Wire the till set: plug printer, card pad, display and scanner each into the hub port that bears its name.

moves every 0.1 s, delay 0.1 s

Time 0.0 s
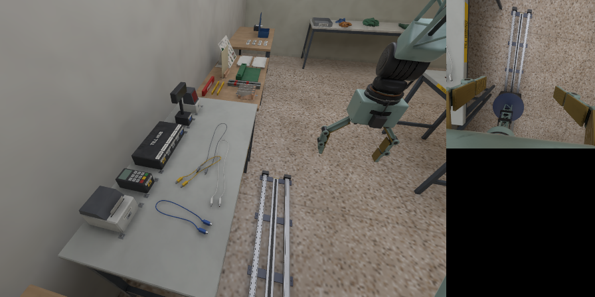C543 R616630384500600500597500477176e585461308 E513543

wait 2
B502500502
B505500505
B509500508
B511500511
B513500513
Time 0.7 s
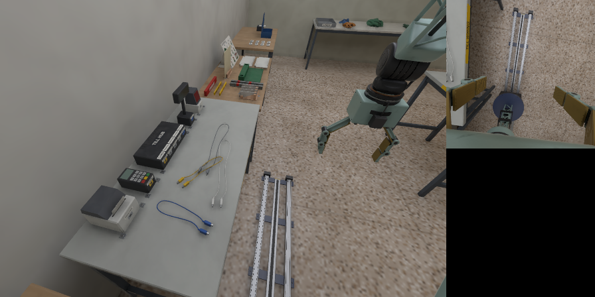C543 R616630384500600500597500477176e585461308 E513543

B516499515
B519499517
B522499520
B525499523
B528498525
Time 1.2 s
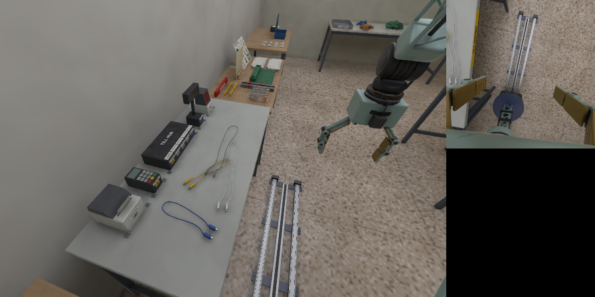C543 R616630384500600500597500477176e585461308 E513543

B531497527
B533496529
B536495531
B540494534
B543492536
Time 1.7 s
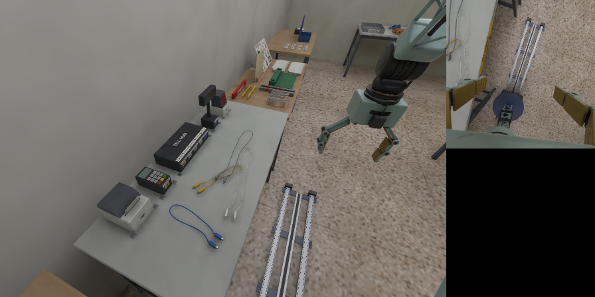C543 R616630384500600500597500477176e585461308 E513543

B545490537
B548489539
B551487541
B553484543
B555482544
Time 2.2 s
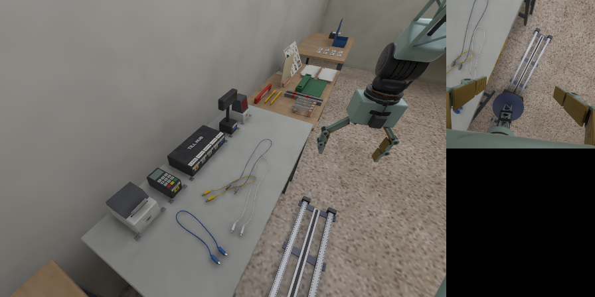C543 R616630384501600500597499477176e585461308 E513543

B557479545
B560476547
B561473548
B562470549
B562467550
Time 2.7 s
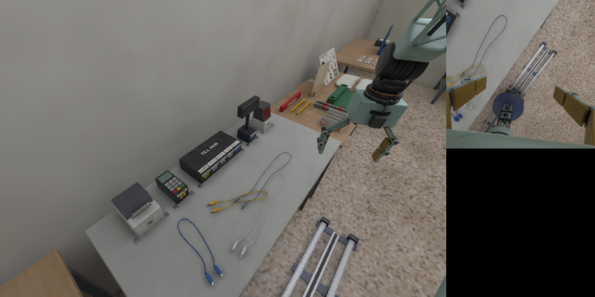C543 R616630384501600500597499477176e585461309 E513543

B563463550
B564460552
B563458552
B562454553
B560451553
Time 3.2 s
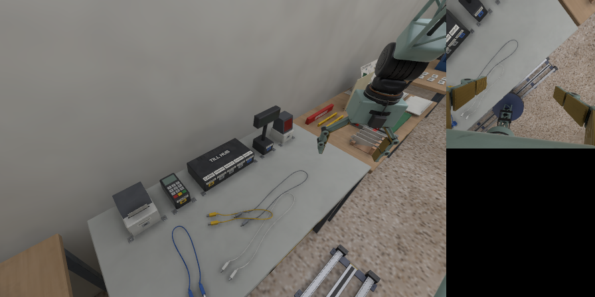C543 R616630384501600500597499477176e585461308 E513543

B560448553
B558446553
B555444554
B552443553
B550441553
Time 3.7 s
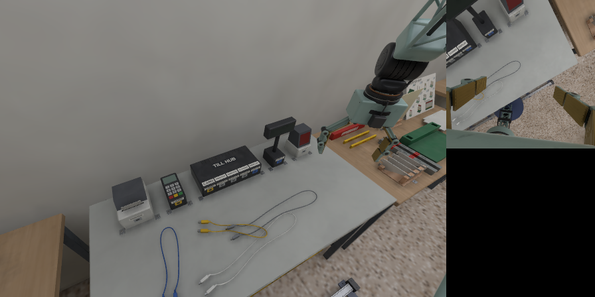C543 R616630384501600500597499477176e585461309 E513543

B547439553
B544438552
B541438552
B538438551
B534438550
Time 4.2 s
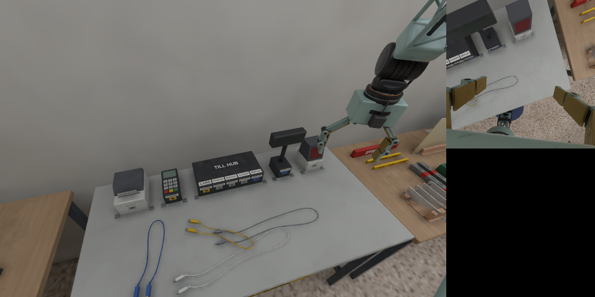C543 R616630384501600500597499477176e585461309 E513543

B530439549
B528440548
B525442546
B521443545
B518445544
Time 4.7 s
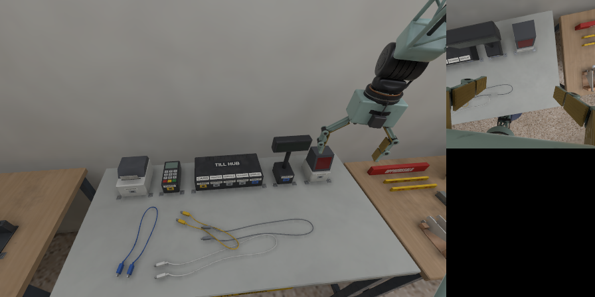C543 R616630384500600499597499477176e585461309 E513543

B516447543
B514450541
B511453539
B509456537
B507458536
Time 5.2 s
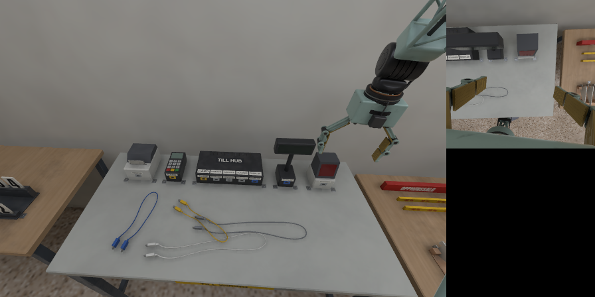C543 R616630384500600500597500477176e585461309 E513543

B505461533
B504464531
B504467529
B503470527
B501473525
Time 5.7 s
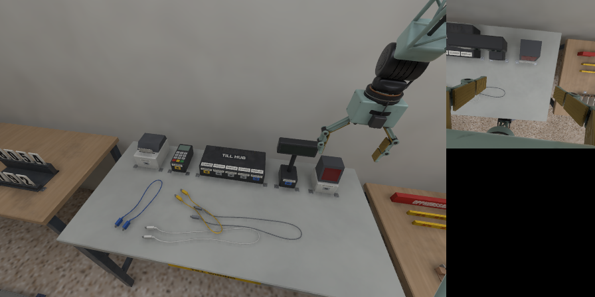C543 R616630384500600500597500477176e585461308 E513543

B500476522
B500478520
B500481518
B500484515
B500487513
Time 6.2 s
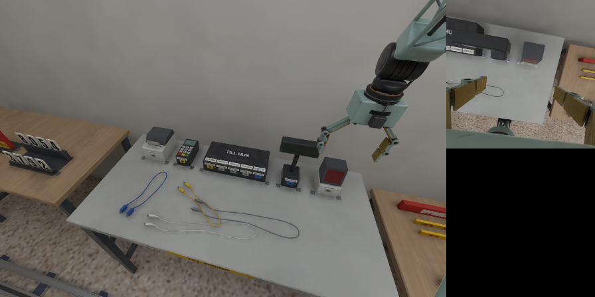C543 R616630384500600500597500477176e585461308 E513543

B500490510
B499493508
B499495505
hold
hold
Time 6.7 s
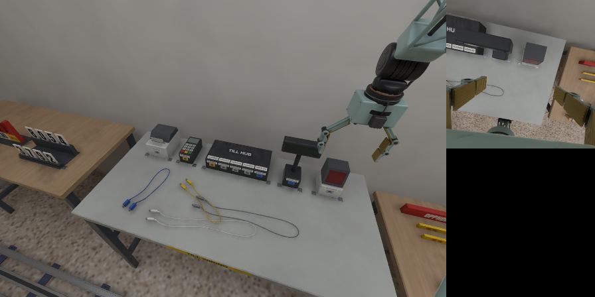C543 R616630384500600500597500477176e585461308 E513543

hold
hold
hold
E500504
E499522
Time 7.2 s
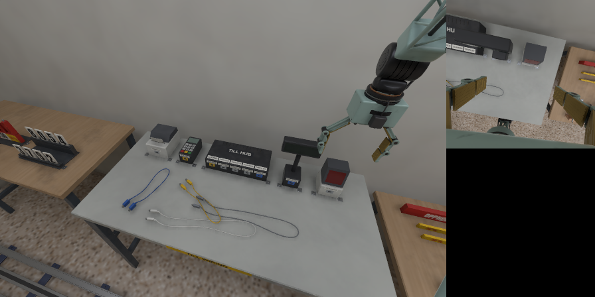C543 R616630384500600500597500477176e585461308 E513543

E499547
E498565
E499561
E499541
hold
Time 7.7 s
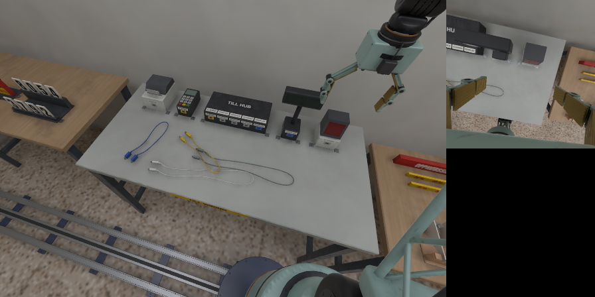C558 R615626389500600500597500477176e585457313 E513558

hold
hold
hold
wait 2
R491501499500498500460
R481503499500496500460
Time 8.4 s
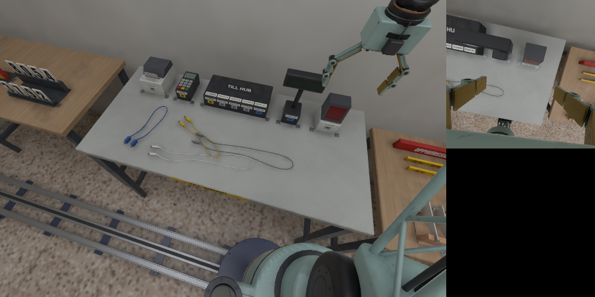C560 R615626389500600500598500478176e584456313 E513559

R467506498500493499460
R457510497501490498460
R450512495503488498460
R447512495504486498460
R447512495505485498460
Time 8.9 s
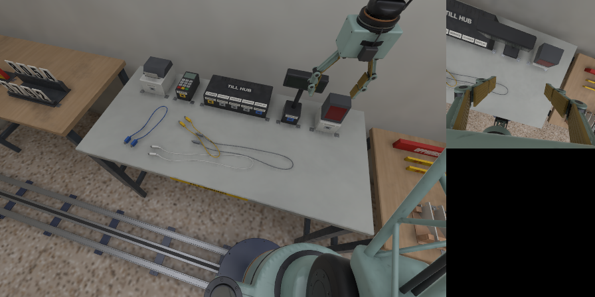C560 R594631388503600503600497494131e572454313 E513559

R446513495505484499460
R446513494505484500460
R446513495505484501460
R446513495506485501460
R447513495506485501460
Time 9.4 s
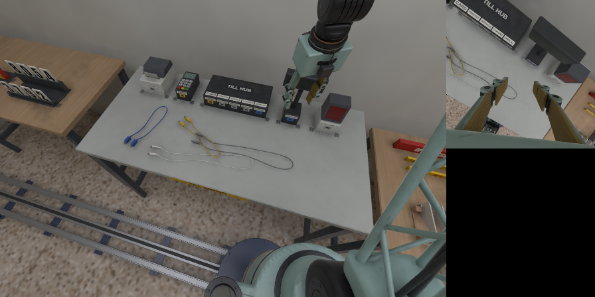C560 R566638385506599513597491523060e557453313 E513559

R447514494505484502465
R446514494505484503500
R446514494505484503500
R446514494505485503500
R445516494505485503500
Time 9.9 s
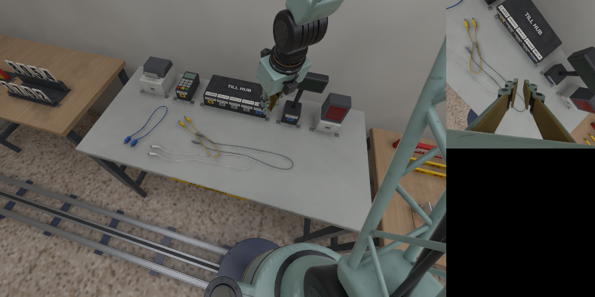C560 R538644383500597523587489548018e543455315 E513559

R445517494506485504500
R442518492506486504500
R441519491506486504500
R444518493506486505500
R446516494506486506500
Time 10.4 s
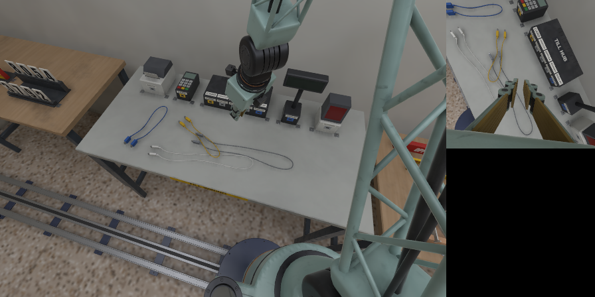C560 R510651380489594531572486568018e528460320 E513559

R446516495505486507500
R447516495505487507500
R448515496505487507500
R448515496505487508500
R448514497505488508500
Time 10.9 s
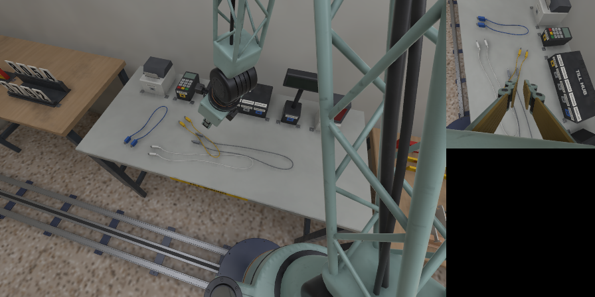C560 R482659377474590536556484581018e512469328 E513559

R448514497505488509500
R448514497505488509500
R449515498505489509500
R448515498505489509500
R448515497505490510500
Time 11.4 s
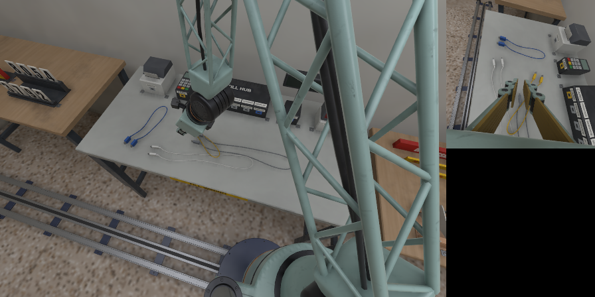C560 R454667375456582537541482589018e496481335 E513559

R448515498504490510500
R450515498504490510500
R458515499504492508500
R467516499502494506500
R481515500
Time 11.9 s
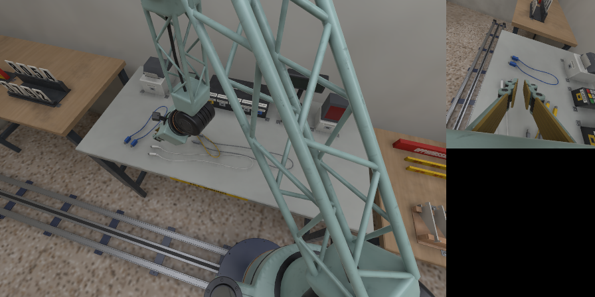C560 R429675373441573534529480594018e481496341 E513559

R493513502
R499509502
R501505502
R501503501
hold
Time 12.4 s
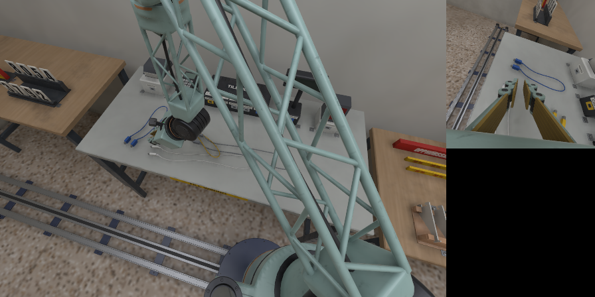C560 R426680374439572533528481594018e479501344 E513559

hold
hold
R499506500
R499514500500499500500
R498525500
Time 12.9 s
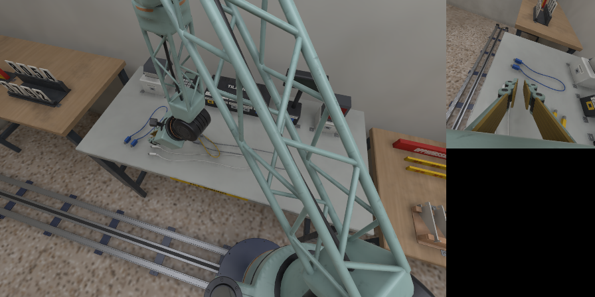C560 R426682374439572533528481594018e478504346 E513559

R499530500501499501500
R499530499
R500524499
R500516499
R500510500
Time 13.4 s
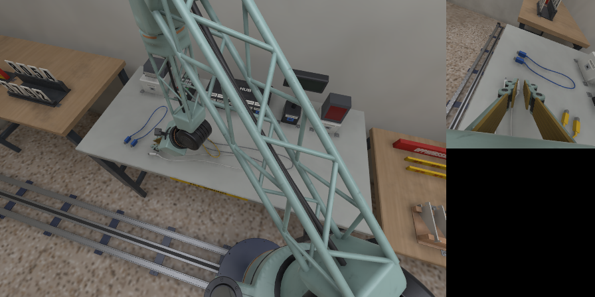C560 R425695374438571533527480594018e473518354 E513559

R500505500
R500502501
R500501501
hold
hold
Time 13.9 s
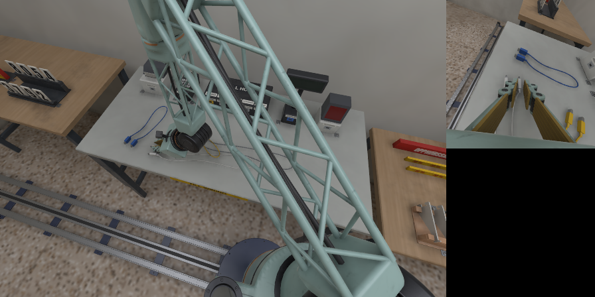C560 R425697374438571533527480594018e472520354 E513559

R500500500500500500483
hold
hold
hold
hold
hold
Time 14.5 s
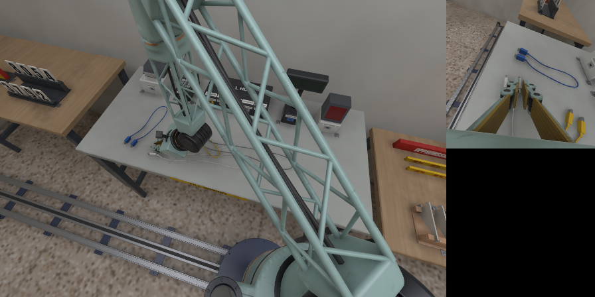C560 R425697374438571533527480594009e472520354 E513559

R500499500
R500496500
R500491500
R500486500
R500483500
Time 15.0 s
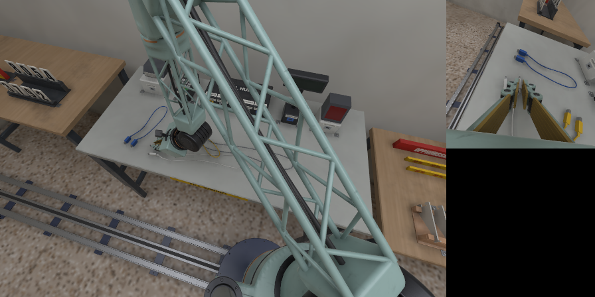C560 R425694374438571533527480594009e473516353 E513559

R500486499
R500492499
R500497500
hold
hold
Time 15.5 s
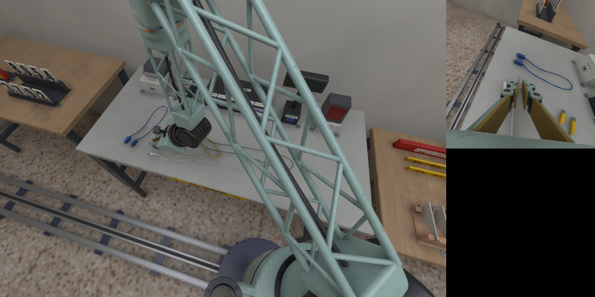C560 R425690374438571533527480594009e475512351 E513559

hold
R500492502499502501500
R499484504497504504500
R497483510495506507500
R495487517493509511500
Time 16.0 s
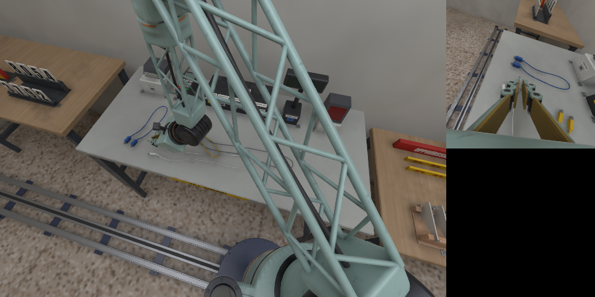C560 R425685376436569533533485593009e477508350 E513559

R495491520492510514500
R495493520492511515500
R493496521492511514500
R492498521492511514500
R492498520492511513500
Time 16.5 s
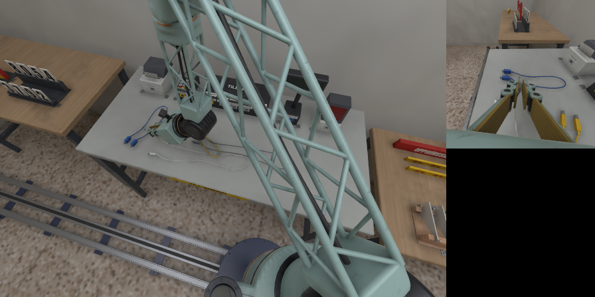C560 R421682386428559537551510585009e482514357 E513559

R492499521493511514500
R491500521493511513500
R491501520493512514500
R491500520493512513500
R491501520493512513500
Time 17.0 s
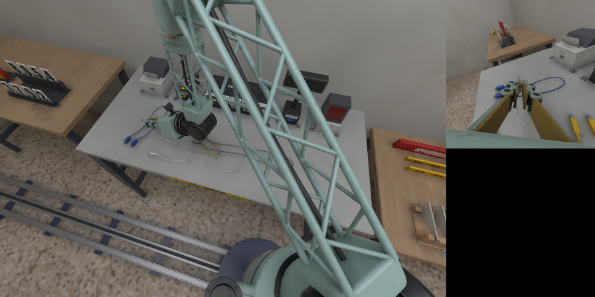C560 R417681397424547544562535570009e480523362 E513559

R491501520492511513500
R490501520492512514500
R491501520493512513500
R490501520493512513500
R491502520492512513500
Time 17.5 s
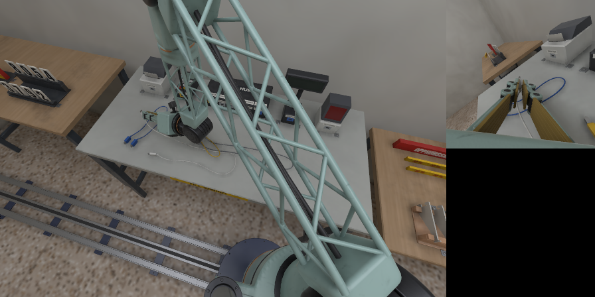C560 R412682408424536553563560550009e476533364 E513559

R490503520493512513500
R491503520493512513500
R492503520493512513500
R493503520492512513500
R492504521492512512500
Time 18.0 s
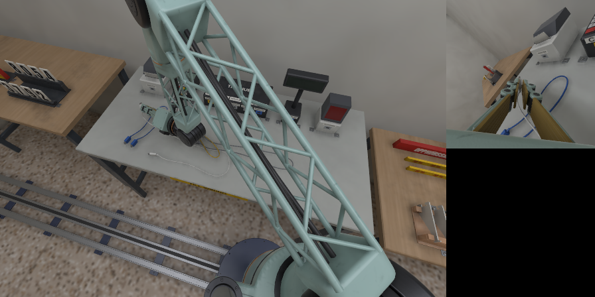C560 R407683419428527564554580527009e469542364 E513559

R493505521492512512500
R494505521492513512500
R496506520492513513500
R496507520492513512500
R497507521492512512500
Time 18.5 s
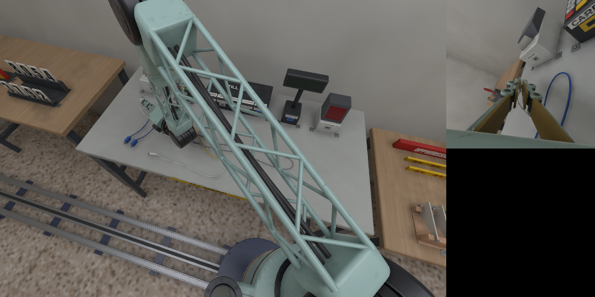C560 R404686430436521574536593505009e462550363 E513559

R498508520492512512500
R499509521491512513500
R499509520492512512500
R501510521493511509500
R502510521494508507500
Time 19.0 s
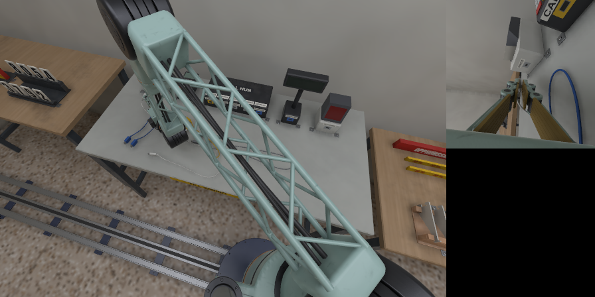C560 R404691441447519582514598486009e457557361 E513559

R503508517496505504500
R503506511
R502503507
R502503505
hold
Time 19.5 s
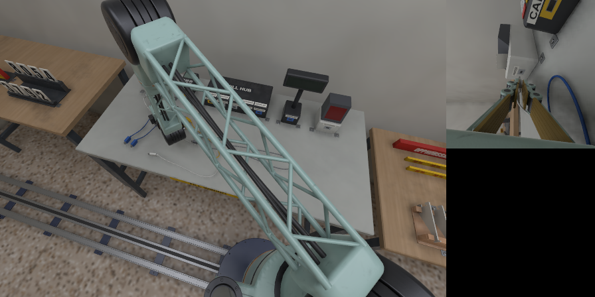C560 R405694448450520584510598482009e458559363 E513559

hold
hold
R500502503
R500504506
R501504508501500501500
R501503507
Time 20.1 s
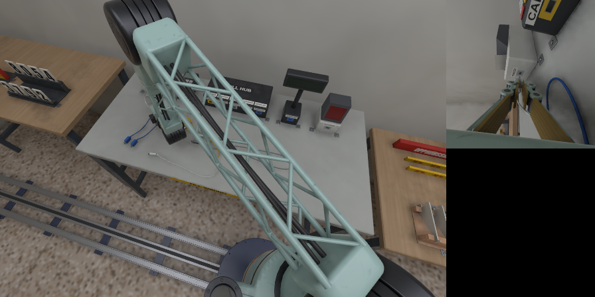C560 R405695449450520584510598482009e459561364 E513559

R501502505
R501501504
hold
hold
hold
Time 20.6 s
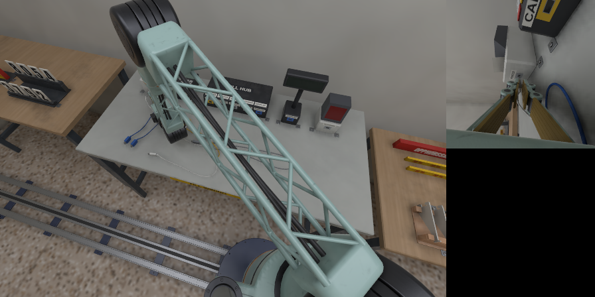C560 R406696451450519584509598483009e460563365 E513559

R501499502
R501499503
R501500504
R501500503
R502501503
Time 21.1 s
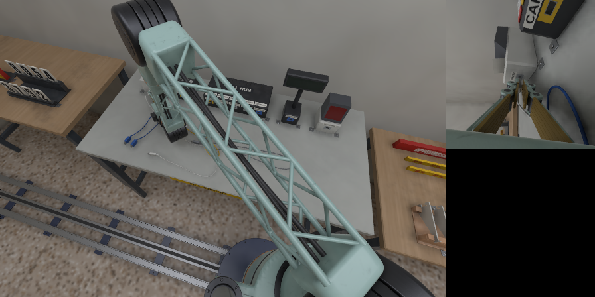C560 R406695453450519584509598483009e461563366 E513559

R502500504
R502500505
R501500506
R501501507
R501501507500502500500
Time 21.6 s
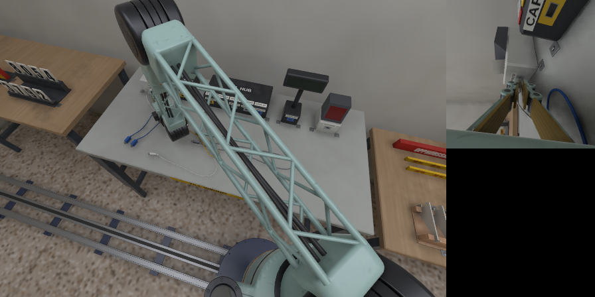C560 R407695454449519584509598483009e462563367 E513559

R501501508
R501500508
hold
R501500506500502500500
hold
hold
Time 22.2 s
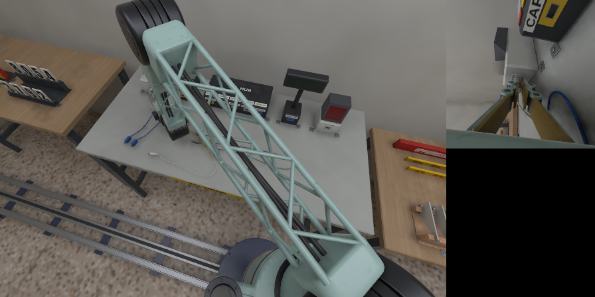C560 R407695455449519584509598483009e462563367 E513559

R500500502
R500500499499501500500
R500500498
hold
hold
R500500500500500500500
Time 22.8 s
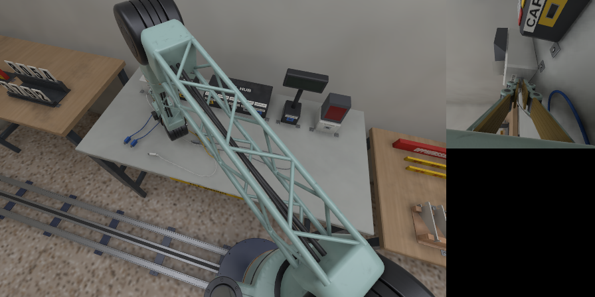C560 R407695454450520584509598483009e461562366 E513559

hold
hold
hold
R500500500500500500510
hold
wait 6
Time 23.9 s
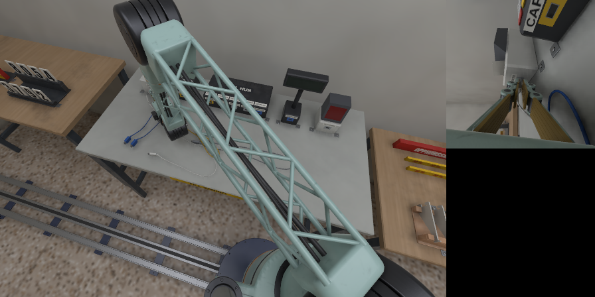C560 R407695454450520584509598483017e461562366 E513559

hold
R500500500
R502499496
R506497488
R510494480501499500500
R513491475502498499500
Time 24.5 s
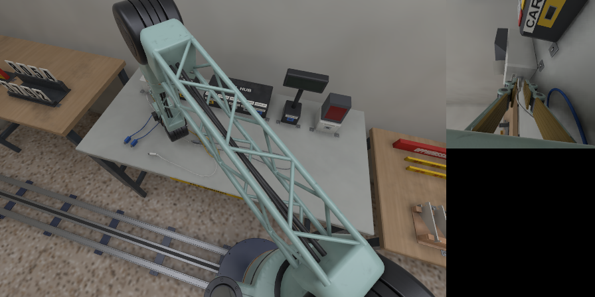C560 R408694451450520584509598482019e461560365 E513559

R514489473504495497500
R511487475507490494500
R509487478509486492500
R506487479510484492500
R505487478511484492500
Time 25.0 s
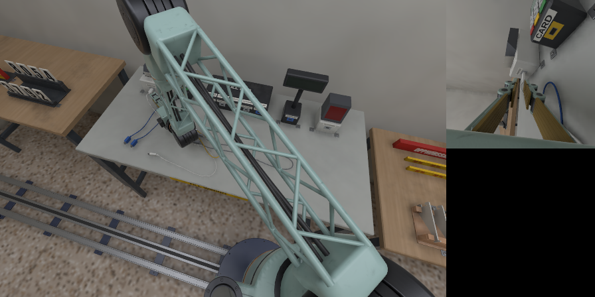C560 R414688438440517578521598494019e469555369 E513559

R505491478511483492500
R505493477510483492500
R505494477510483492500
R504495475510483492500
R505496476510483492500
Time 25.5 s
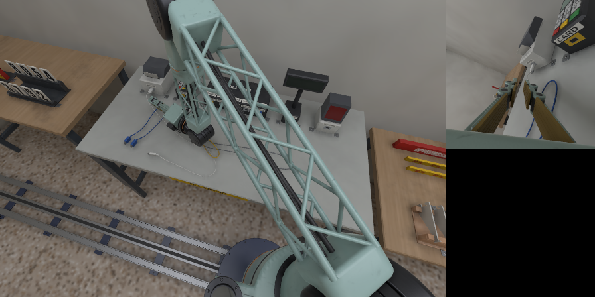C560 R417684426424516563535592519019e481552375 E513559

R505496476510482492500
R505497475510482491500
R505498476510482491500
R504497475510483491500
R504498476509483491500
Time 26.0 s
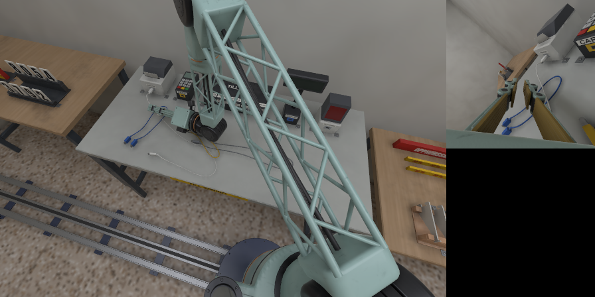C560 R419682413412520543540579546019e493546379 E513559

R504498475509483491500
R504498476509483491500
R504497475509483491500
R504497475509483491500
R503498475509483491500
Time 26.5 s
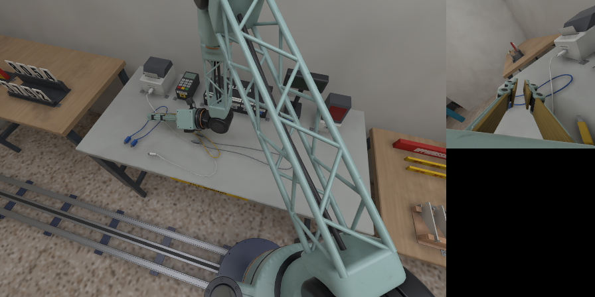C560 R421680400407529523536563568019e501537379 E513559

R503497476510483490500
R503497476510483490500
R503497475509483490500
R503497475509484490500
R503496475509484490500
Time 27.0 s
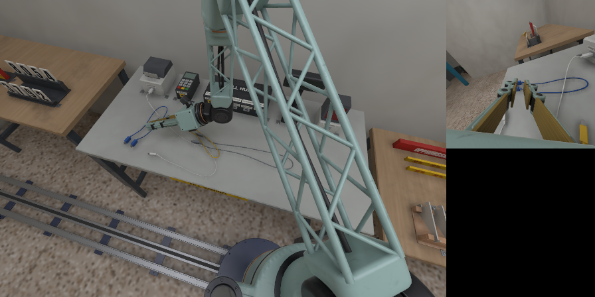C560 R423679387409541503523544587019e503525374 E513559

R502497475509484490500
R502497475510484490500
R501495475510484490500
R502495475509484490500
R502498474508485491500
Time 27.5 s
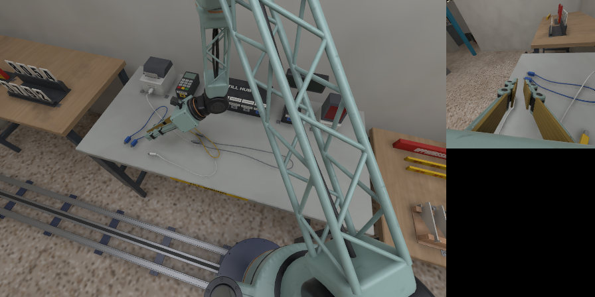C560 R424677374418557489504525597019e500511364 E513559

R502503477506488492500
R501507486504494495500
R500510494
R500508498
R500505500499499500500
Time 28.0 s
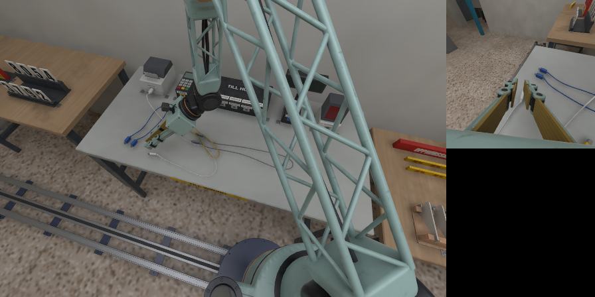C560 R424679366425565484493517598019e496509361 E513559

hold
hold
hold
hold
hold
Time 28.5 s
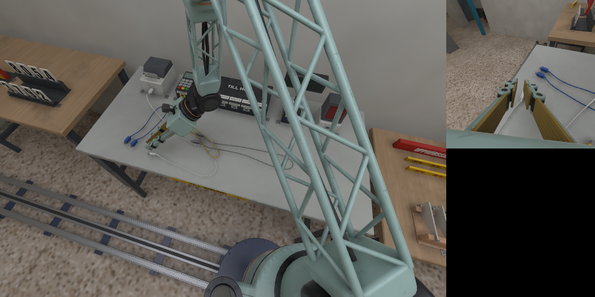C560 R424680366426564483492517598019e496509361 E513559

R500506500
R501515501
R501525501
R502530501
R501530500501500500500
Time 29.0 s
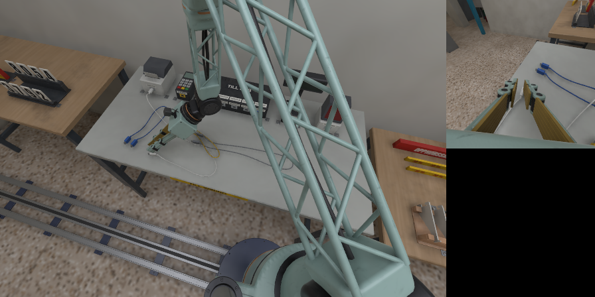C560 R425689366426564482492518598019e495518366 E513559

R501524500
R500515500
R500510500
R500505500
R500502500
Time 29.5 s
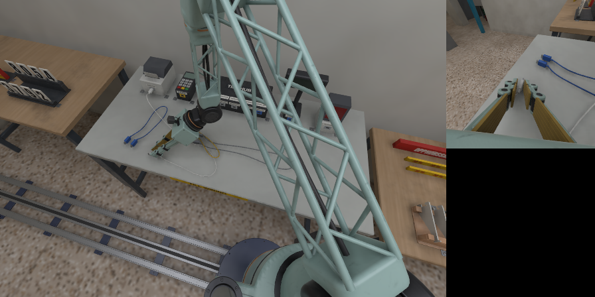C560 R425697366425564483492517598019e493525370 E513559

hold
hold
R500500500500500500481
hold
hold
hold
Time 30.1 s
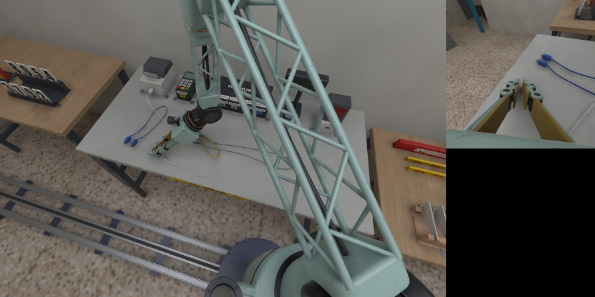C560 R425698366426565483492517598010e493525370 E513559

hold
hold
hold
R500496500
R500491500
R500485500
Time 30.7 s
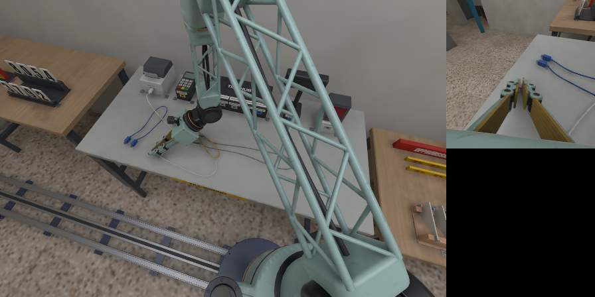C560 R425696366425564483492517598009e494524369 E513559

R500483500
R500486500
R500492500
hold
hold
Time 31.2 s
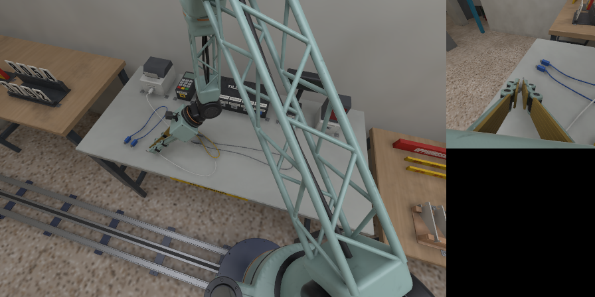C560 R425690366426565483492517598009e495518366 E513559

hold
hold
R502491501501501499500
R504482503502502497500
R510479506505506492500
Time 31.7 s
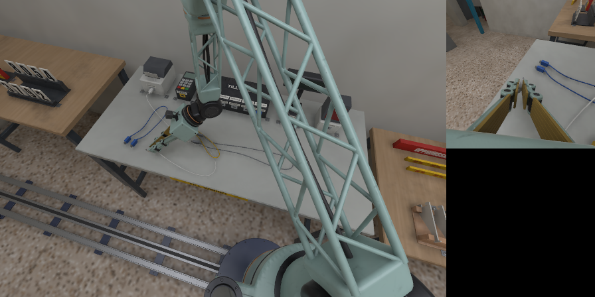C560 R426687367426566485494516599009e496514364 E513560

R515483510507510488500
R519488511508512487500
R521491513509512486500
R521494513509512485500
R521496512509512485500
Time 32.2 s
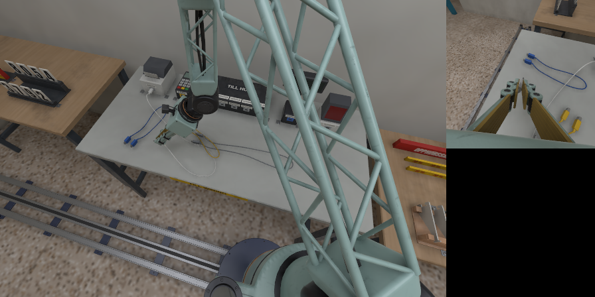C560 R435680373440580508515501599009e495496350 E513559

R520497511509511486500
R518498510509511487500
R517498509508510487500
R516499509507510488500
R515500508506509489500
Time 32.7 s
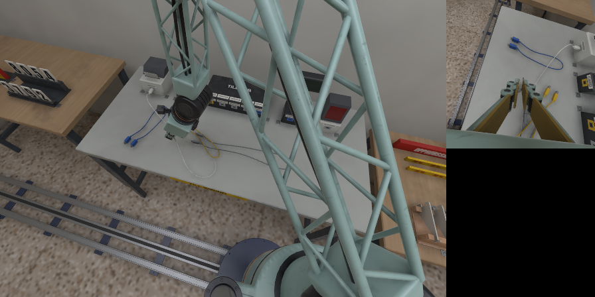C560 R445679378461588528530484594009e489488339 E513559

R514500508507509490500
R513500508507509490500
R513500508507509490500
R514500508506508490500
R514501509507509489500
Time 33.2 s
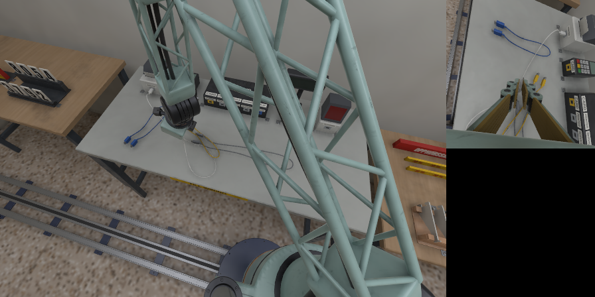C560 R452679382479589541540469586009e482487333 E513559

R514501509507509489500
R515501509508510488500
R517501510508510488500
R518503511508511487500
R520503512509512486500
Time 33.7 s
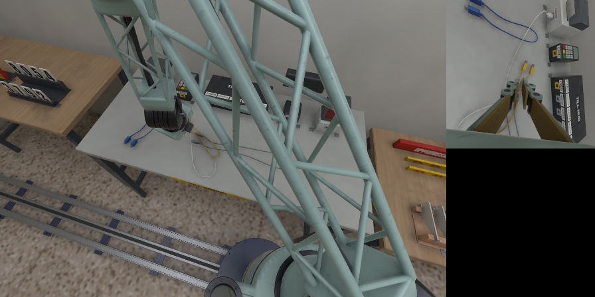C560 R460679388503585553546452575009e471491328 E513559

R520503513510513486500
R520503514510513485500
R520504516510513485500
R520504515510513485500
R520505516511512485500
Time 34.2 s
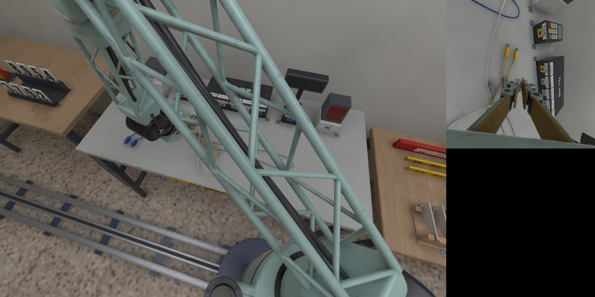C560 R471681395534572560547431556009e458503329 E513559

R518505517511512485500
R518506518510512485500
R517507519510512485500
R516509521510511486500
R515510521511511486500
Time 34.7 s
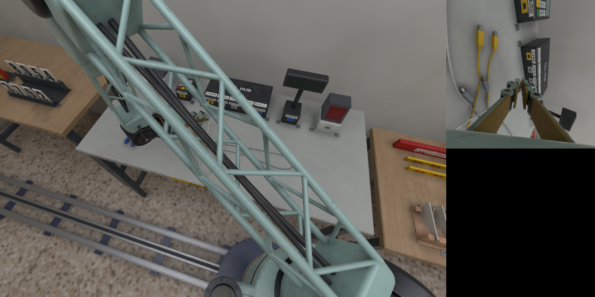C560 R480684405563551559537414535009e447526336 E513559

R514511523511511486500
R513512523511511486500
R512513524509509487500
R511513524507506489500
R509512521505503493500
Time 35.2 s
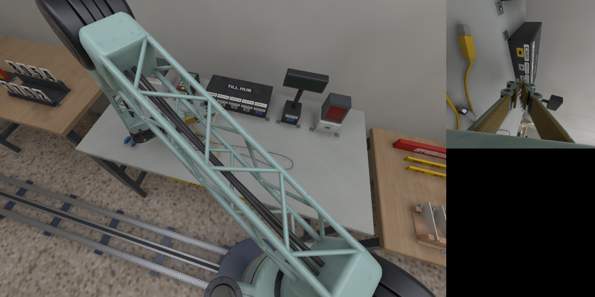C560 R487689417582527550522404515009e444555348 E513559

R507509516
R503505510
R502503506
R501502503
hold
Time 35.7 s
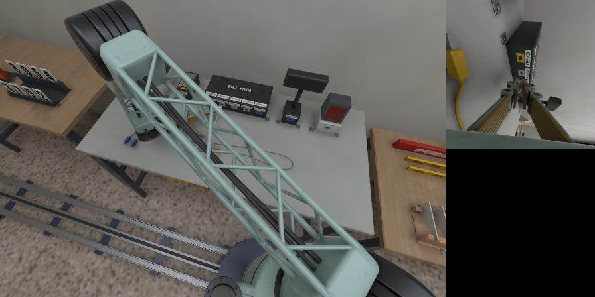C560 R489692422583523550519403513009e445560352 E513559

hold
R500501501
R501504503
R502508506501500499500
R502508508
R502507508501500499500
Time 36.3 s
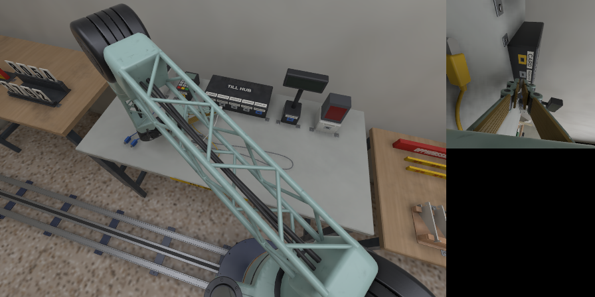C560 R489695424584522550519402512009e445564353 E513559

R502504506
R501502504
hold
R500499500
hold
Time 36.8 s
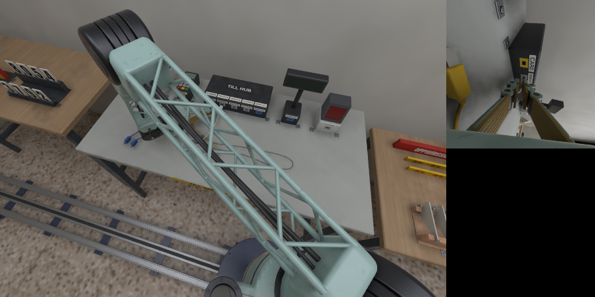C560 R490696426583522551518402512009e446566354 E513559

R500500501
hold
R500500500
hold
hold
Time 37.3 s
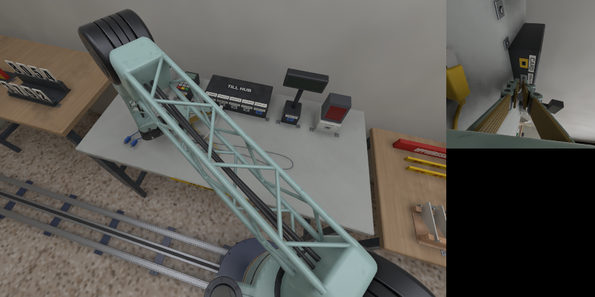C560 R490696426584522550518402512009e446566354 E513559

hold
R500500501
R501500502
R501500503
R501499504
R501500504
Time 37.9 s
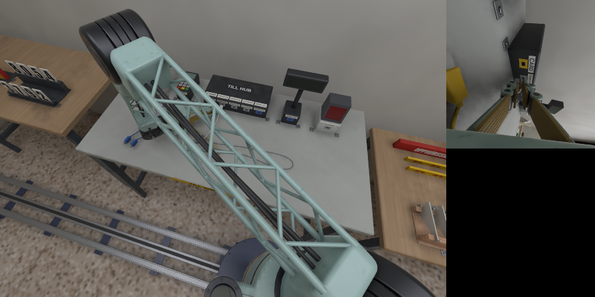C560 R490695427584522550518402512009e447566355 E513559

R502500505
R502500505
R503500506
R503500507
R504500508501498500500
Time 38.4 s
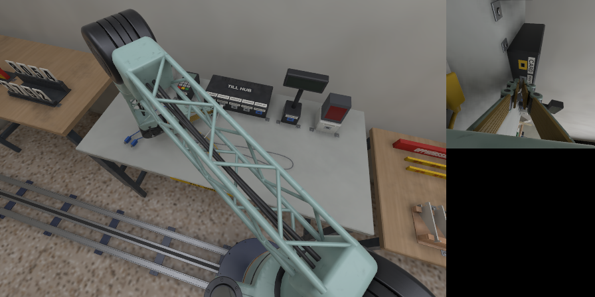C560 R490695428584522549519402512009e447566356 E513559

R504501509
hold
R505501508
hold
hold
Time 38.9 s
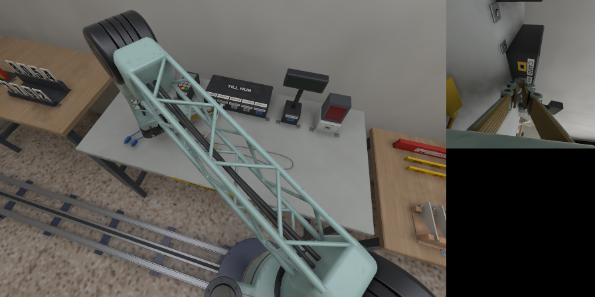C560 R490695429584521551518402511009e448567356 E513559

R502501501
R501501498499500501500
R501501497
hold
hold
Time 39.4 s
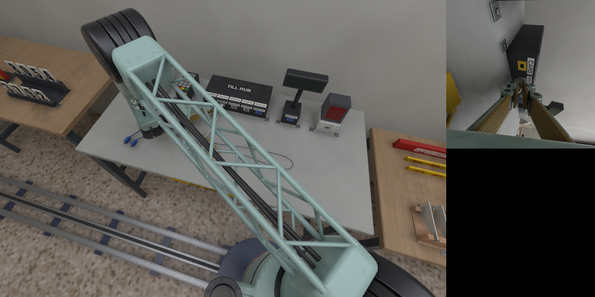C560 R490695429583522551519402512009e447566355 E513559

hold
R500500500500500500500
hold
hold
hold
R500500500
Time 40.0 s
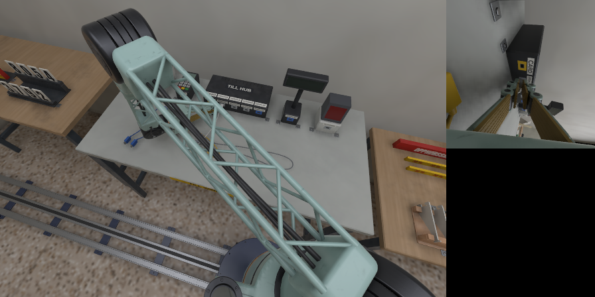C560 R491695429583522551518402512009e447566356 E513559

hold
R500500500500500500500
hold
R500500500500500500512
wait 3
R498499499
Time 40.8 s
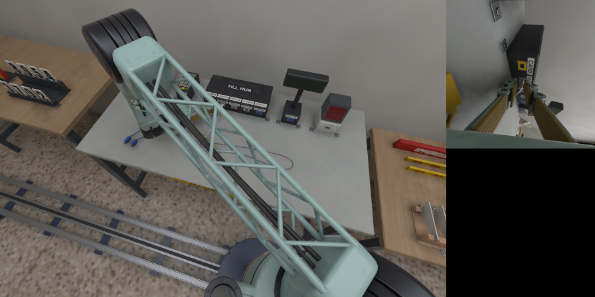C560 R491695429583521551518402512021e447566356 E513559

R492498495500501501500
R486496490
R482494488
R482492488499499502500
R484490491499496507500
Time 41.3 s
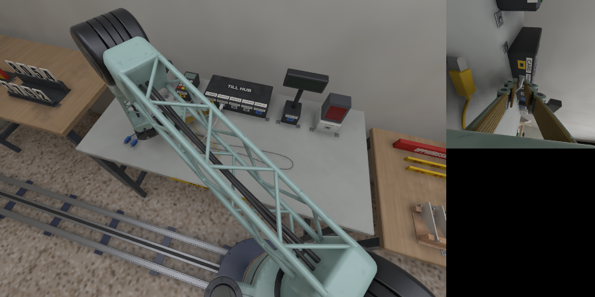C560 R484693424583523551520403512021e443563351 E513559

R487488492498493513500
R489487492497492516500
R490487493497492518500
R490487494497492518500
R491486495496492518500
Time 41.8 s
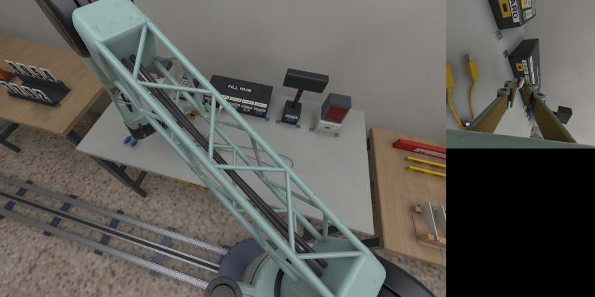C560 R477686420565544562542411519021e447536343 E513559

R491487496496492518500
R491488496496492518500
R489491495496492517500
R488492495497491517500
R488494496497491517500
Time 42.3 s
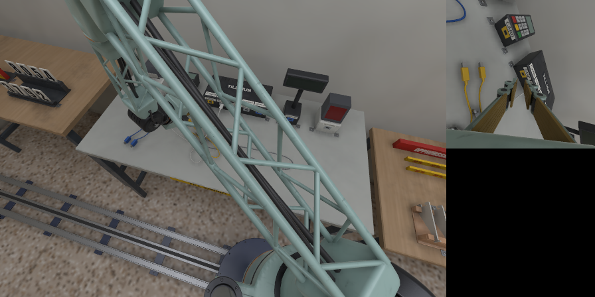C560 R472681418538563568563429531021e460513339 E513559

R489496496497491518500
R488497496496491518500
R488498496496491517500
R488497497497491517500
R488497496497490517500
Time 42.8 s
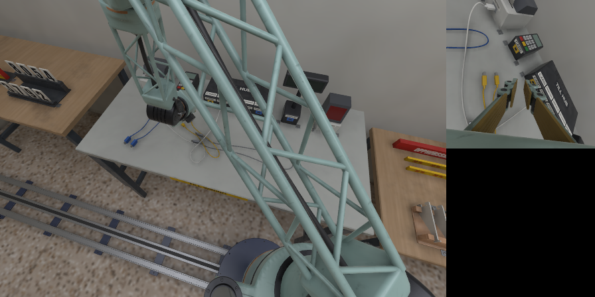C560 R466679415507573568575451545021e473501341 E513559

R489496497497490517500
R489496498497491517500
R489497499498491517500
R488500498498490517500
R491504498498492514500
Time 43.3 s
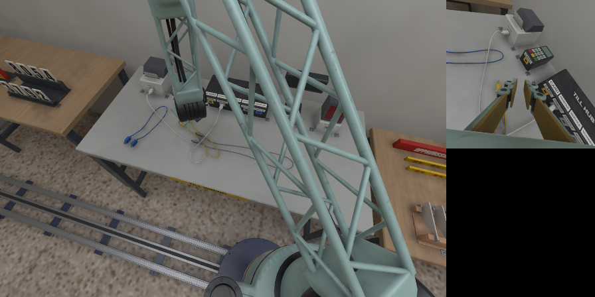C560 R460677413476573564578475557021e487498348 E513559

R495508500499495508500
R498508501
R499507502
hold
hold
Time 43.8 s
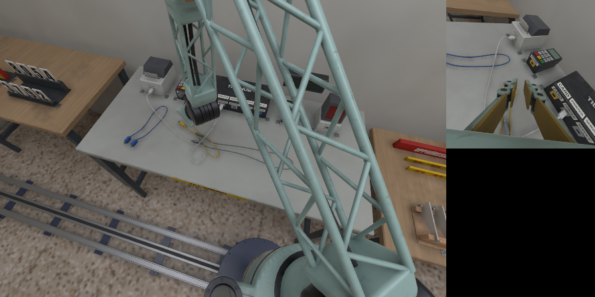C560 R459681413469571563577480561021e489502352 E513559

hold
R499507501
R499515501499500501500
R499525501
R501530501
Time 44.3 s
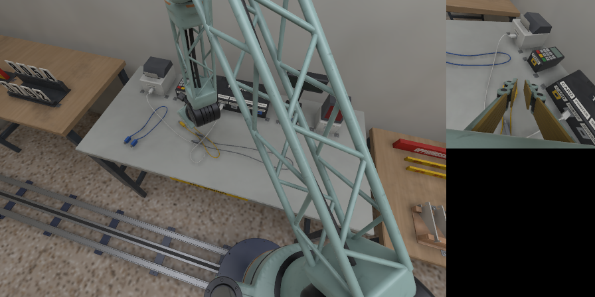C560 R458686413468572562577482561021e488508356 E513559

R500529501500499500500
R500524500
R500516499
R500510500
R500505500
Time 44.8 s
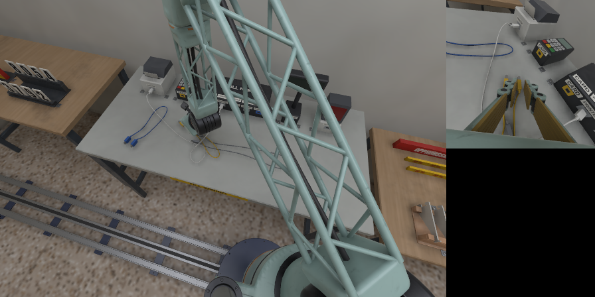C560 R458697413467572562576482562021e486519362 E513559

R500502500
hold
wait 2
R500500500500500500479
hold
hold
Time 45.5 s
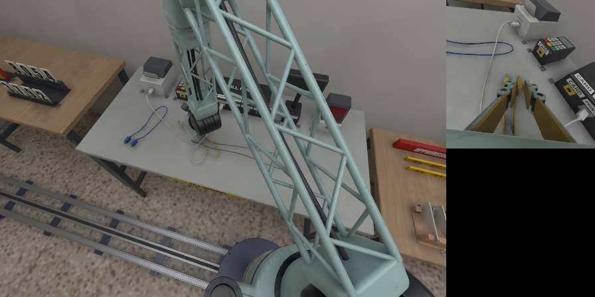C560 R458698413467572561576482562020e485519362 E513559

hold
hold
hold
R500498500
R500494500
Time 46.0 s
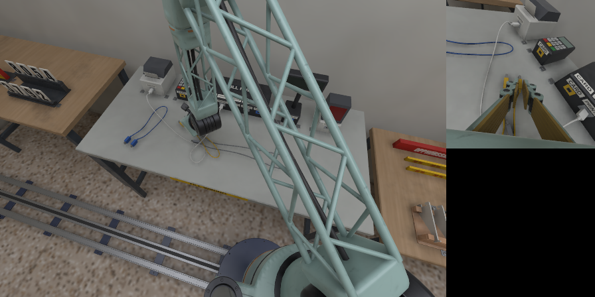C560 R458698413467572561576482562012e486519362 E513559

R500488500
R500483500
R500484500
R500489500
R500495500
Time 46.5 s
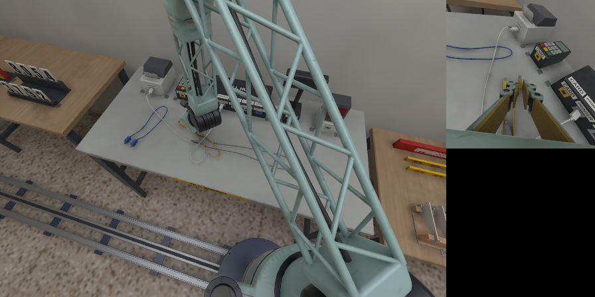C560 R458691413467572561576482562012e487512359 E513559

hold
hold
hold
R500494500499502504500
R500488500498504509500
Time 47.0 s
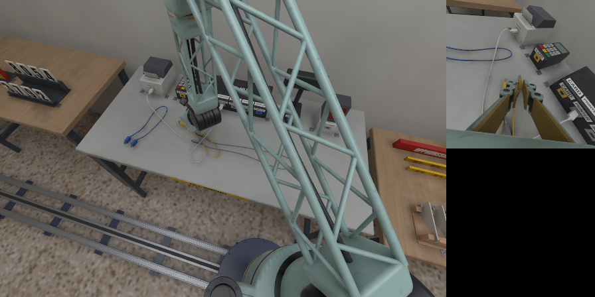C560 R458690413467571562578483561012e488511358 E513559

R499486500496506513500
R497489500495507515500
R496491500496508517500
R495491500496508517500
R493492500496508518500
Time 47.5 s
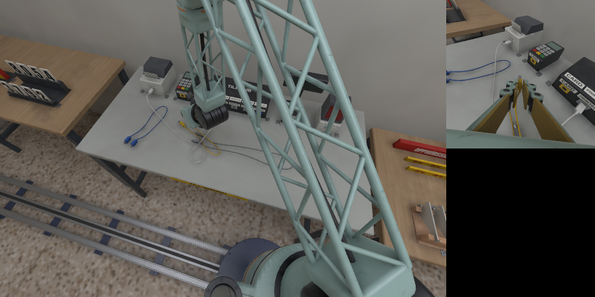C560 R457683413457566562586510549012e493509360 E513559

R492493500496508517500
R492494502496508517500
R492495503496508517500
R492497505497508517500
R491499507497508517500
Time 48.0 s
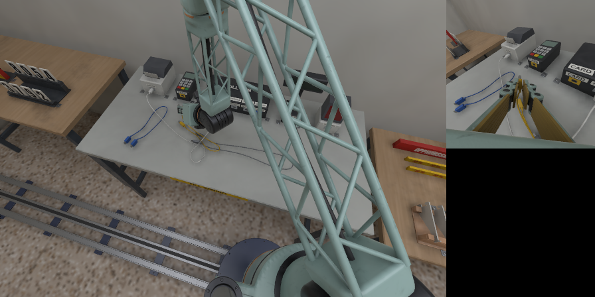C560 R453681414449557564586539533012e494514364 E513559

R492501508497508517500
R493502509496508517500
R494504509496508517500
R494505509497508517500
R495506509497508517500
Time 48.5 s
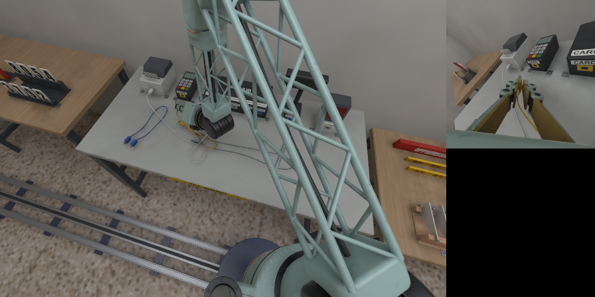C560 R449682419443546568573566517012e493525370 E513559

R495507509497508517500
R496508509496508517500
R496508508497509517500
R497508508497509517500
R498509508497509517500
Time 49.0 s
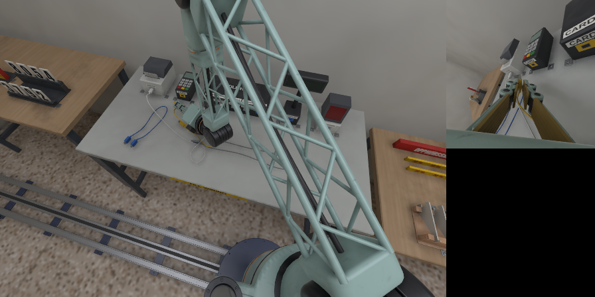C560 R447686423442533574551586501012e489540375 E513559

R499509509496509517500
R498509510496509517500
R499508509496509516500
R499508509497509516500
R500508510497509515500
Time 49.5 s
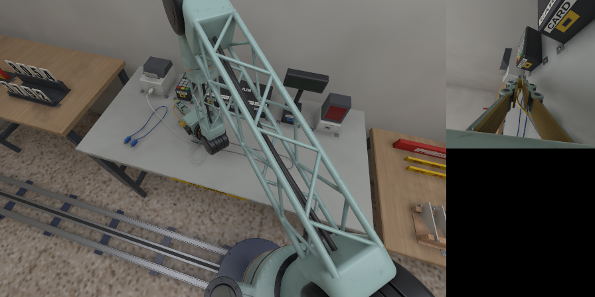C560 R446690428445522581522597488012e484555377 E513559

R502509512497508513500
R503507512498505508500
R503506510
R502504507
R502502504
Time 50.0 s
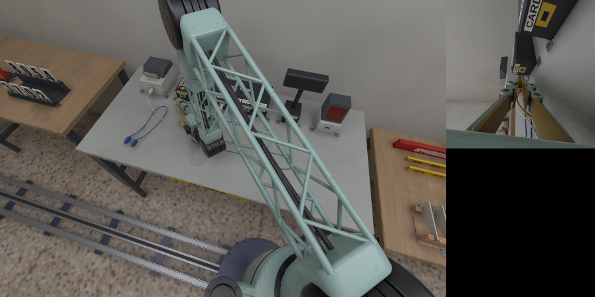C560 R447694434449518584509598484012e482562379 E513559

hold
hold
hold
R500502503
R502504506500501500500
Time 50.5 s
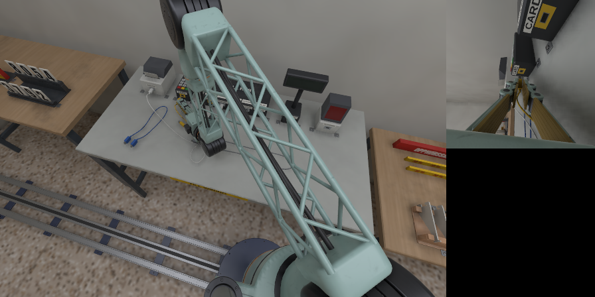C560 R447694435449518584509598484012e483562379 E513559

R503504508
R502503507500501499500
R501502505
R501502504
hold
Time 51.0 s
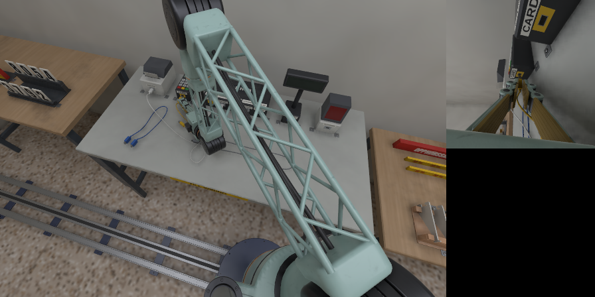C560 R448695438451520585510598483012e484561379 E513559

R501501501
hold
hold
hold
hold
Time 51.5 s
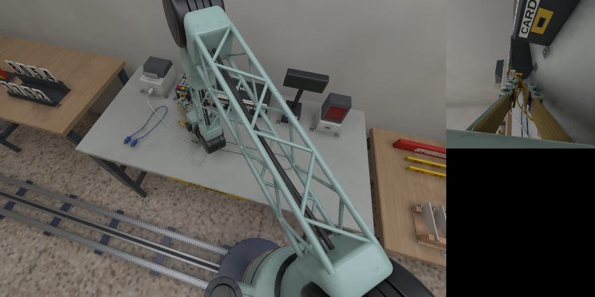C560 R448695438450520585510598483012e484561380 E513559

R501503502
hold
R502503502
R501502504
R502500504503499502500
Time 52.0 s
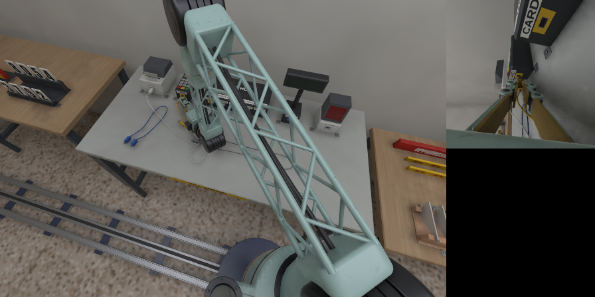C560 R449695439451520585510598483012e485561380 E513559

R501503505
R501499504
R502503506
R502502506
R502503507
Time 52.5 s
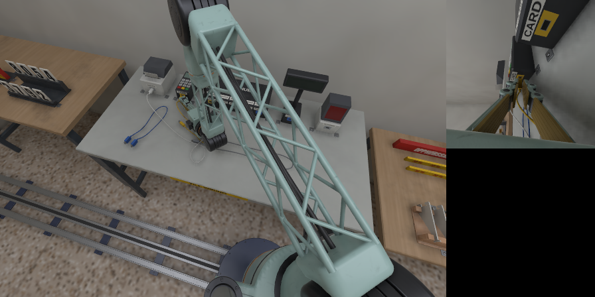C560 R449695441449518584509598484012e487562381 E513559

R502502506
R501502507502502501500
R501501508
R501502508
R501501507
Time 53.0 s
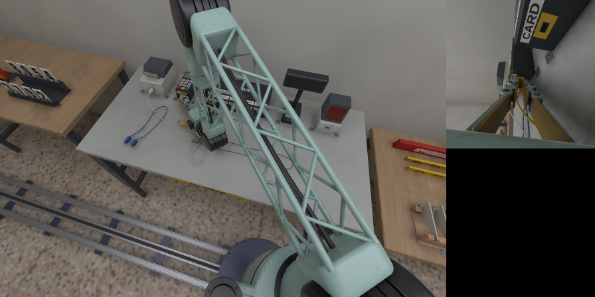C560 R450695442450519584510598484012e488562381 E513560

hold
R500501506501502500500
hold
hold
R500501502500501500500
R499501499
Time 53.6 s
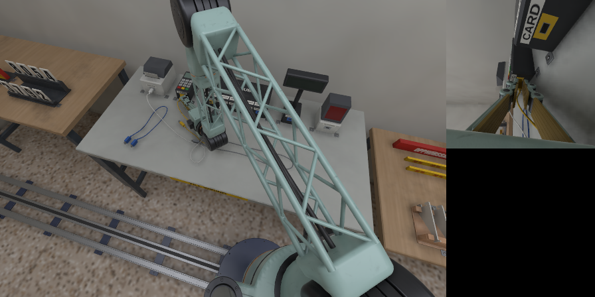C560 R450696442450519584510598484012e488562382 E513559

R499501498
hold
hold
R500500500500500500500
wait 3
R500500500
hold
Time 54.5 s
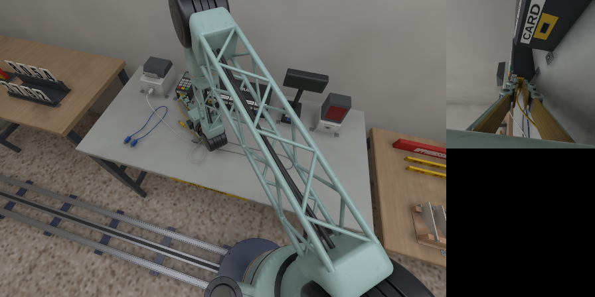C560 R450695442450518585510598484012e487562381 E513559

hold
hold
R500500500500500500510
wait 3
R501500498
R504498492
R507496485
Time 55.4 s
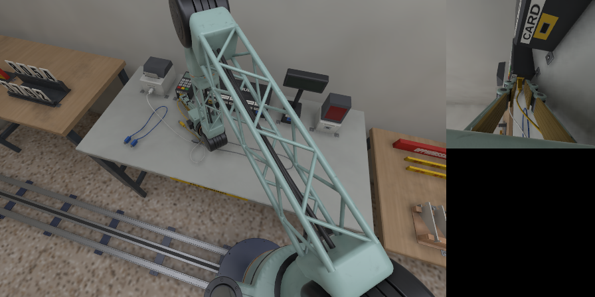C560 R450695441450519585510598484022e487562381 E513559

R509494482
R510494482501498499500
R509493485503494495500
R507493487506490490500
R505493489508488488500
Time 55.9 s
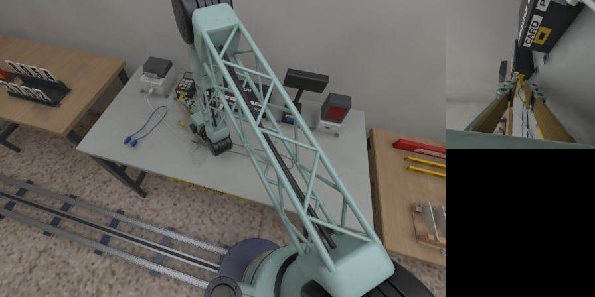C560 R455692432447520583516598487022e492559382 E513559

R504493491508487487500
R502491492507486487500
R502490492507486487500
R501490492507486487500
R500491492507486487500
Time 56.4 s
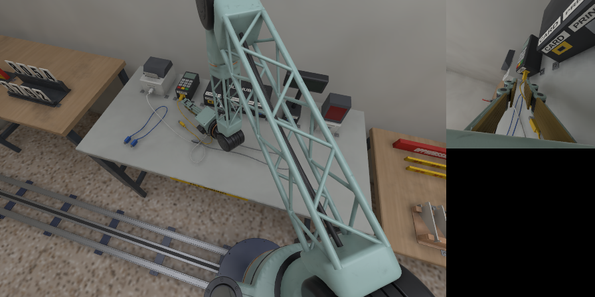C560 R457688427436523573540592506022e505551385 E513559

R499491492507486487500
R500492491507486486500
R499492490507486486500
R499494489507486486500
R499496489507486487500
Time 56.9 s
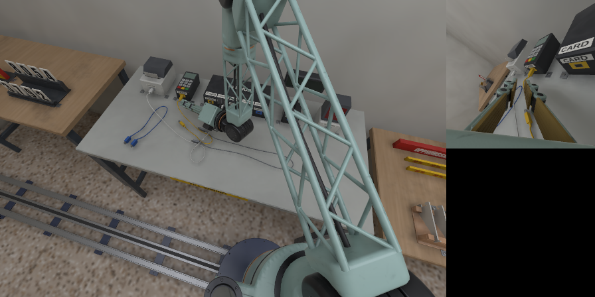C560 R456683423427531561557577529022e515539384 E513559

R499497489507487487500
R499497489507487486500
R498497488506487486500
R499497488506487486500
R498497488506487486500
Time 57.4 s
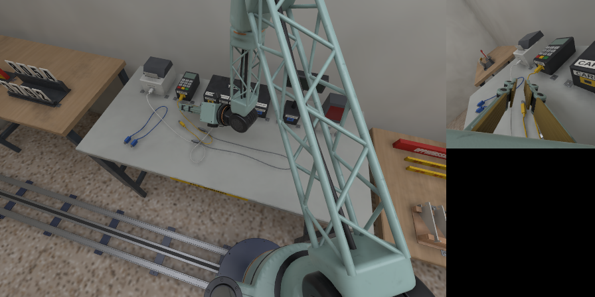C560 R455682417423541549564557552022e519527380 E513559

R498495489507487486500
R498495489507487486500
R498494489506487486500
R498494489506488486500
R498495489506488486500
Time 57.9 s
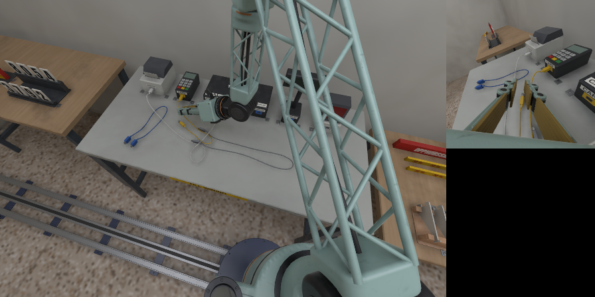C560 R454679411425554538561533573022e519514372 E513559

R498499489506489487500
R498505493504492491500
R498508497502496496500
R499508500
R500505500
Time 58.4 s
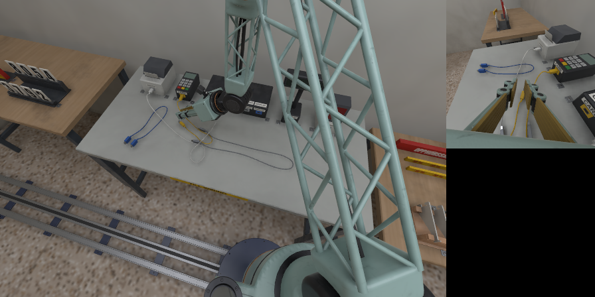C560 R454681407429563533554517583022e516510369 E513559

hold
R500501500
hold
R500500500500500499500
hold
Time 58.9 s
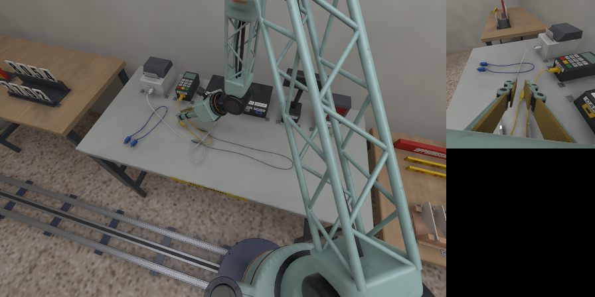C560 R454682407429563533554517583022e516511370 E513559

hold
R500507500
R500514500
R500523501500500499500
R500529501
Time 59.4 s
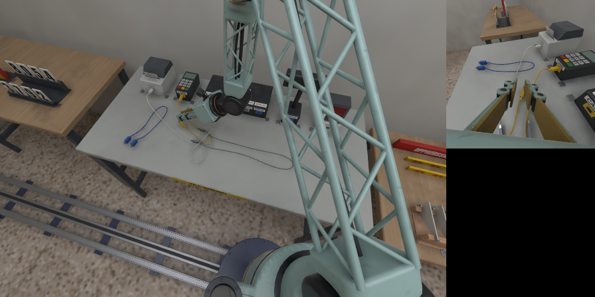C560 R454685407430564532554517583022e515515372 E513559

R500528500500500499500
R500523500
R500514500500501499500
R500510500
R500505500
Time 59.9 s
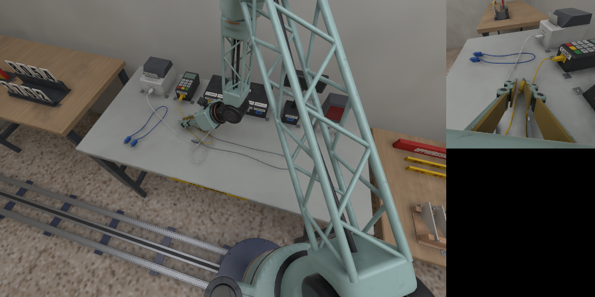C560 R454697407431564532554517582022e513525377 E513559

R501502499
hold
hold
hold
R499501500
R499501500500500499478
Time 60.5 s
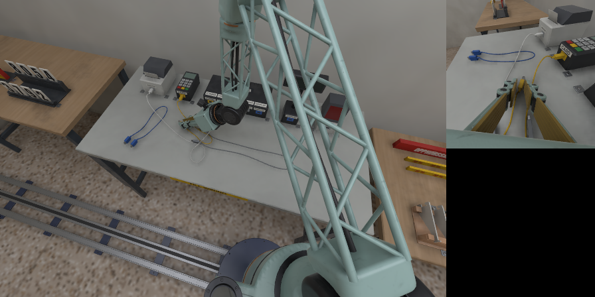C560 R454698407431565533554516582022e512525377 E513559

hold
hold
hold
hold
hold
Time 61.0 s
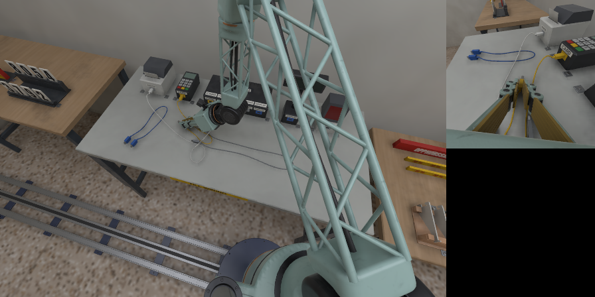C560 R453698407432565533555516582012e512525377 E513559

R500499501
R500496500
R500491500
R500486500
R500483500
R500486500
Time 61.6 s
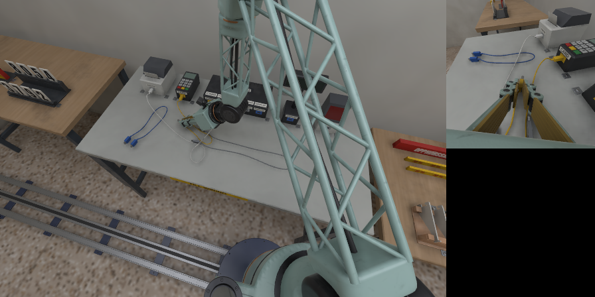C560 R454694407432565533555516582012e513520374 E513559

R500491500
hold
hold
hold
R500493500501501497500
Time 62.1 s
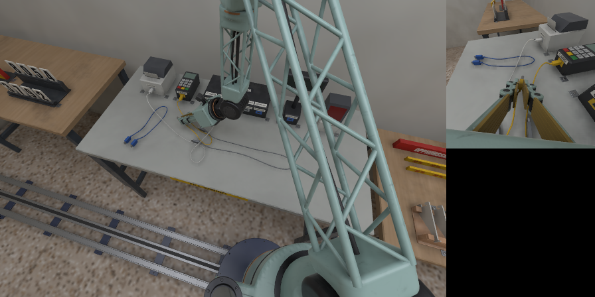C560 R454691407432565533555516582012e513518373 E513559

R500486499502504493500
R500483498503506488500
R502485497505508484500
R504487497505510482500
R506488496505510482500
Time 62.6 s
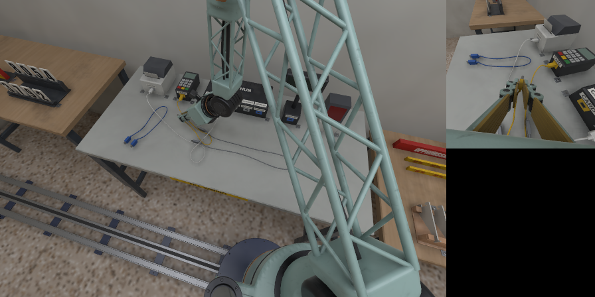C560 R454684406446573541562502578012e503503359 E513559

R506490496505510482500
R507492497505509483500
R507494497504509484500
R507496499504509485500
R507497499504508485500
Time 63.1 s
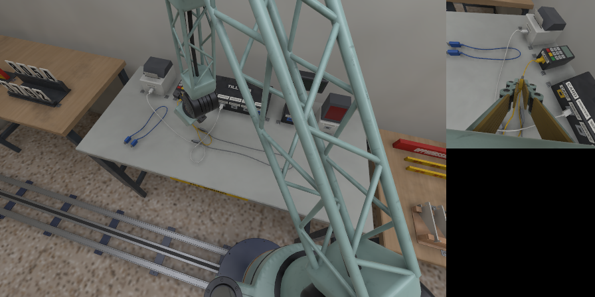C560 R458680405474581553571479568012e488495345 E513559

R507498500505508485500
R508499501505508485500
R508500502505509485500
R508501503504509485500
R507502504505509484500
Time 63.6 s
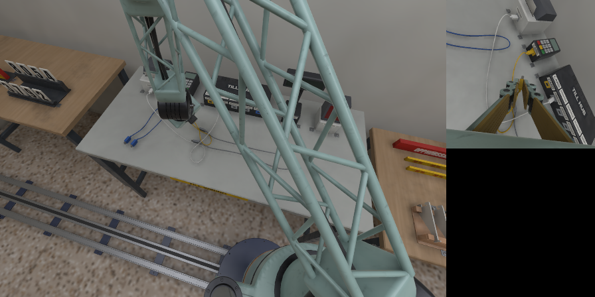C560 R462679406501580560571457556012e474496337 E513559

R508503504505509483500
R507504505506509483500
R507505506506510483500
R507506508506510482500
R507507508506509482500
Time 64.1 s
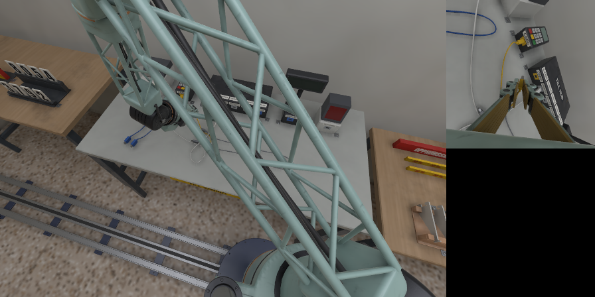C560 R466681409531570564563434541012e458509335 E513559

R506508508506509482500
R506508509506509482500
R505508509506509482500
R505508509506508483500
R505509510506508483500
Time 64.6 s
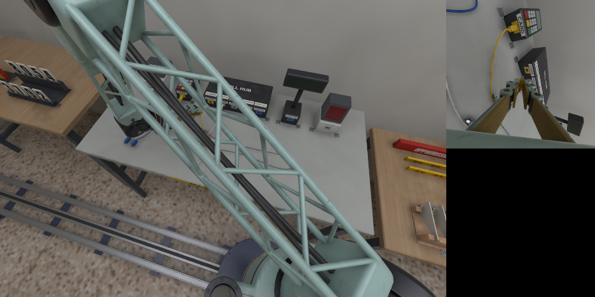C560 R469685414561551561545415527012e445532338 E513559

R506509511506508482500
R505510512506508482500
R505510512507507483500
R505510513506506485500
R505510513505504487500
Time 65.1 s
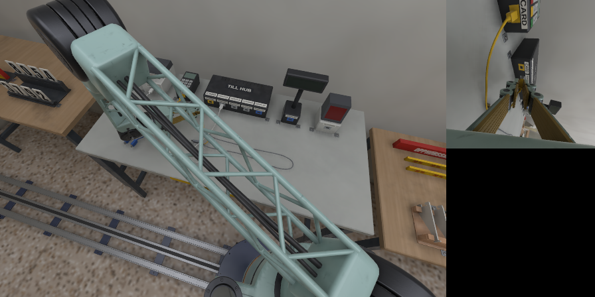C560 R472689420581526552522403514012e438562345 E513559

R504508512
R503506510
R502504506
R501503504
hold
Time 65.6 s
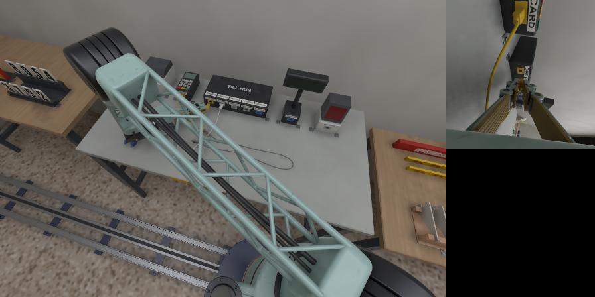C560 R473693425584517551513401510012e438572348 E513559

hold
hold
R501503503
R502506506500501499500
R502507508
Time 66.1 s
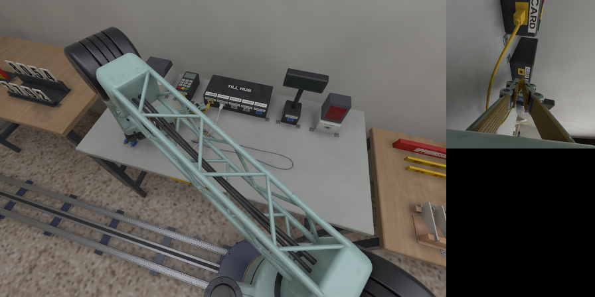C560 R474694426584517551514401510012e439573349 E513559

R502505507
R502503505
R502502504
hold
R500500501
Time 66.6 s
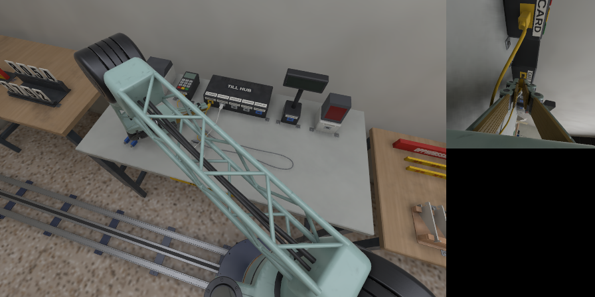C560 R475695429585516550513401510012e440576351 E513559

hold
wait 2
R500500502
R501500503
R501500503
R501500503
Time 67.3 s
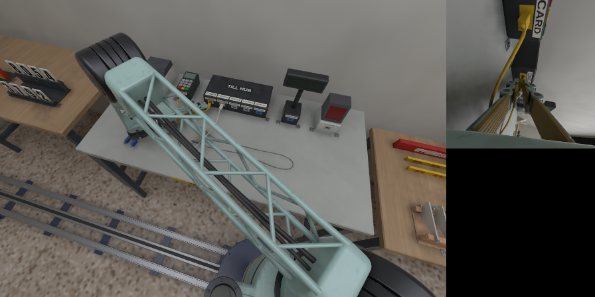C560 R475695430585516550513401510012e440576351 E513559

R501500504
R501500504
R501500504
R501501505
R502501505
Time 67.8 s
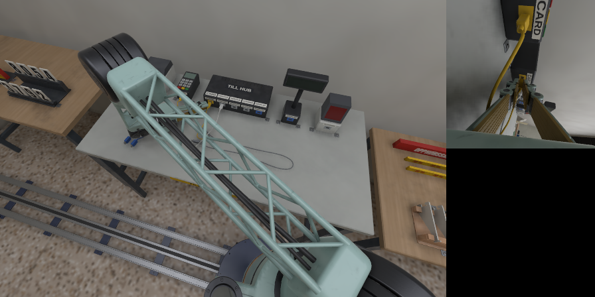C560 R475695432585516550513401510012e441577352 E513559

R502500505
R502500506
R503500506
R503500506500498500500
R503500506
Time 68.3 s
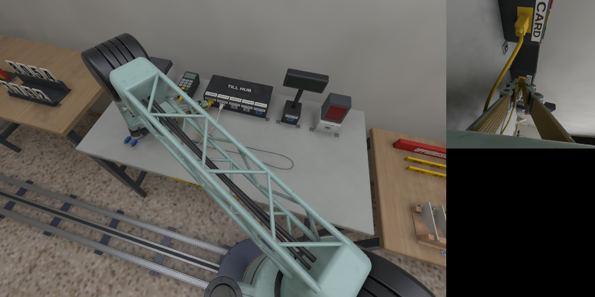C560 R476695433585516550513401510012e442577353 E513559

hold
hold
R501500502
R500500499500499500500
R500500498
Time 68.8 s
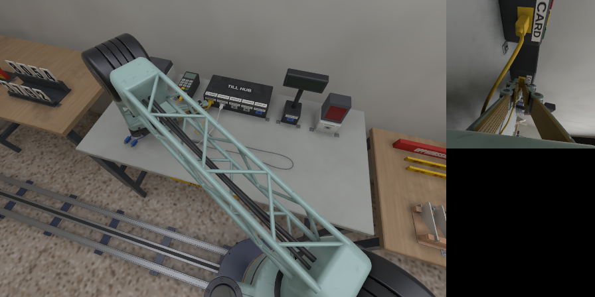C560 R476695433585516550512401510012e441577352 E513559

hold
R500500499
hold
R500500499500501501510
hold
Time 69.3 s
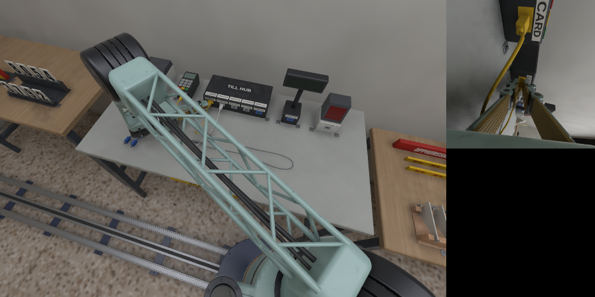C560 R476695433585516551512401510012e441576352 E513559

hold
hold
R498500499
R492498495
R485496491
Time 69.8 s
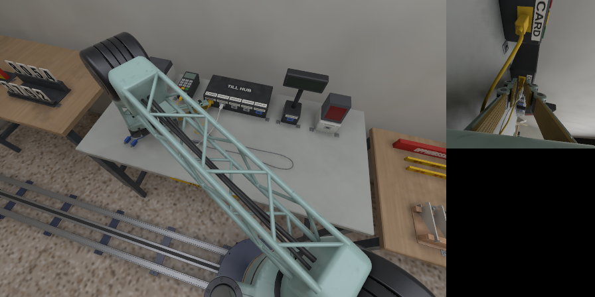C560 R475695433585516551513401510022e441576351 E513559

R479493487499499500500
R478491487497498500500
R480489486493494502500
R484488488489490504500
R487486489486488506500
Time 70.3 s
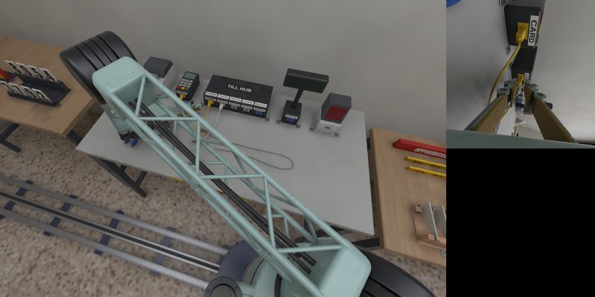C560 R465691426581521555513402517022e436565343 E513560

R487487490485488507497
R488487490486489508497
R489487490486489509500
R488489491486488509497
R487490490486488509500
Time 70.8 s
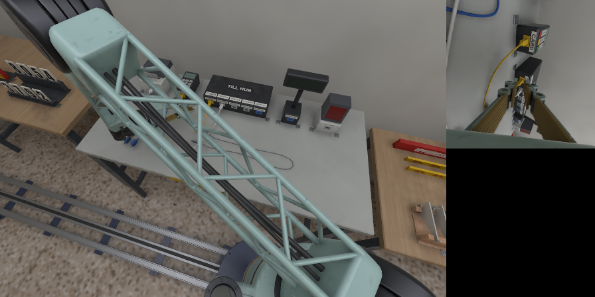C560 R458684421562544565517412543019e441536336 E513559

R486492490487488509500
R486492490487487509500
R485494490488486509500
R485494490489486510500
R484495489490486510500
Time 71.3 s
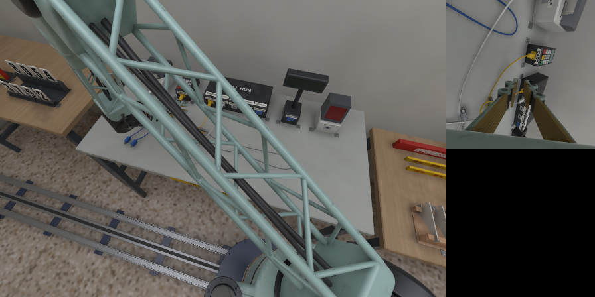C560 R450681415538565566515425565019e451513331 E513559

R484495489490486511500
R484497489490485511500
R484497490491485511500
R484497490493485510500
R485498490494486510500
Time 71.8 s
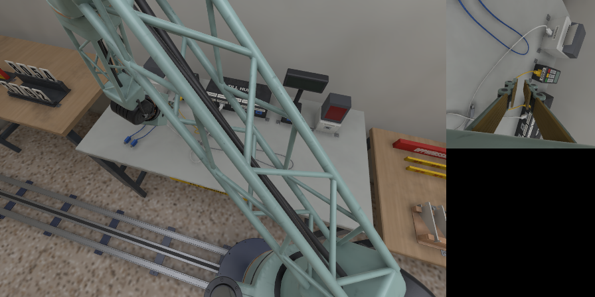C560 R442678409508578562508438578019e463500330 E513559

R487499491495487510500
R487499493496488509500
R488499493496489509500
R487500493496489509500
R487499494496489510500
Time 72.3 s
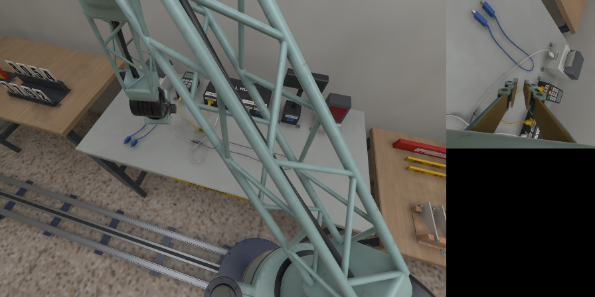C560 R435678404484582555499444583019e471495333 E513559

R486499494496489510500
R486499493495489510500
R486499494494489509500
R486499494493489509500
R486499494493489508500
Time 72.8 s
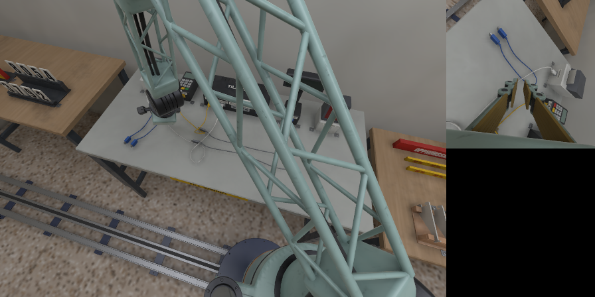C560 R429677400463582544491450586019e479494338 E513559

R485500494493488508500
R485500495492488507500
R485499495492488506500
R485499495493487504500
R484499493493487503500
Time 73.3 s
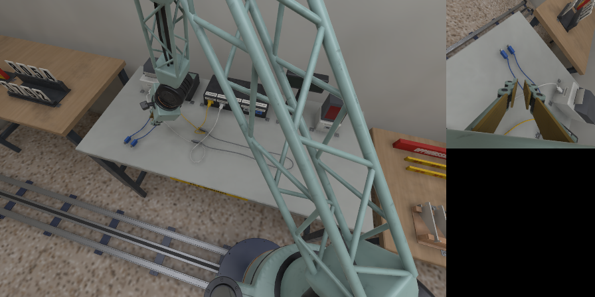C560 R422677396449582526478459588019e485495344 E513559

R484499494494487502500
R484499494495486500500
R484500494495486499500
R483499493495485499500
R483498492496484499500
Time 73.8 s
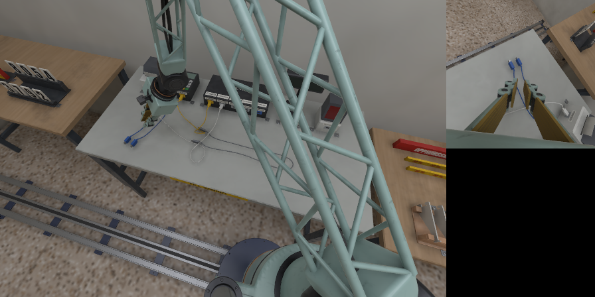C560 R414676392446584505457467584019e486498347 E513559

R482498492496483499500
R481499491496482499500
R481499491495481499500
R480498491495480499500
R480499491496481500500
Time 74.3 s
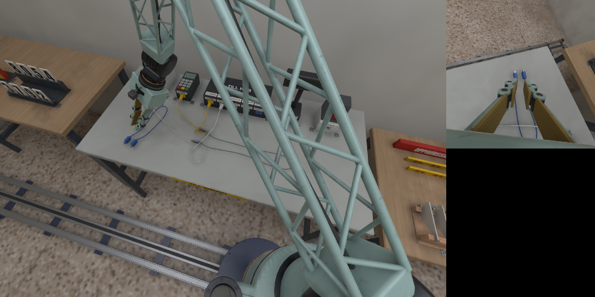C560 R404675388451585482431475568019e480505349 E513559

R480503490496483501500
R485506492497488501500
R492510496
R497509499499499501500
R500506499
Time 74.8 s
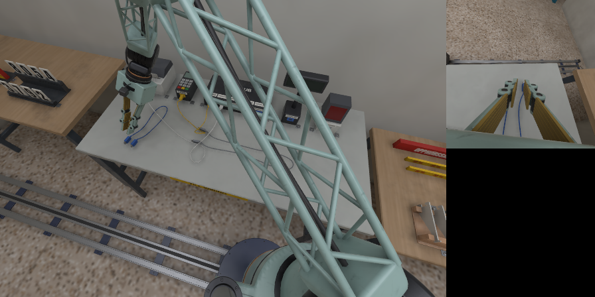C560 R396678384457584467418478553019e474514352 E513559

R500503500
R500500500
hold
hold
R501507500
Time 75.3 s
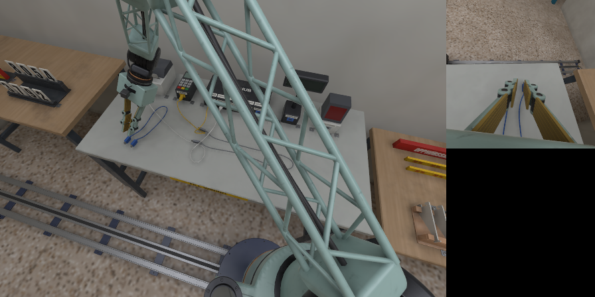C560 R396679384456584467418478553019e475515353 E513559

R501515500500501500500
R501525500500502501500
R501530500500502501500
R501530500501502500500
R500524500
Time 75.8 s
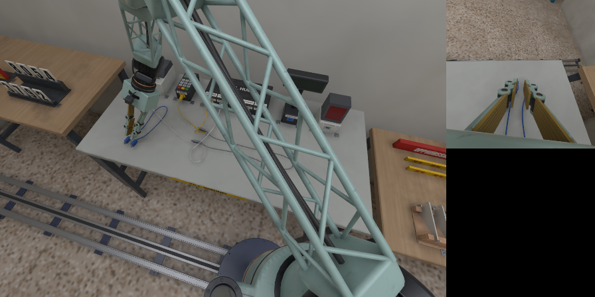C560 R397690384455583468419478555019e472523356 E513559

R500516500501501500500
R500510501
R500505500
hold
R500501500
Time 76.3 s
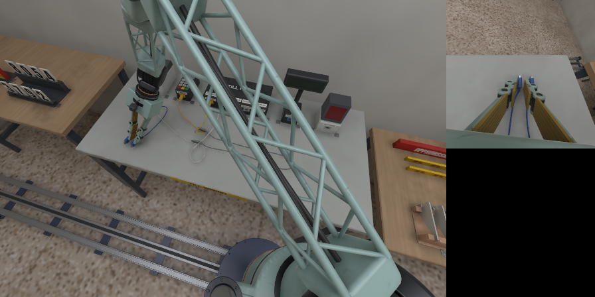C560 R397696384455584469420477555019e471526358 E513559

hold
hold
R500501500499500499500
R500501500499500498481
hold
hold
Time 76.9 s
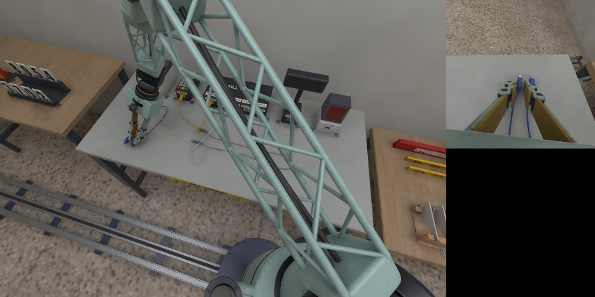C560 R397697384456584468419479556019e471527358 E513559

hold
hold
hold
R500499500
R500495500
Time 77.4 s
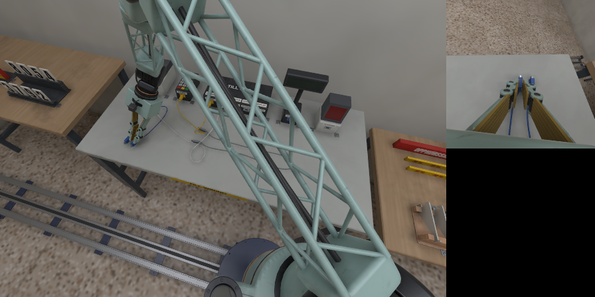C560 R397697384456584468419479556011e471527358 E513559

R500491500
R500486500
R500483500
R500486500
R500492500
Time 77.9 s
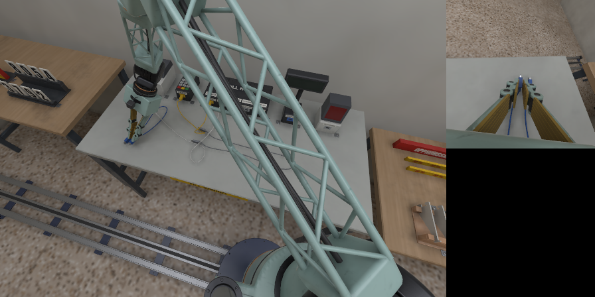C560 R397690384456584469420479556011e472522356 E513559

R500498500499500500500
hold
hold
hold
R502491500500501500500
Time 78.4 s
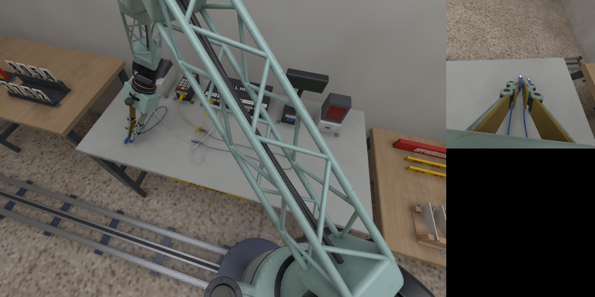C560 R397689384456584468420480556011e472521356 E513559

R507482501500503501500
R519479502497507501500
R529482504494512501500
R535489503491515502500
R536493502490516502500
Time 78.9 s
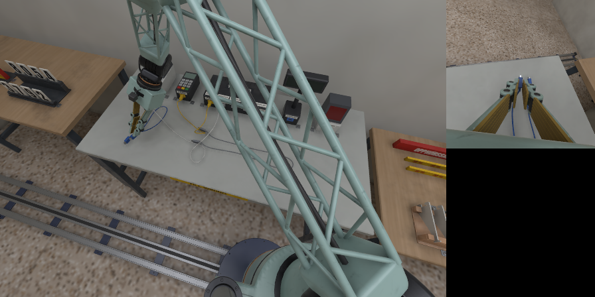C560 R406681385451582471428481567011e483512356 E513560

R535498502489516502500
R535498502489515501500
R535499501489515501500
R534499500489515501500
R534500500489515501500
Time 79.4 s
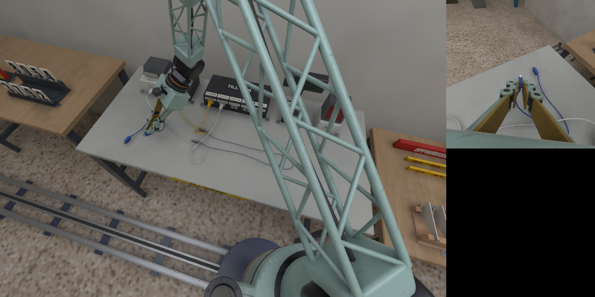C560 R425680386439575473453493588011e499510363 E513559

R534501500489515501500
R533501500489515502500
R533501500489515502500
R532501500489515502500
R532501500489515502500
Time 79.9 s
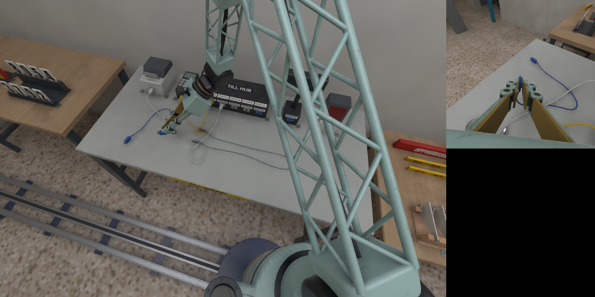C560 R442680386429567478480510597011e515511369 E513559

R532501500489515502500
R532501500489515502500
R532502500489515503500
R531502499489515503500
R531501499489515503500
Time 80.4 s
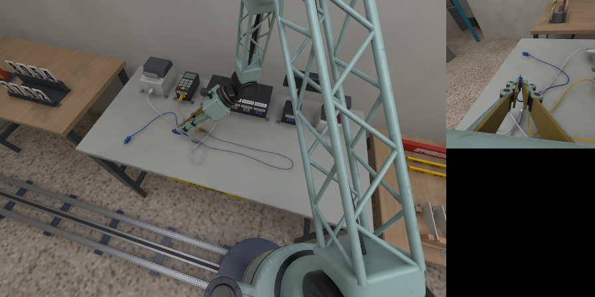C560 R459681386421560488507529595011e531514375 E513559

R531501499489514504500
R531501499489514504500
R530501500488514504500
R530501499489515504500
R530502499489515504500
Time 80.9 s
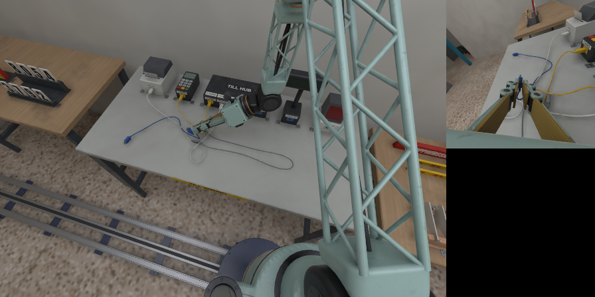C560 R475681386415553499530549582011e549518380 E513559

R530501499489515505500
R529501499489514505500
R529501499489514506500
R529501499489514506500
R530501500490514506500
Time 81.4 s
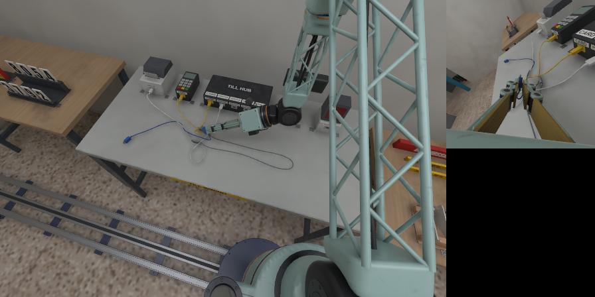C560 R491681385412546513544566560011e568525382 E513559

R529501499490514506500
R529501499490515507500
R529501499490515507500
R529501499490514507500
R529502499490514507500
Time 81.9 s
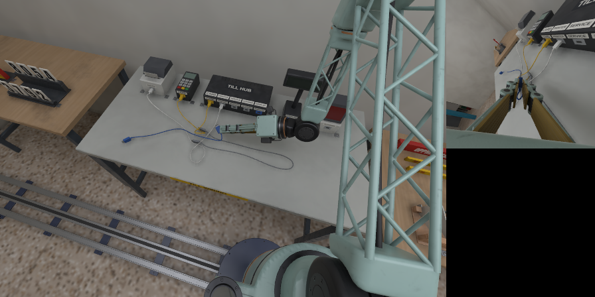C560 R507682384413540529548581534011e587533383 E513559

R529502501491514508500
R530502501491515508500
R530503502491515509500
R530503503492515509500
R531505506493515509500
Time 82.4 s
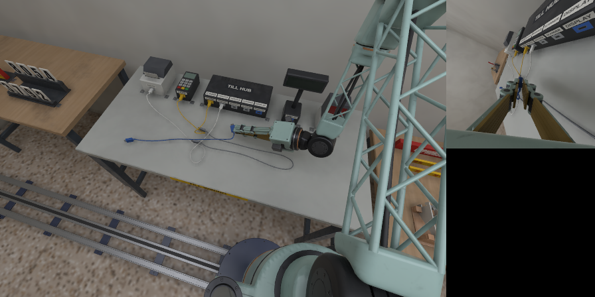C560 R523683385418534546541591506011e606543382 E513559

R531506509493515509500
R532508513494514510500
R531511518495515511500
R530514523497514511500
R527516526499513509500
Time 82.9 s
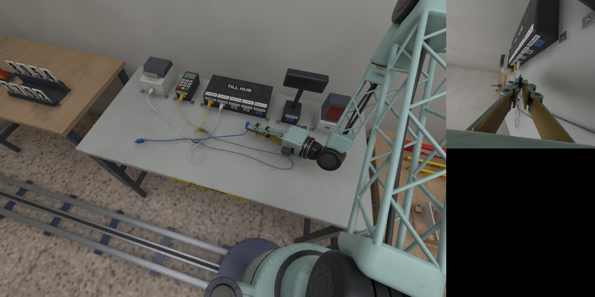C560 R539687392426526562522597487011e622558380 E513559

R522516527501510506500
R516515526503507503500
R510511520
R505507513
R501503507
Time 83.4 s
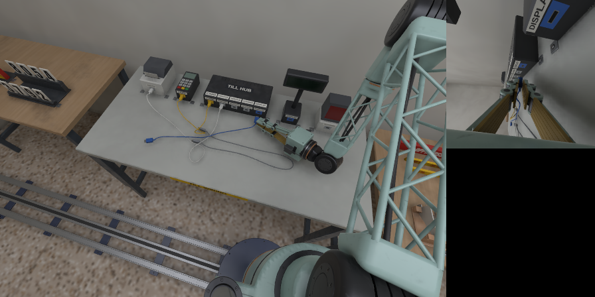C560 R549694404431518571512598487011e624568381 E513559

R500502504
R500501502
hold
hold
hold
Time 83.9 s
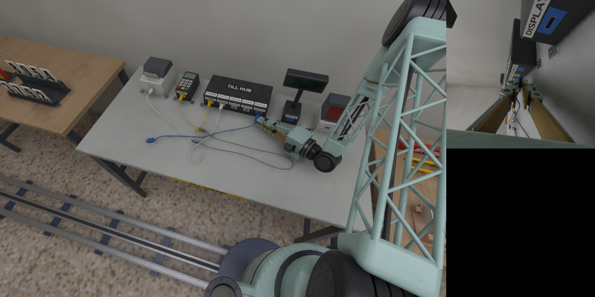C560 R549695405432519571513598487011e624568382 E513559

R501500503501500501500
R502501506
R503502508501500501500
R503502508501501501500
R502501506501501501500
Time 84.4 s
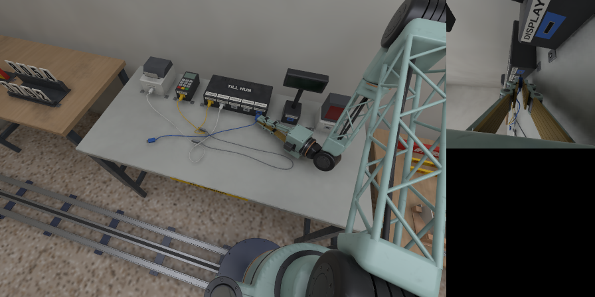C560 R550696408432517571512599488011e624570382 E513559

R501500503
R501500502
hold
hold
hold
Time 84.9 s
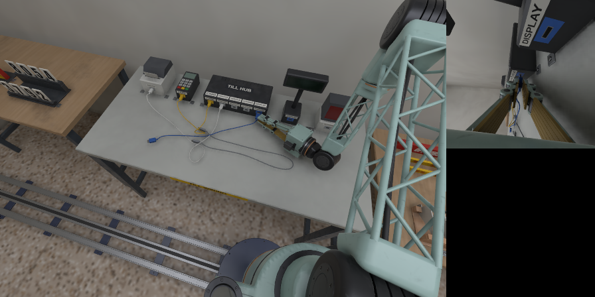C560 R550696409432516572511599489011e623570382 E513559

hold
R500500501
R501500502
R501500503
R501500504
R501500504
R502500505
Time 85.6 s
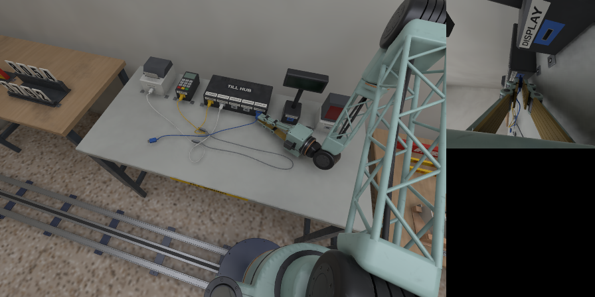C560 R551696411432516571511599489011e623570382 E513559

R502500506
R501500507
R501500508500502499500
R501500509500503499500
R501500510
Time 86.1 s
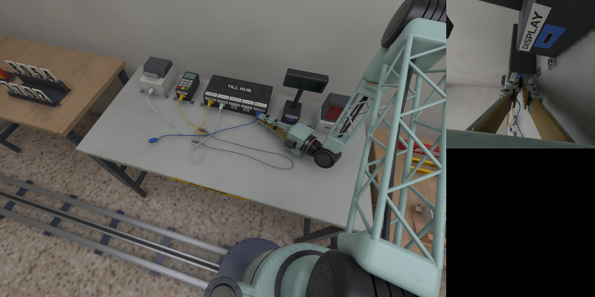C560 R551696412431516571511599488011e623568382 E513559

hold
hold
hold
hold
R500501502
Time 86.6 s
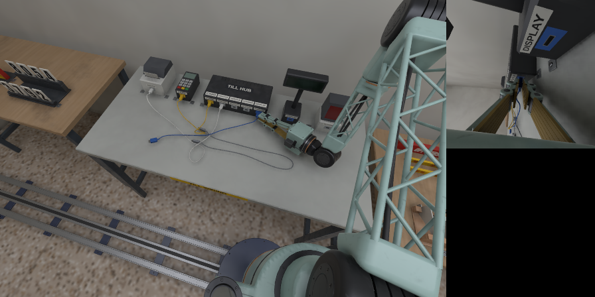C560 R551696412432516572511599488011e623568382 E513559

R499501498500501500500
R499501498500500500500
hold
hold
R500500500500500500500
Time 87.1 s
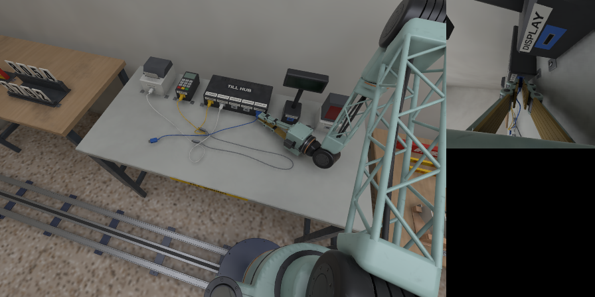C560 R551696412432516572511599489011e623569382 E513559

hold
hold
R500500500500500500500
R500500500500500500517
hold
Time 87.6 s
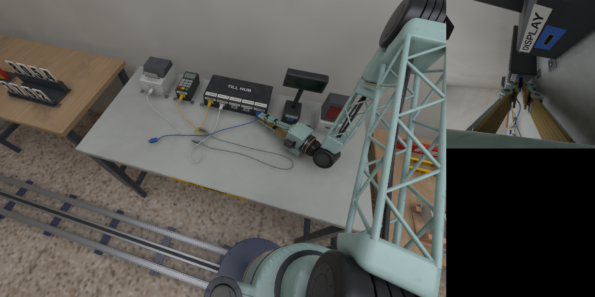C560 R551696412433516572511599489011e623569382 E513559

hold
hold
R500500499
R505498493
R511496486499499500500
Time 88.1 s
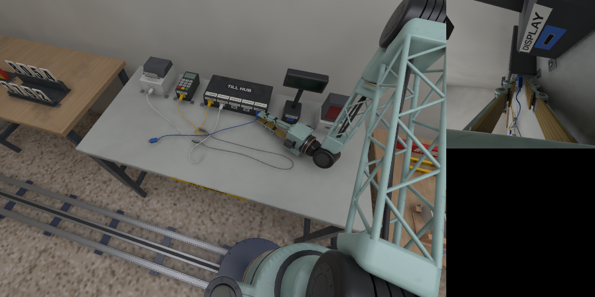C560 R551696412433516572511599489028e624569382 E513559

R512488478500498499500
R506480475502496498500
R492477481505492495500
R478480491507488492500
R468485496508485491500
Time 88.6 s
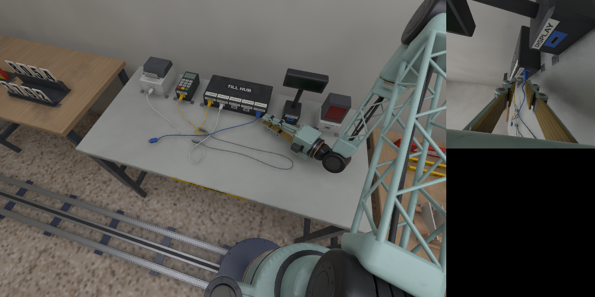C560 R552688402429517568517598494028e629560377 E513559

R466489496509484490500
R466493497509484490500
R465495497509484490500
R466496497508485491500
R466497497508485490500
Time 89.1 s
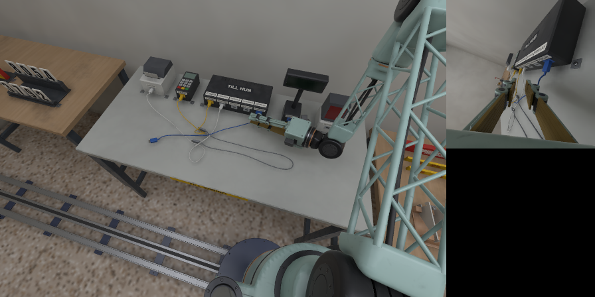C560 R535683400416522550534593517028e613548381 E513559

R466498496508485490500
R465498496508485490500
R465498497509486490500
R465498497509486490500
R465499496508486490500
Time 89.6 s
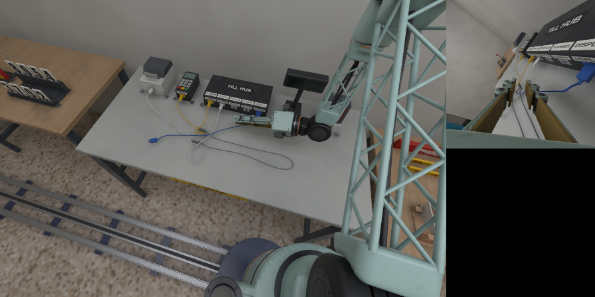C560 R516682398410531531542581541028e593537383 E513559

R465498497508486489500
R465498496508486489500
R465498497509486490500
R465499496509486490500
R464498496508486490500
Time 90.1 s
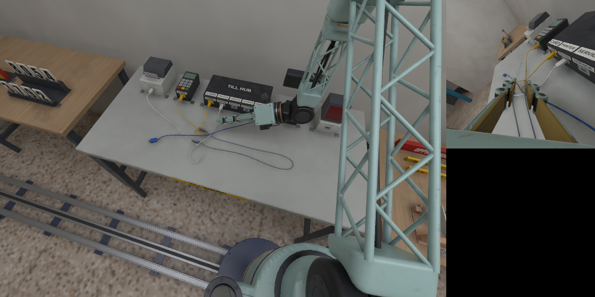C560 R498681397411543513541565564028e570525382 E513559

R464497496508486489500
R464498497509486489500
R464498496509486489500
R463498496509486490500
R463498496509486490500
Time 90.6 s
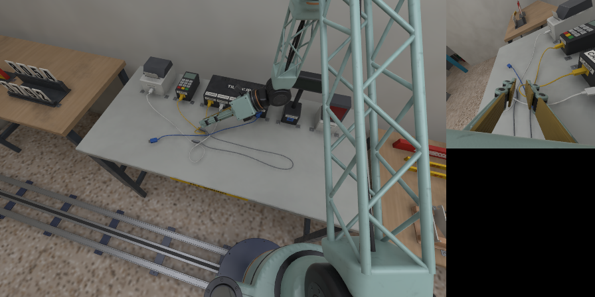C560 R478680395419559499532546582028e545513376 E513559

R464498495509486490500
R463498496509486489500
R463497495509486489500
R463498495509487490500
R463498495509487490500
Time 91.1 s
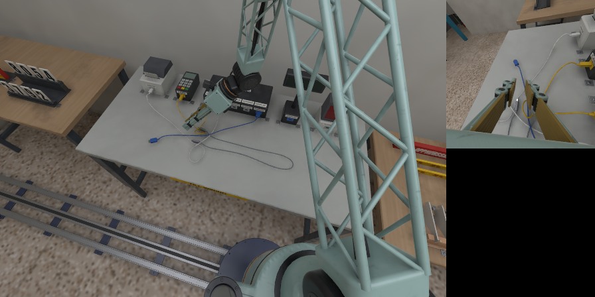C560 R459679392433573489515528595028e521504366 E513559

R463498495509486490500
R462497495509486490500
R463498495509486490500
R463498494509487490500
R462498494510487490500
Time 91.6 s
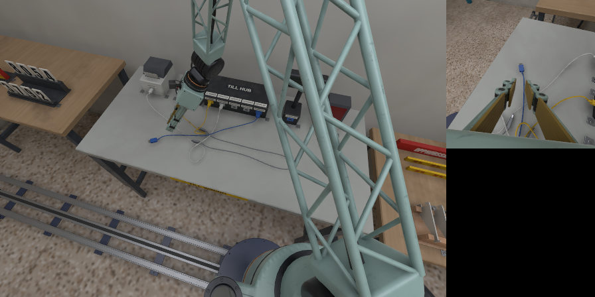C560 R439679390451586486493512599028e499498354 E513559

R462497494510486490500
R463500495508488491500
R466503496506491493500
R477507496504495497500
R490509498
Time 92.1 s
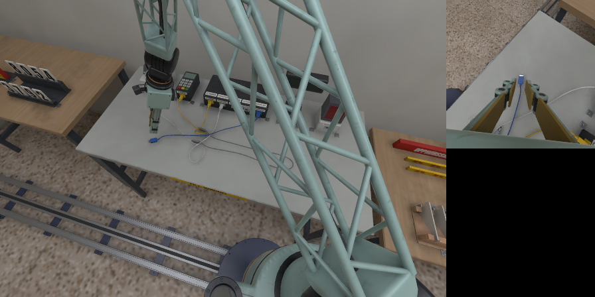C560 R420679387467594489473502596028e482499344 E513559

R499508500501500501500
R501506501
R501503500
hold
hold
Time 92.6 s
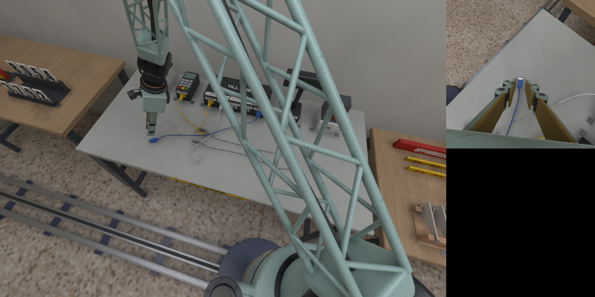C560 R419682387467594490472500596028e481500345 E513559

hold
R500507500
R499515499
R499525499
R499529500
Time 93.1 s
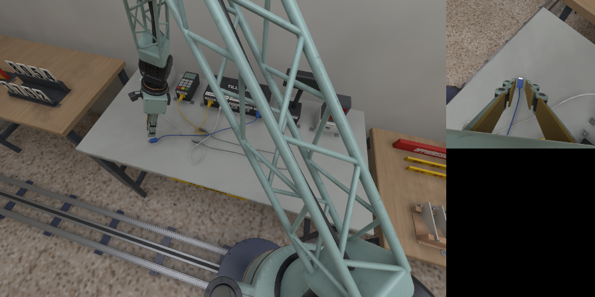C560 R419686386467594490472500596028e479505348 E513559

R500529500501500500500
R500523500
R501515499
R500509501
R500505500
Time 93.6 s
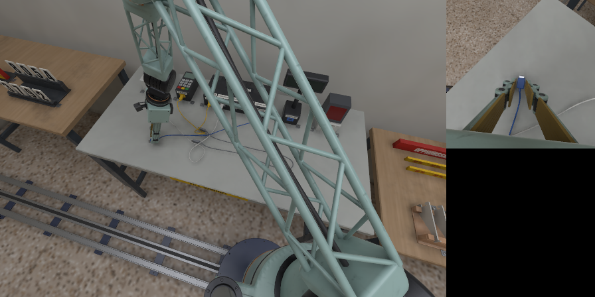C560 R419698386467594491472500596028e476513352 E513559

hold
R500501500
hold
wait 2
R500500499500500500472
hold
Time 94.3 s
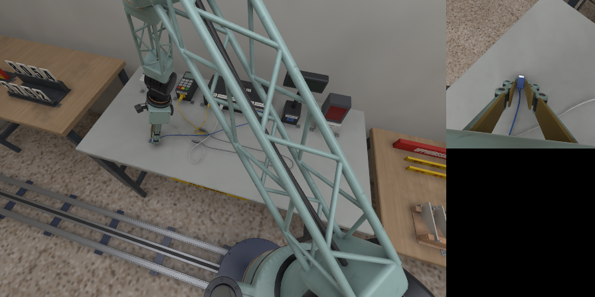C560 R419699386467594491472500596028e475513352 E513559

R500500500
hold
hold
hold
R500499500
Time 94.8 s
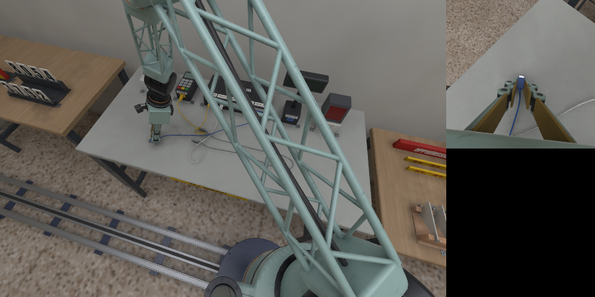C560 R419699386467594491472500596020e475513352 E513559

R500496500
R501491500
R501486500
R500483500
R499486500
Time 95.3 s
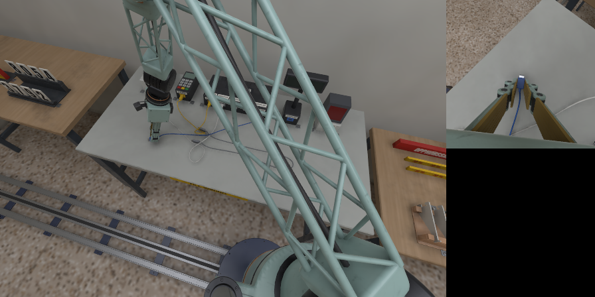C560 R419694386467594491472499596020e477509350 E513559

R500492500
R500497500
hold
hold
hold
R504492502500501500500
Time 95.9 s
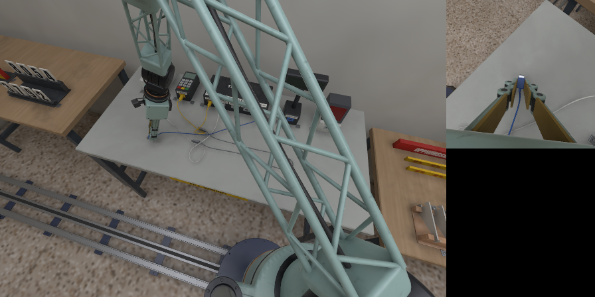C560 R419692386467594491472500596020e478507349 E513559

R510485503500503501500
R524482506499508502500
R535486509497513503500
R542489512496517504500
R544491512496518503500
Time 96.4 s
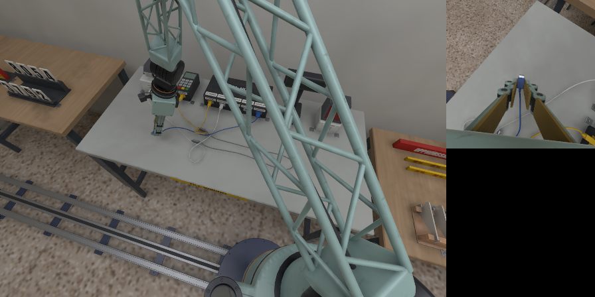C560 R430685389463593495487500599020e490499350 E513559

R544493511496518503500
R544493510496518503500
R544493509496518503500
R545495508496518502500
R545496506497519501500
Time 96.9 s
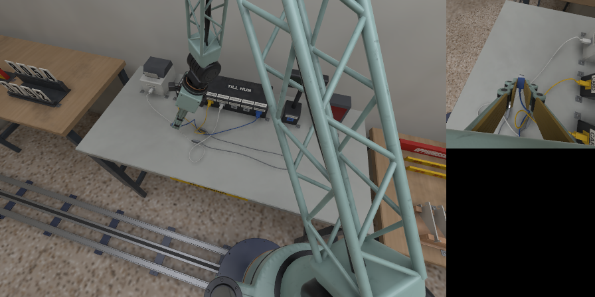C560 R454681395456590502520507598020e509494355 E513559

R545496505497519501500
R546497503497519501500
R547499502497518500500
R547500500497518500500
R547499499497519500500
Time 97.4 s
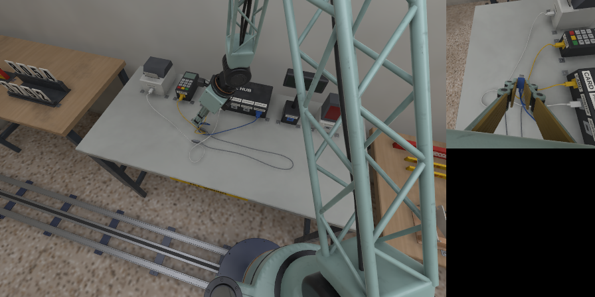C560 R478679397455588513552514584020e525490356 E513559

R548500499498519499500
R548500498498519498500
R548501498498519497500
R549501498498519497500
R549501498498519497500
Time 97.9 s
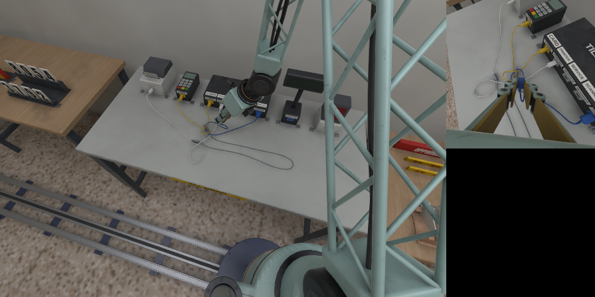C560 R504679396462589525578517561020e540487356 E513559

R550502498498520497500
R550503497498520496500
R550503497499519495500
R550504497499519494500
R552505496498519494500
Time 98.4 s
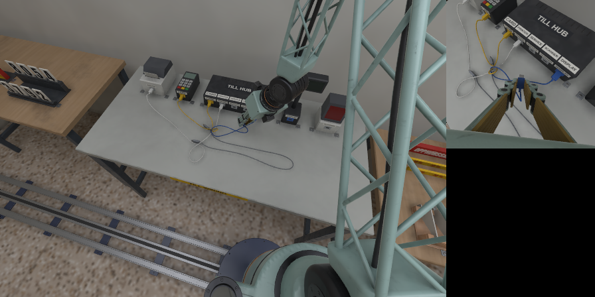C560 R530680395475591534594515530020e553486356 E513559

R552506496498519493500
R552507496498519493500
R551508495498520493500
R551509496498520493500
R552510498498519492500
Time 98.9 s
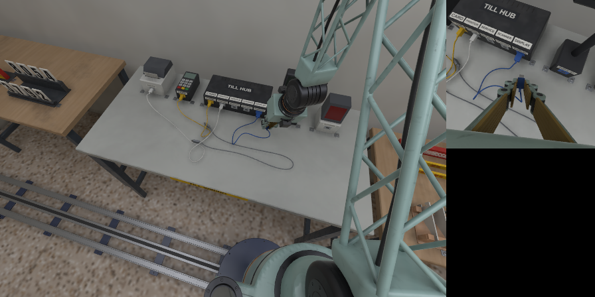C560 R558684392494593536600508496020e564487357 E513559

R550511501498518492500
R543512505499515494500
R532512509500510496500
R519509512501505497500
R507506512
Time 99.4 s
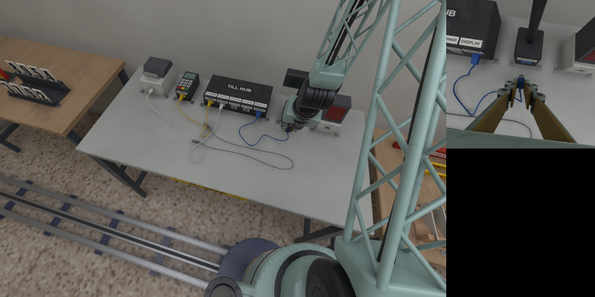C560 R580690393509594533596501471020e572492360 E513559

R501504509
R500503507500500499500
hold
hold
hold
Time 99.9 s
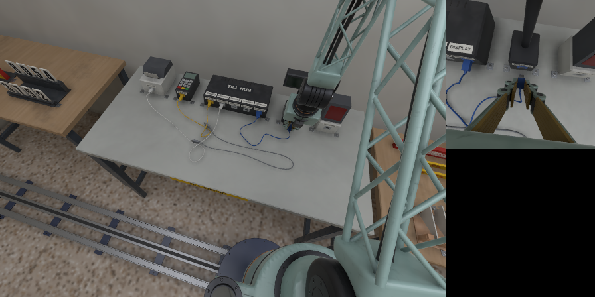C560 R581691397511594533595499470020e571494362 E513559

R501500504
R502499507501500500500
R502499509
R502499509
R501499507
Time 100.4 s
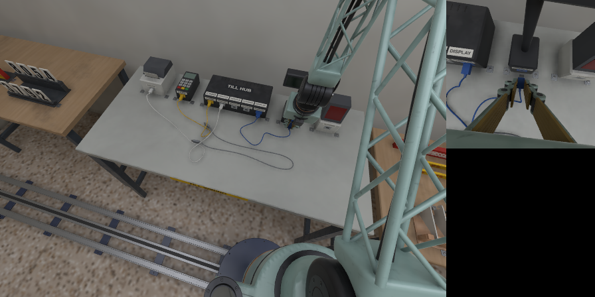C560 R582691400511593534595500470020e571494362 E513559

R501500505
hold
R501500501
hold
R500500500500499500500
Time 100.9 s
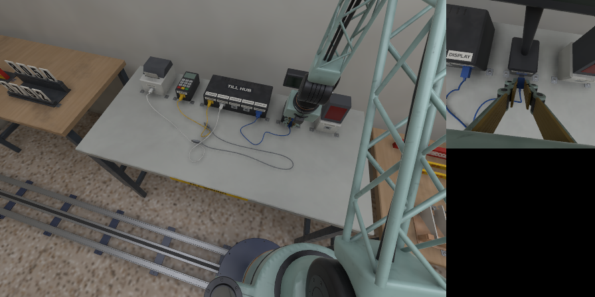C560 R582690401511593534595500470020e572494362 E513559

hold
hold
R500499501
R500499502
R501499502
R501500503
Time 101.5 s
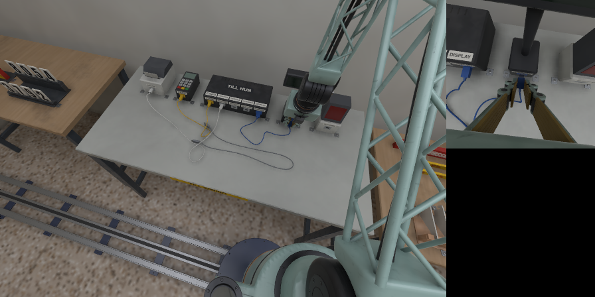C560 R582690402511593534596500471020e572494362 E513559

R501500504
R501500505
R501500505
R502500506
R502500507502500499500
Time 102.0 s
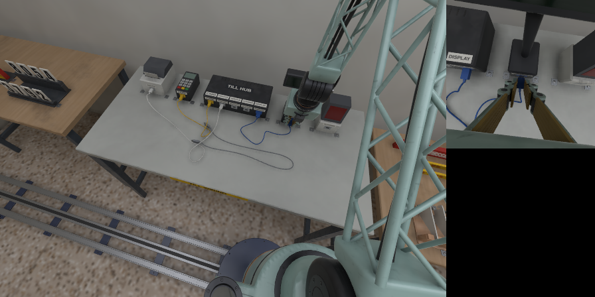C560 R583691403510594533596500471020e572494362 E513559

R502500508
R502500509503500499500
R502499508
hold
hold
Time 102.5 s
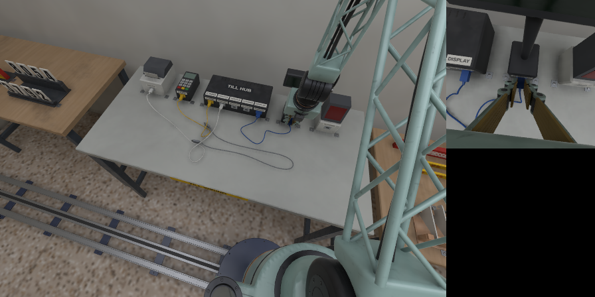C560 R583691404511593534596500471020e572494362 E513559

R501499503502500500500
R500499499501500500500
R500499498
hold
hold
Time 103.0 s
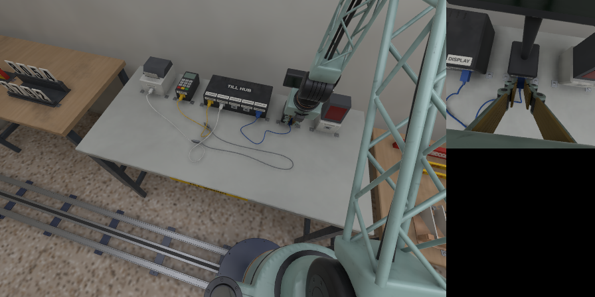C560 R583691404511593534596500471020e572494362 E513559

R500500500
hold
hold
hold
R500500500500500500510
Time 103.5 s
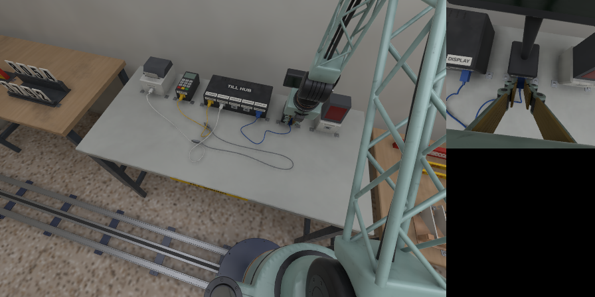C560 R583691404511593534596500471020e572494362 E513559

R500500500500500500509
hold
hold
hold
hold
hold
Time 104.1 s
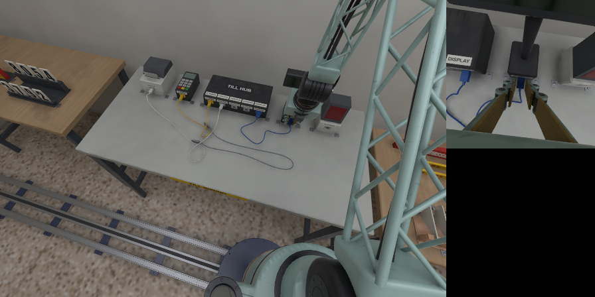C560 R583691404511593534596500471029e572494362 E513559

hold
R500496499
R499488496
R494479493500498501500
R485473491501494502500
R476475491502490503500
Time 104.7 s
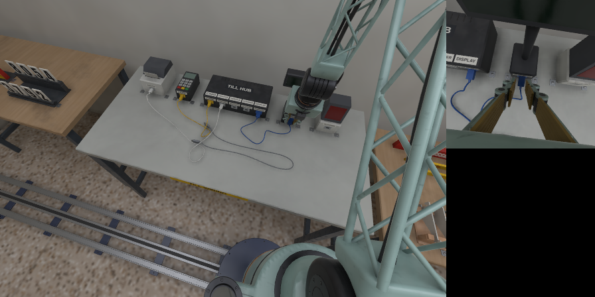C560 R580683402509593535597501474029e571487356 E513559

R469484492502486504500
R465493493502483505500
R463498492503481506500
R462498491504481507489
R462499492504481507500
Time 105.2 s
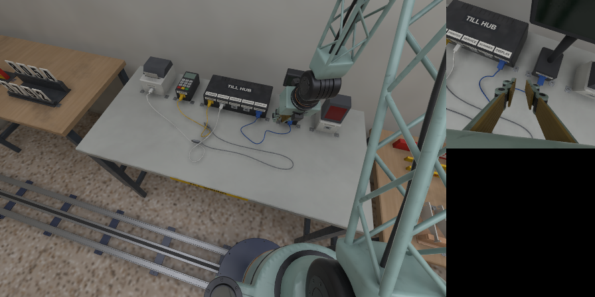C560 R562678397492591540600508503028e568483353 E513559

R462499493503481507500
R462499492503481507500
R462499493503481508500
R462500493503480508500
R462500493503481508500
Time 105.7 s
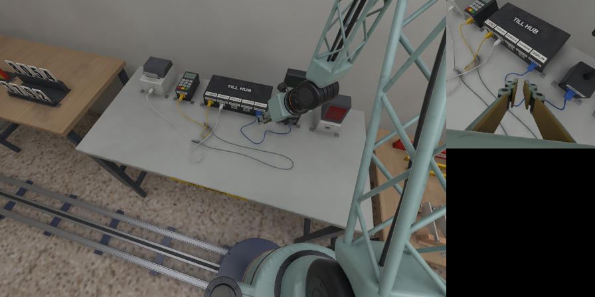C560 R542677394470587539592515536018e567485355 E513559

R462500493503481507500
R462500494503481507500
R462499494504480508500
R462500494503481508500
R462500494503481507500
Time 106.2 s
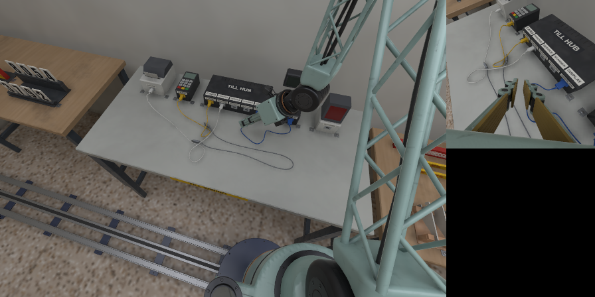C560 R522676390450581531573520565018e564490359 E513559

R462499495503481507500
R462499495504481507500
R462500495504481507500
R461500494503481507500
R461499495503481507500
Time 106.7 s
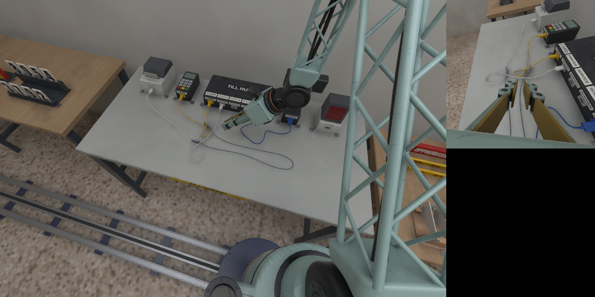C560 R502676387435574516545521587018e557495364 E513559

R462499495503481507500
R461500495503481507500
R461500495504482507500
R462500495504483506500
R465503496503486505500
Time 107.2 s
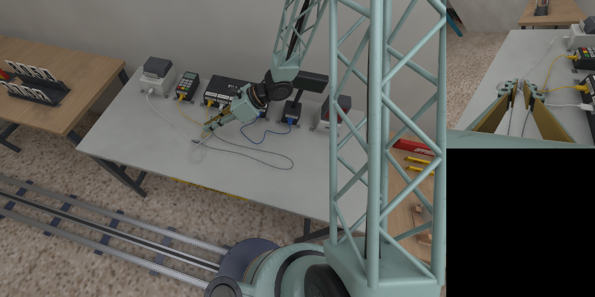C560 R482675385426567497512518598018e545502369 E513559

R472507497501491504500
R485510498501496503500
R496510499
R500507501
R500504501500500501500
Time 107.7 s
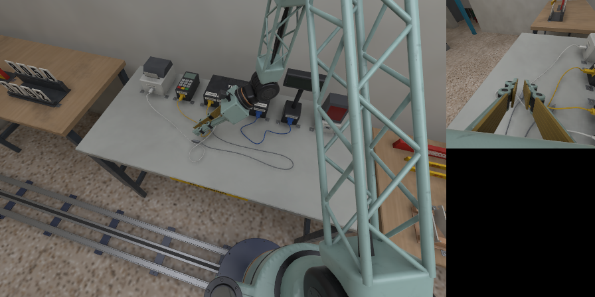C560 R474679384424565491503517599018e540508372 E513559

hold
R500501500
hold
hold
R501507500
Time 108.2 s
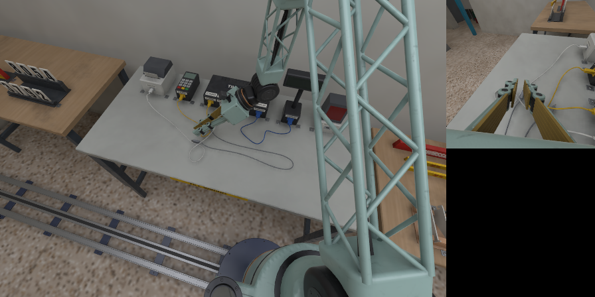C560 R474680384424564491503517598018e540508373 E513559

R501515500
R501526500499500500500
R501531499498500500500
R501530499
R500524500500500500500
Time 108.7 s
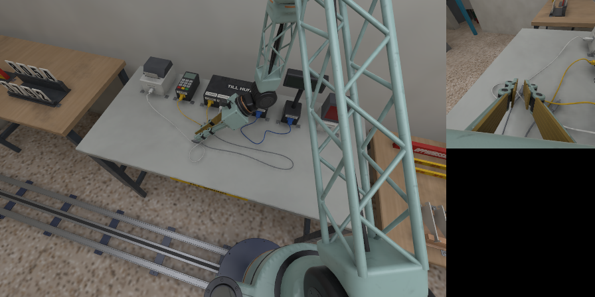C560 R475692383424564489502519598018e540521380 E513559

R500516499
R500511499
R501505500
hold
R500501500
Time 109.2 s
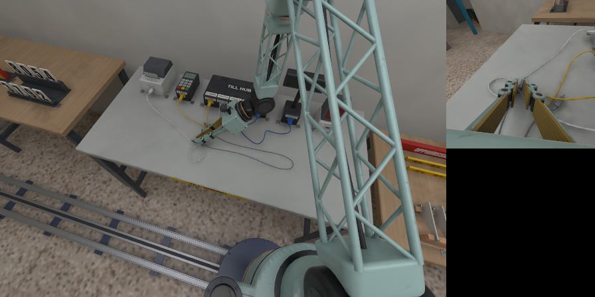C560 R475698383424564489502519598018e540526383 E513559

hold
hold
hold
R500500500500500500482
hold
hold
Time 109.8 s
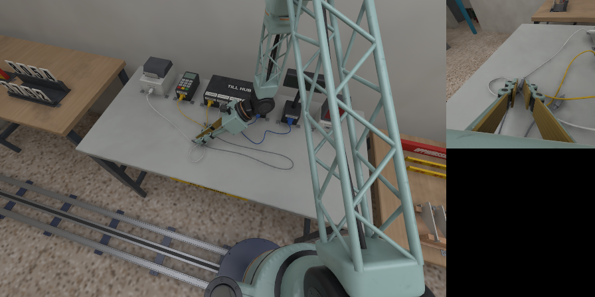C560 R475698383424564489502519598017e540526383 E513559

hold
hold
hold
R500499500
R500496500
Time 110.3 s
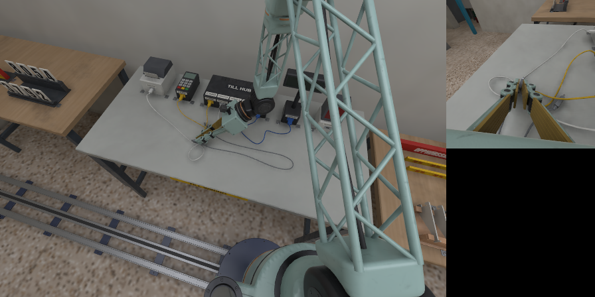C560 R475698383424564489502519598009e540526383 E513559

R500491500
R500485500
R500483500
R500486500
R500492501
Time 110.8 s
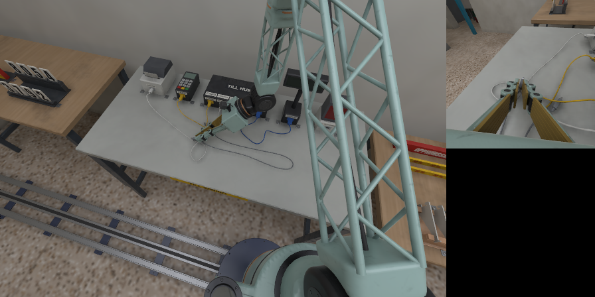C560 R475692383424565490503519598009e540519379 E513559

hold
R500499500
hold
hold
R498495502501500504500
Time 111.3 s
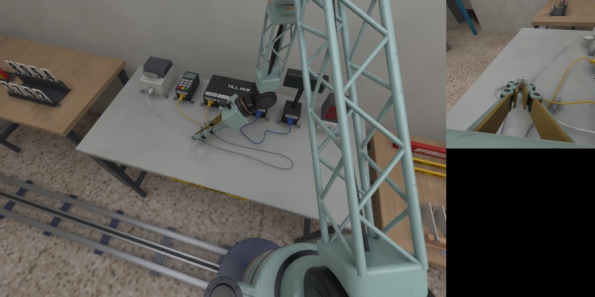C560 R475690383424564489502519598009e540518379 E513559

R494490504502500509500
R491485505503500514500
R489482506503500518500
R488479507503500520500
R487479508503500522500
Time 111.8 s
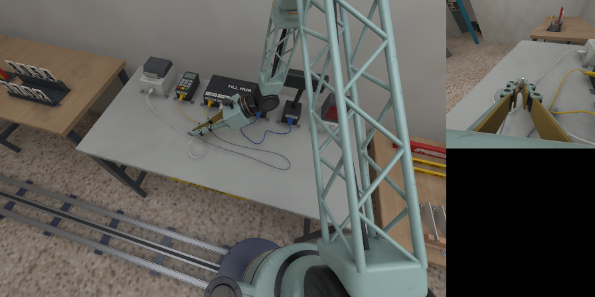C560 R471683386413549491498515599009e545525383 E513559

R486479507504501522500
R486480507504501522500
R487481506503501520500
R488483505502500518500
R489487503502500515500
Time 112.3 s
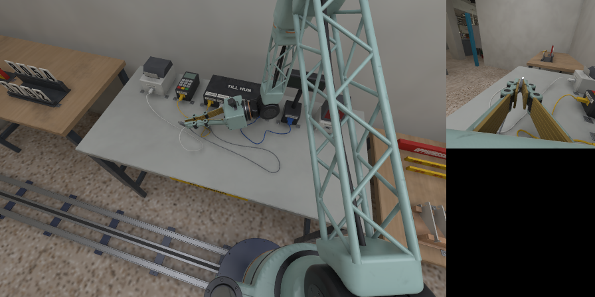C560 R464673390402519494495507600009e547540389 E513559

R491491500501500512500
R493494498
hold
hold
hold
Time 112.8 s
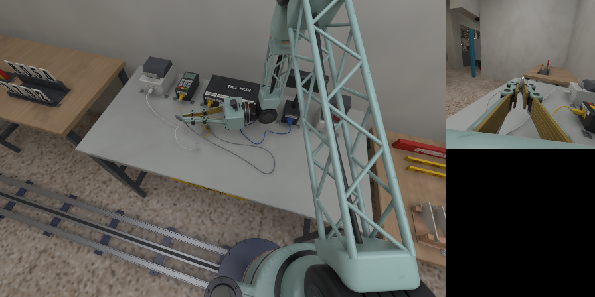C560 R463670391400508495495504600009e547545391 E513559

R499501493499500498500
R505504491498501494500
R511508489497503489500
R515511489496503486500
R518514490496503483500
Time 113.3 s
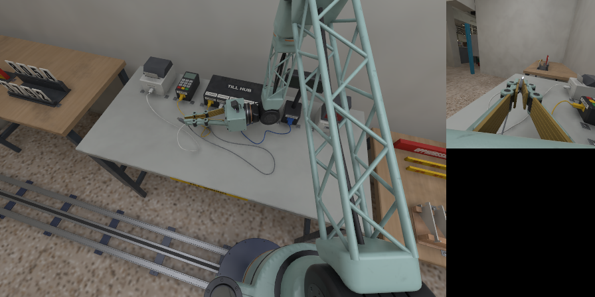C560 R466672389402518499500507600009e550538389 E513559

R520517491496503482500
R521520491496504481500
R521521492496504481500
R520523491496504482500
R519523492496504482500
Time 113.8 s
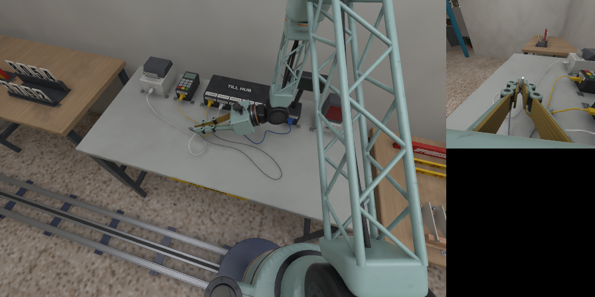C560 R477682385411545504511512599009e552525383 E513559

R517523493497504483500
R514521494497503485500
R511518495498502488500
R508514496498501490500
R505507498499501494500
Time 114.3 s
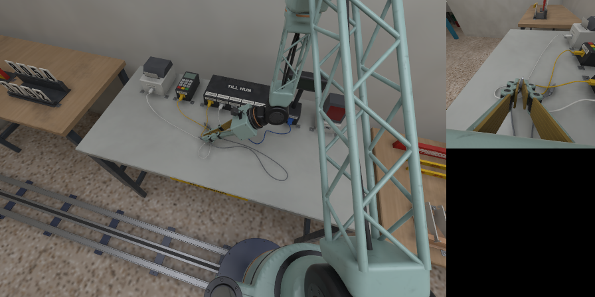C560 R485693381424564507520513597009e549520380 E513559

hold
R500500500
hold
R498500501
R493499502
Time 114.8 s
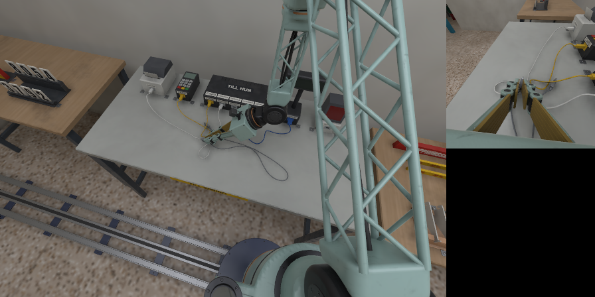C560 R485694381426567507521513597009e547519380 E513559

R486498504500500499500
R479501507
R475504508500501498500
R476508508
R481509506
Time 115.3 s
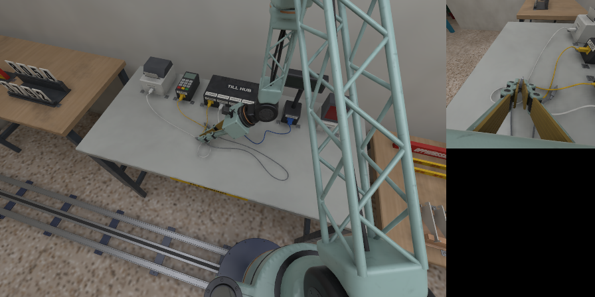C560 R476695384427568506521513597009e536519379 E513559

R489507504
R495504502500500500512
R498501501
hold
hold
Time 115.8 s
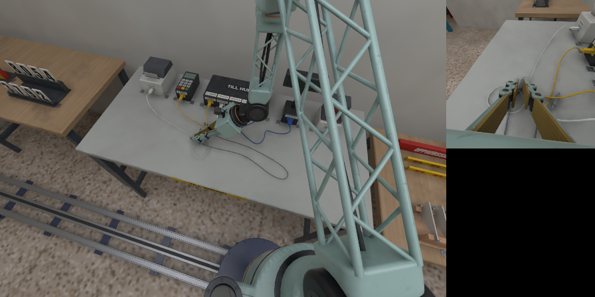C560 R471698385428569506521513597021e533521379 E513559

hold
hold
R501492499500500500503
R502482500500501499500
R508471500500503495500
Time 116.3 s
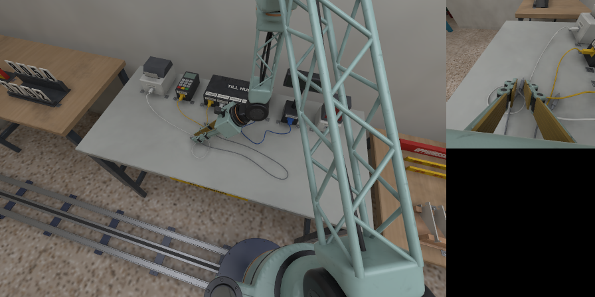C560 R472694385428569507522513597024e533518377 E513559

R514467500500505491500
R523468500499506488500
R529473502499507486500
R535483503498507484500
R538491502498507484500
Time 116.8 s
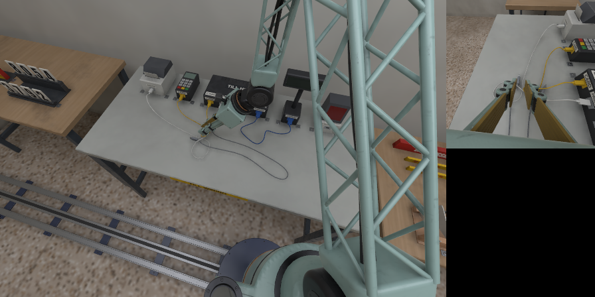C560 R484680386444582513535508593024e534493361 E513559

R539500503499508484500
R538506503499508484500
R532512503499507486500
R524516502499505488500
R513515501499503492500
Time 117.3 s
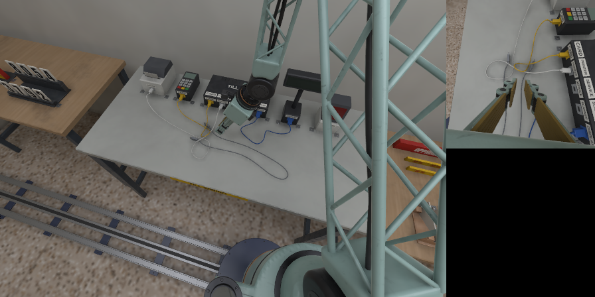C560 R501683387466592517547501588024e533488356 E513559

R504512500
R501508500
R500505500
hold
hold
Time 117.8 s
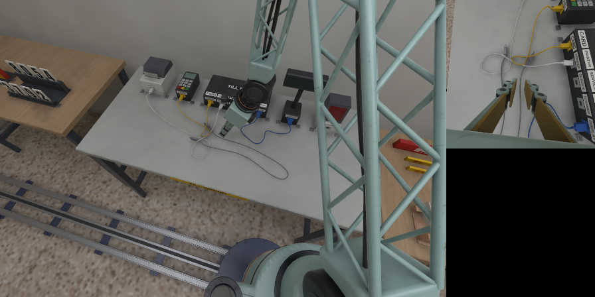C560 R503687387469594517548500588024e532491358 E513559

hold
R500507501500498499500
R500515502500497499500
R500522502500495500500
R500523501500495500500
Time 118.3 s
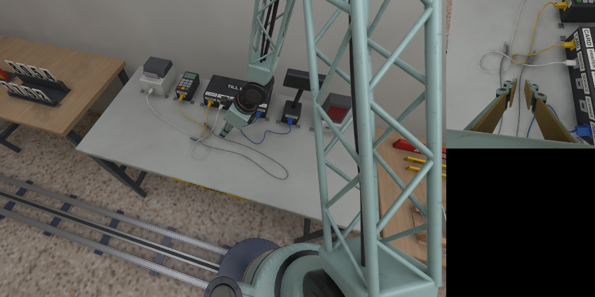C560 R503692388469594515544500590024e531495362 E513559

R500520501
R500514501
R501508500
R500504500
hold
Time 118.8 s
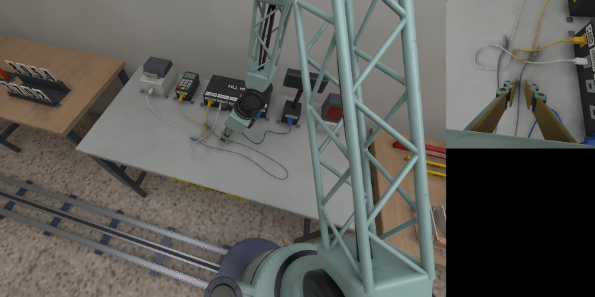C560 R503699388469594514542500591024e531502367 E513559

hold
hold
R500500500500500500476
hold
hold
hold
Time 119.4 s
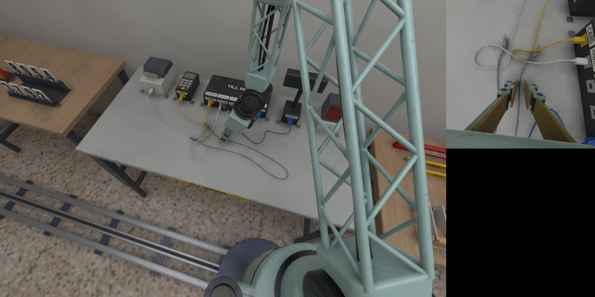C560 R503699388469594515542500591007e530502367 E513559

hold
hold
hold
R500496500
R500493500
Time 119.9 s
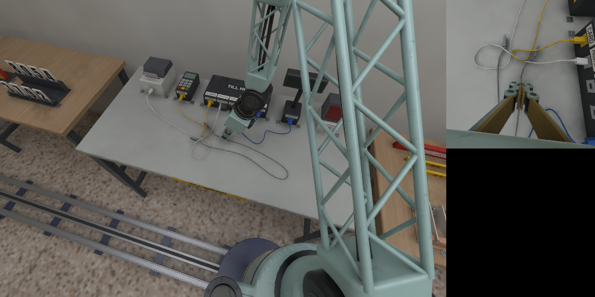C560 R503699388469594515542500591000e531501367 E513559

R500494500
hold
hold
hold
R504495498
R510490495
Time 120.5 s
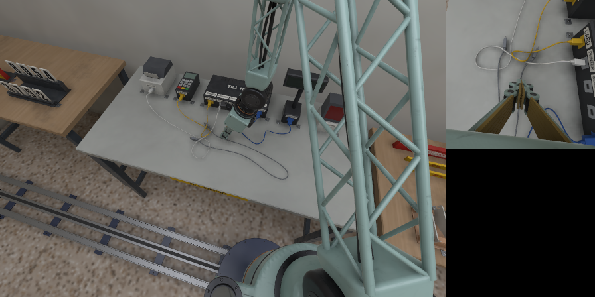C560 R503697388469594515542500591000e531499365 E513559

R521491490
R530496485
R536500483
R537500481
R537501481
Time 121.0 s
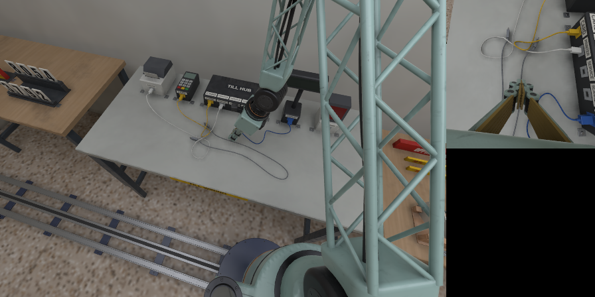C560 R516694382469594515542499591000e545497365 E513559

R537501481
R538502481
R536502483
R531503485
R524505488
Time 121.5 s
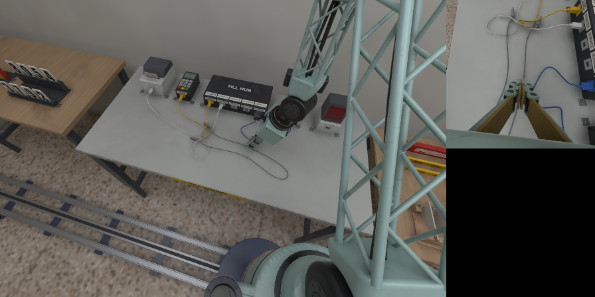C560 R536695372468594515542499591000e565498366 E513559

R515507492
R507507497
R501506499
R500505500500500499524
hold
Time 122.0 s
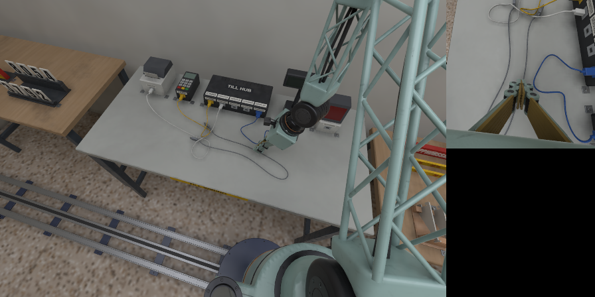C560 R541698369469594515542500591000e569501368 E513559

hold
hold
hold
hold
R500499500
R500493500
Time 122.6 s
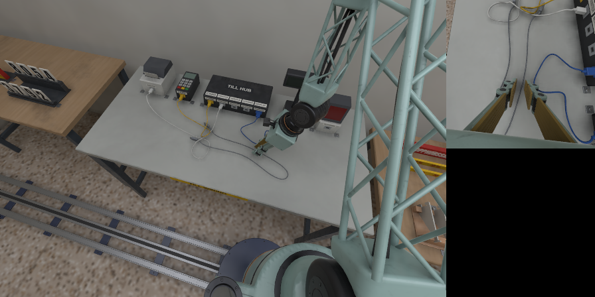C560 R541698369469594515542499591024e569501368 E513559

R500485500
R500475499
R500469500
R500469500
R500475500
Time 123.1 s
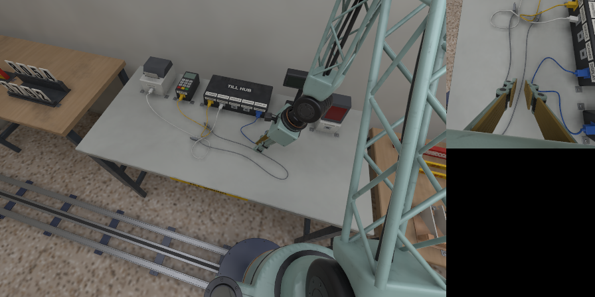C560 R541687369469594515542499591024e567488357 E513559

R499485500
R499492500
R500497500
hold
hold
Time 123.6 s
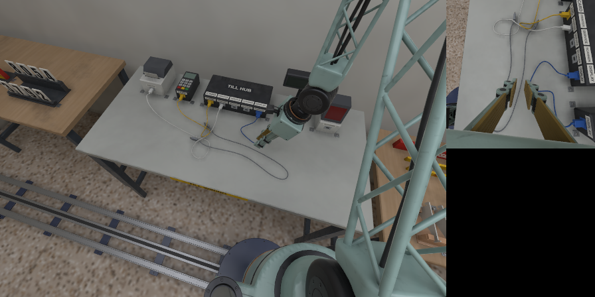C560 R541681369469594515542499591024e567483353 E513559

hold
R503512499498503497492
R507524499496506494500
R509534499495509492500
R510535498495510491500
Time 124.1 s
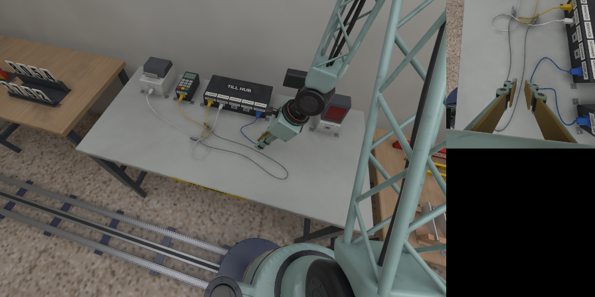C560 R543687369474596513547500588017e564490359 E513559

R506530498497506493500
R502523499498502496500
R501513500
R500507500
R500503500
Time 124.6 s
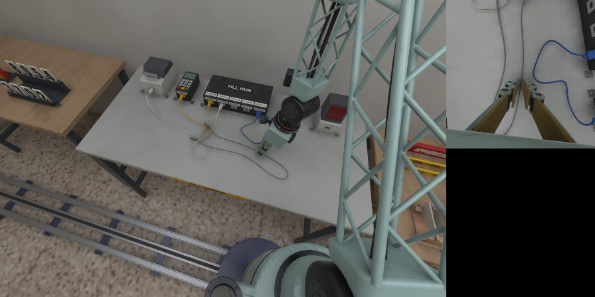C560 R545700368482598510553501585016e561499367 E513559

R500501500
hold
R500501500500500500484
hold
hold
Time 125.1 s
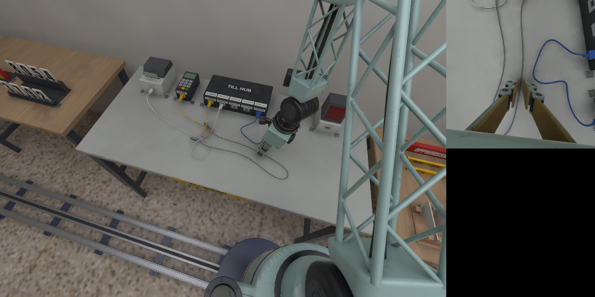C560 R545700368483598510553500585014e560499367 E513559

hold
hold
hold
R504496499
R510492497500499500500
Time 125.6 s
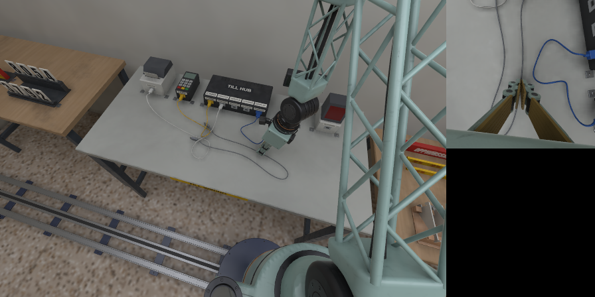C560 R545700368483598510553500585002e561499367 E513559

R520490493500497500500
R528491491500495500500
R534493489500494500500
R536495489500494500500
R532498490500495500500
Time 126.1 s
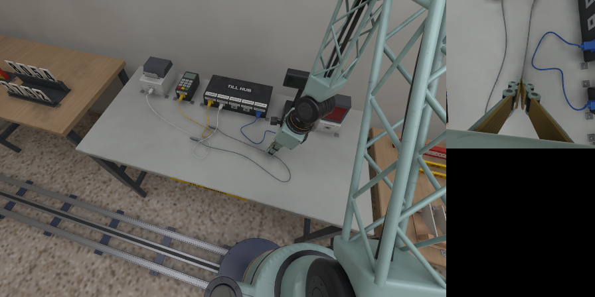C560 R558696364481598510547500589002e578495362 E513559

R523499493499497499500
R512500497
hold
hold
hold
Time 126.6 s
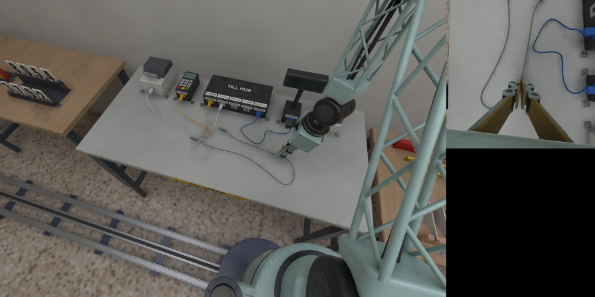C560 R567695361481598508543500590002e584494360 E513559

hold
R500501500
R500508500
R500514500500499500516
R500512500
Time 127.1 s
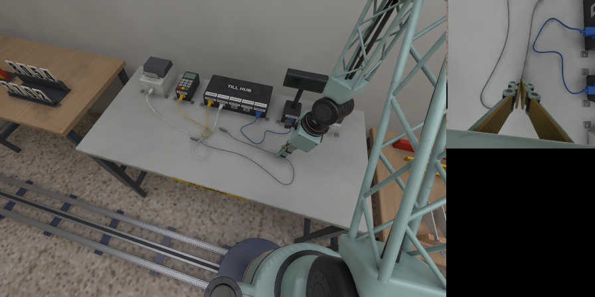C560 R567697361482598508543500590002e584498363 E513559

hold
hold
R500500501
R500495501
R500488500
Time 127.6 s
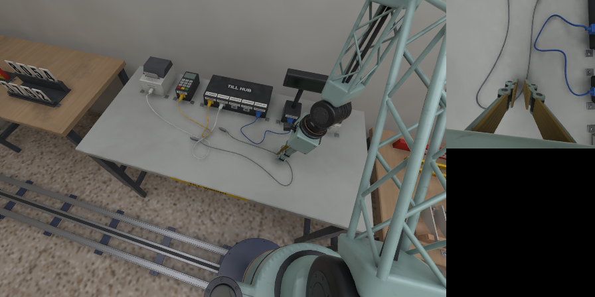C560 R567699361482598508542500591019e584498363 E513559

R500480500
R498475500
R494474504500500502500
R489475507500500504500
R483478511500500507500
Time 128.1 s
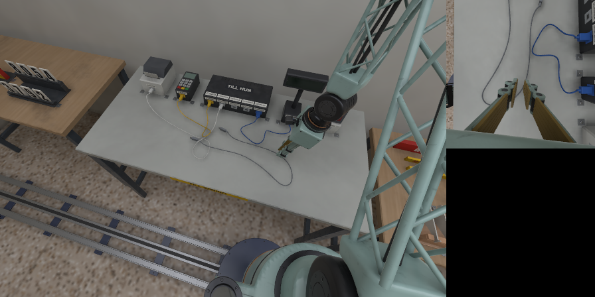C560 R565687362481598509543500590019e581485353 E513559

R477481514501499508500
R471485517500498510500
R463488522500498512500
R459491526501499513500
R456494527501499513500
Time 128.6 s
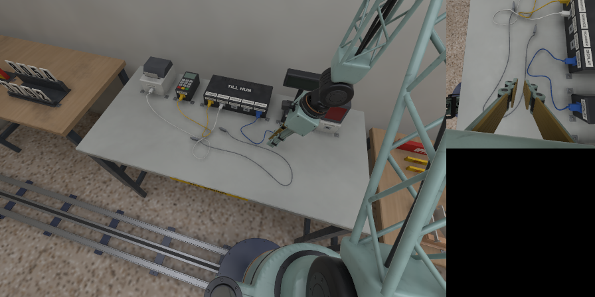C560 R550679371466594508540507591019e575482351 E513559

R456496527501499514500
R456497528502499514500
R457498529502499515500
R456497528502499515500
R457498528502499514500
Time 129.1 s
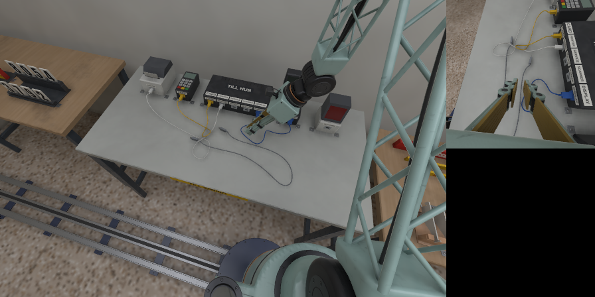C560 R527677386447585507536514592019e569490359 E513559

R456497528502499514500
R460498526502499513500
R468501522502500511500
R479504514
R490508507502501504500
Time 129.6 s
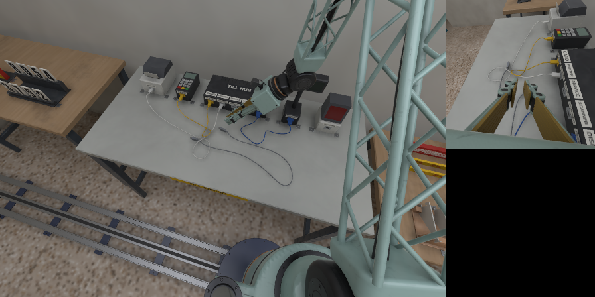C560 R508676398433574506530520593019e562499367 E513559

R497509503502501503500
R500507501
hold
R500500500
hold
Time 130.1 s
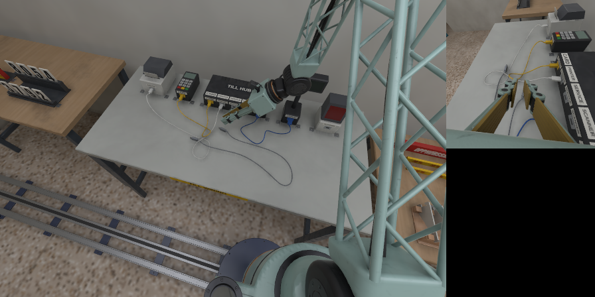C560 R506679399431571508530519593019e563503370 E513559

hold
R500502500
R500508500
R500515501
R501525501500501500500
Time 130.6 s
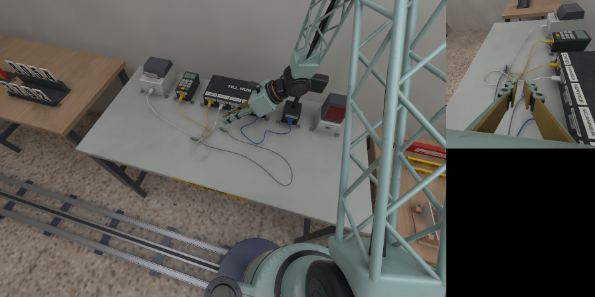C560 R506681399431571508530519593019e563506372 E513559

R501531501500502500500
R501531501
R500525501
R501517500
R500510500500501499500
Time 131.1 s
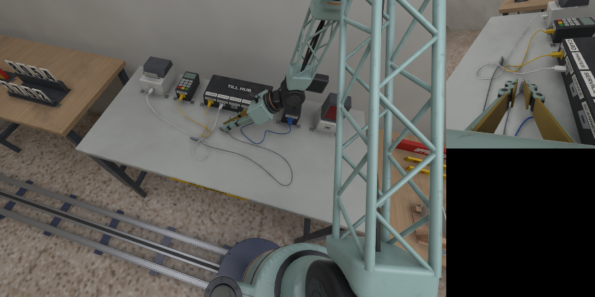C560 R506695400430571509531519593019e564519379 E513559

R500505500
R500502500
hold
R500500500
hold
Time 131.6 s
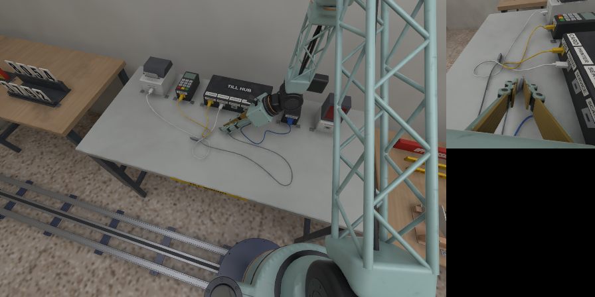C560 R506698400431571509532519593019e564519380 E513559

hold
R500500500500500500482
hold
hold
hold
hold
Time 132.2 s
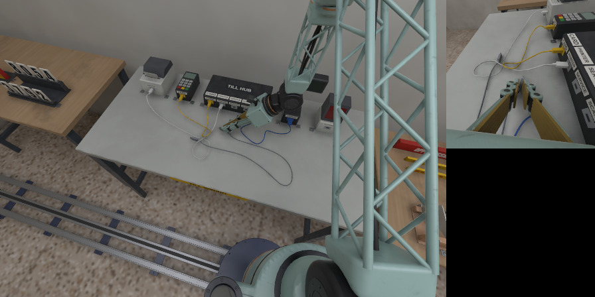C560 R506698400431572509532519593010e564520380 E513559

hold
R500499500
R500495500
R500491500
R500486500
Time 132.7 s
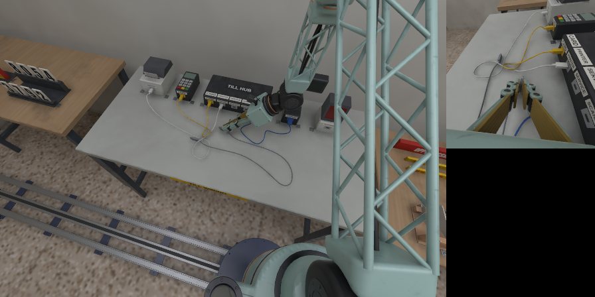C560 R506696400431572510533519593009e564518379 E513559

R500483499
R500486499
R500492500
hold
R500500500
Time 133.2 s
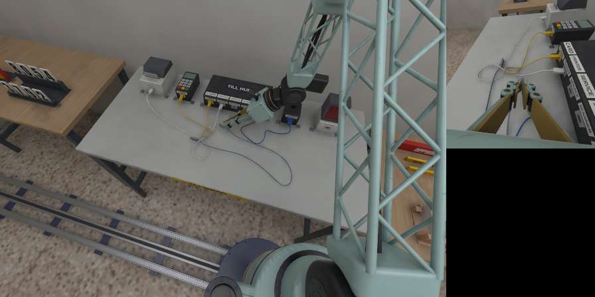C560 R506690400431572509532519593009e564512376 E513559

hold
hold
R503492500500501499500
R508484499501502497500
R518482497501506493500
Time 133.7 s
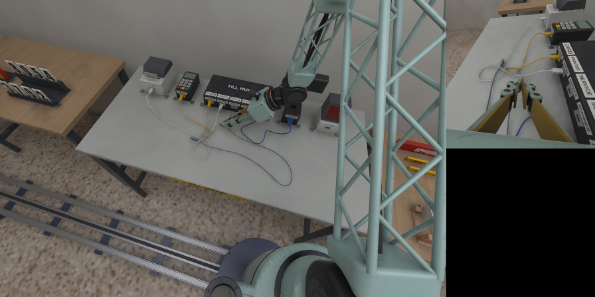C560 R508687399432572511534518592009e564509373 E513560

R526486495501510488500
R531489494501512486500
R532491494502512484500
R531493494502512484500
R530494493501512484500
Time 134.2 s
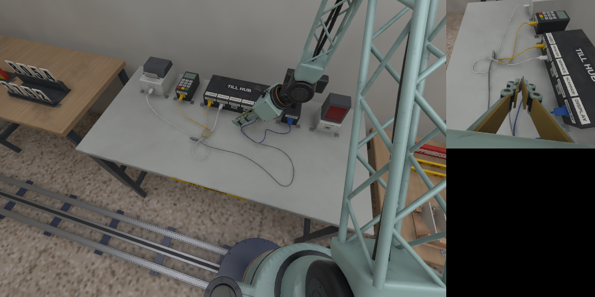C560 R523681397453584526555505584009e562492361 E513559

R529495493502511486500
R528497493502511487500
R527498493502510487500
R526498493502510487500
R526498493502510487500
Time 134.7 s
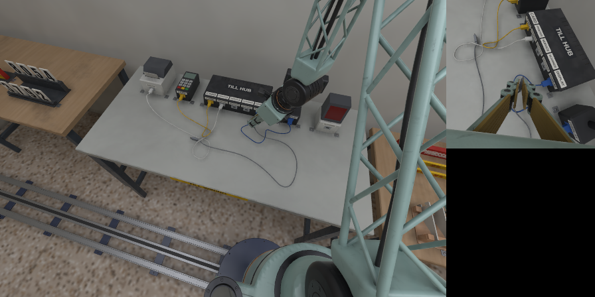C560 R538679393477590536569489572009e557485355 E513559

R526499493501509486500
R526499493501508485500
R526499493501508485500
R526499493501509485500
R527500492500509484500
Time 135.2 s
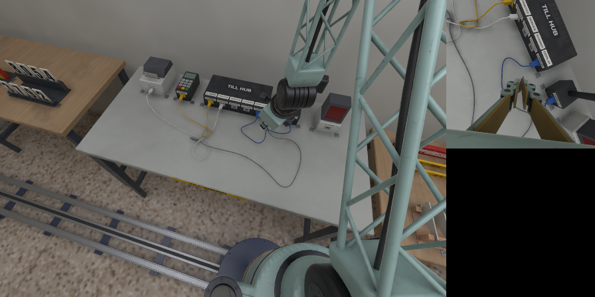C560 R551678389502592540574472561009e550483353 E513559

R529501491501509483500
R531502491502509482500
R533503491503510481500
R535503490503510480500
R535503491503509479500
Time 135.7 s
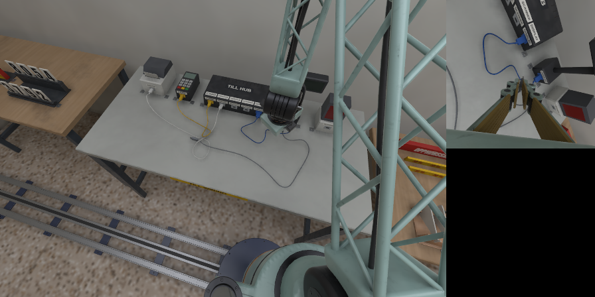C560 R568679384533586540572450548009e539489358 E513559

R535504491504508479500
R535505492505508479500
R535506493505507479500
R535507493506506479500
R536507494506505479500
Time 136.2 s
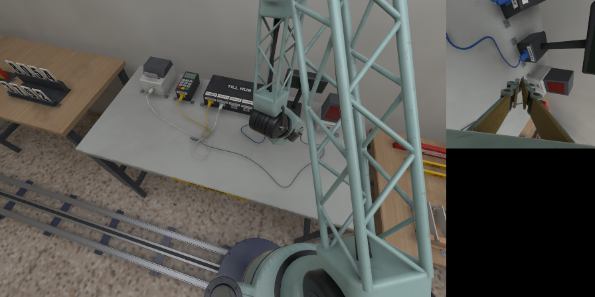C560 R586682380562567540557426536009e529509372 E513559

R536508495507504479500
R536509496508504480500
R536510497509504480500
R536511499509503481500
R534512501510502483500
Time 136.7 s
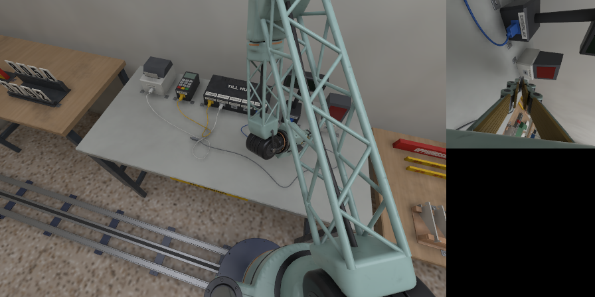C560 R605686378582539541532408523009e528544389 E513559

R531513505510502486500
R527514510509502490500
R518512512506502494500
R509508511503500498500
R502504507
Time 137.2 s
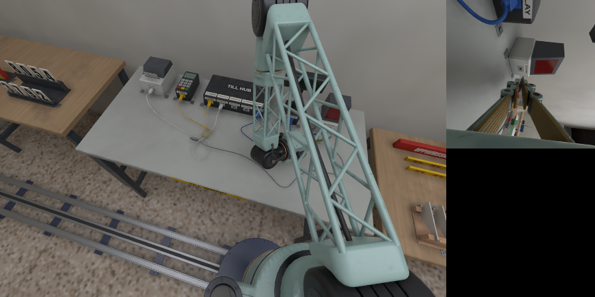C560 R617692383589520541518402510009e537566396 E513559

R501503505
R500502503
hold
hold
R501504503
R501508507501500499500
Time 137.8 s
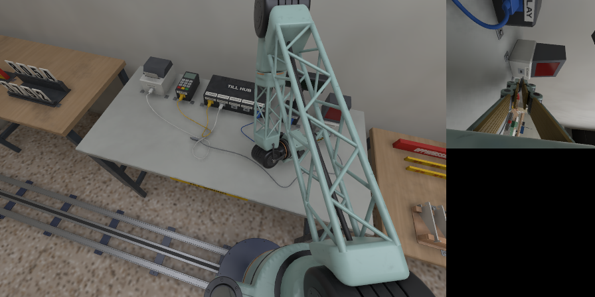C560 R617692384588521542519402510009e538567396 E513559

R501509508
R501507507
R501503505
R501501504
R500500502500500500500
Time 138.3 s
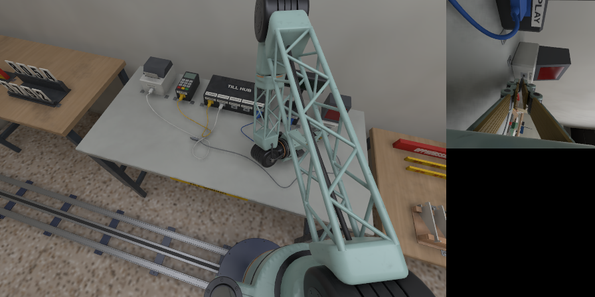C560 R618696387588520542518402509009e539570397 E513559

hold
R500500500
hold
hold
R501500501
R501500502
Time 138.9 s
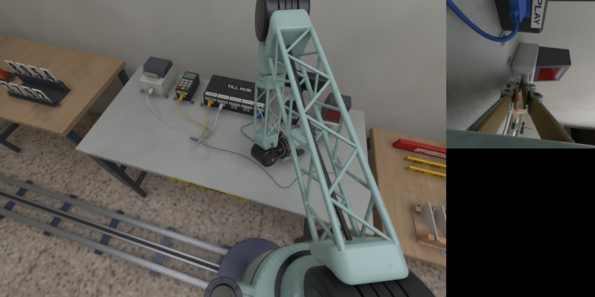C560 R618696388589520542517402509009e539570397 E513559

R501500503
R501500503
R501500504
R501500504
R501500505
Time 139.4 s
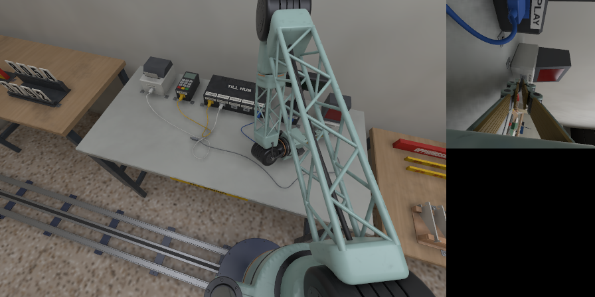C560 R619696389589519542517402509009e540569397 E513559

R501501506
R502501506
R502501506500498500500
R503500506
R503500506500498501500
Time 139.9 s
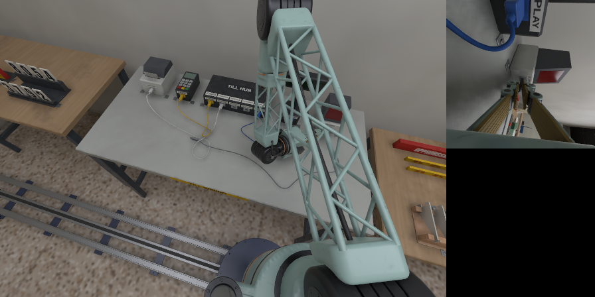C560 R619696391589519542517402509009e540569397 E513559

hold
hold
R501501502
R499501499500499500500
hold
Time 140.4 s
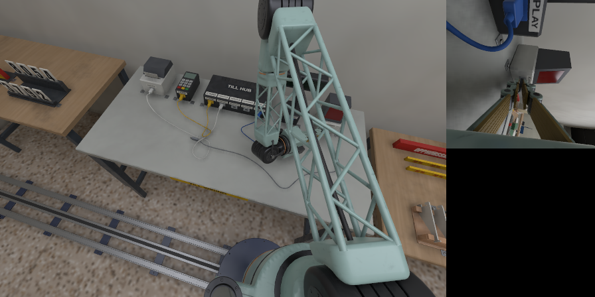C560 R619696391589519542517402509009e540569397 E513559

hold
R500500500500500500500
hold
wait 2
R500500500500500500511
hold
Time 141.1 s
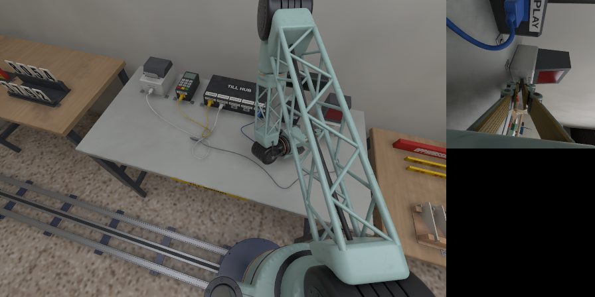C560 R619696391589519542517402508009e540569397 E513559

hold
hold
R499500500
R493498496
R484496491500500501500
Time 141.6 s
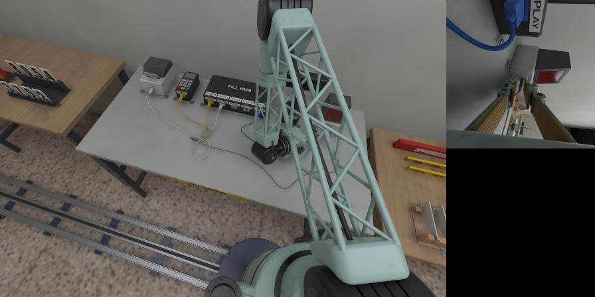C560 R618695390589519542517402508020e539569397 E513559

R473492490498498501500
R466490492496497502500
R462488496492497505500
R462487500488496509500
R462487504486496512500
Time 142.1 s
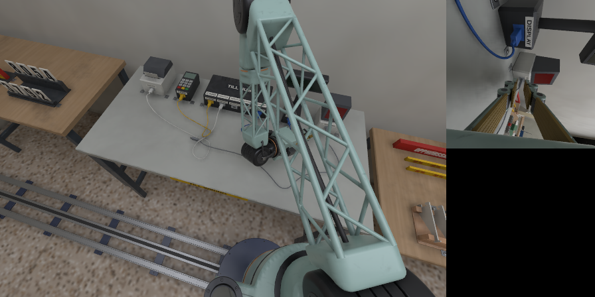C560 R601690387584530545523405520020e521555391 E513559

R463487506486495514500
R463488508487494515500
R464488507488493515500
R464489507488492515500
R465490507488491516500
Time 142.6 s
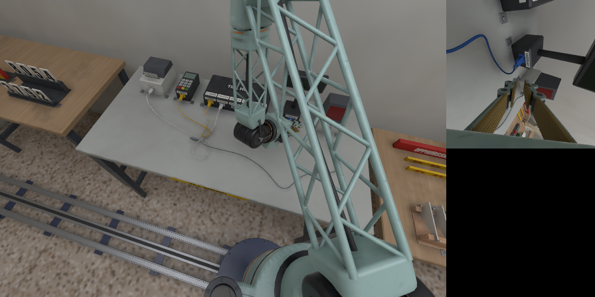C560 R581684390569557545540419543020e517520376 E513559

R465491505489490516500
R465492505490489516500
R465493504491488515500
R466493503491487515500
R465495502492487515500
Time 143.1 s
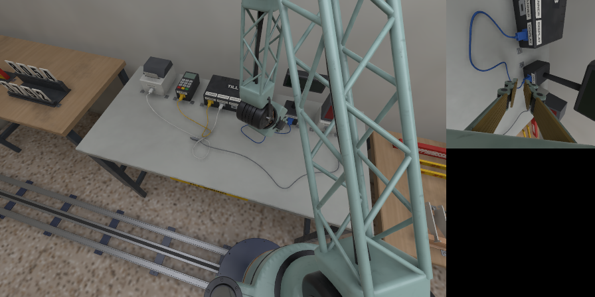C560 R563680392544578544546438563020e524496361 E513559

R466495501492486515500
R466496500493485515500
R467497499494485515500
R467498499495485515500
R469499499495485514500
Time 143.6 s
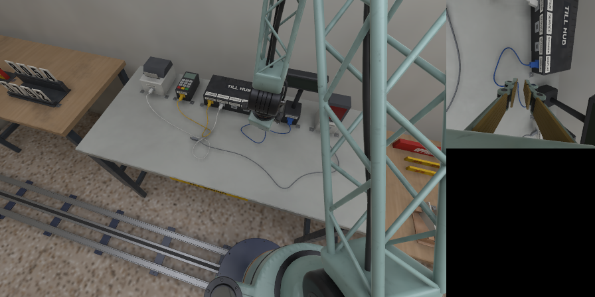C560 R545679392515589542541456580020e533485353 E513559

R471499499496485514500
R472499499497485513500
R473499498498486513500
R472499498498486513500
R472500498497486513500
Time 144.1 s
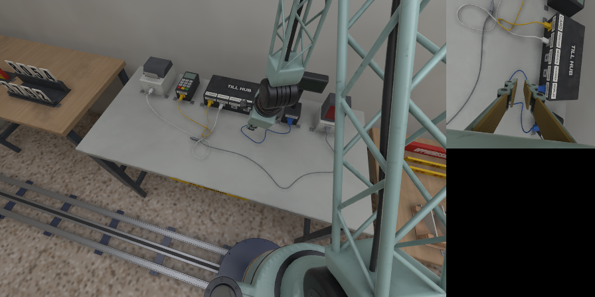C560 R530678391488592538527466590020e541483352 E513559

R472501498497485512500
R473501498497484511500
R472501498496483510500
R471501496496483508500
R471502496496482507500
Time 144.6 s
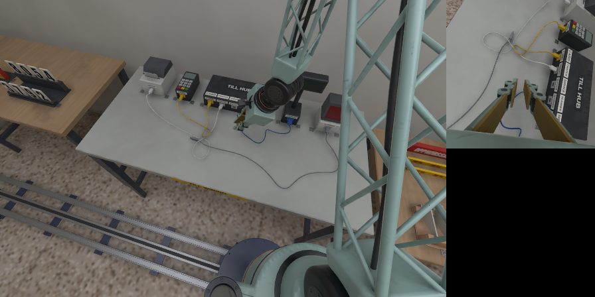C560 R515679390465590526506475597020e545485355 E513559

R471502496496481506500
R473502496496480504500
R473501495497480502500
R474501495497480500500
R475502495497480499500
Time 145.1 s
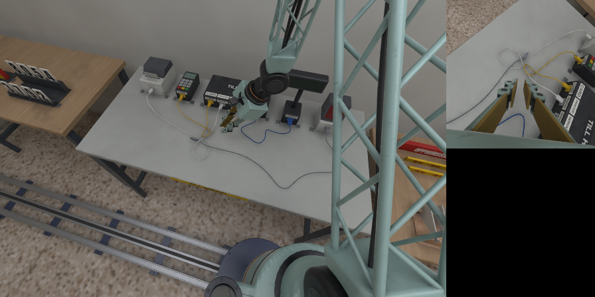C560 R500680387456590506473481594020e540488357 E513559

R476502495498481498500
R477502495499481497500
R476501494500481496500
R477501494501482495500
R478501493501482494500
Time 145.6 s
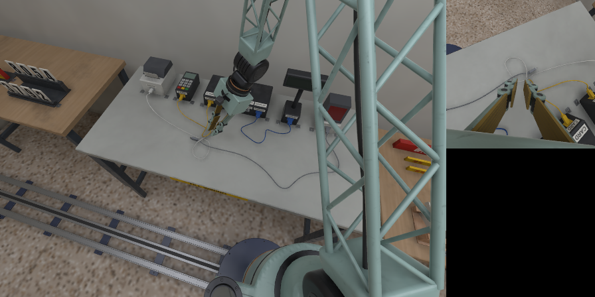C560 R488681384464593490441485579020e527490356 E513559

R478501493501482493500
R478502494502482493500
R478502493502482493500
R478503492502482492500
R477504492502483492500
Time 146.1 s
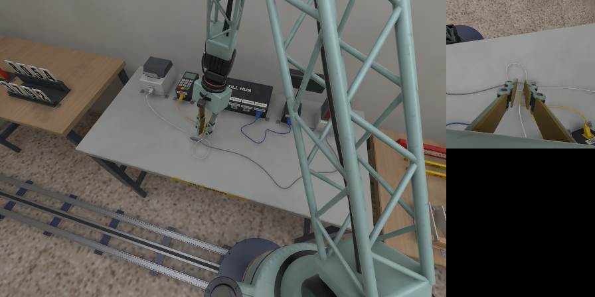C560 R476682380481597483417493555020e509491352 E513559

R475506491501484493500
R476507491501486495500
R483510494501491497500
R491510497
R498508500
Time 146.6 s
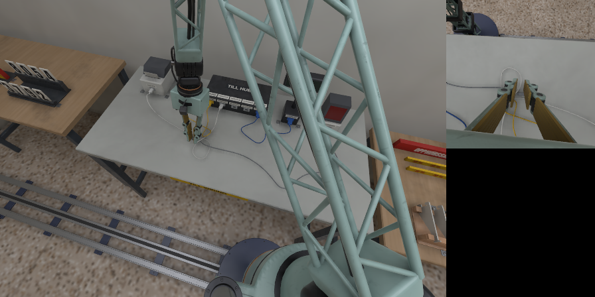C560 R467686377493598482407500537020e495495349 E513559

R500505500
hold
hold
hold
R500507500499500500500
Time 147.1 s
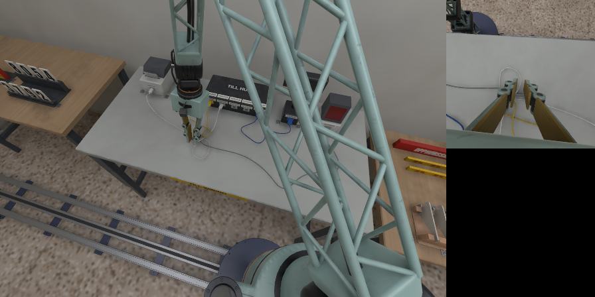C560 R467687377492598482407499538020e495496350 E513559

R499515500
R499523501
R500524500
R501521500
R500514501
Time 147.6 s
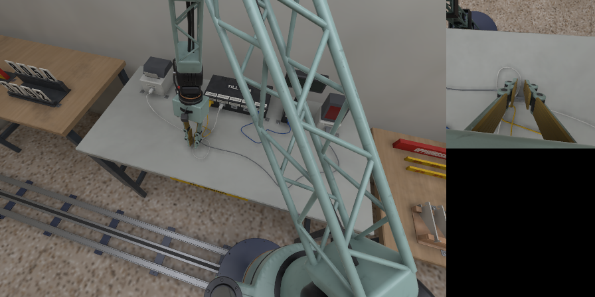C560 R467697377493598481407500537020e493504355 E513559

R500507500
R500504500
R500502500
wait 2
R500500500500500500480
hold
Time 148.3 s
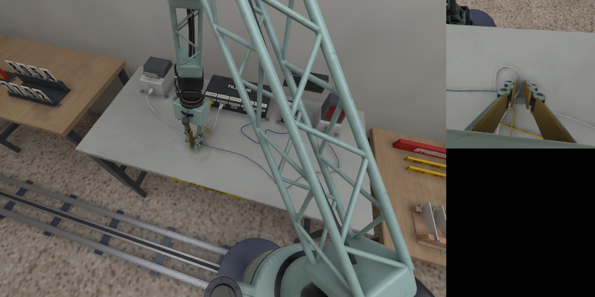C560 R466700377492598481407500537020e492506357 E513559

hold
hold
hold
hold
hold
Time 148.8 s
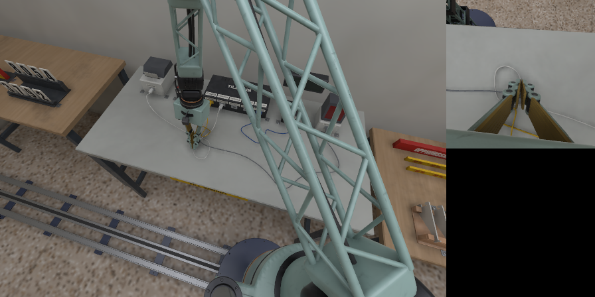C560 R466700377492598481407500537002e492506357 E513559

hold
R499494501500501500500
R499488502500502500500
R496483505500506500500
R493483508499510500500
R490485512499514500500
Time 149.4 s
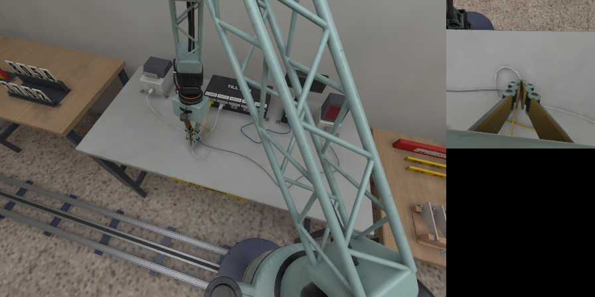C560 R465694379491598482411500545002e494502354 E513559

R488488516500517500500
R487493517500520500500
R486498517500520501500
R486504517500520501500
R487508517501520501500
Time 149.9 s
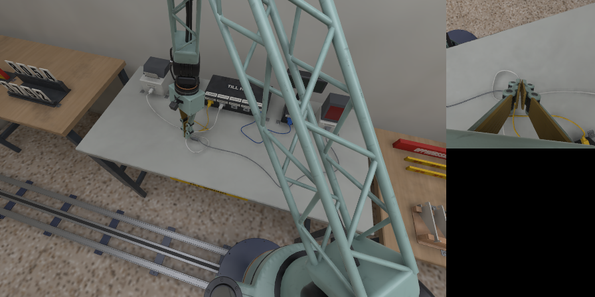C560 R458691388486598485432501573002e494502354 E513559

R487513516501519501500
R488515514501517501500
R492517510501512500500
R495514506501507500518
hold
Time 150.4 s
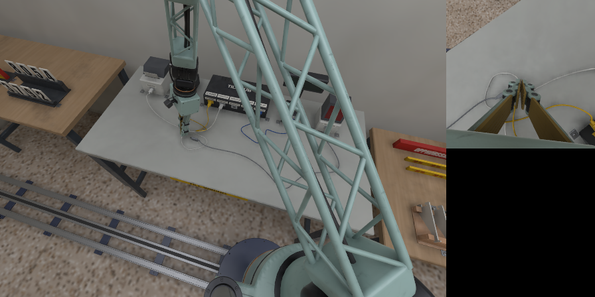C560 R453698394483598489453502588002e491509358 E513559

R499503501
hold
R500500500
hold
hold
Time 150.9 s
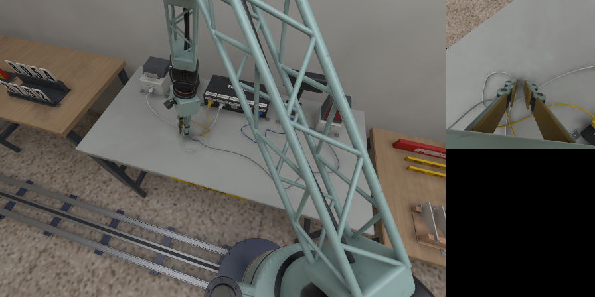C560 R453699394482598490453501588020e491509358 E513559

R500494500
R500487500
R500478500
R500475500
R500477500500500500500
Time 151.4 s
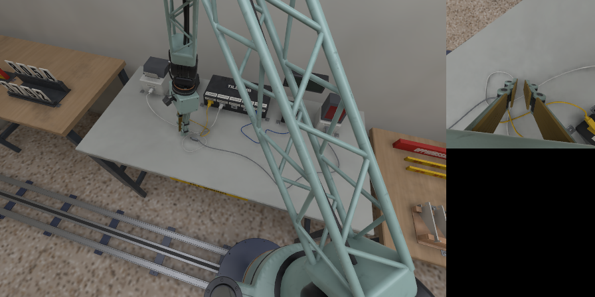C560 R453691394482598490453500588021e493503355 E513559

R500483500
R500492500
hold
R500501500
hold
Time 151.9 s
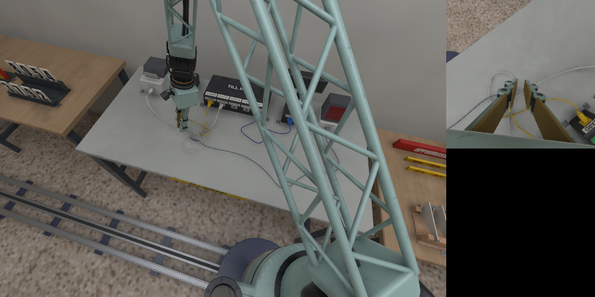C560 R453687394482598490453500588021e494500353 E513559

R501499500500501501497
R504495499498504504500
R507489498497507507500
R510487497495510510500
R510487496494513512500
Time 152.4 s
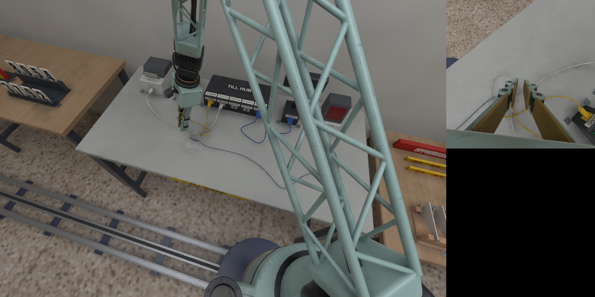C560 R455683393473596489462500592018e501497354 E513559

R512489496494514514500
R513490496494513514500
R514493495494513514500
R515495495493513514500
R516496494494513514500
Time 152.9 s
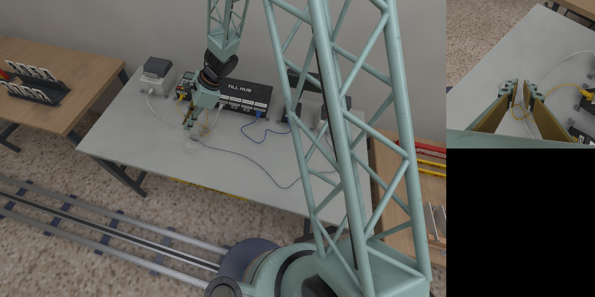C560 R462678391449586490485503599018e517496359 E513559

R516497494494513513500
R515497493494513513500
R515496493494513514500
R514498493494513514500
R513501494494512513500
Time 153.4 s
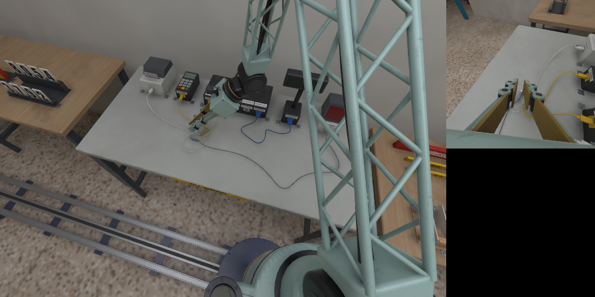C560 R470676387429571498508512599018e533501367 E513559

R508506496495508509500
R503508499
R500508499
R499505499500500500500
R500502499
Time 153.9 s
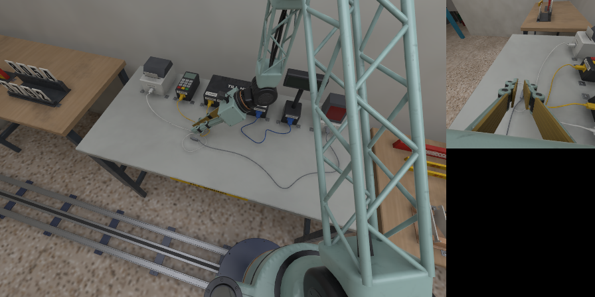C560 R472680386424565500515517598018e538508372 E513559

hold
R500501500
hold
R500501500
R500507500
R500514499
R500525499499499501500
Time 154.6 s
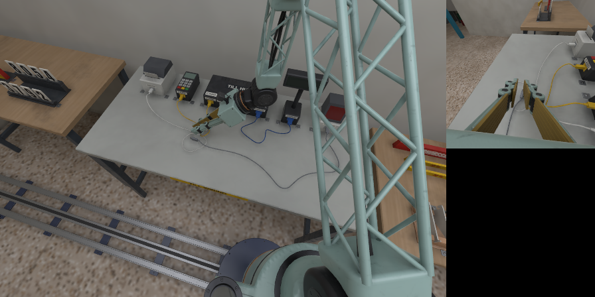C560 R472682386424565500515517598018e538511374 E513559

R500530500
R500530501
R500524499
R501516499
R501511500500501499500
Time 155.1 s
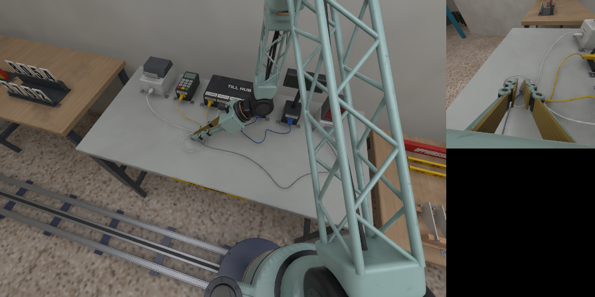C560 R472696386423564499513518597018e538524382 E513559

R500505500
hold
hold
R500500500
hold
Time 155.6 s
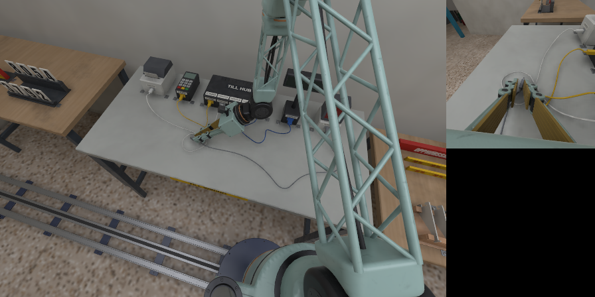C560 R472698386423564499514518597018e538525382 E513559

hold
R500500500500500500483
hold
hold
hold
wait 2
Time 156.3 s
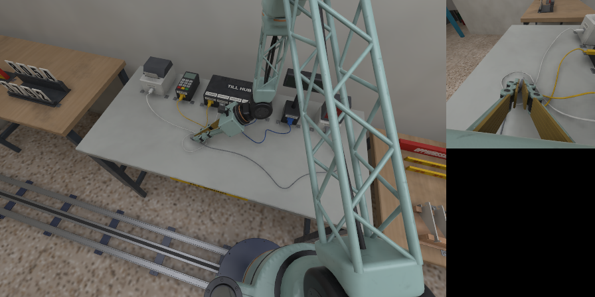C560 R472698386423564499514518597009e537525382 E513559

hold
R502499500
R503498499
R505498498
R506497498
R506494498
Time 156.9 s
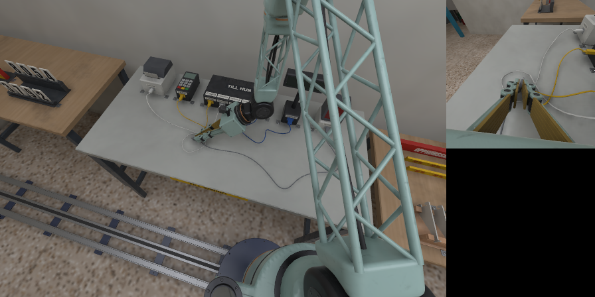C560 R474697385423564500514518597009e539524382 E513559

R505490498
R503487499
R502486499
R501490500
R500494500
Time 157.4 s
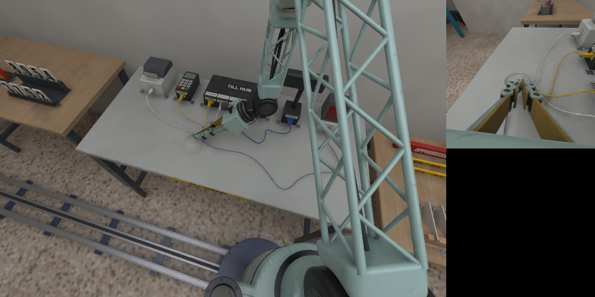C560 R476691384424565500514518597009e541518379 E513559

hold
R500499500
hold
hold
R501492500501501498500
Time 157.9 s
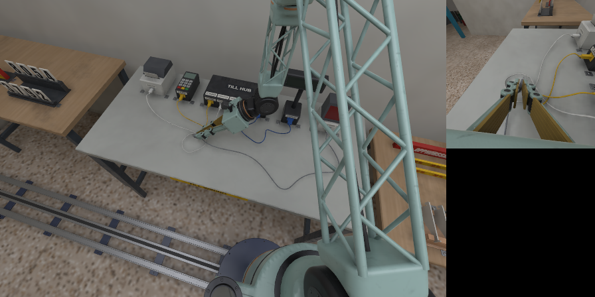C560 R476690384423564499514518597009e541518379 E513559

R503484501502503495500
R507481502505507491500
R510484504507510487500
R513488504507511485500
R514490504507511485500
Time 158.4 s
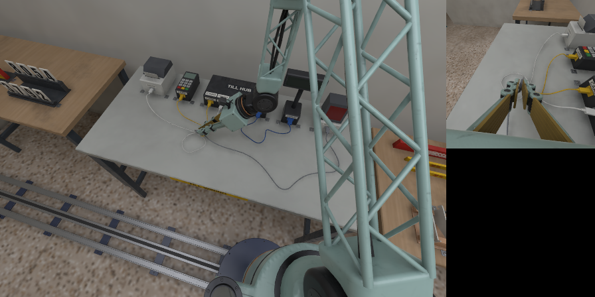C560 R480682386435575515529506596009e536501367 E513559

R515493504507511485500
R516494503507511484500
R516496502507510484500
R515497502507510485500
R515498501506510486500
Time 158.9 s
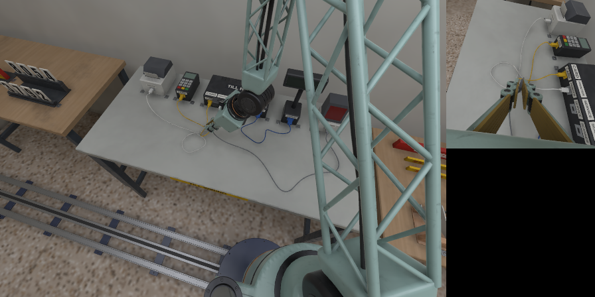C560 R488679388459585534544486589009e524490356 E513559

R515498500506511486500
R515499501507511486500
R514500501507510485500
R515501501507510485500
R515501501507511485500
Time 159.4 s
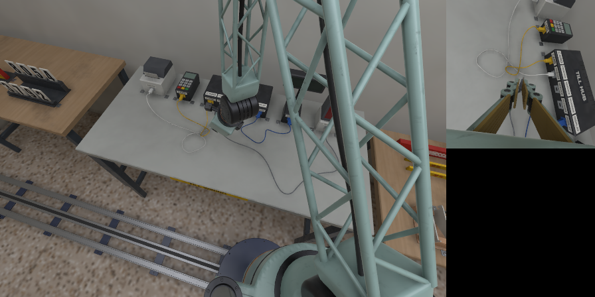C560 R496679388484586548553466578009e509487349 E513559

R516502502508512484500
R516502502508512483500
R516503503508512483500
R516504505508513483500
R516504507508513483500
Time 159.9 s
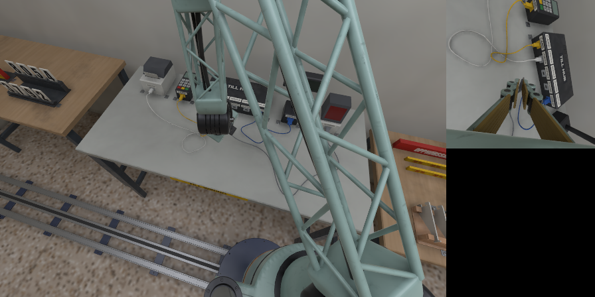C560 R504680390516580558555444562009e488494345 E513559

R515505509509512483500
R513506510509512484500
R512506511509512484500
R511506512508511484500
R511508514508511484500
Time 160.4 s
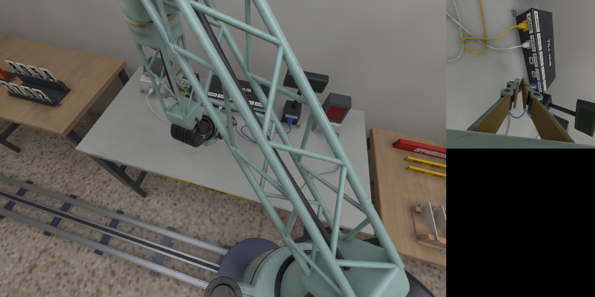C560 R512682396548563561548423542009e470511346 E513559

R510509515509511484500
R509509516509511484500
R509509516509511485500
R509510517508510485500
R509510517508509486500
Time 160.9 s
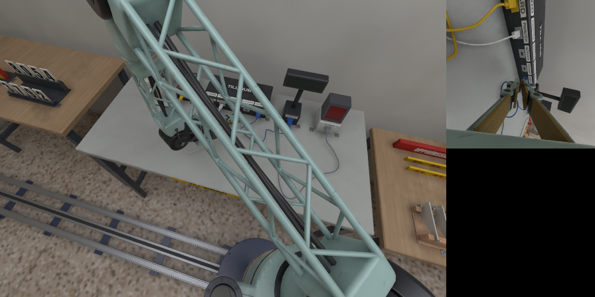C560 R517687404574540555533408523009e459535353 E513559

R508511519507507488500
R507511518505504491500
R505508514503501495500
R503505509
R502503506
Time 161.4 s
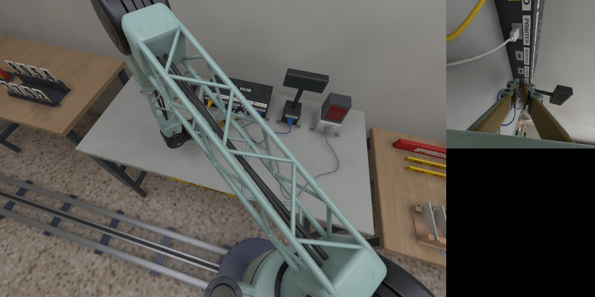C560 R520691412583525550522403513009e458552360 E513559

R501502504
hold
hold
hold
R500504503
R501508506500501500500
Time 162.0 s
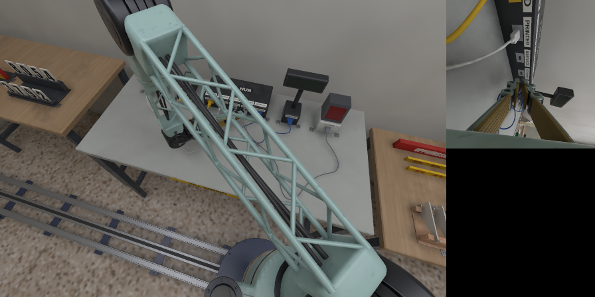C560 R520692413582526551522403514009e458553361 E513559

R502509508
R501507507
R501504505
R500502503
R500500502
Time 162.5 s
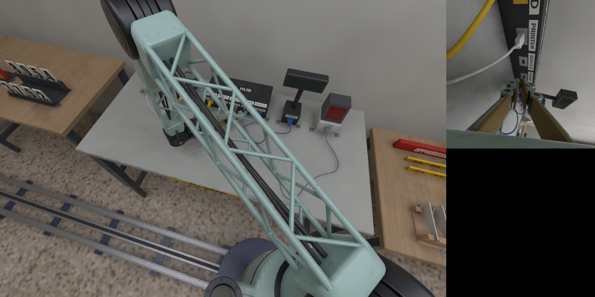C560 R521695416583526550522403513009e460556363 E513559

R500500501
hold
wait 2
R500500501
R500499502
R500499503
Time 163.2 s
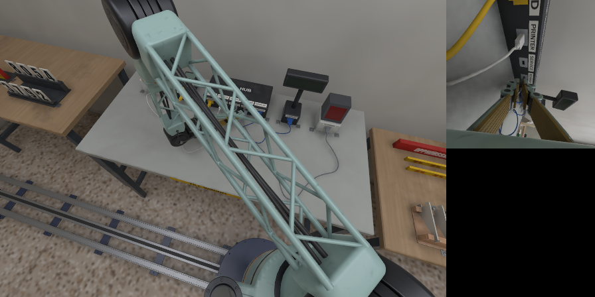C560 R521695417582526550522403513009e460556363 E513559

R501500503
R501501503
R501501504
R502501505
R502501506
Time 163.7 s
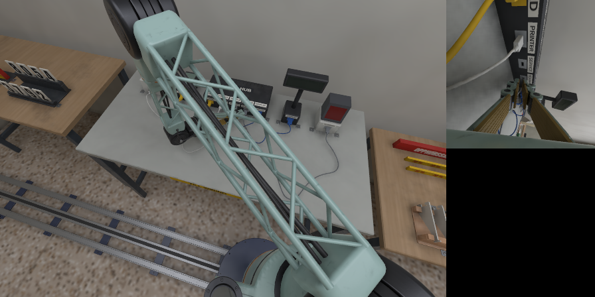C560 R521695418583525550522403513009e461557364 E513559

R502501506
R503501507
R503501508500498500500
R504501508
hold
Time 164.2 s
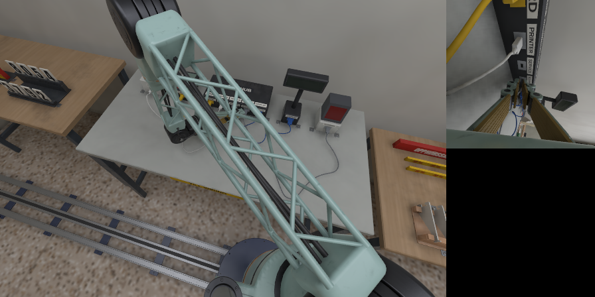C560 R522695420583525549521403513009e461557364 E513559

hold
R501500502
R499500498
hold
hold
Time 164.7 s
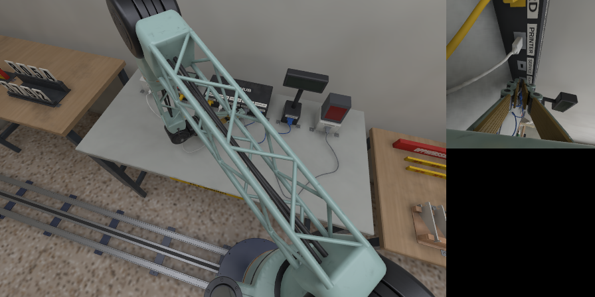C560 R522695419582525551521403513009e461556364 E513559

hold
R500500500500500500500
hold
hold
hold
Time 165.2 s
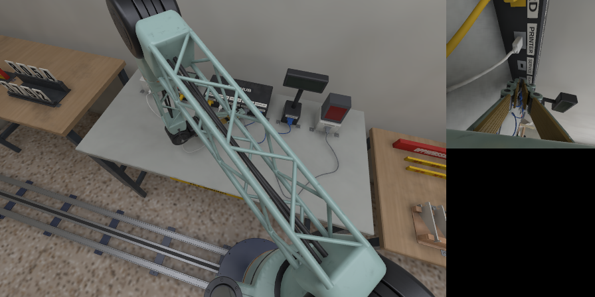C560 R522695419582525552521403513009e461557364 E513559

R500500500500500500500
hold
hold
hold
R500500500500501500510
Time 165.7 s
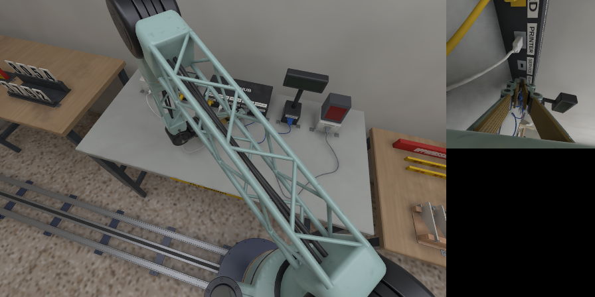C560 R522695419582525552521403513009e461557364 E513559

R500500500500500500500
hold
hold
hold
R496499497500501500500
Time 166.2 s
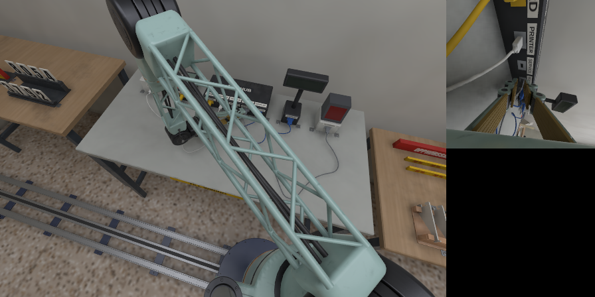C560 R522695419582525552521403513019e461557364 E513559

R489496493499502501500
R484494490
R483492489
R484492490500502503500
R485490492501505509500
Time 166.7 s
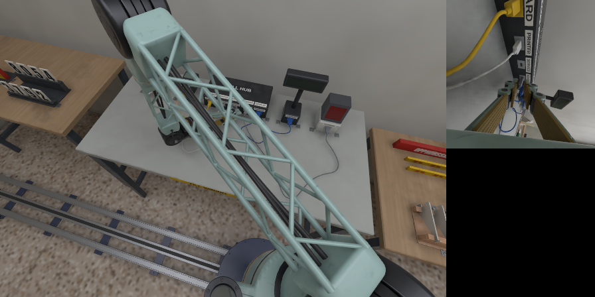C560 R515692415582527550524404513019e456552359 E513559

R487489495501508514500
R489489496500509516505
R490489498500509517500
R490488498500509517500
R490487499500509518500
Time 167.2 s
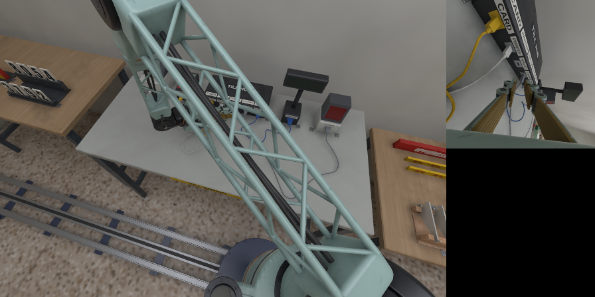C560 R508686412579548539550413506024e462532354 E513559

R491487500500509518500
R491488501500509518500
R489490502500509517500
R489491504500509517500
R489494506500509518500
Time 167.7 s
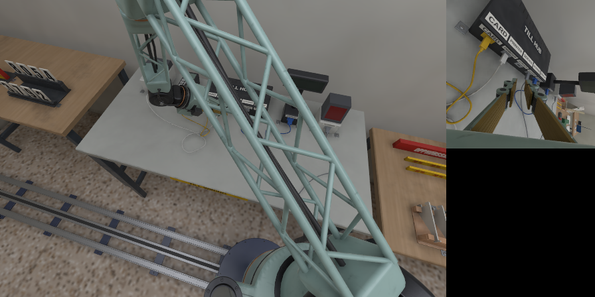C560 R503680413566569529573432495024e474513351 E513559

R490496509500509518500
R490497510500509518500
R491498511500509518500
R493498511501509518500
R494498512501508518500
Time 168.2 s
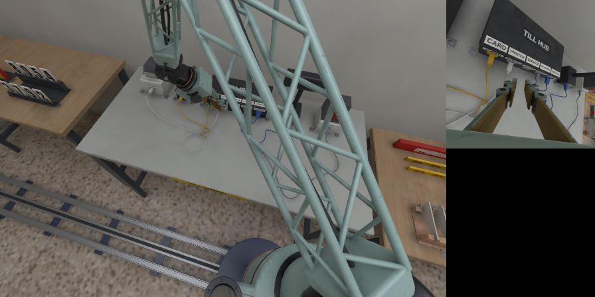C560 R498679418546586521588457481024e487502351 E513559

R495498513501508518500
R496498514500508518500
R498500514500508518500
R500503515501508518500
R502506514501508517500
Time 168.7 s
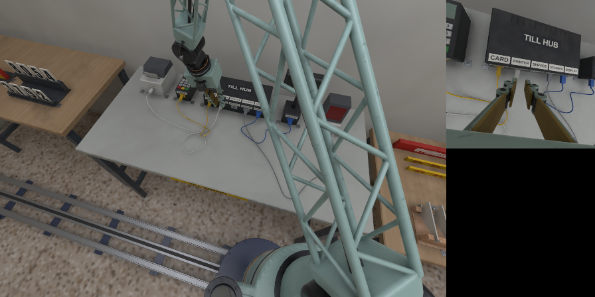C560 R496678425522596517593485467024e502496354 E513559

R502508512501506513500
R503509509
R502508505
R501505504
R501502502
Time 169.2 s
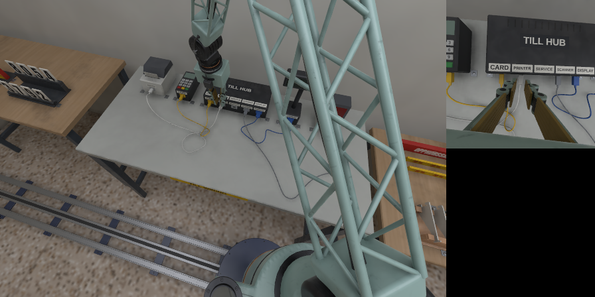C560 R496682429512598517592496461024e508498358 E513559

hold
hold
hold
R500503501499500501500
R501506501499499502500
R502509502499499503500
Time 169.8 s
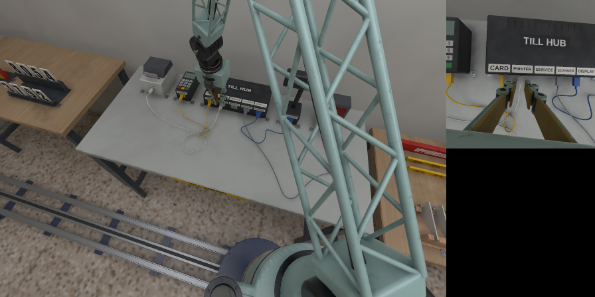C560 R497683430511598516592496462024e509499359 E513559

R502510501499499503500
R502512502499499503500
R501513501499499503500
R501510500499499502500
R500507500
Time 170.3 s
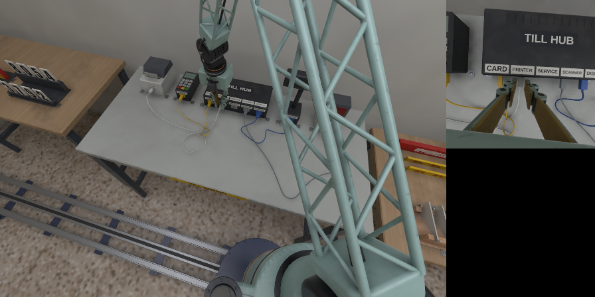C560 R497689430506599514593500464024e512503363 E513559

R500504500
R500503500
hold
hold
R500500499500500501476
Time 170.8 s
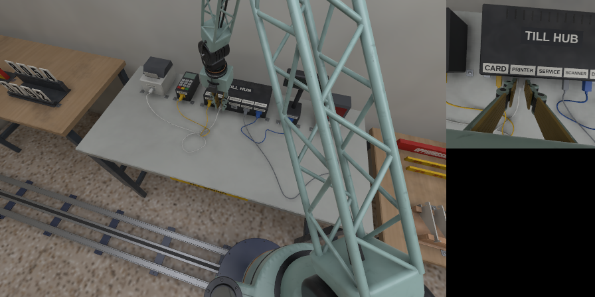C560 R497691430505599514593500464024e512504363 E513559

hold
R500500500500500500500
hold
hold
hold
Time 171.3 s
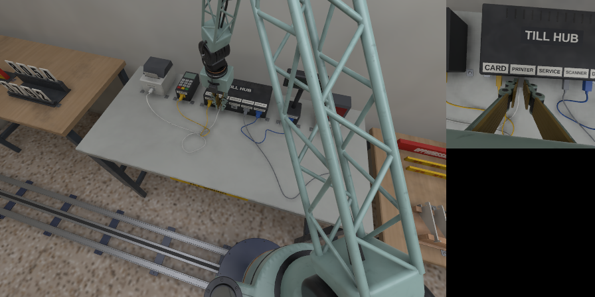C560 R498691430505599514593500464016e512504363 E513559

hold
hold
R501500500501498499500
R501500500502496499500
R501500500503495499500
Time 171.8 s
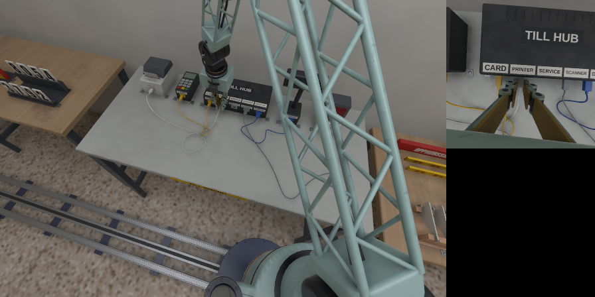C560 R498691430506599516594500466016e511503363 E513559

R501500500501495499500
hold
R500500500
R500499500499499500500
hold
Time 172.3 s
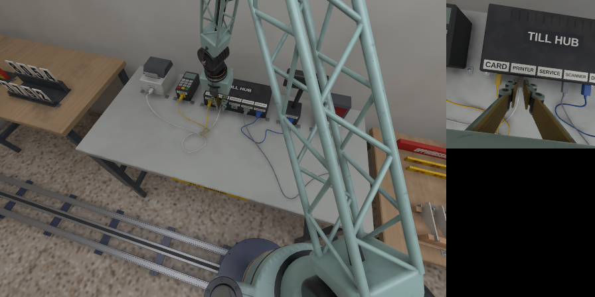C560 R498691430507598518596499471016e511503363 E513559

hold
R500500501
R500499502498500499500
R501500503
R502501505504500500500
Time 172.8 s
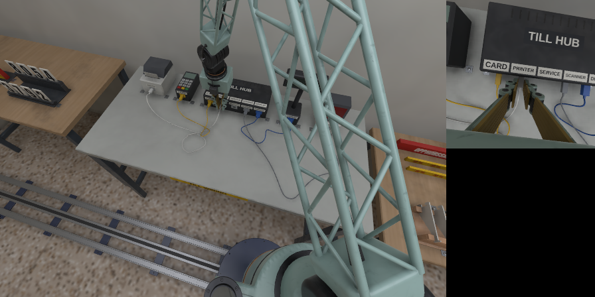C560 R498691430506598516596499471016e511503363 E513560

R502500507502500499500
R501500508501500499500
hold
hold
R501499508
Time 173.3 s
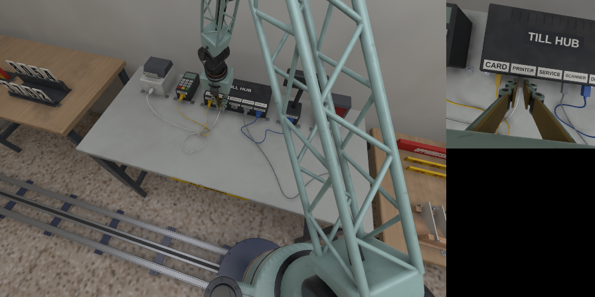C560 R499691430507598520596499471016e511503363 E513559

hold
hold
R502500509
R502499511501500500500
hold
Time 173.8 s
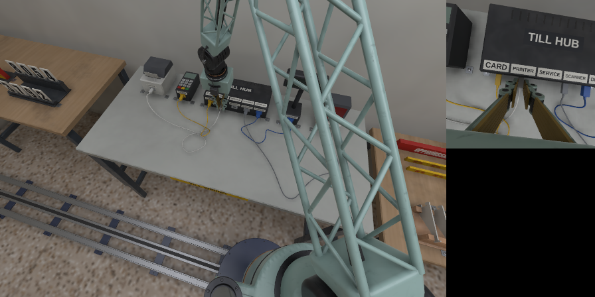C560 R498691430505598517596500471016e511503363 E513560

hold
hold
R503500510
hold
R503500511
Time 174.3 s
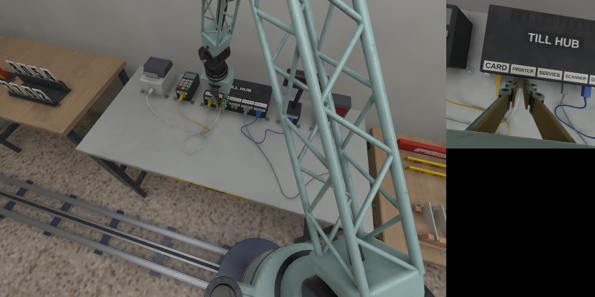C560 R499691431507598520596500471016e511503363 E513559

R503500513503500500500
hold
R503500513
hold
hold
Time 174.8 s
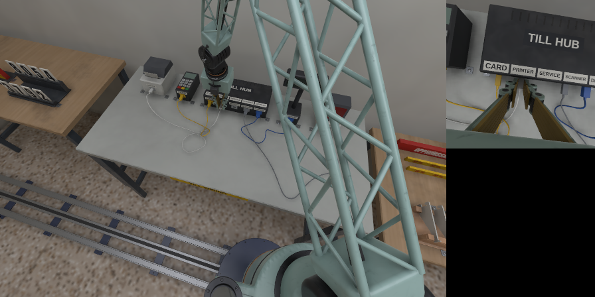C560 R498691431505598518596500471016e511504364 E513559

R501500505501500499500
R499500498499500501500
R499500496501501500500
hold
hold
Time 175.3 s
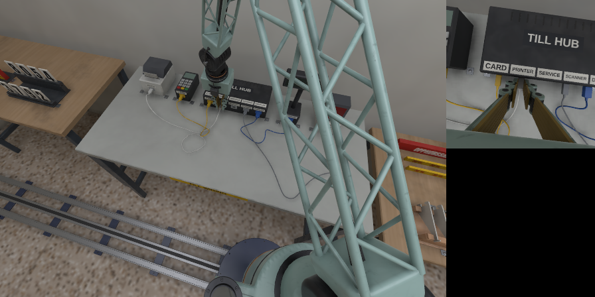C560 R498691430506598521596500471016e511503363 E513559

hold
R500499499500500500500 B500500500
hold
hold
hold
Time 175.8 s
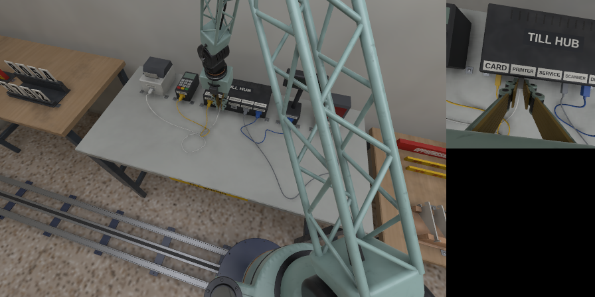C560 R498691430506599515595499470016e511504363 E513560

hold
hold
hold
hold
R500499500500500500512
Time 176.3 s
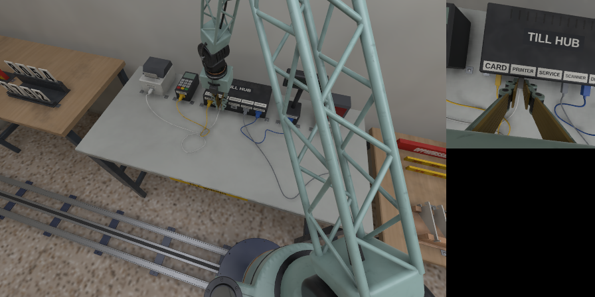C560 R498691430506598519595500470016e511503363 E513559

hold
hold
hold
R500499499
R499491496500499500500
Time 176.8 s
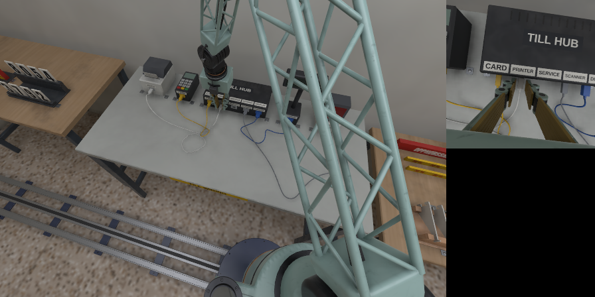C560 R498691430506598518595500470028e511503363 E513559

R501481492
R509471487
R519467482500500500532
R529467478
R534468476
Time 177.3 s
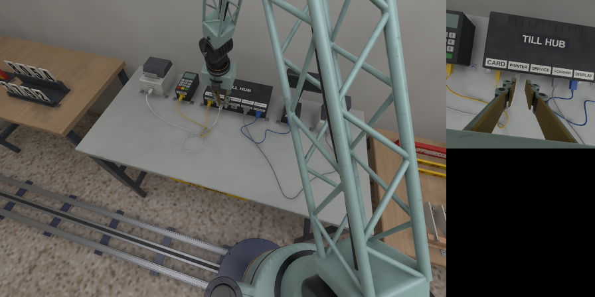C560 R503678424506598519596500471028e517489353 E513559

R538470475
R539472474
R539474474
R536475476
R531479480
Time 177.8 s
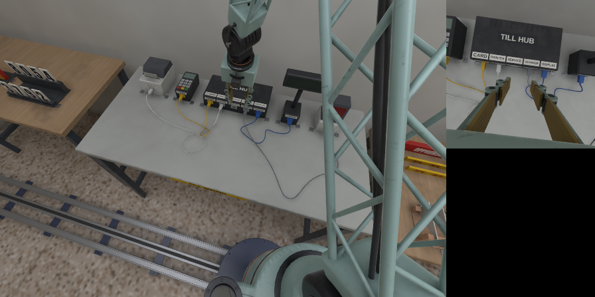C560 R522663410505598520596501471060e532473340 E513559

R524484485
R516490490
R510494494
R504497497
hold
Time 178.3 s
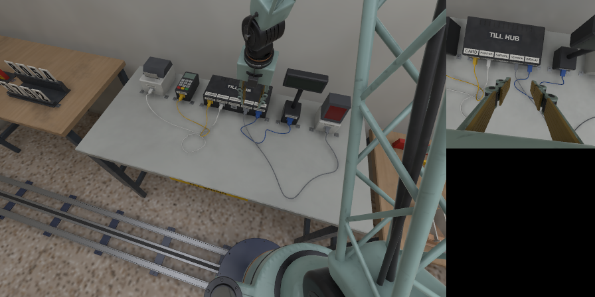C560 R532656404505598519596501471060e537468335 E513559

hold
hold
R494503503501499500464
R488506506503499500500
R486508508505499500500
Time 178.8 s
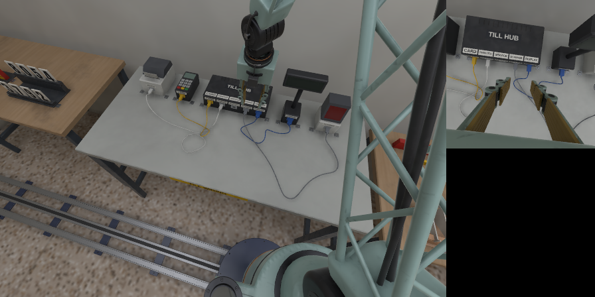C560 R530657405505598519596500472060e535469336 E513559

R488508507505499500500
R488507506505499502500
R488508507504499504500
R489507507503500505500
R489508508503500506500
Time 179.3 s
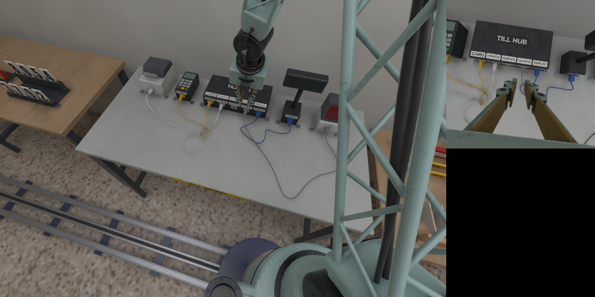C560 R524661409502596527596505473024e532472339 E513559

R487509508502501507500
R487509509501501508500
R487508509500501509500
R488507509499500508500
R489506508497500507500
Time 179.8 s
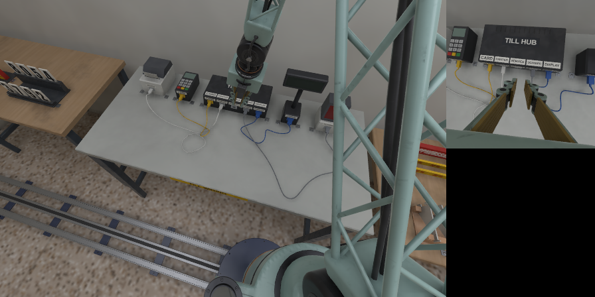C560 R517666413491595529594517472024e533476344 E513559

R490506507496500506500
R489507508495500506500
R488508510494500506500
R486510511493500506500
R485510511492500504500
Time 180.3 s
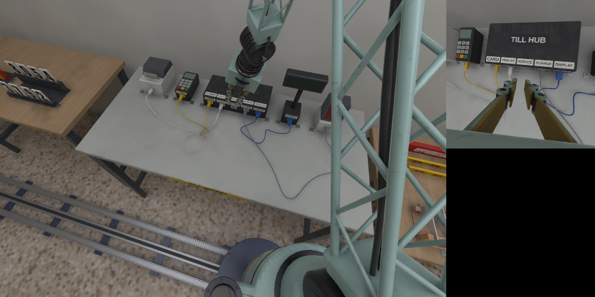C560 R512669416483596524592524471024e535481350 E513559

R485510510493499502500
R484508510494499500500
R485508510494498498500
R485508510494498496500
R485509510495498493500
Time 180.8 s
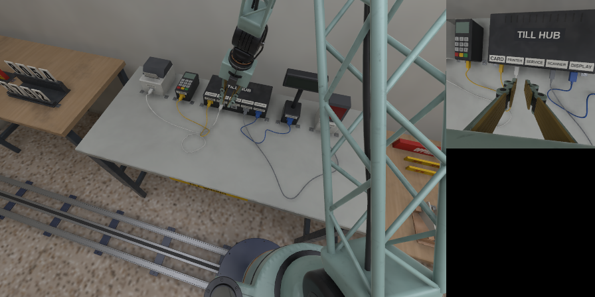C560 R504674422482598511593520470024e529489356 E513559

R485511510497498491500
R487513511498499489500
R491514512499499489500
R495513511500499493500
R499510507501500497500
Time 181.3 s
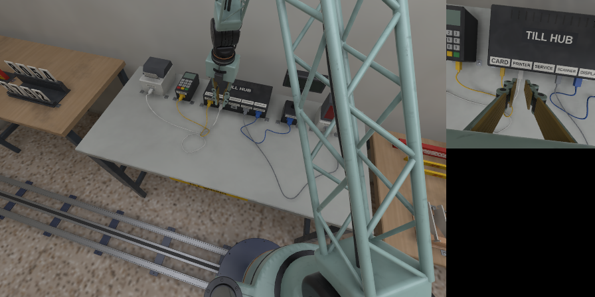C560 R498680427499600504596503472024e517498361 E513559

R502506504
R501503502
R500502501
hold
hold
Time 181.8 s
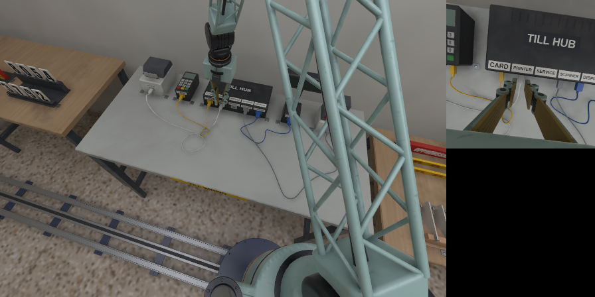C560 R498683429500600505596502471024e517500362 E513559

R500503501
R500507501501500499500
R500510502
R500510501501500499500
R501511502501499499500
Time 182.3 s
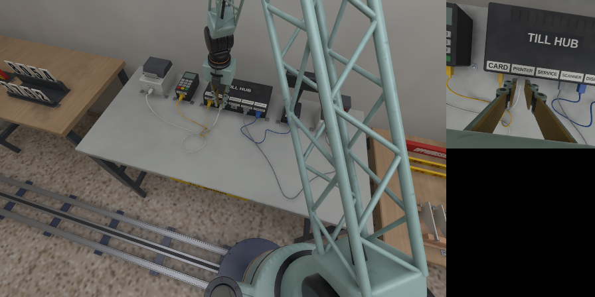C560 R498686430501600506596501471024e516502364 E513559

R500513502
R500511501501500499500
R500508500
R499504500
hold
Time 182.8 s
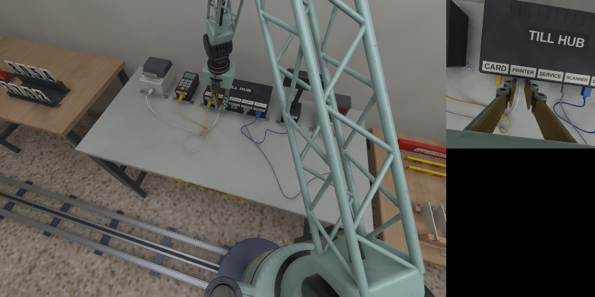C560 R498691430502600507596500472024e514506366 E513559

R500501500
R500500500500500500476
hold
hold
hold
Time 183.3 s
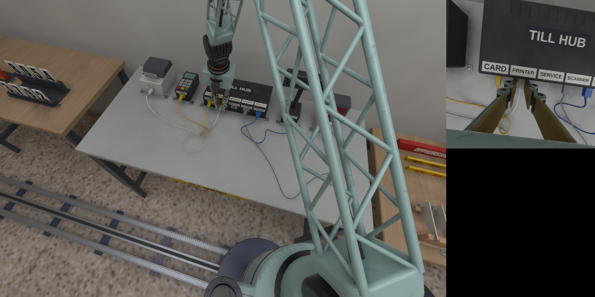C560 R498692430502600507596500472017e514506366 E513559

hold
hold
hold
R500500502
R501500504
R502500506
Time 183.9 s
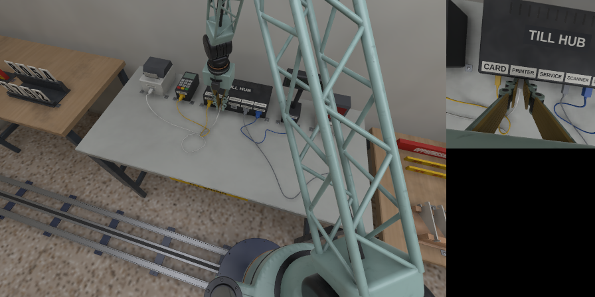C560 R498691431502600506596500472016e514507366 E513559

R502500507
R502500507
R501500506
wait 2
R500500503
R500500500
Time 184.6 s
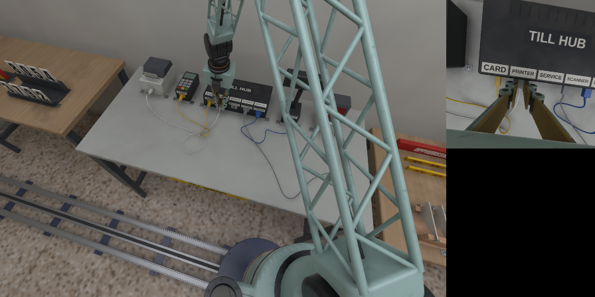C560 R498691431502600506596500472016e515507367 E513559

R500500499
hold
R500499500
hold
hold
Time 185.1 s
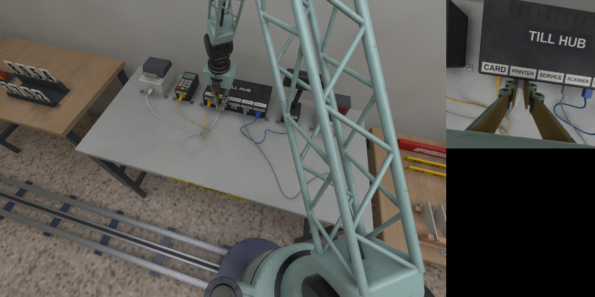C560 R498691431502600507596500472016e514506366 E513559

hold
R500499500499500502512
hold
R500500500501500499500
hold
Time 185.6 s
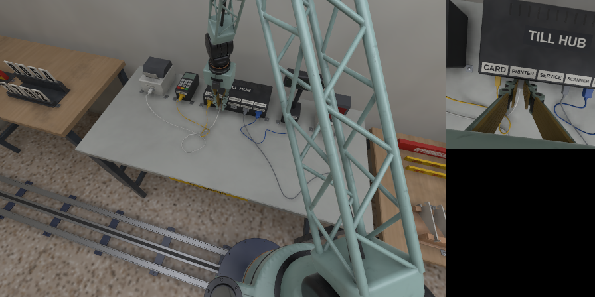C560 R498691431501600506596501471026e515506366 E513559

R500499500
R500493498
R500484496
R506474491
R515469485500500500532
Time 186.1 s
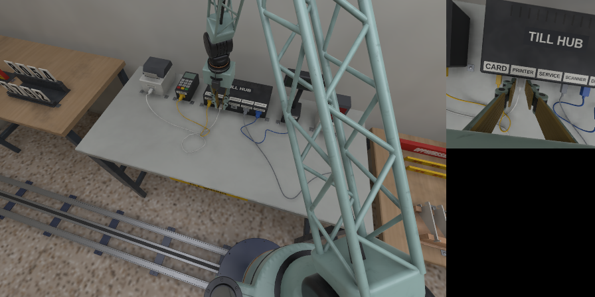C560 R498687430502600507596501472028e516501363 E513559

R526467479
R533468476
R537470475
R538471474
R538472474
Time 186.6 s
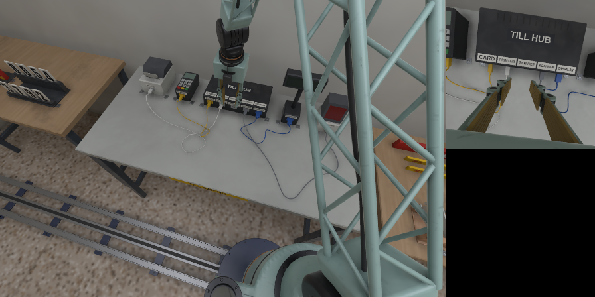C560 R513670418501600509596502472060e528483350 E513559

R537474475
R533478478
R528482483
R519488488
R512492492
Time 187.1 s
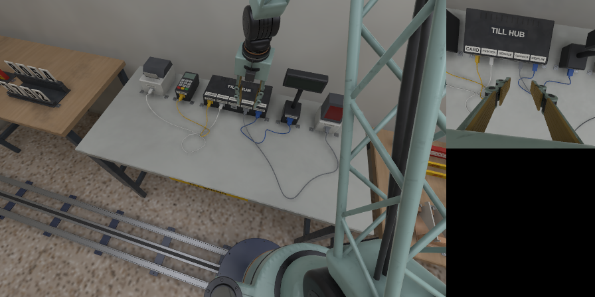C560 R530658407501600509596502472060e539472340 E513559

R506496496
R502499499
hold
hold
hold
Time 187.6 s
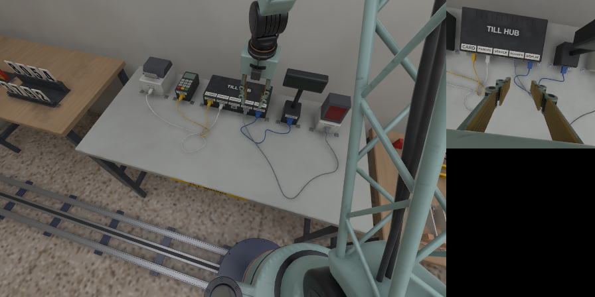C560 R532657405501600507596501472060e540471339 E513559

hold
hold
hold
hold
hold
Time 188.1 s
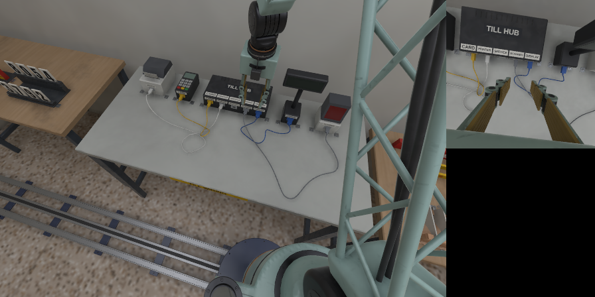C560 R532657405502600507596501472060e540471339 E513559

hold
hold
hold
hold
hold
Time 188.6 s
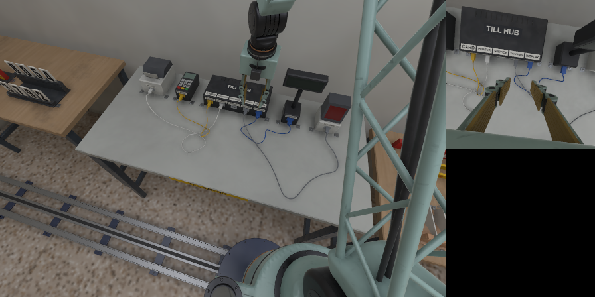C560 R532657405502600507596500472060e540471339 E513559

done
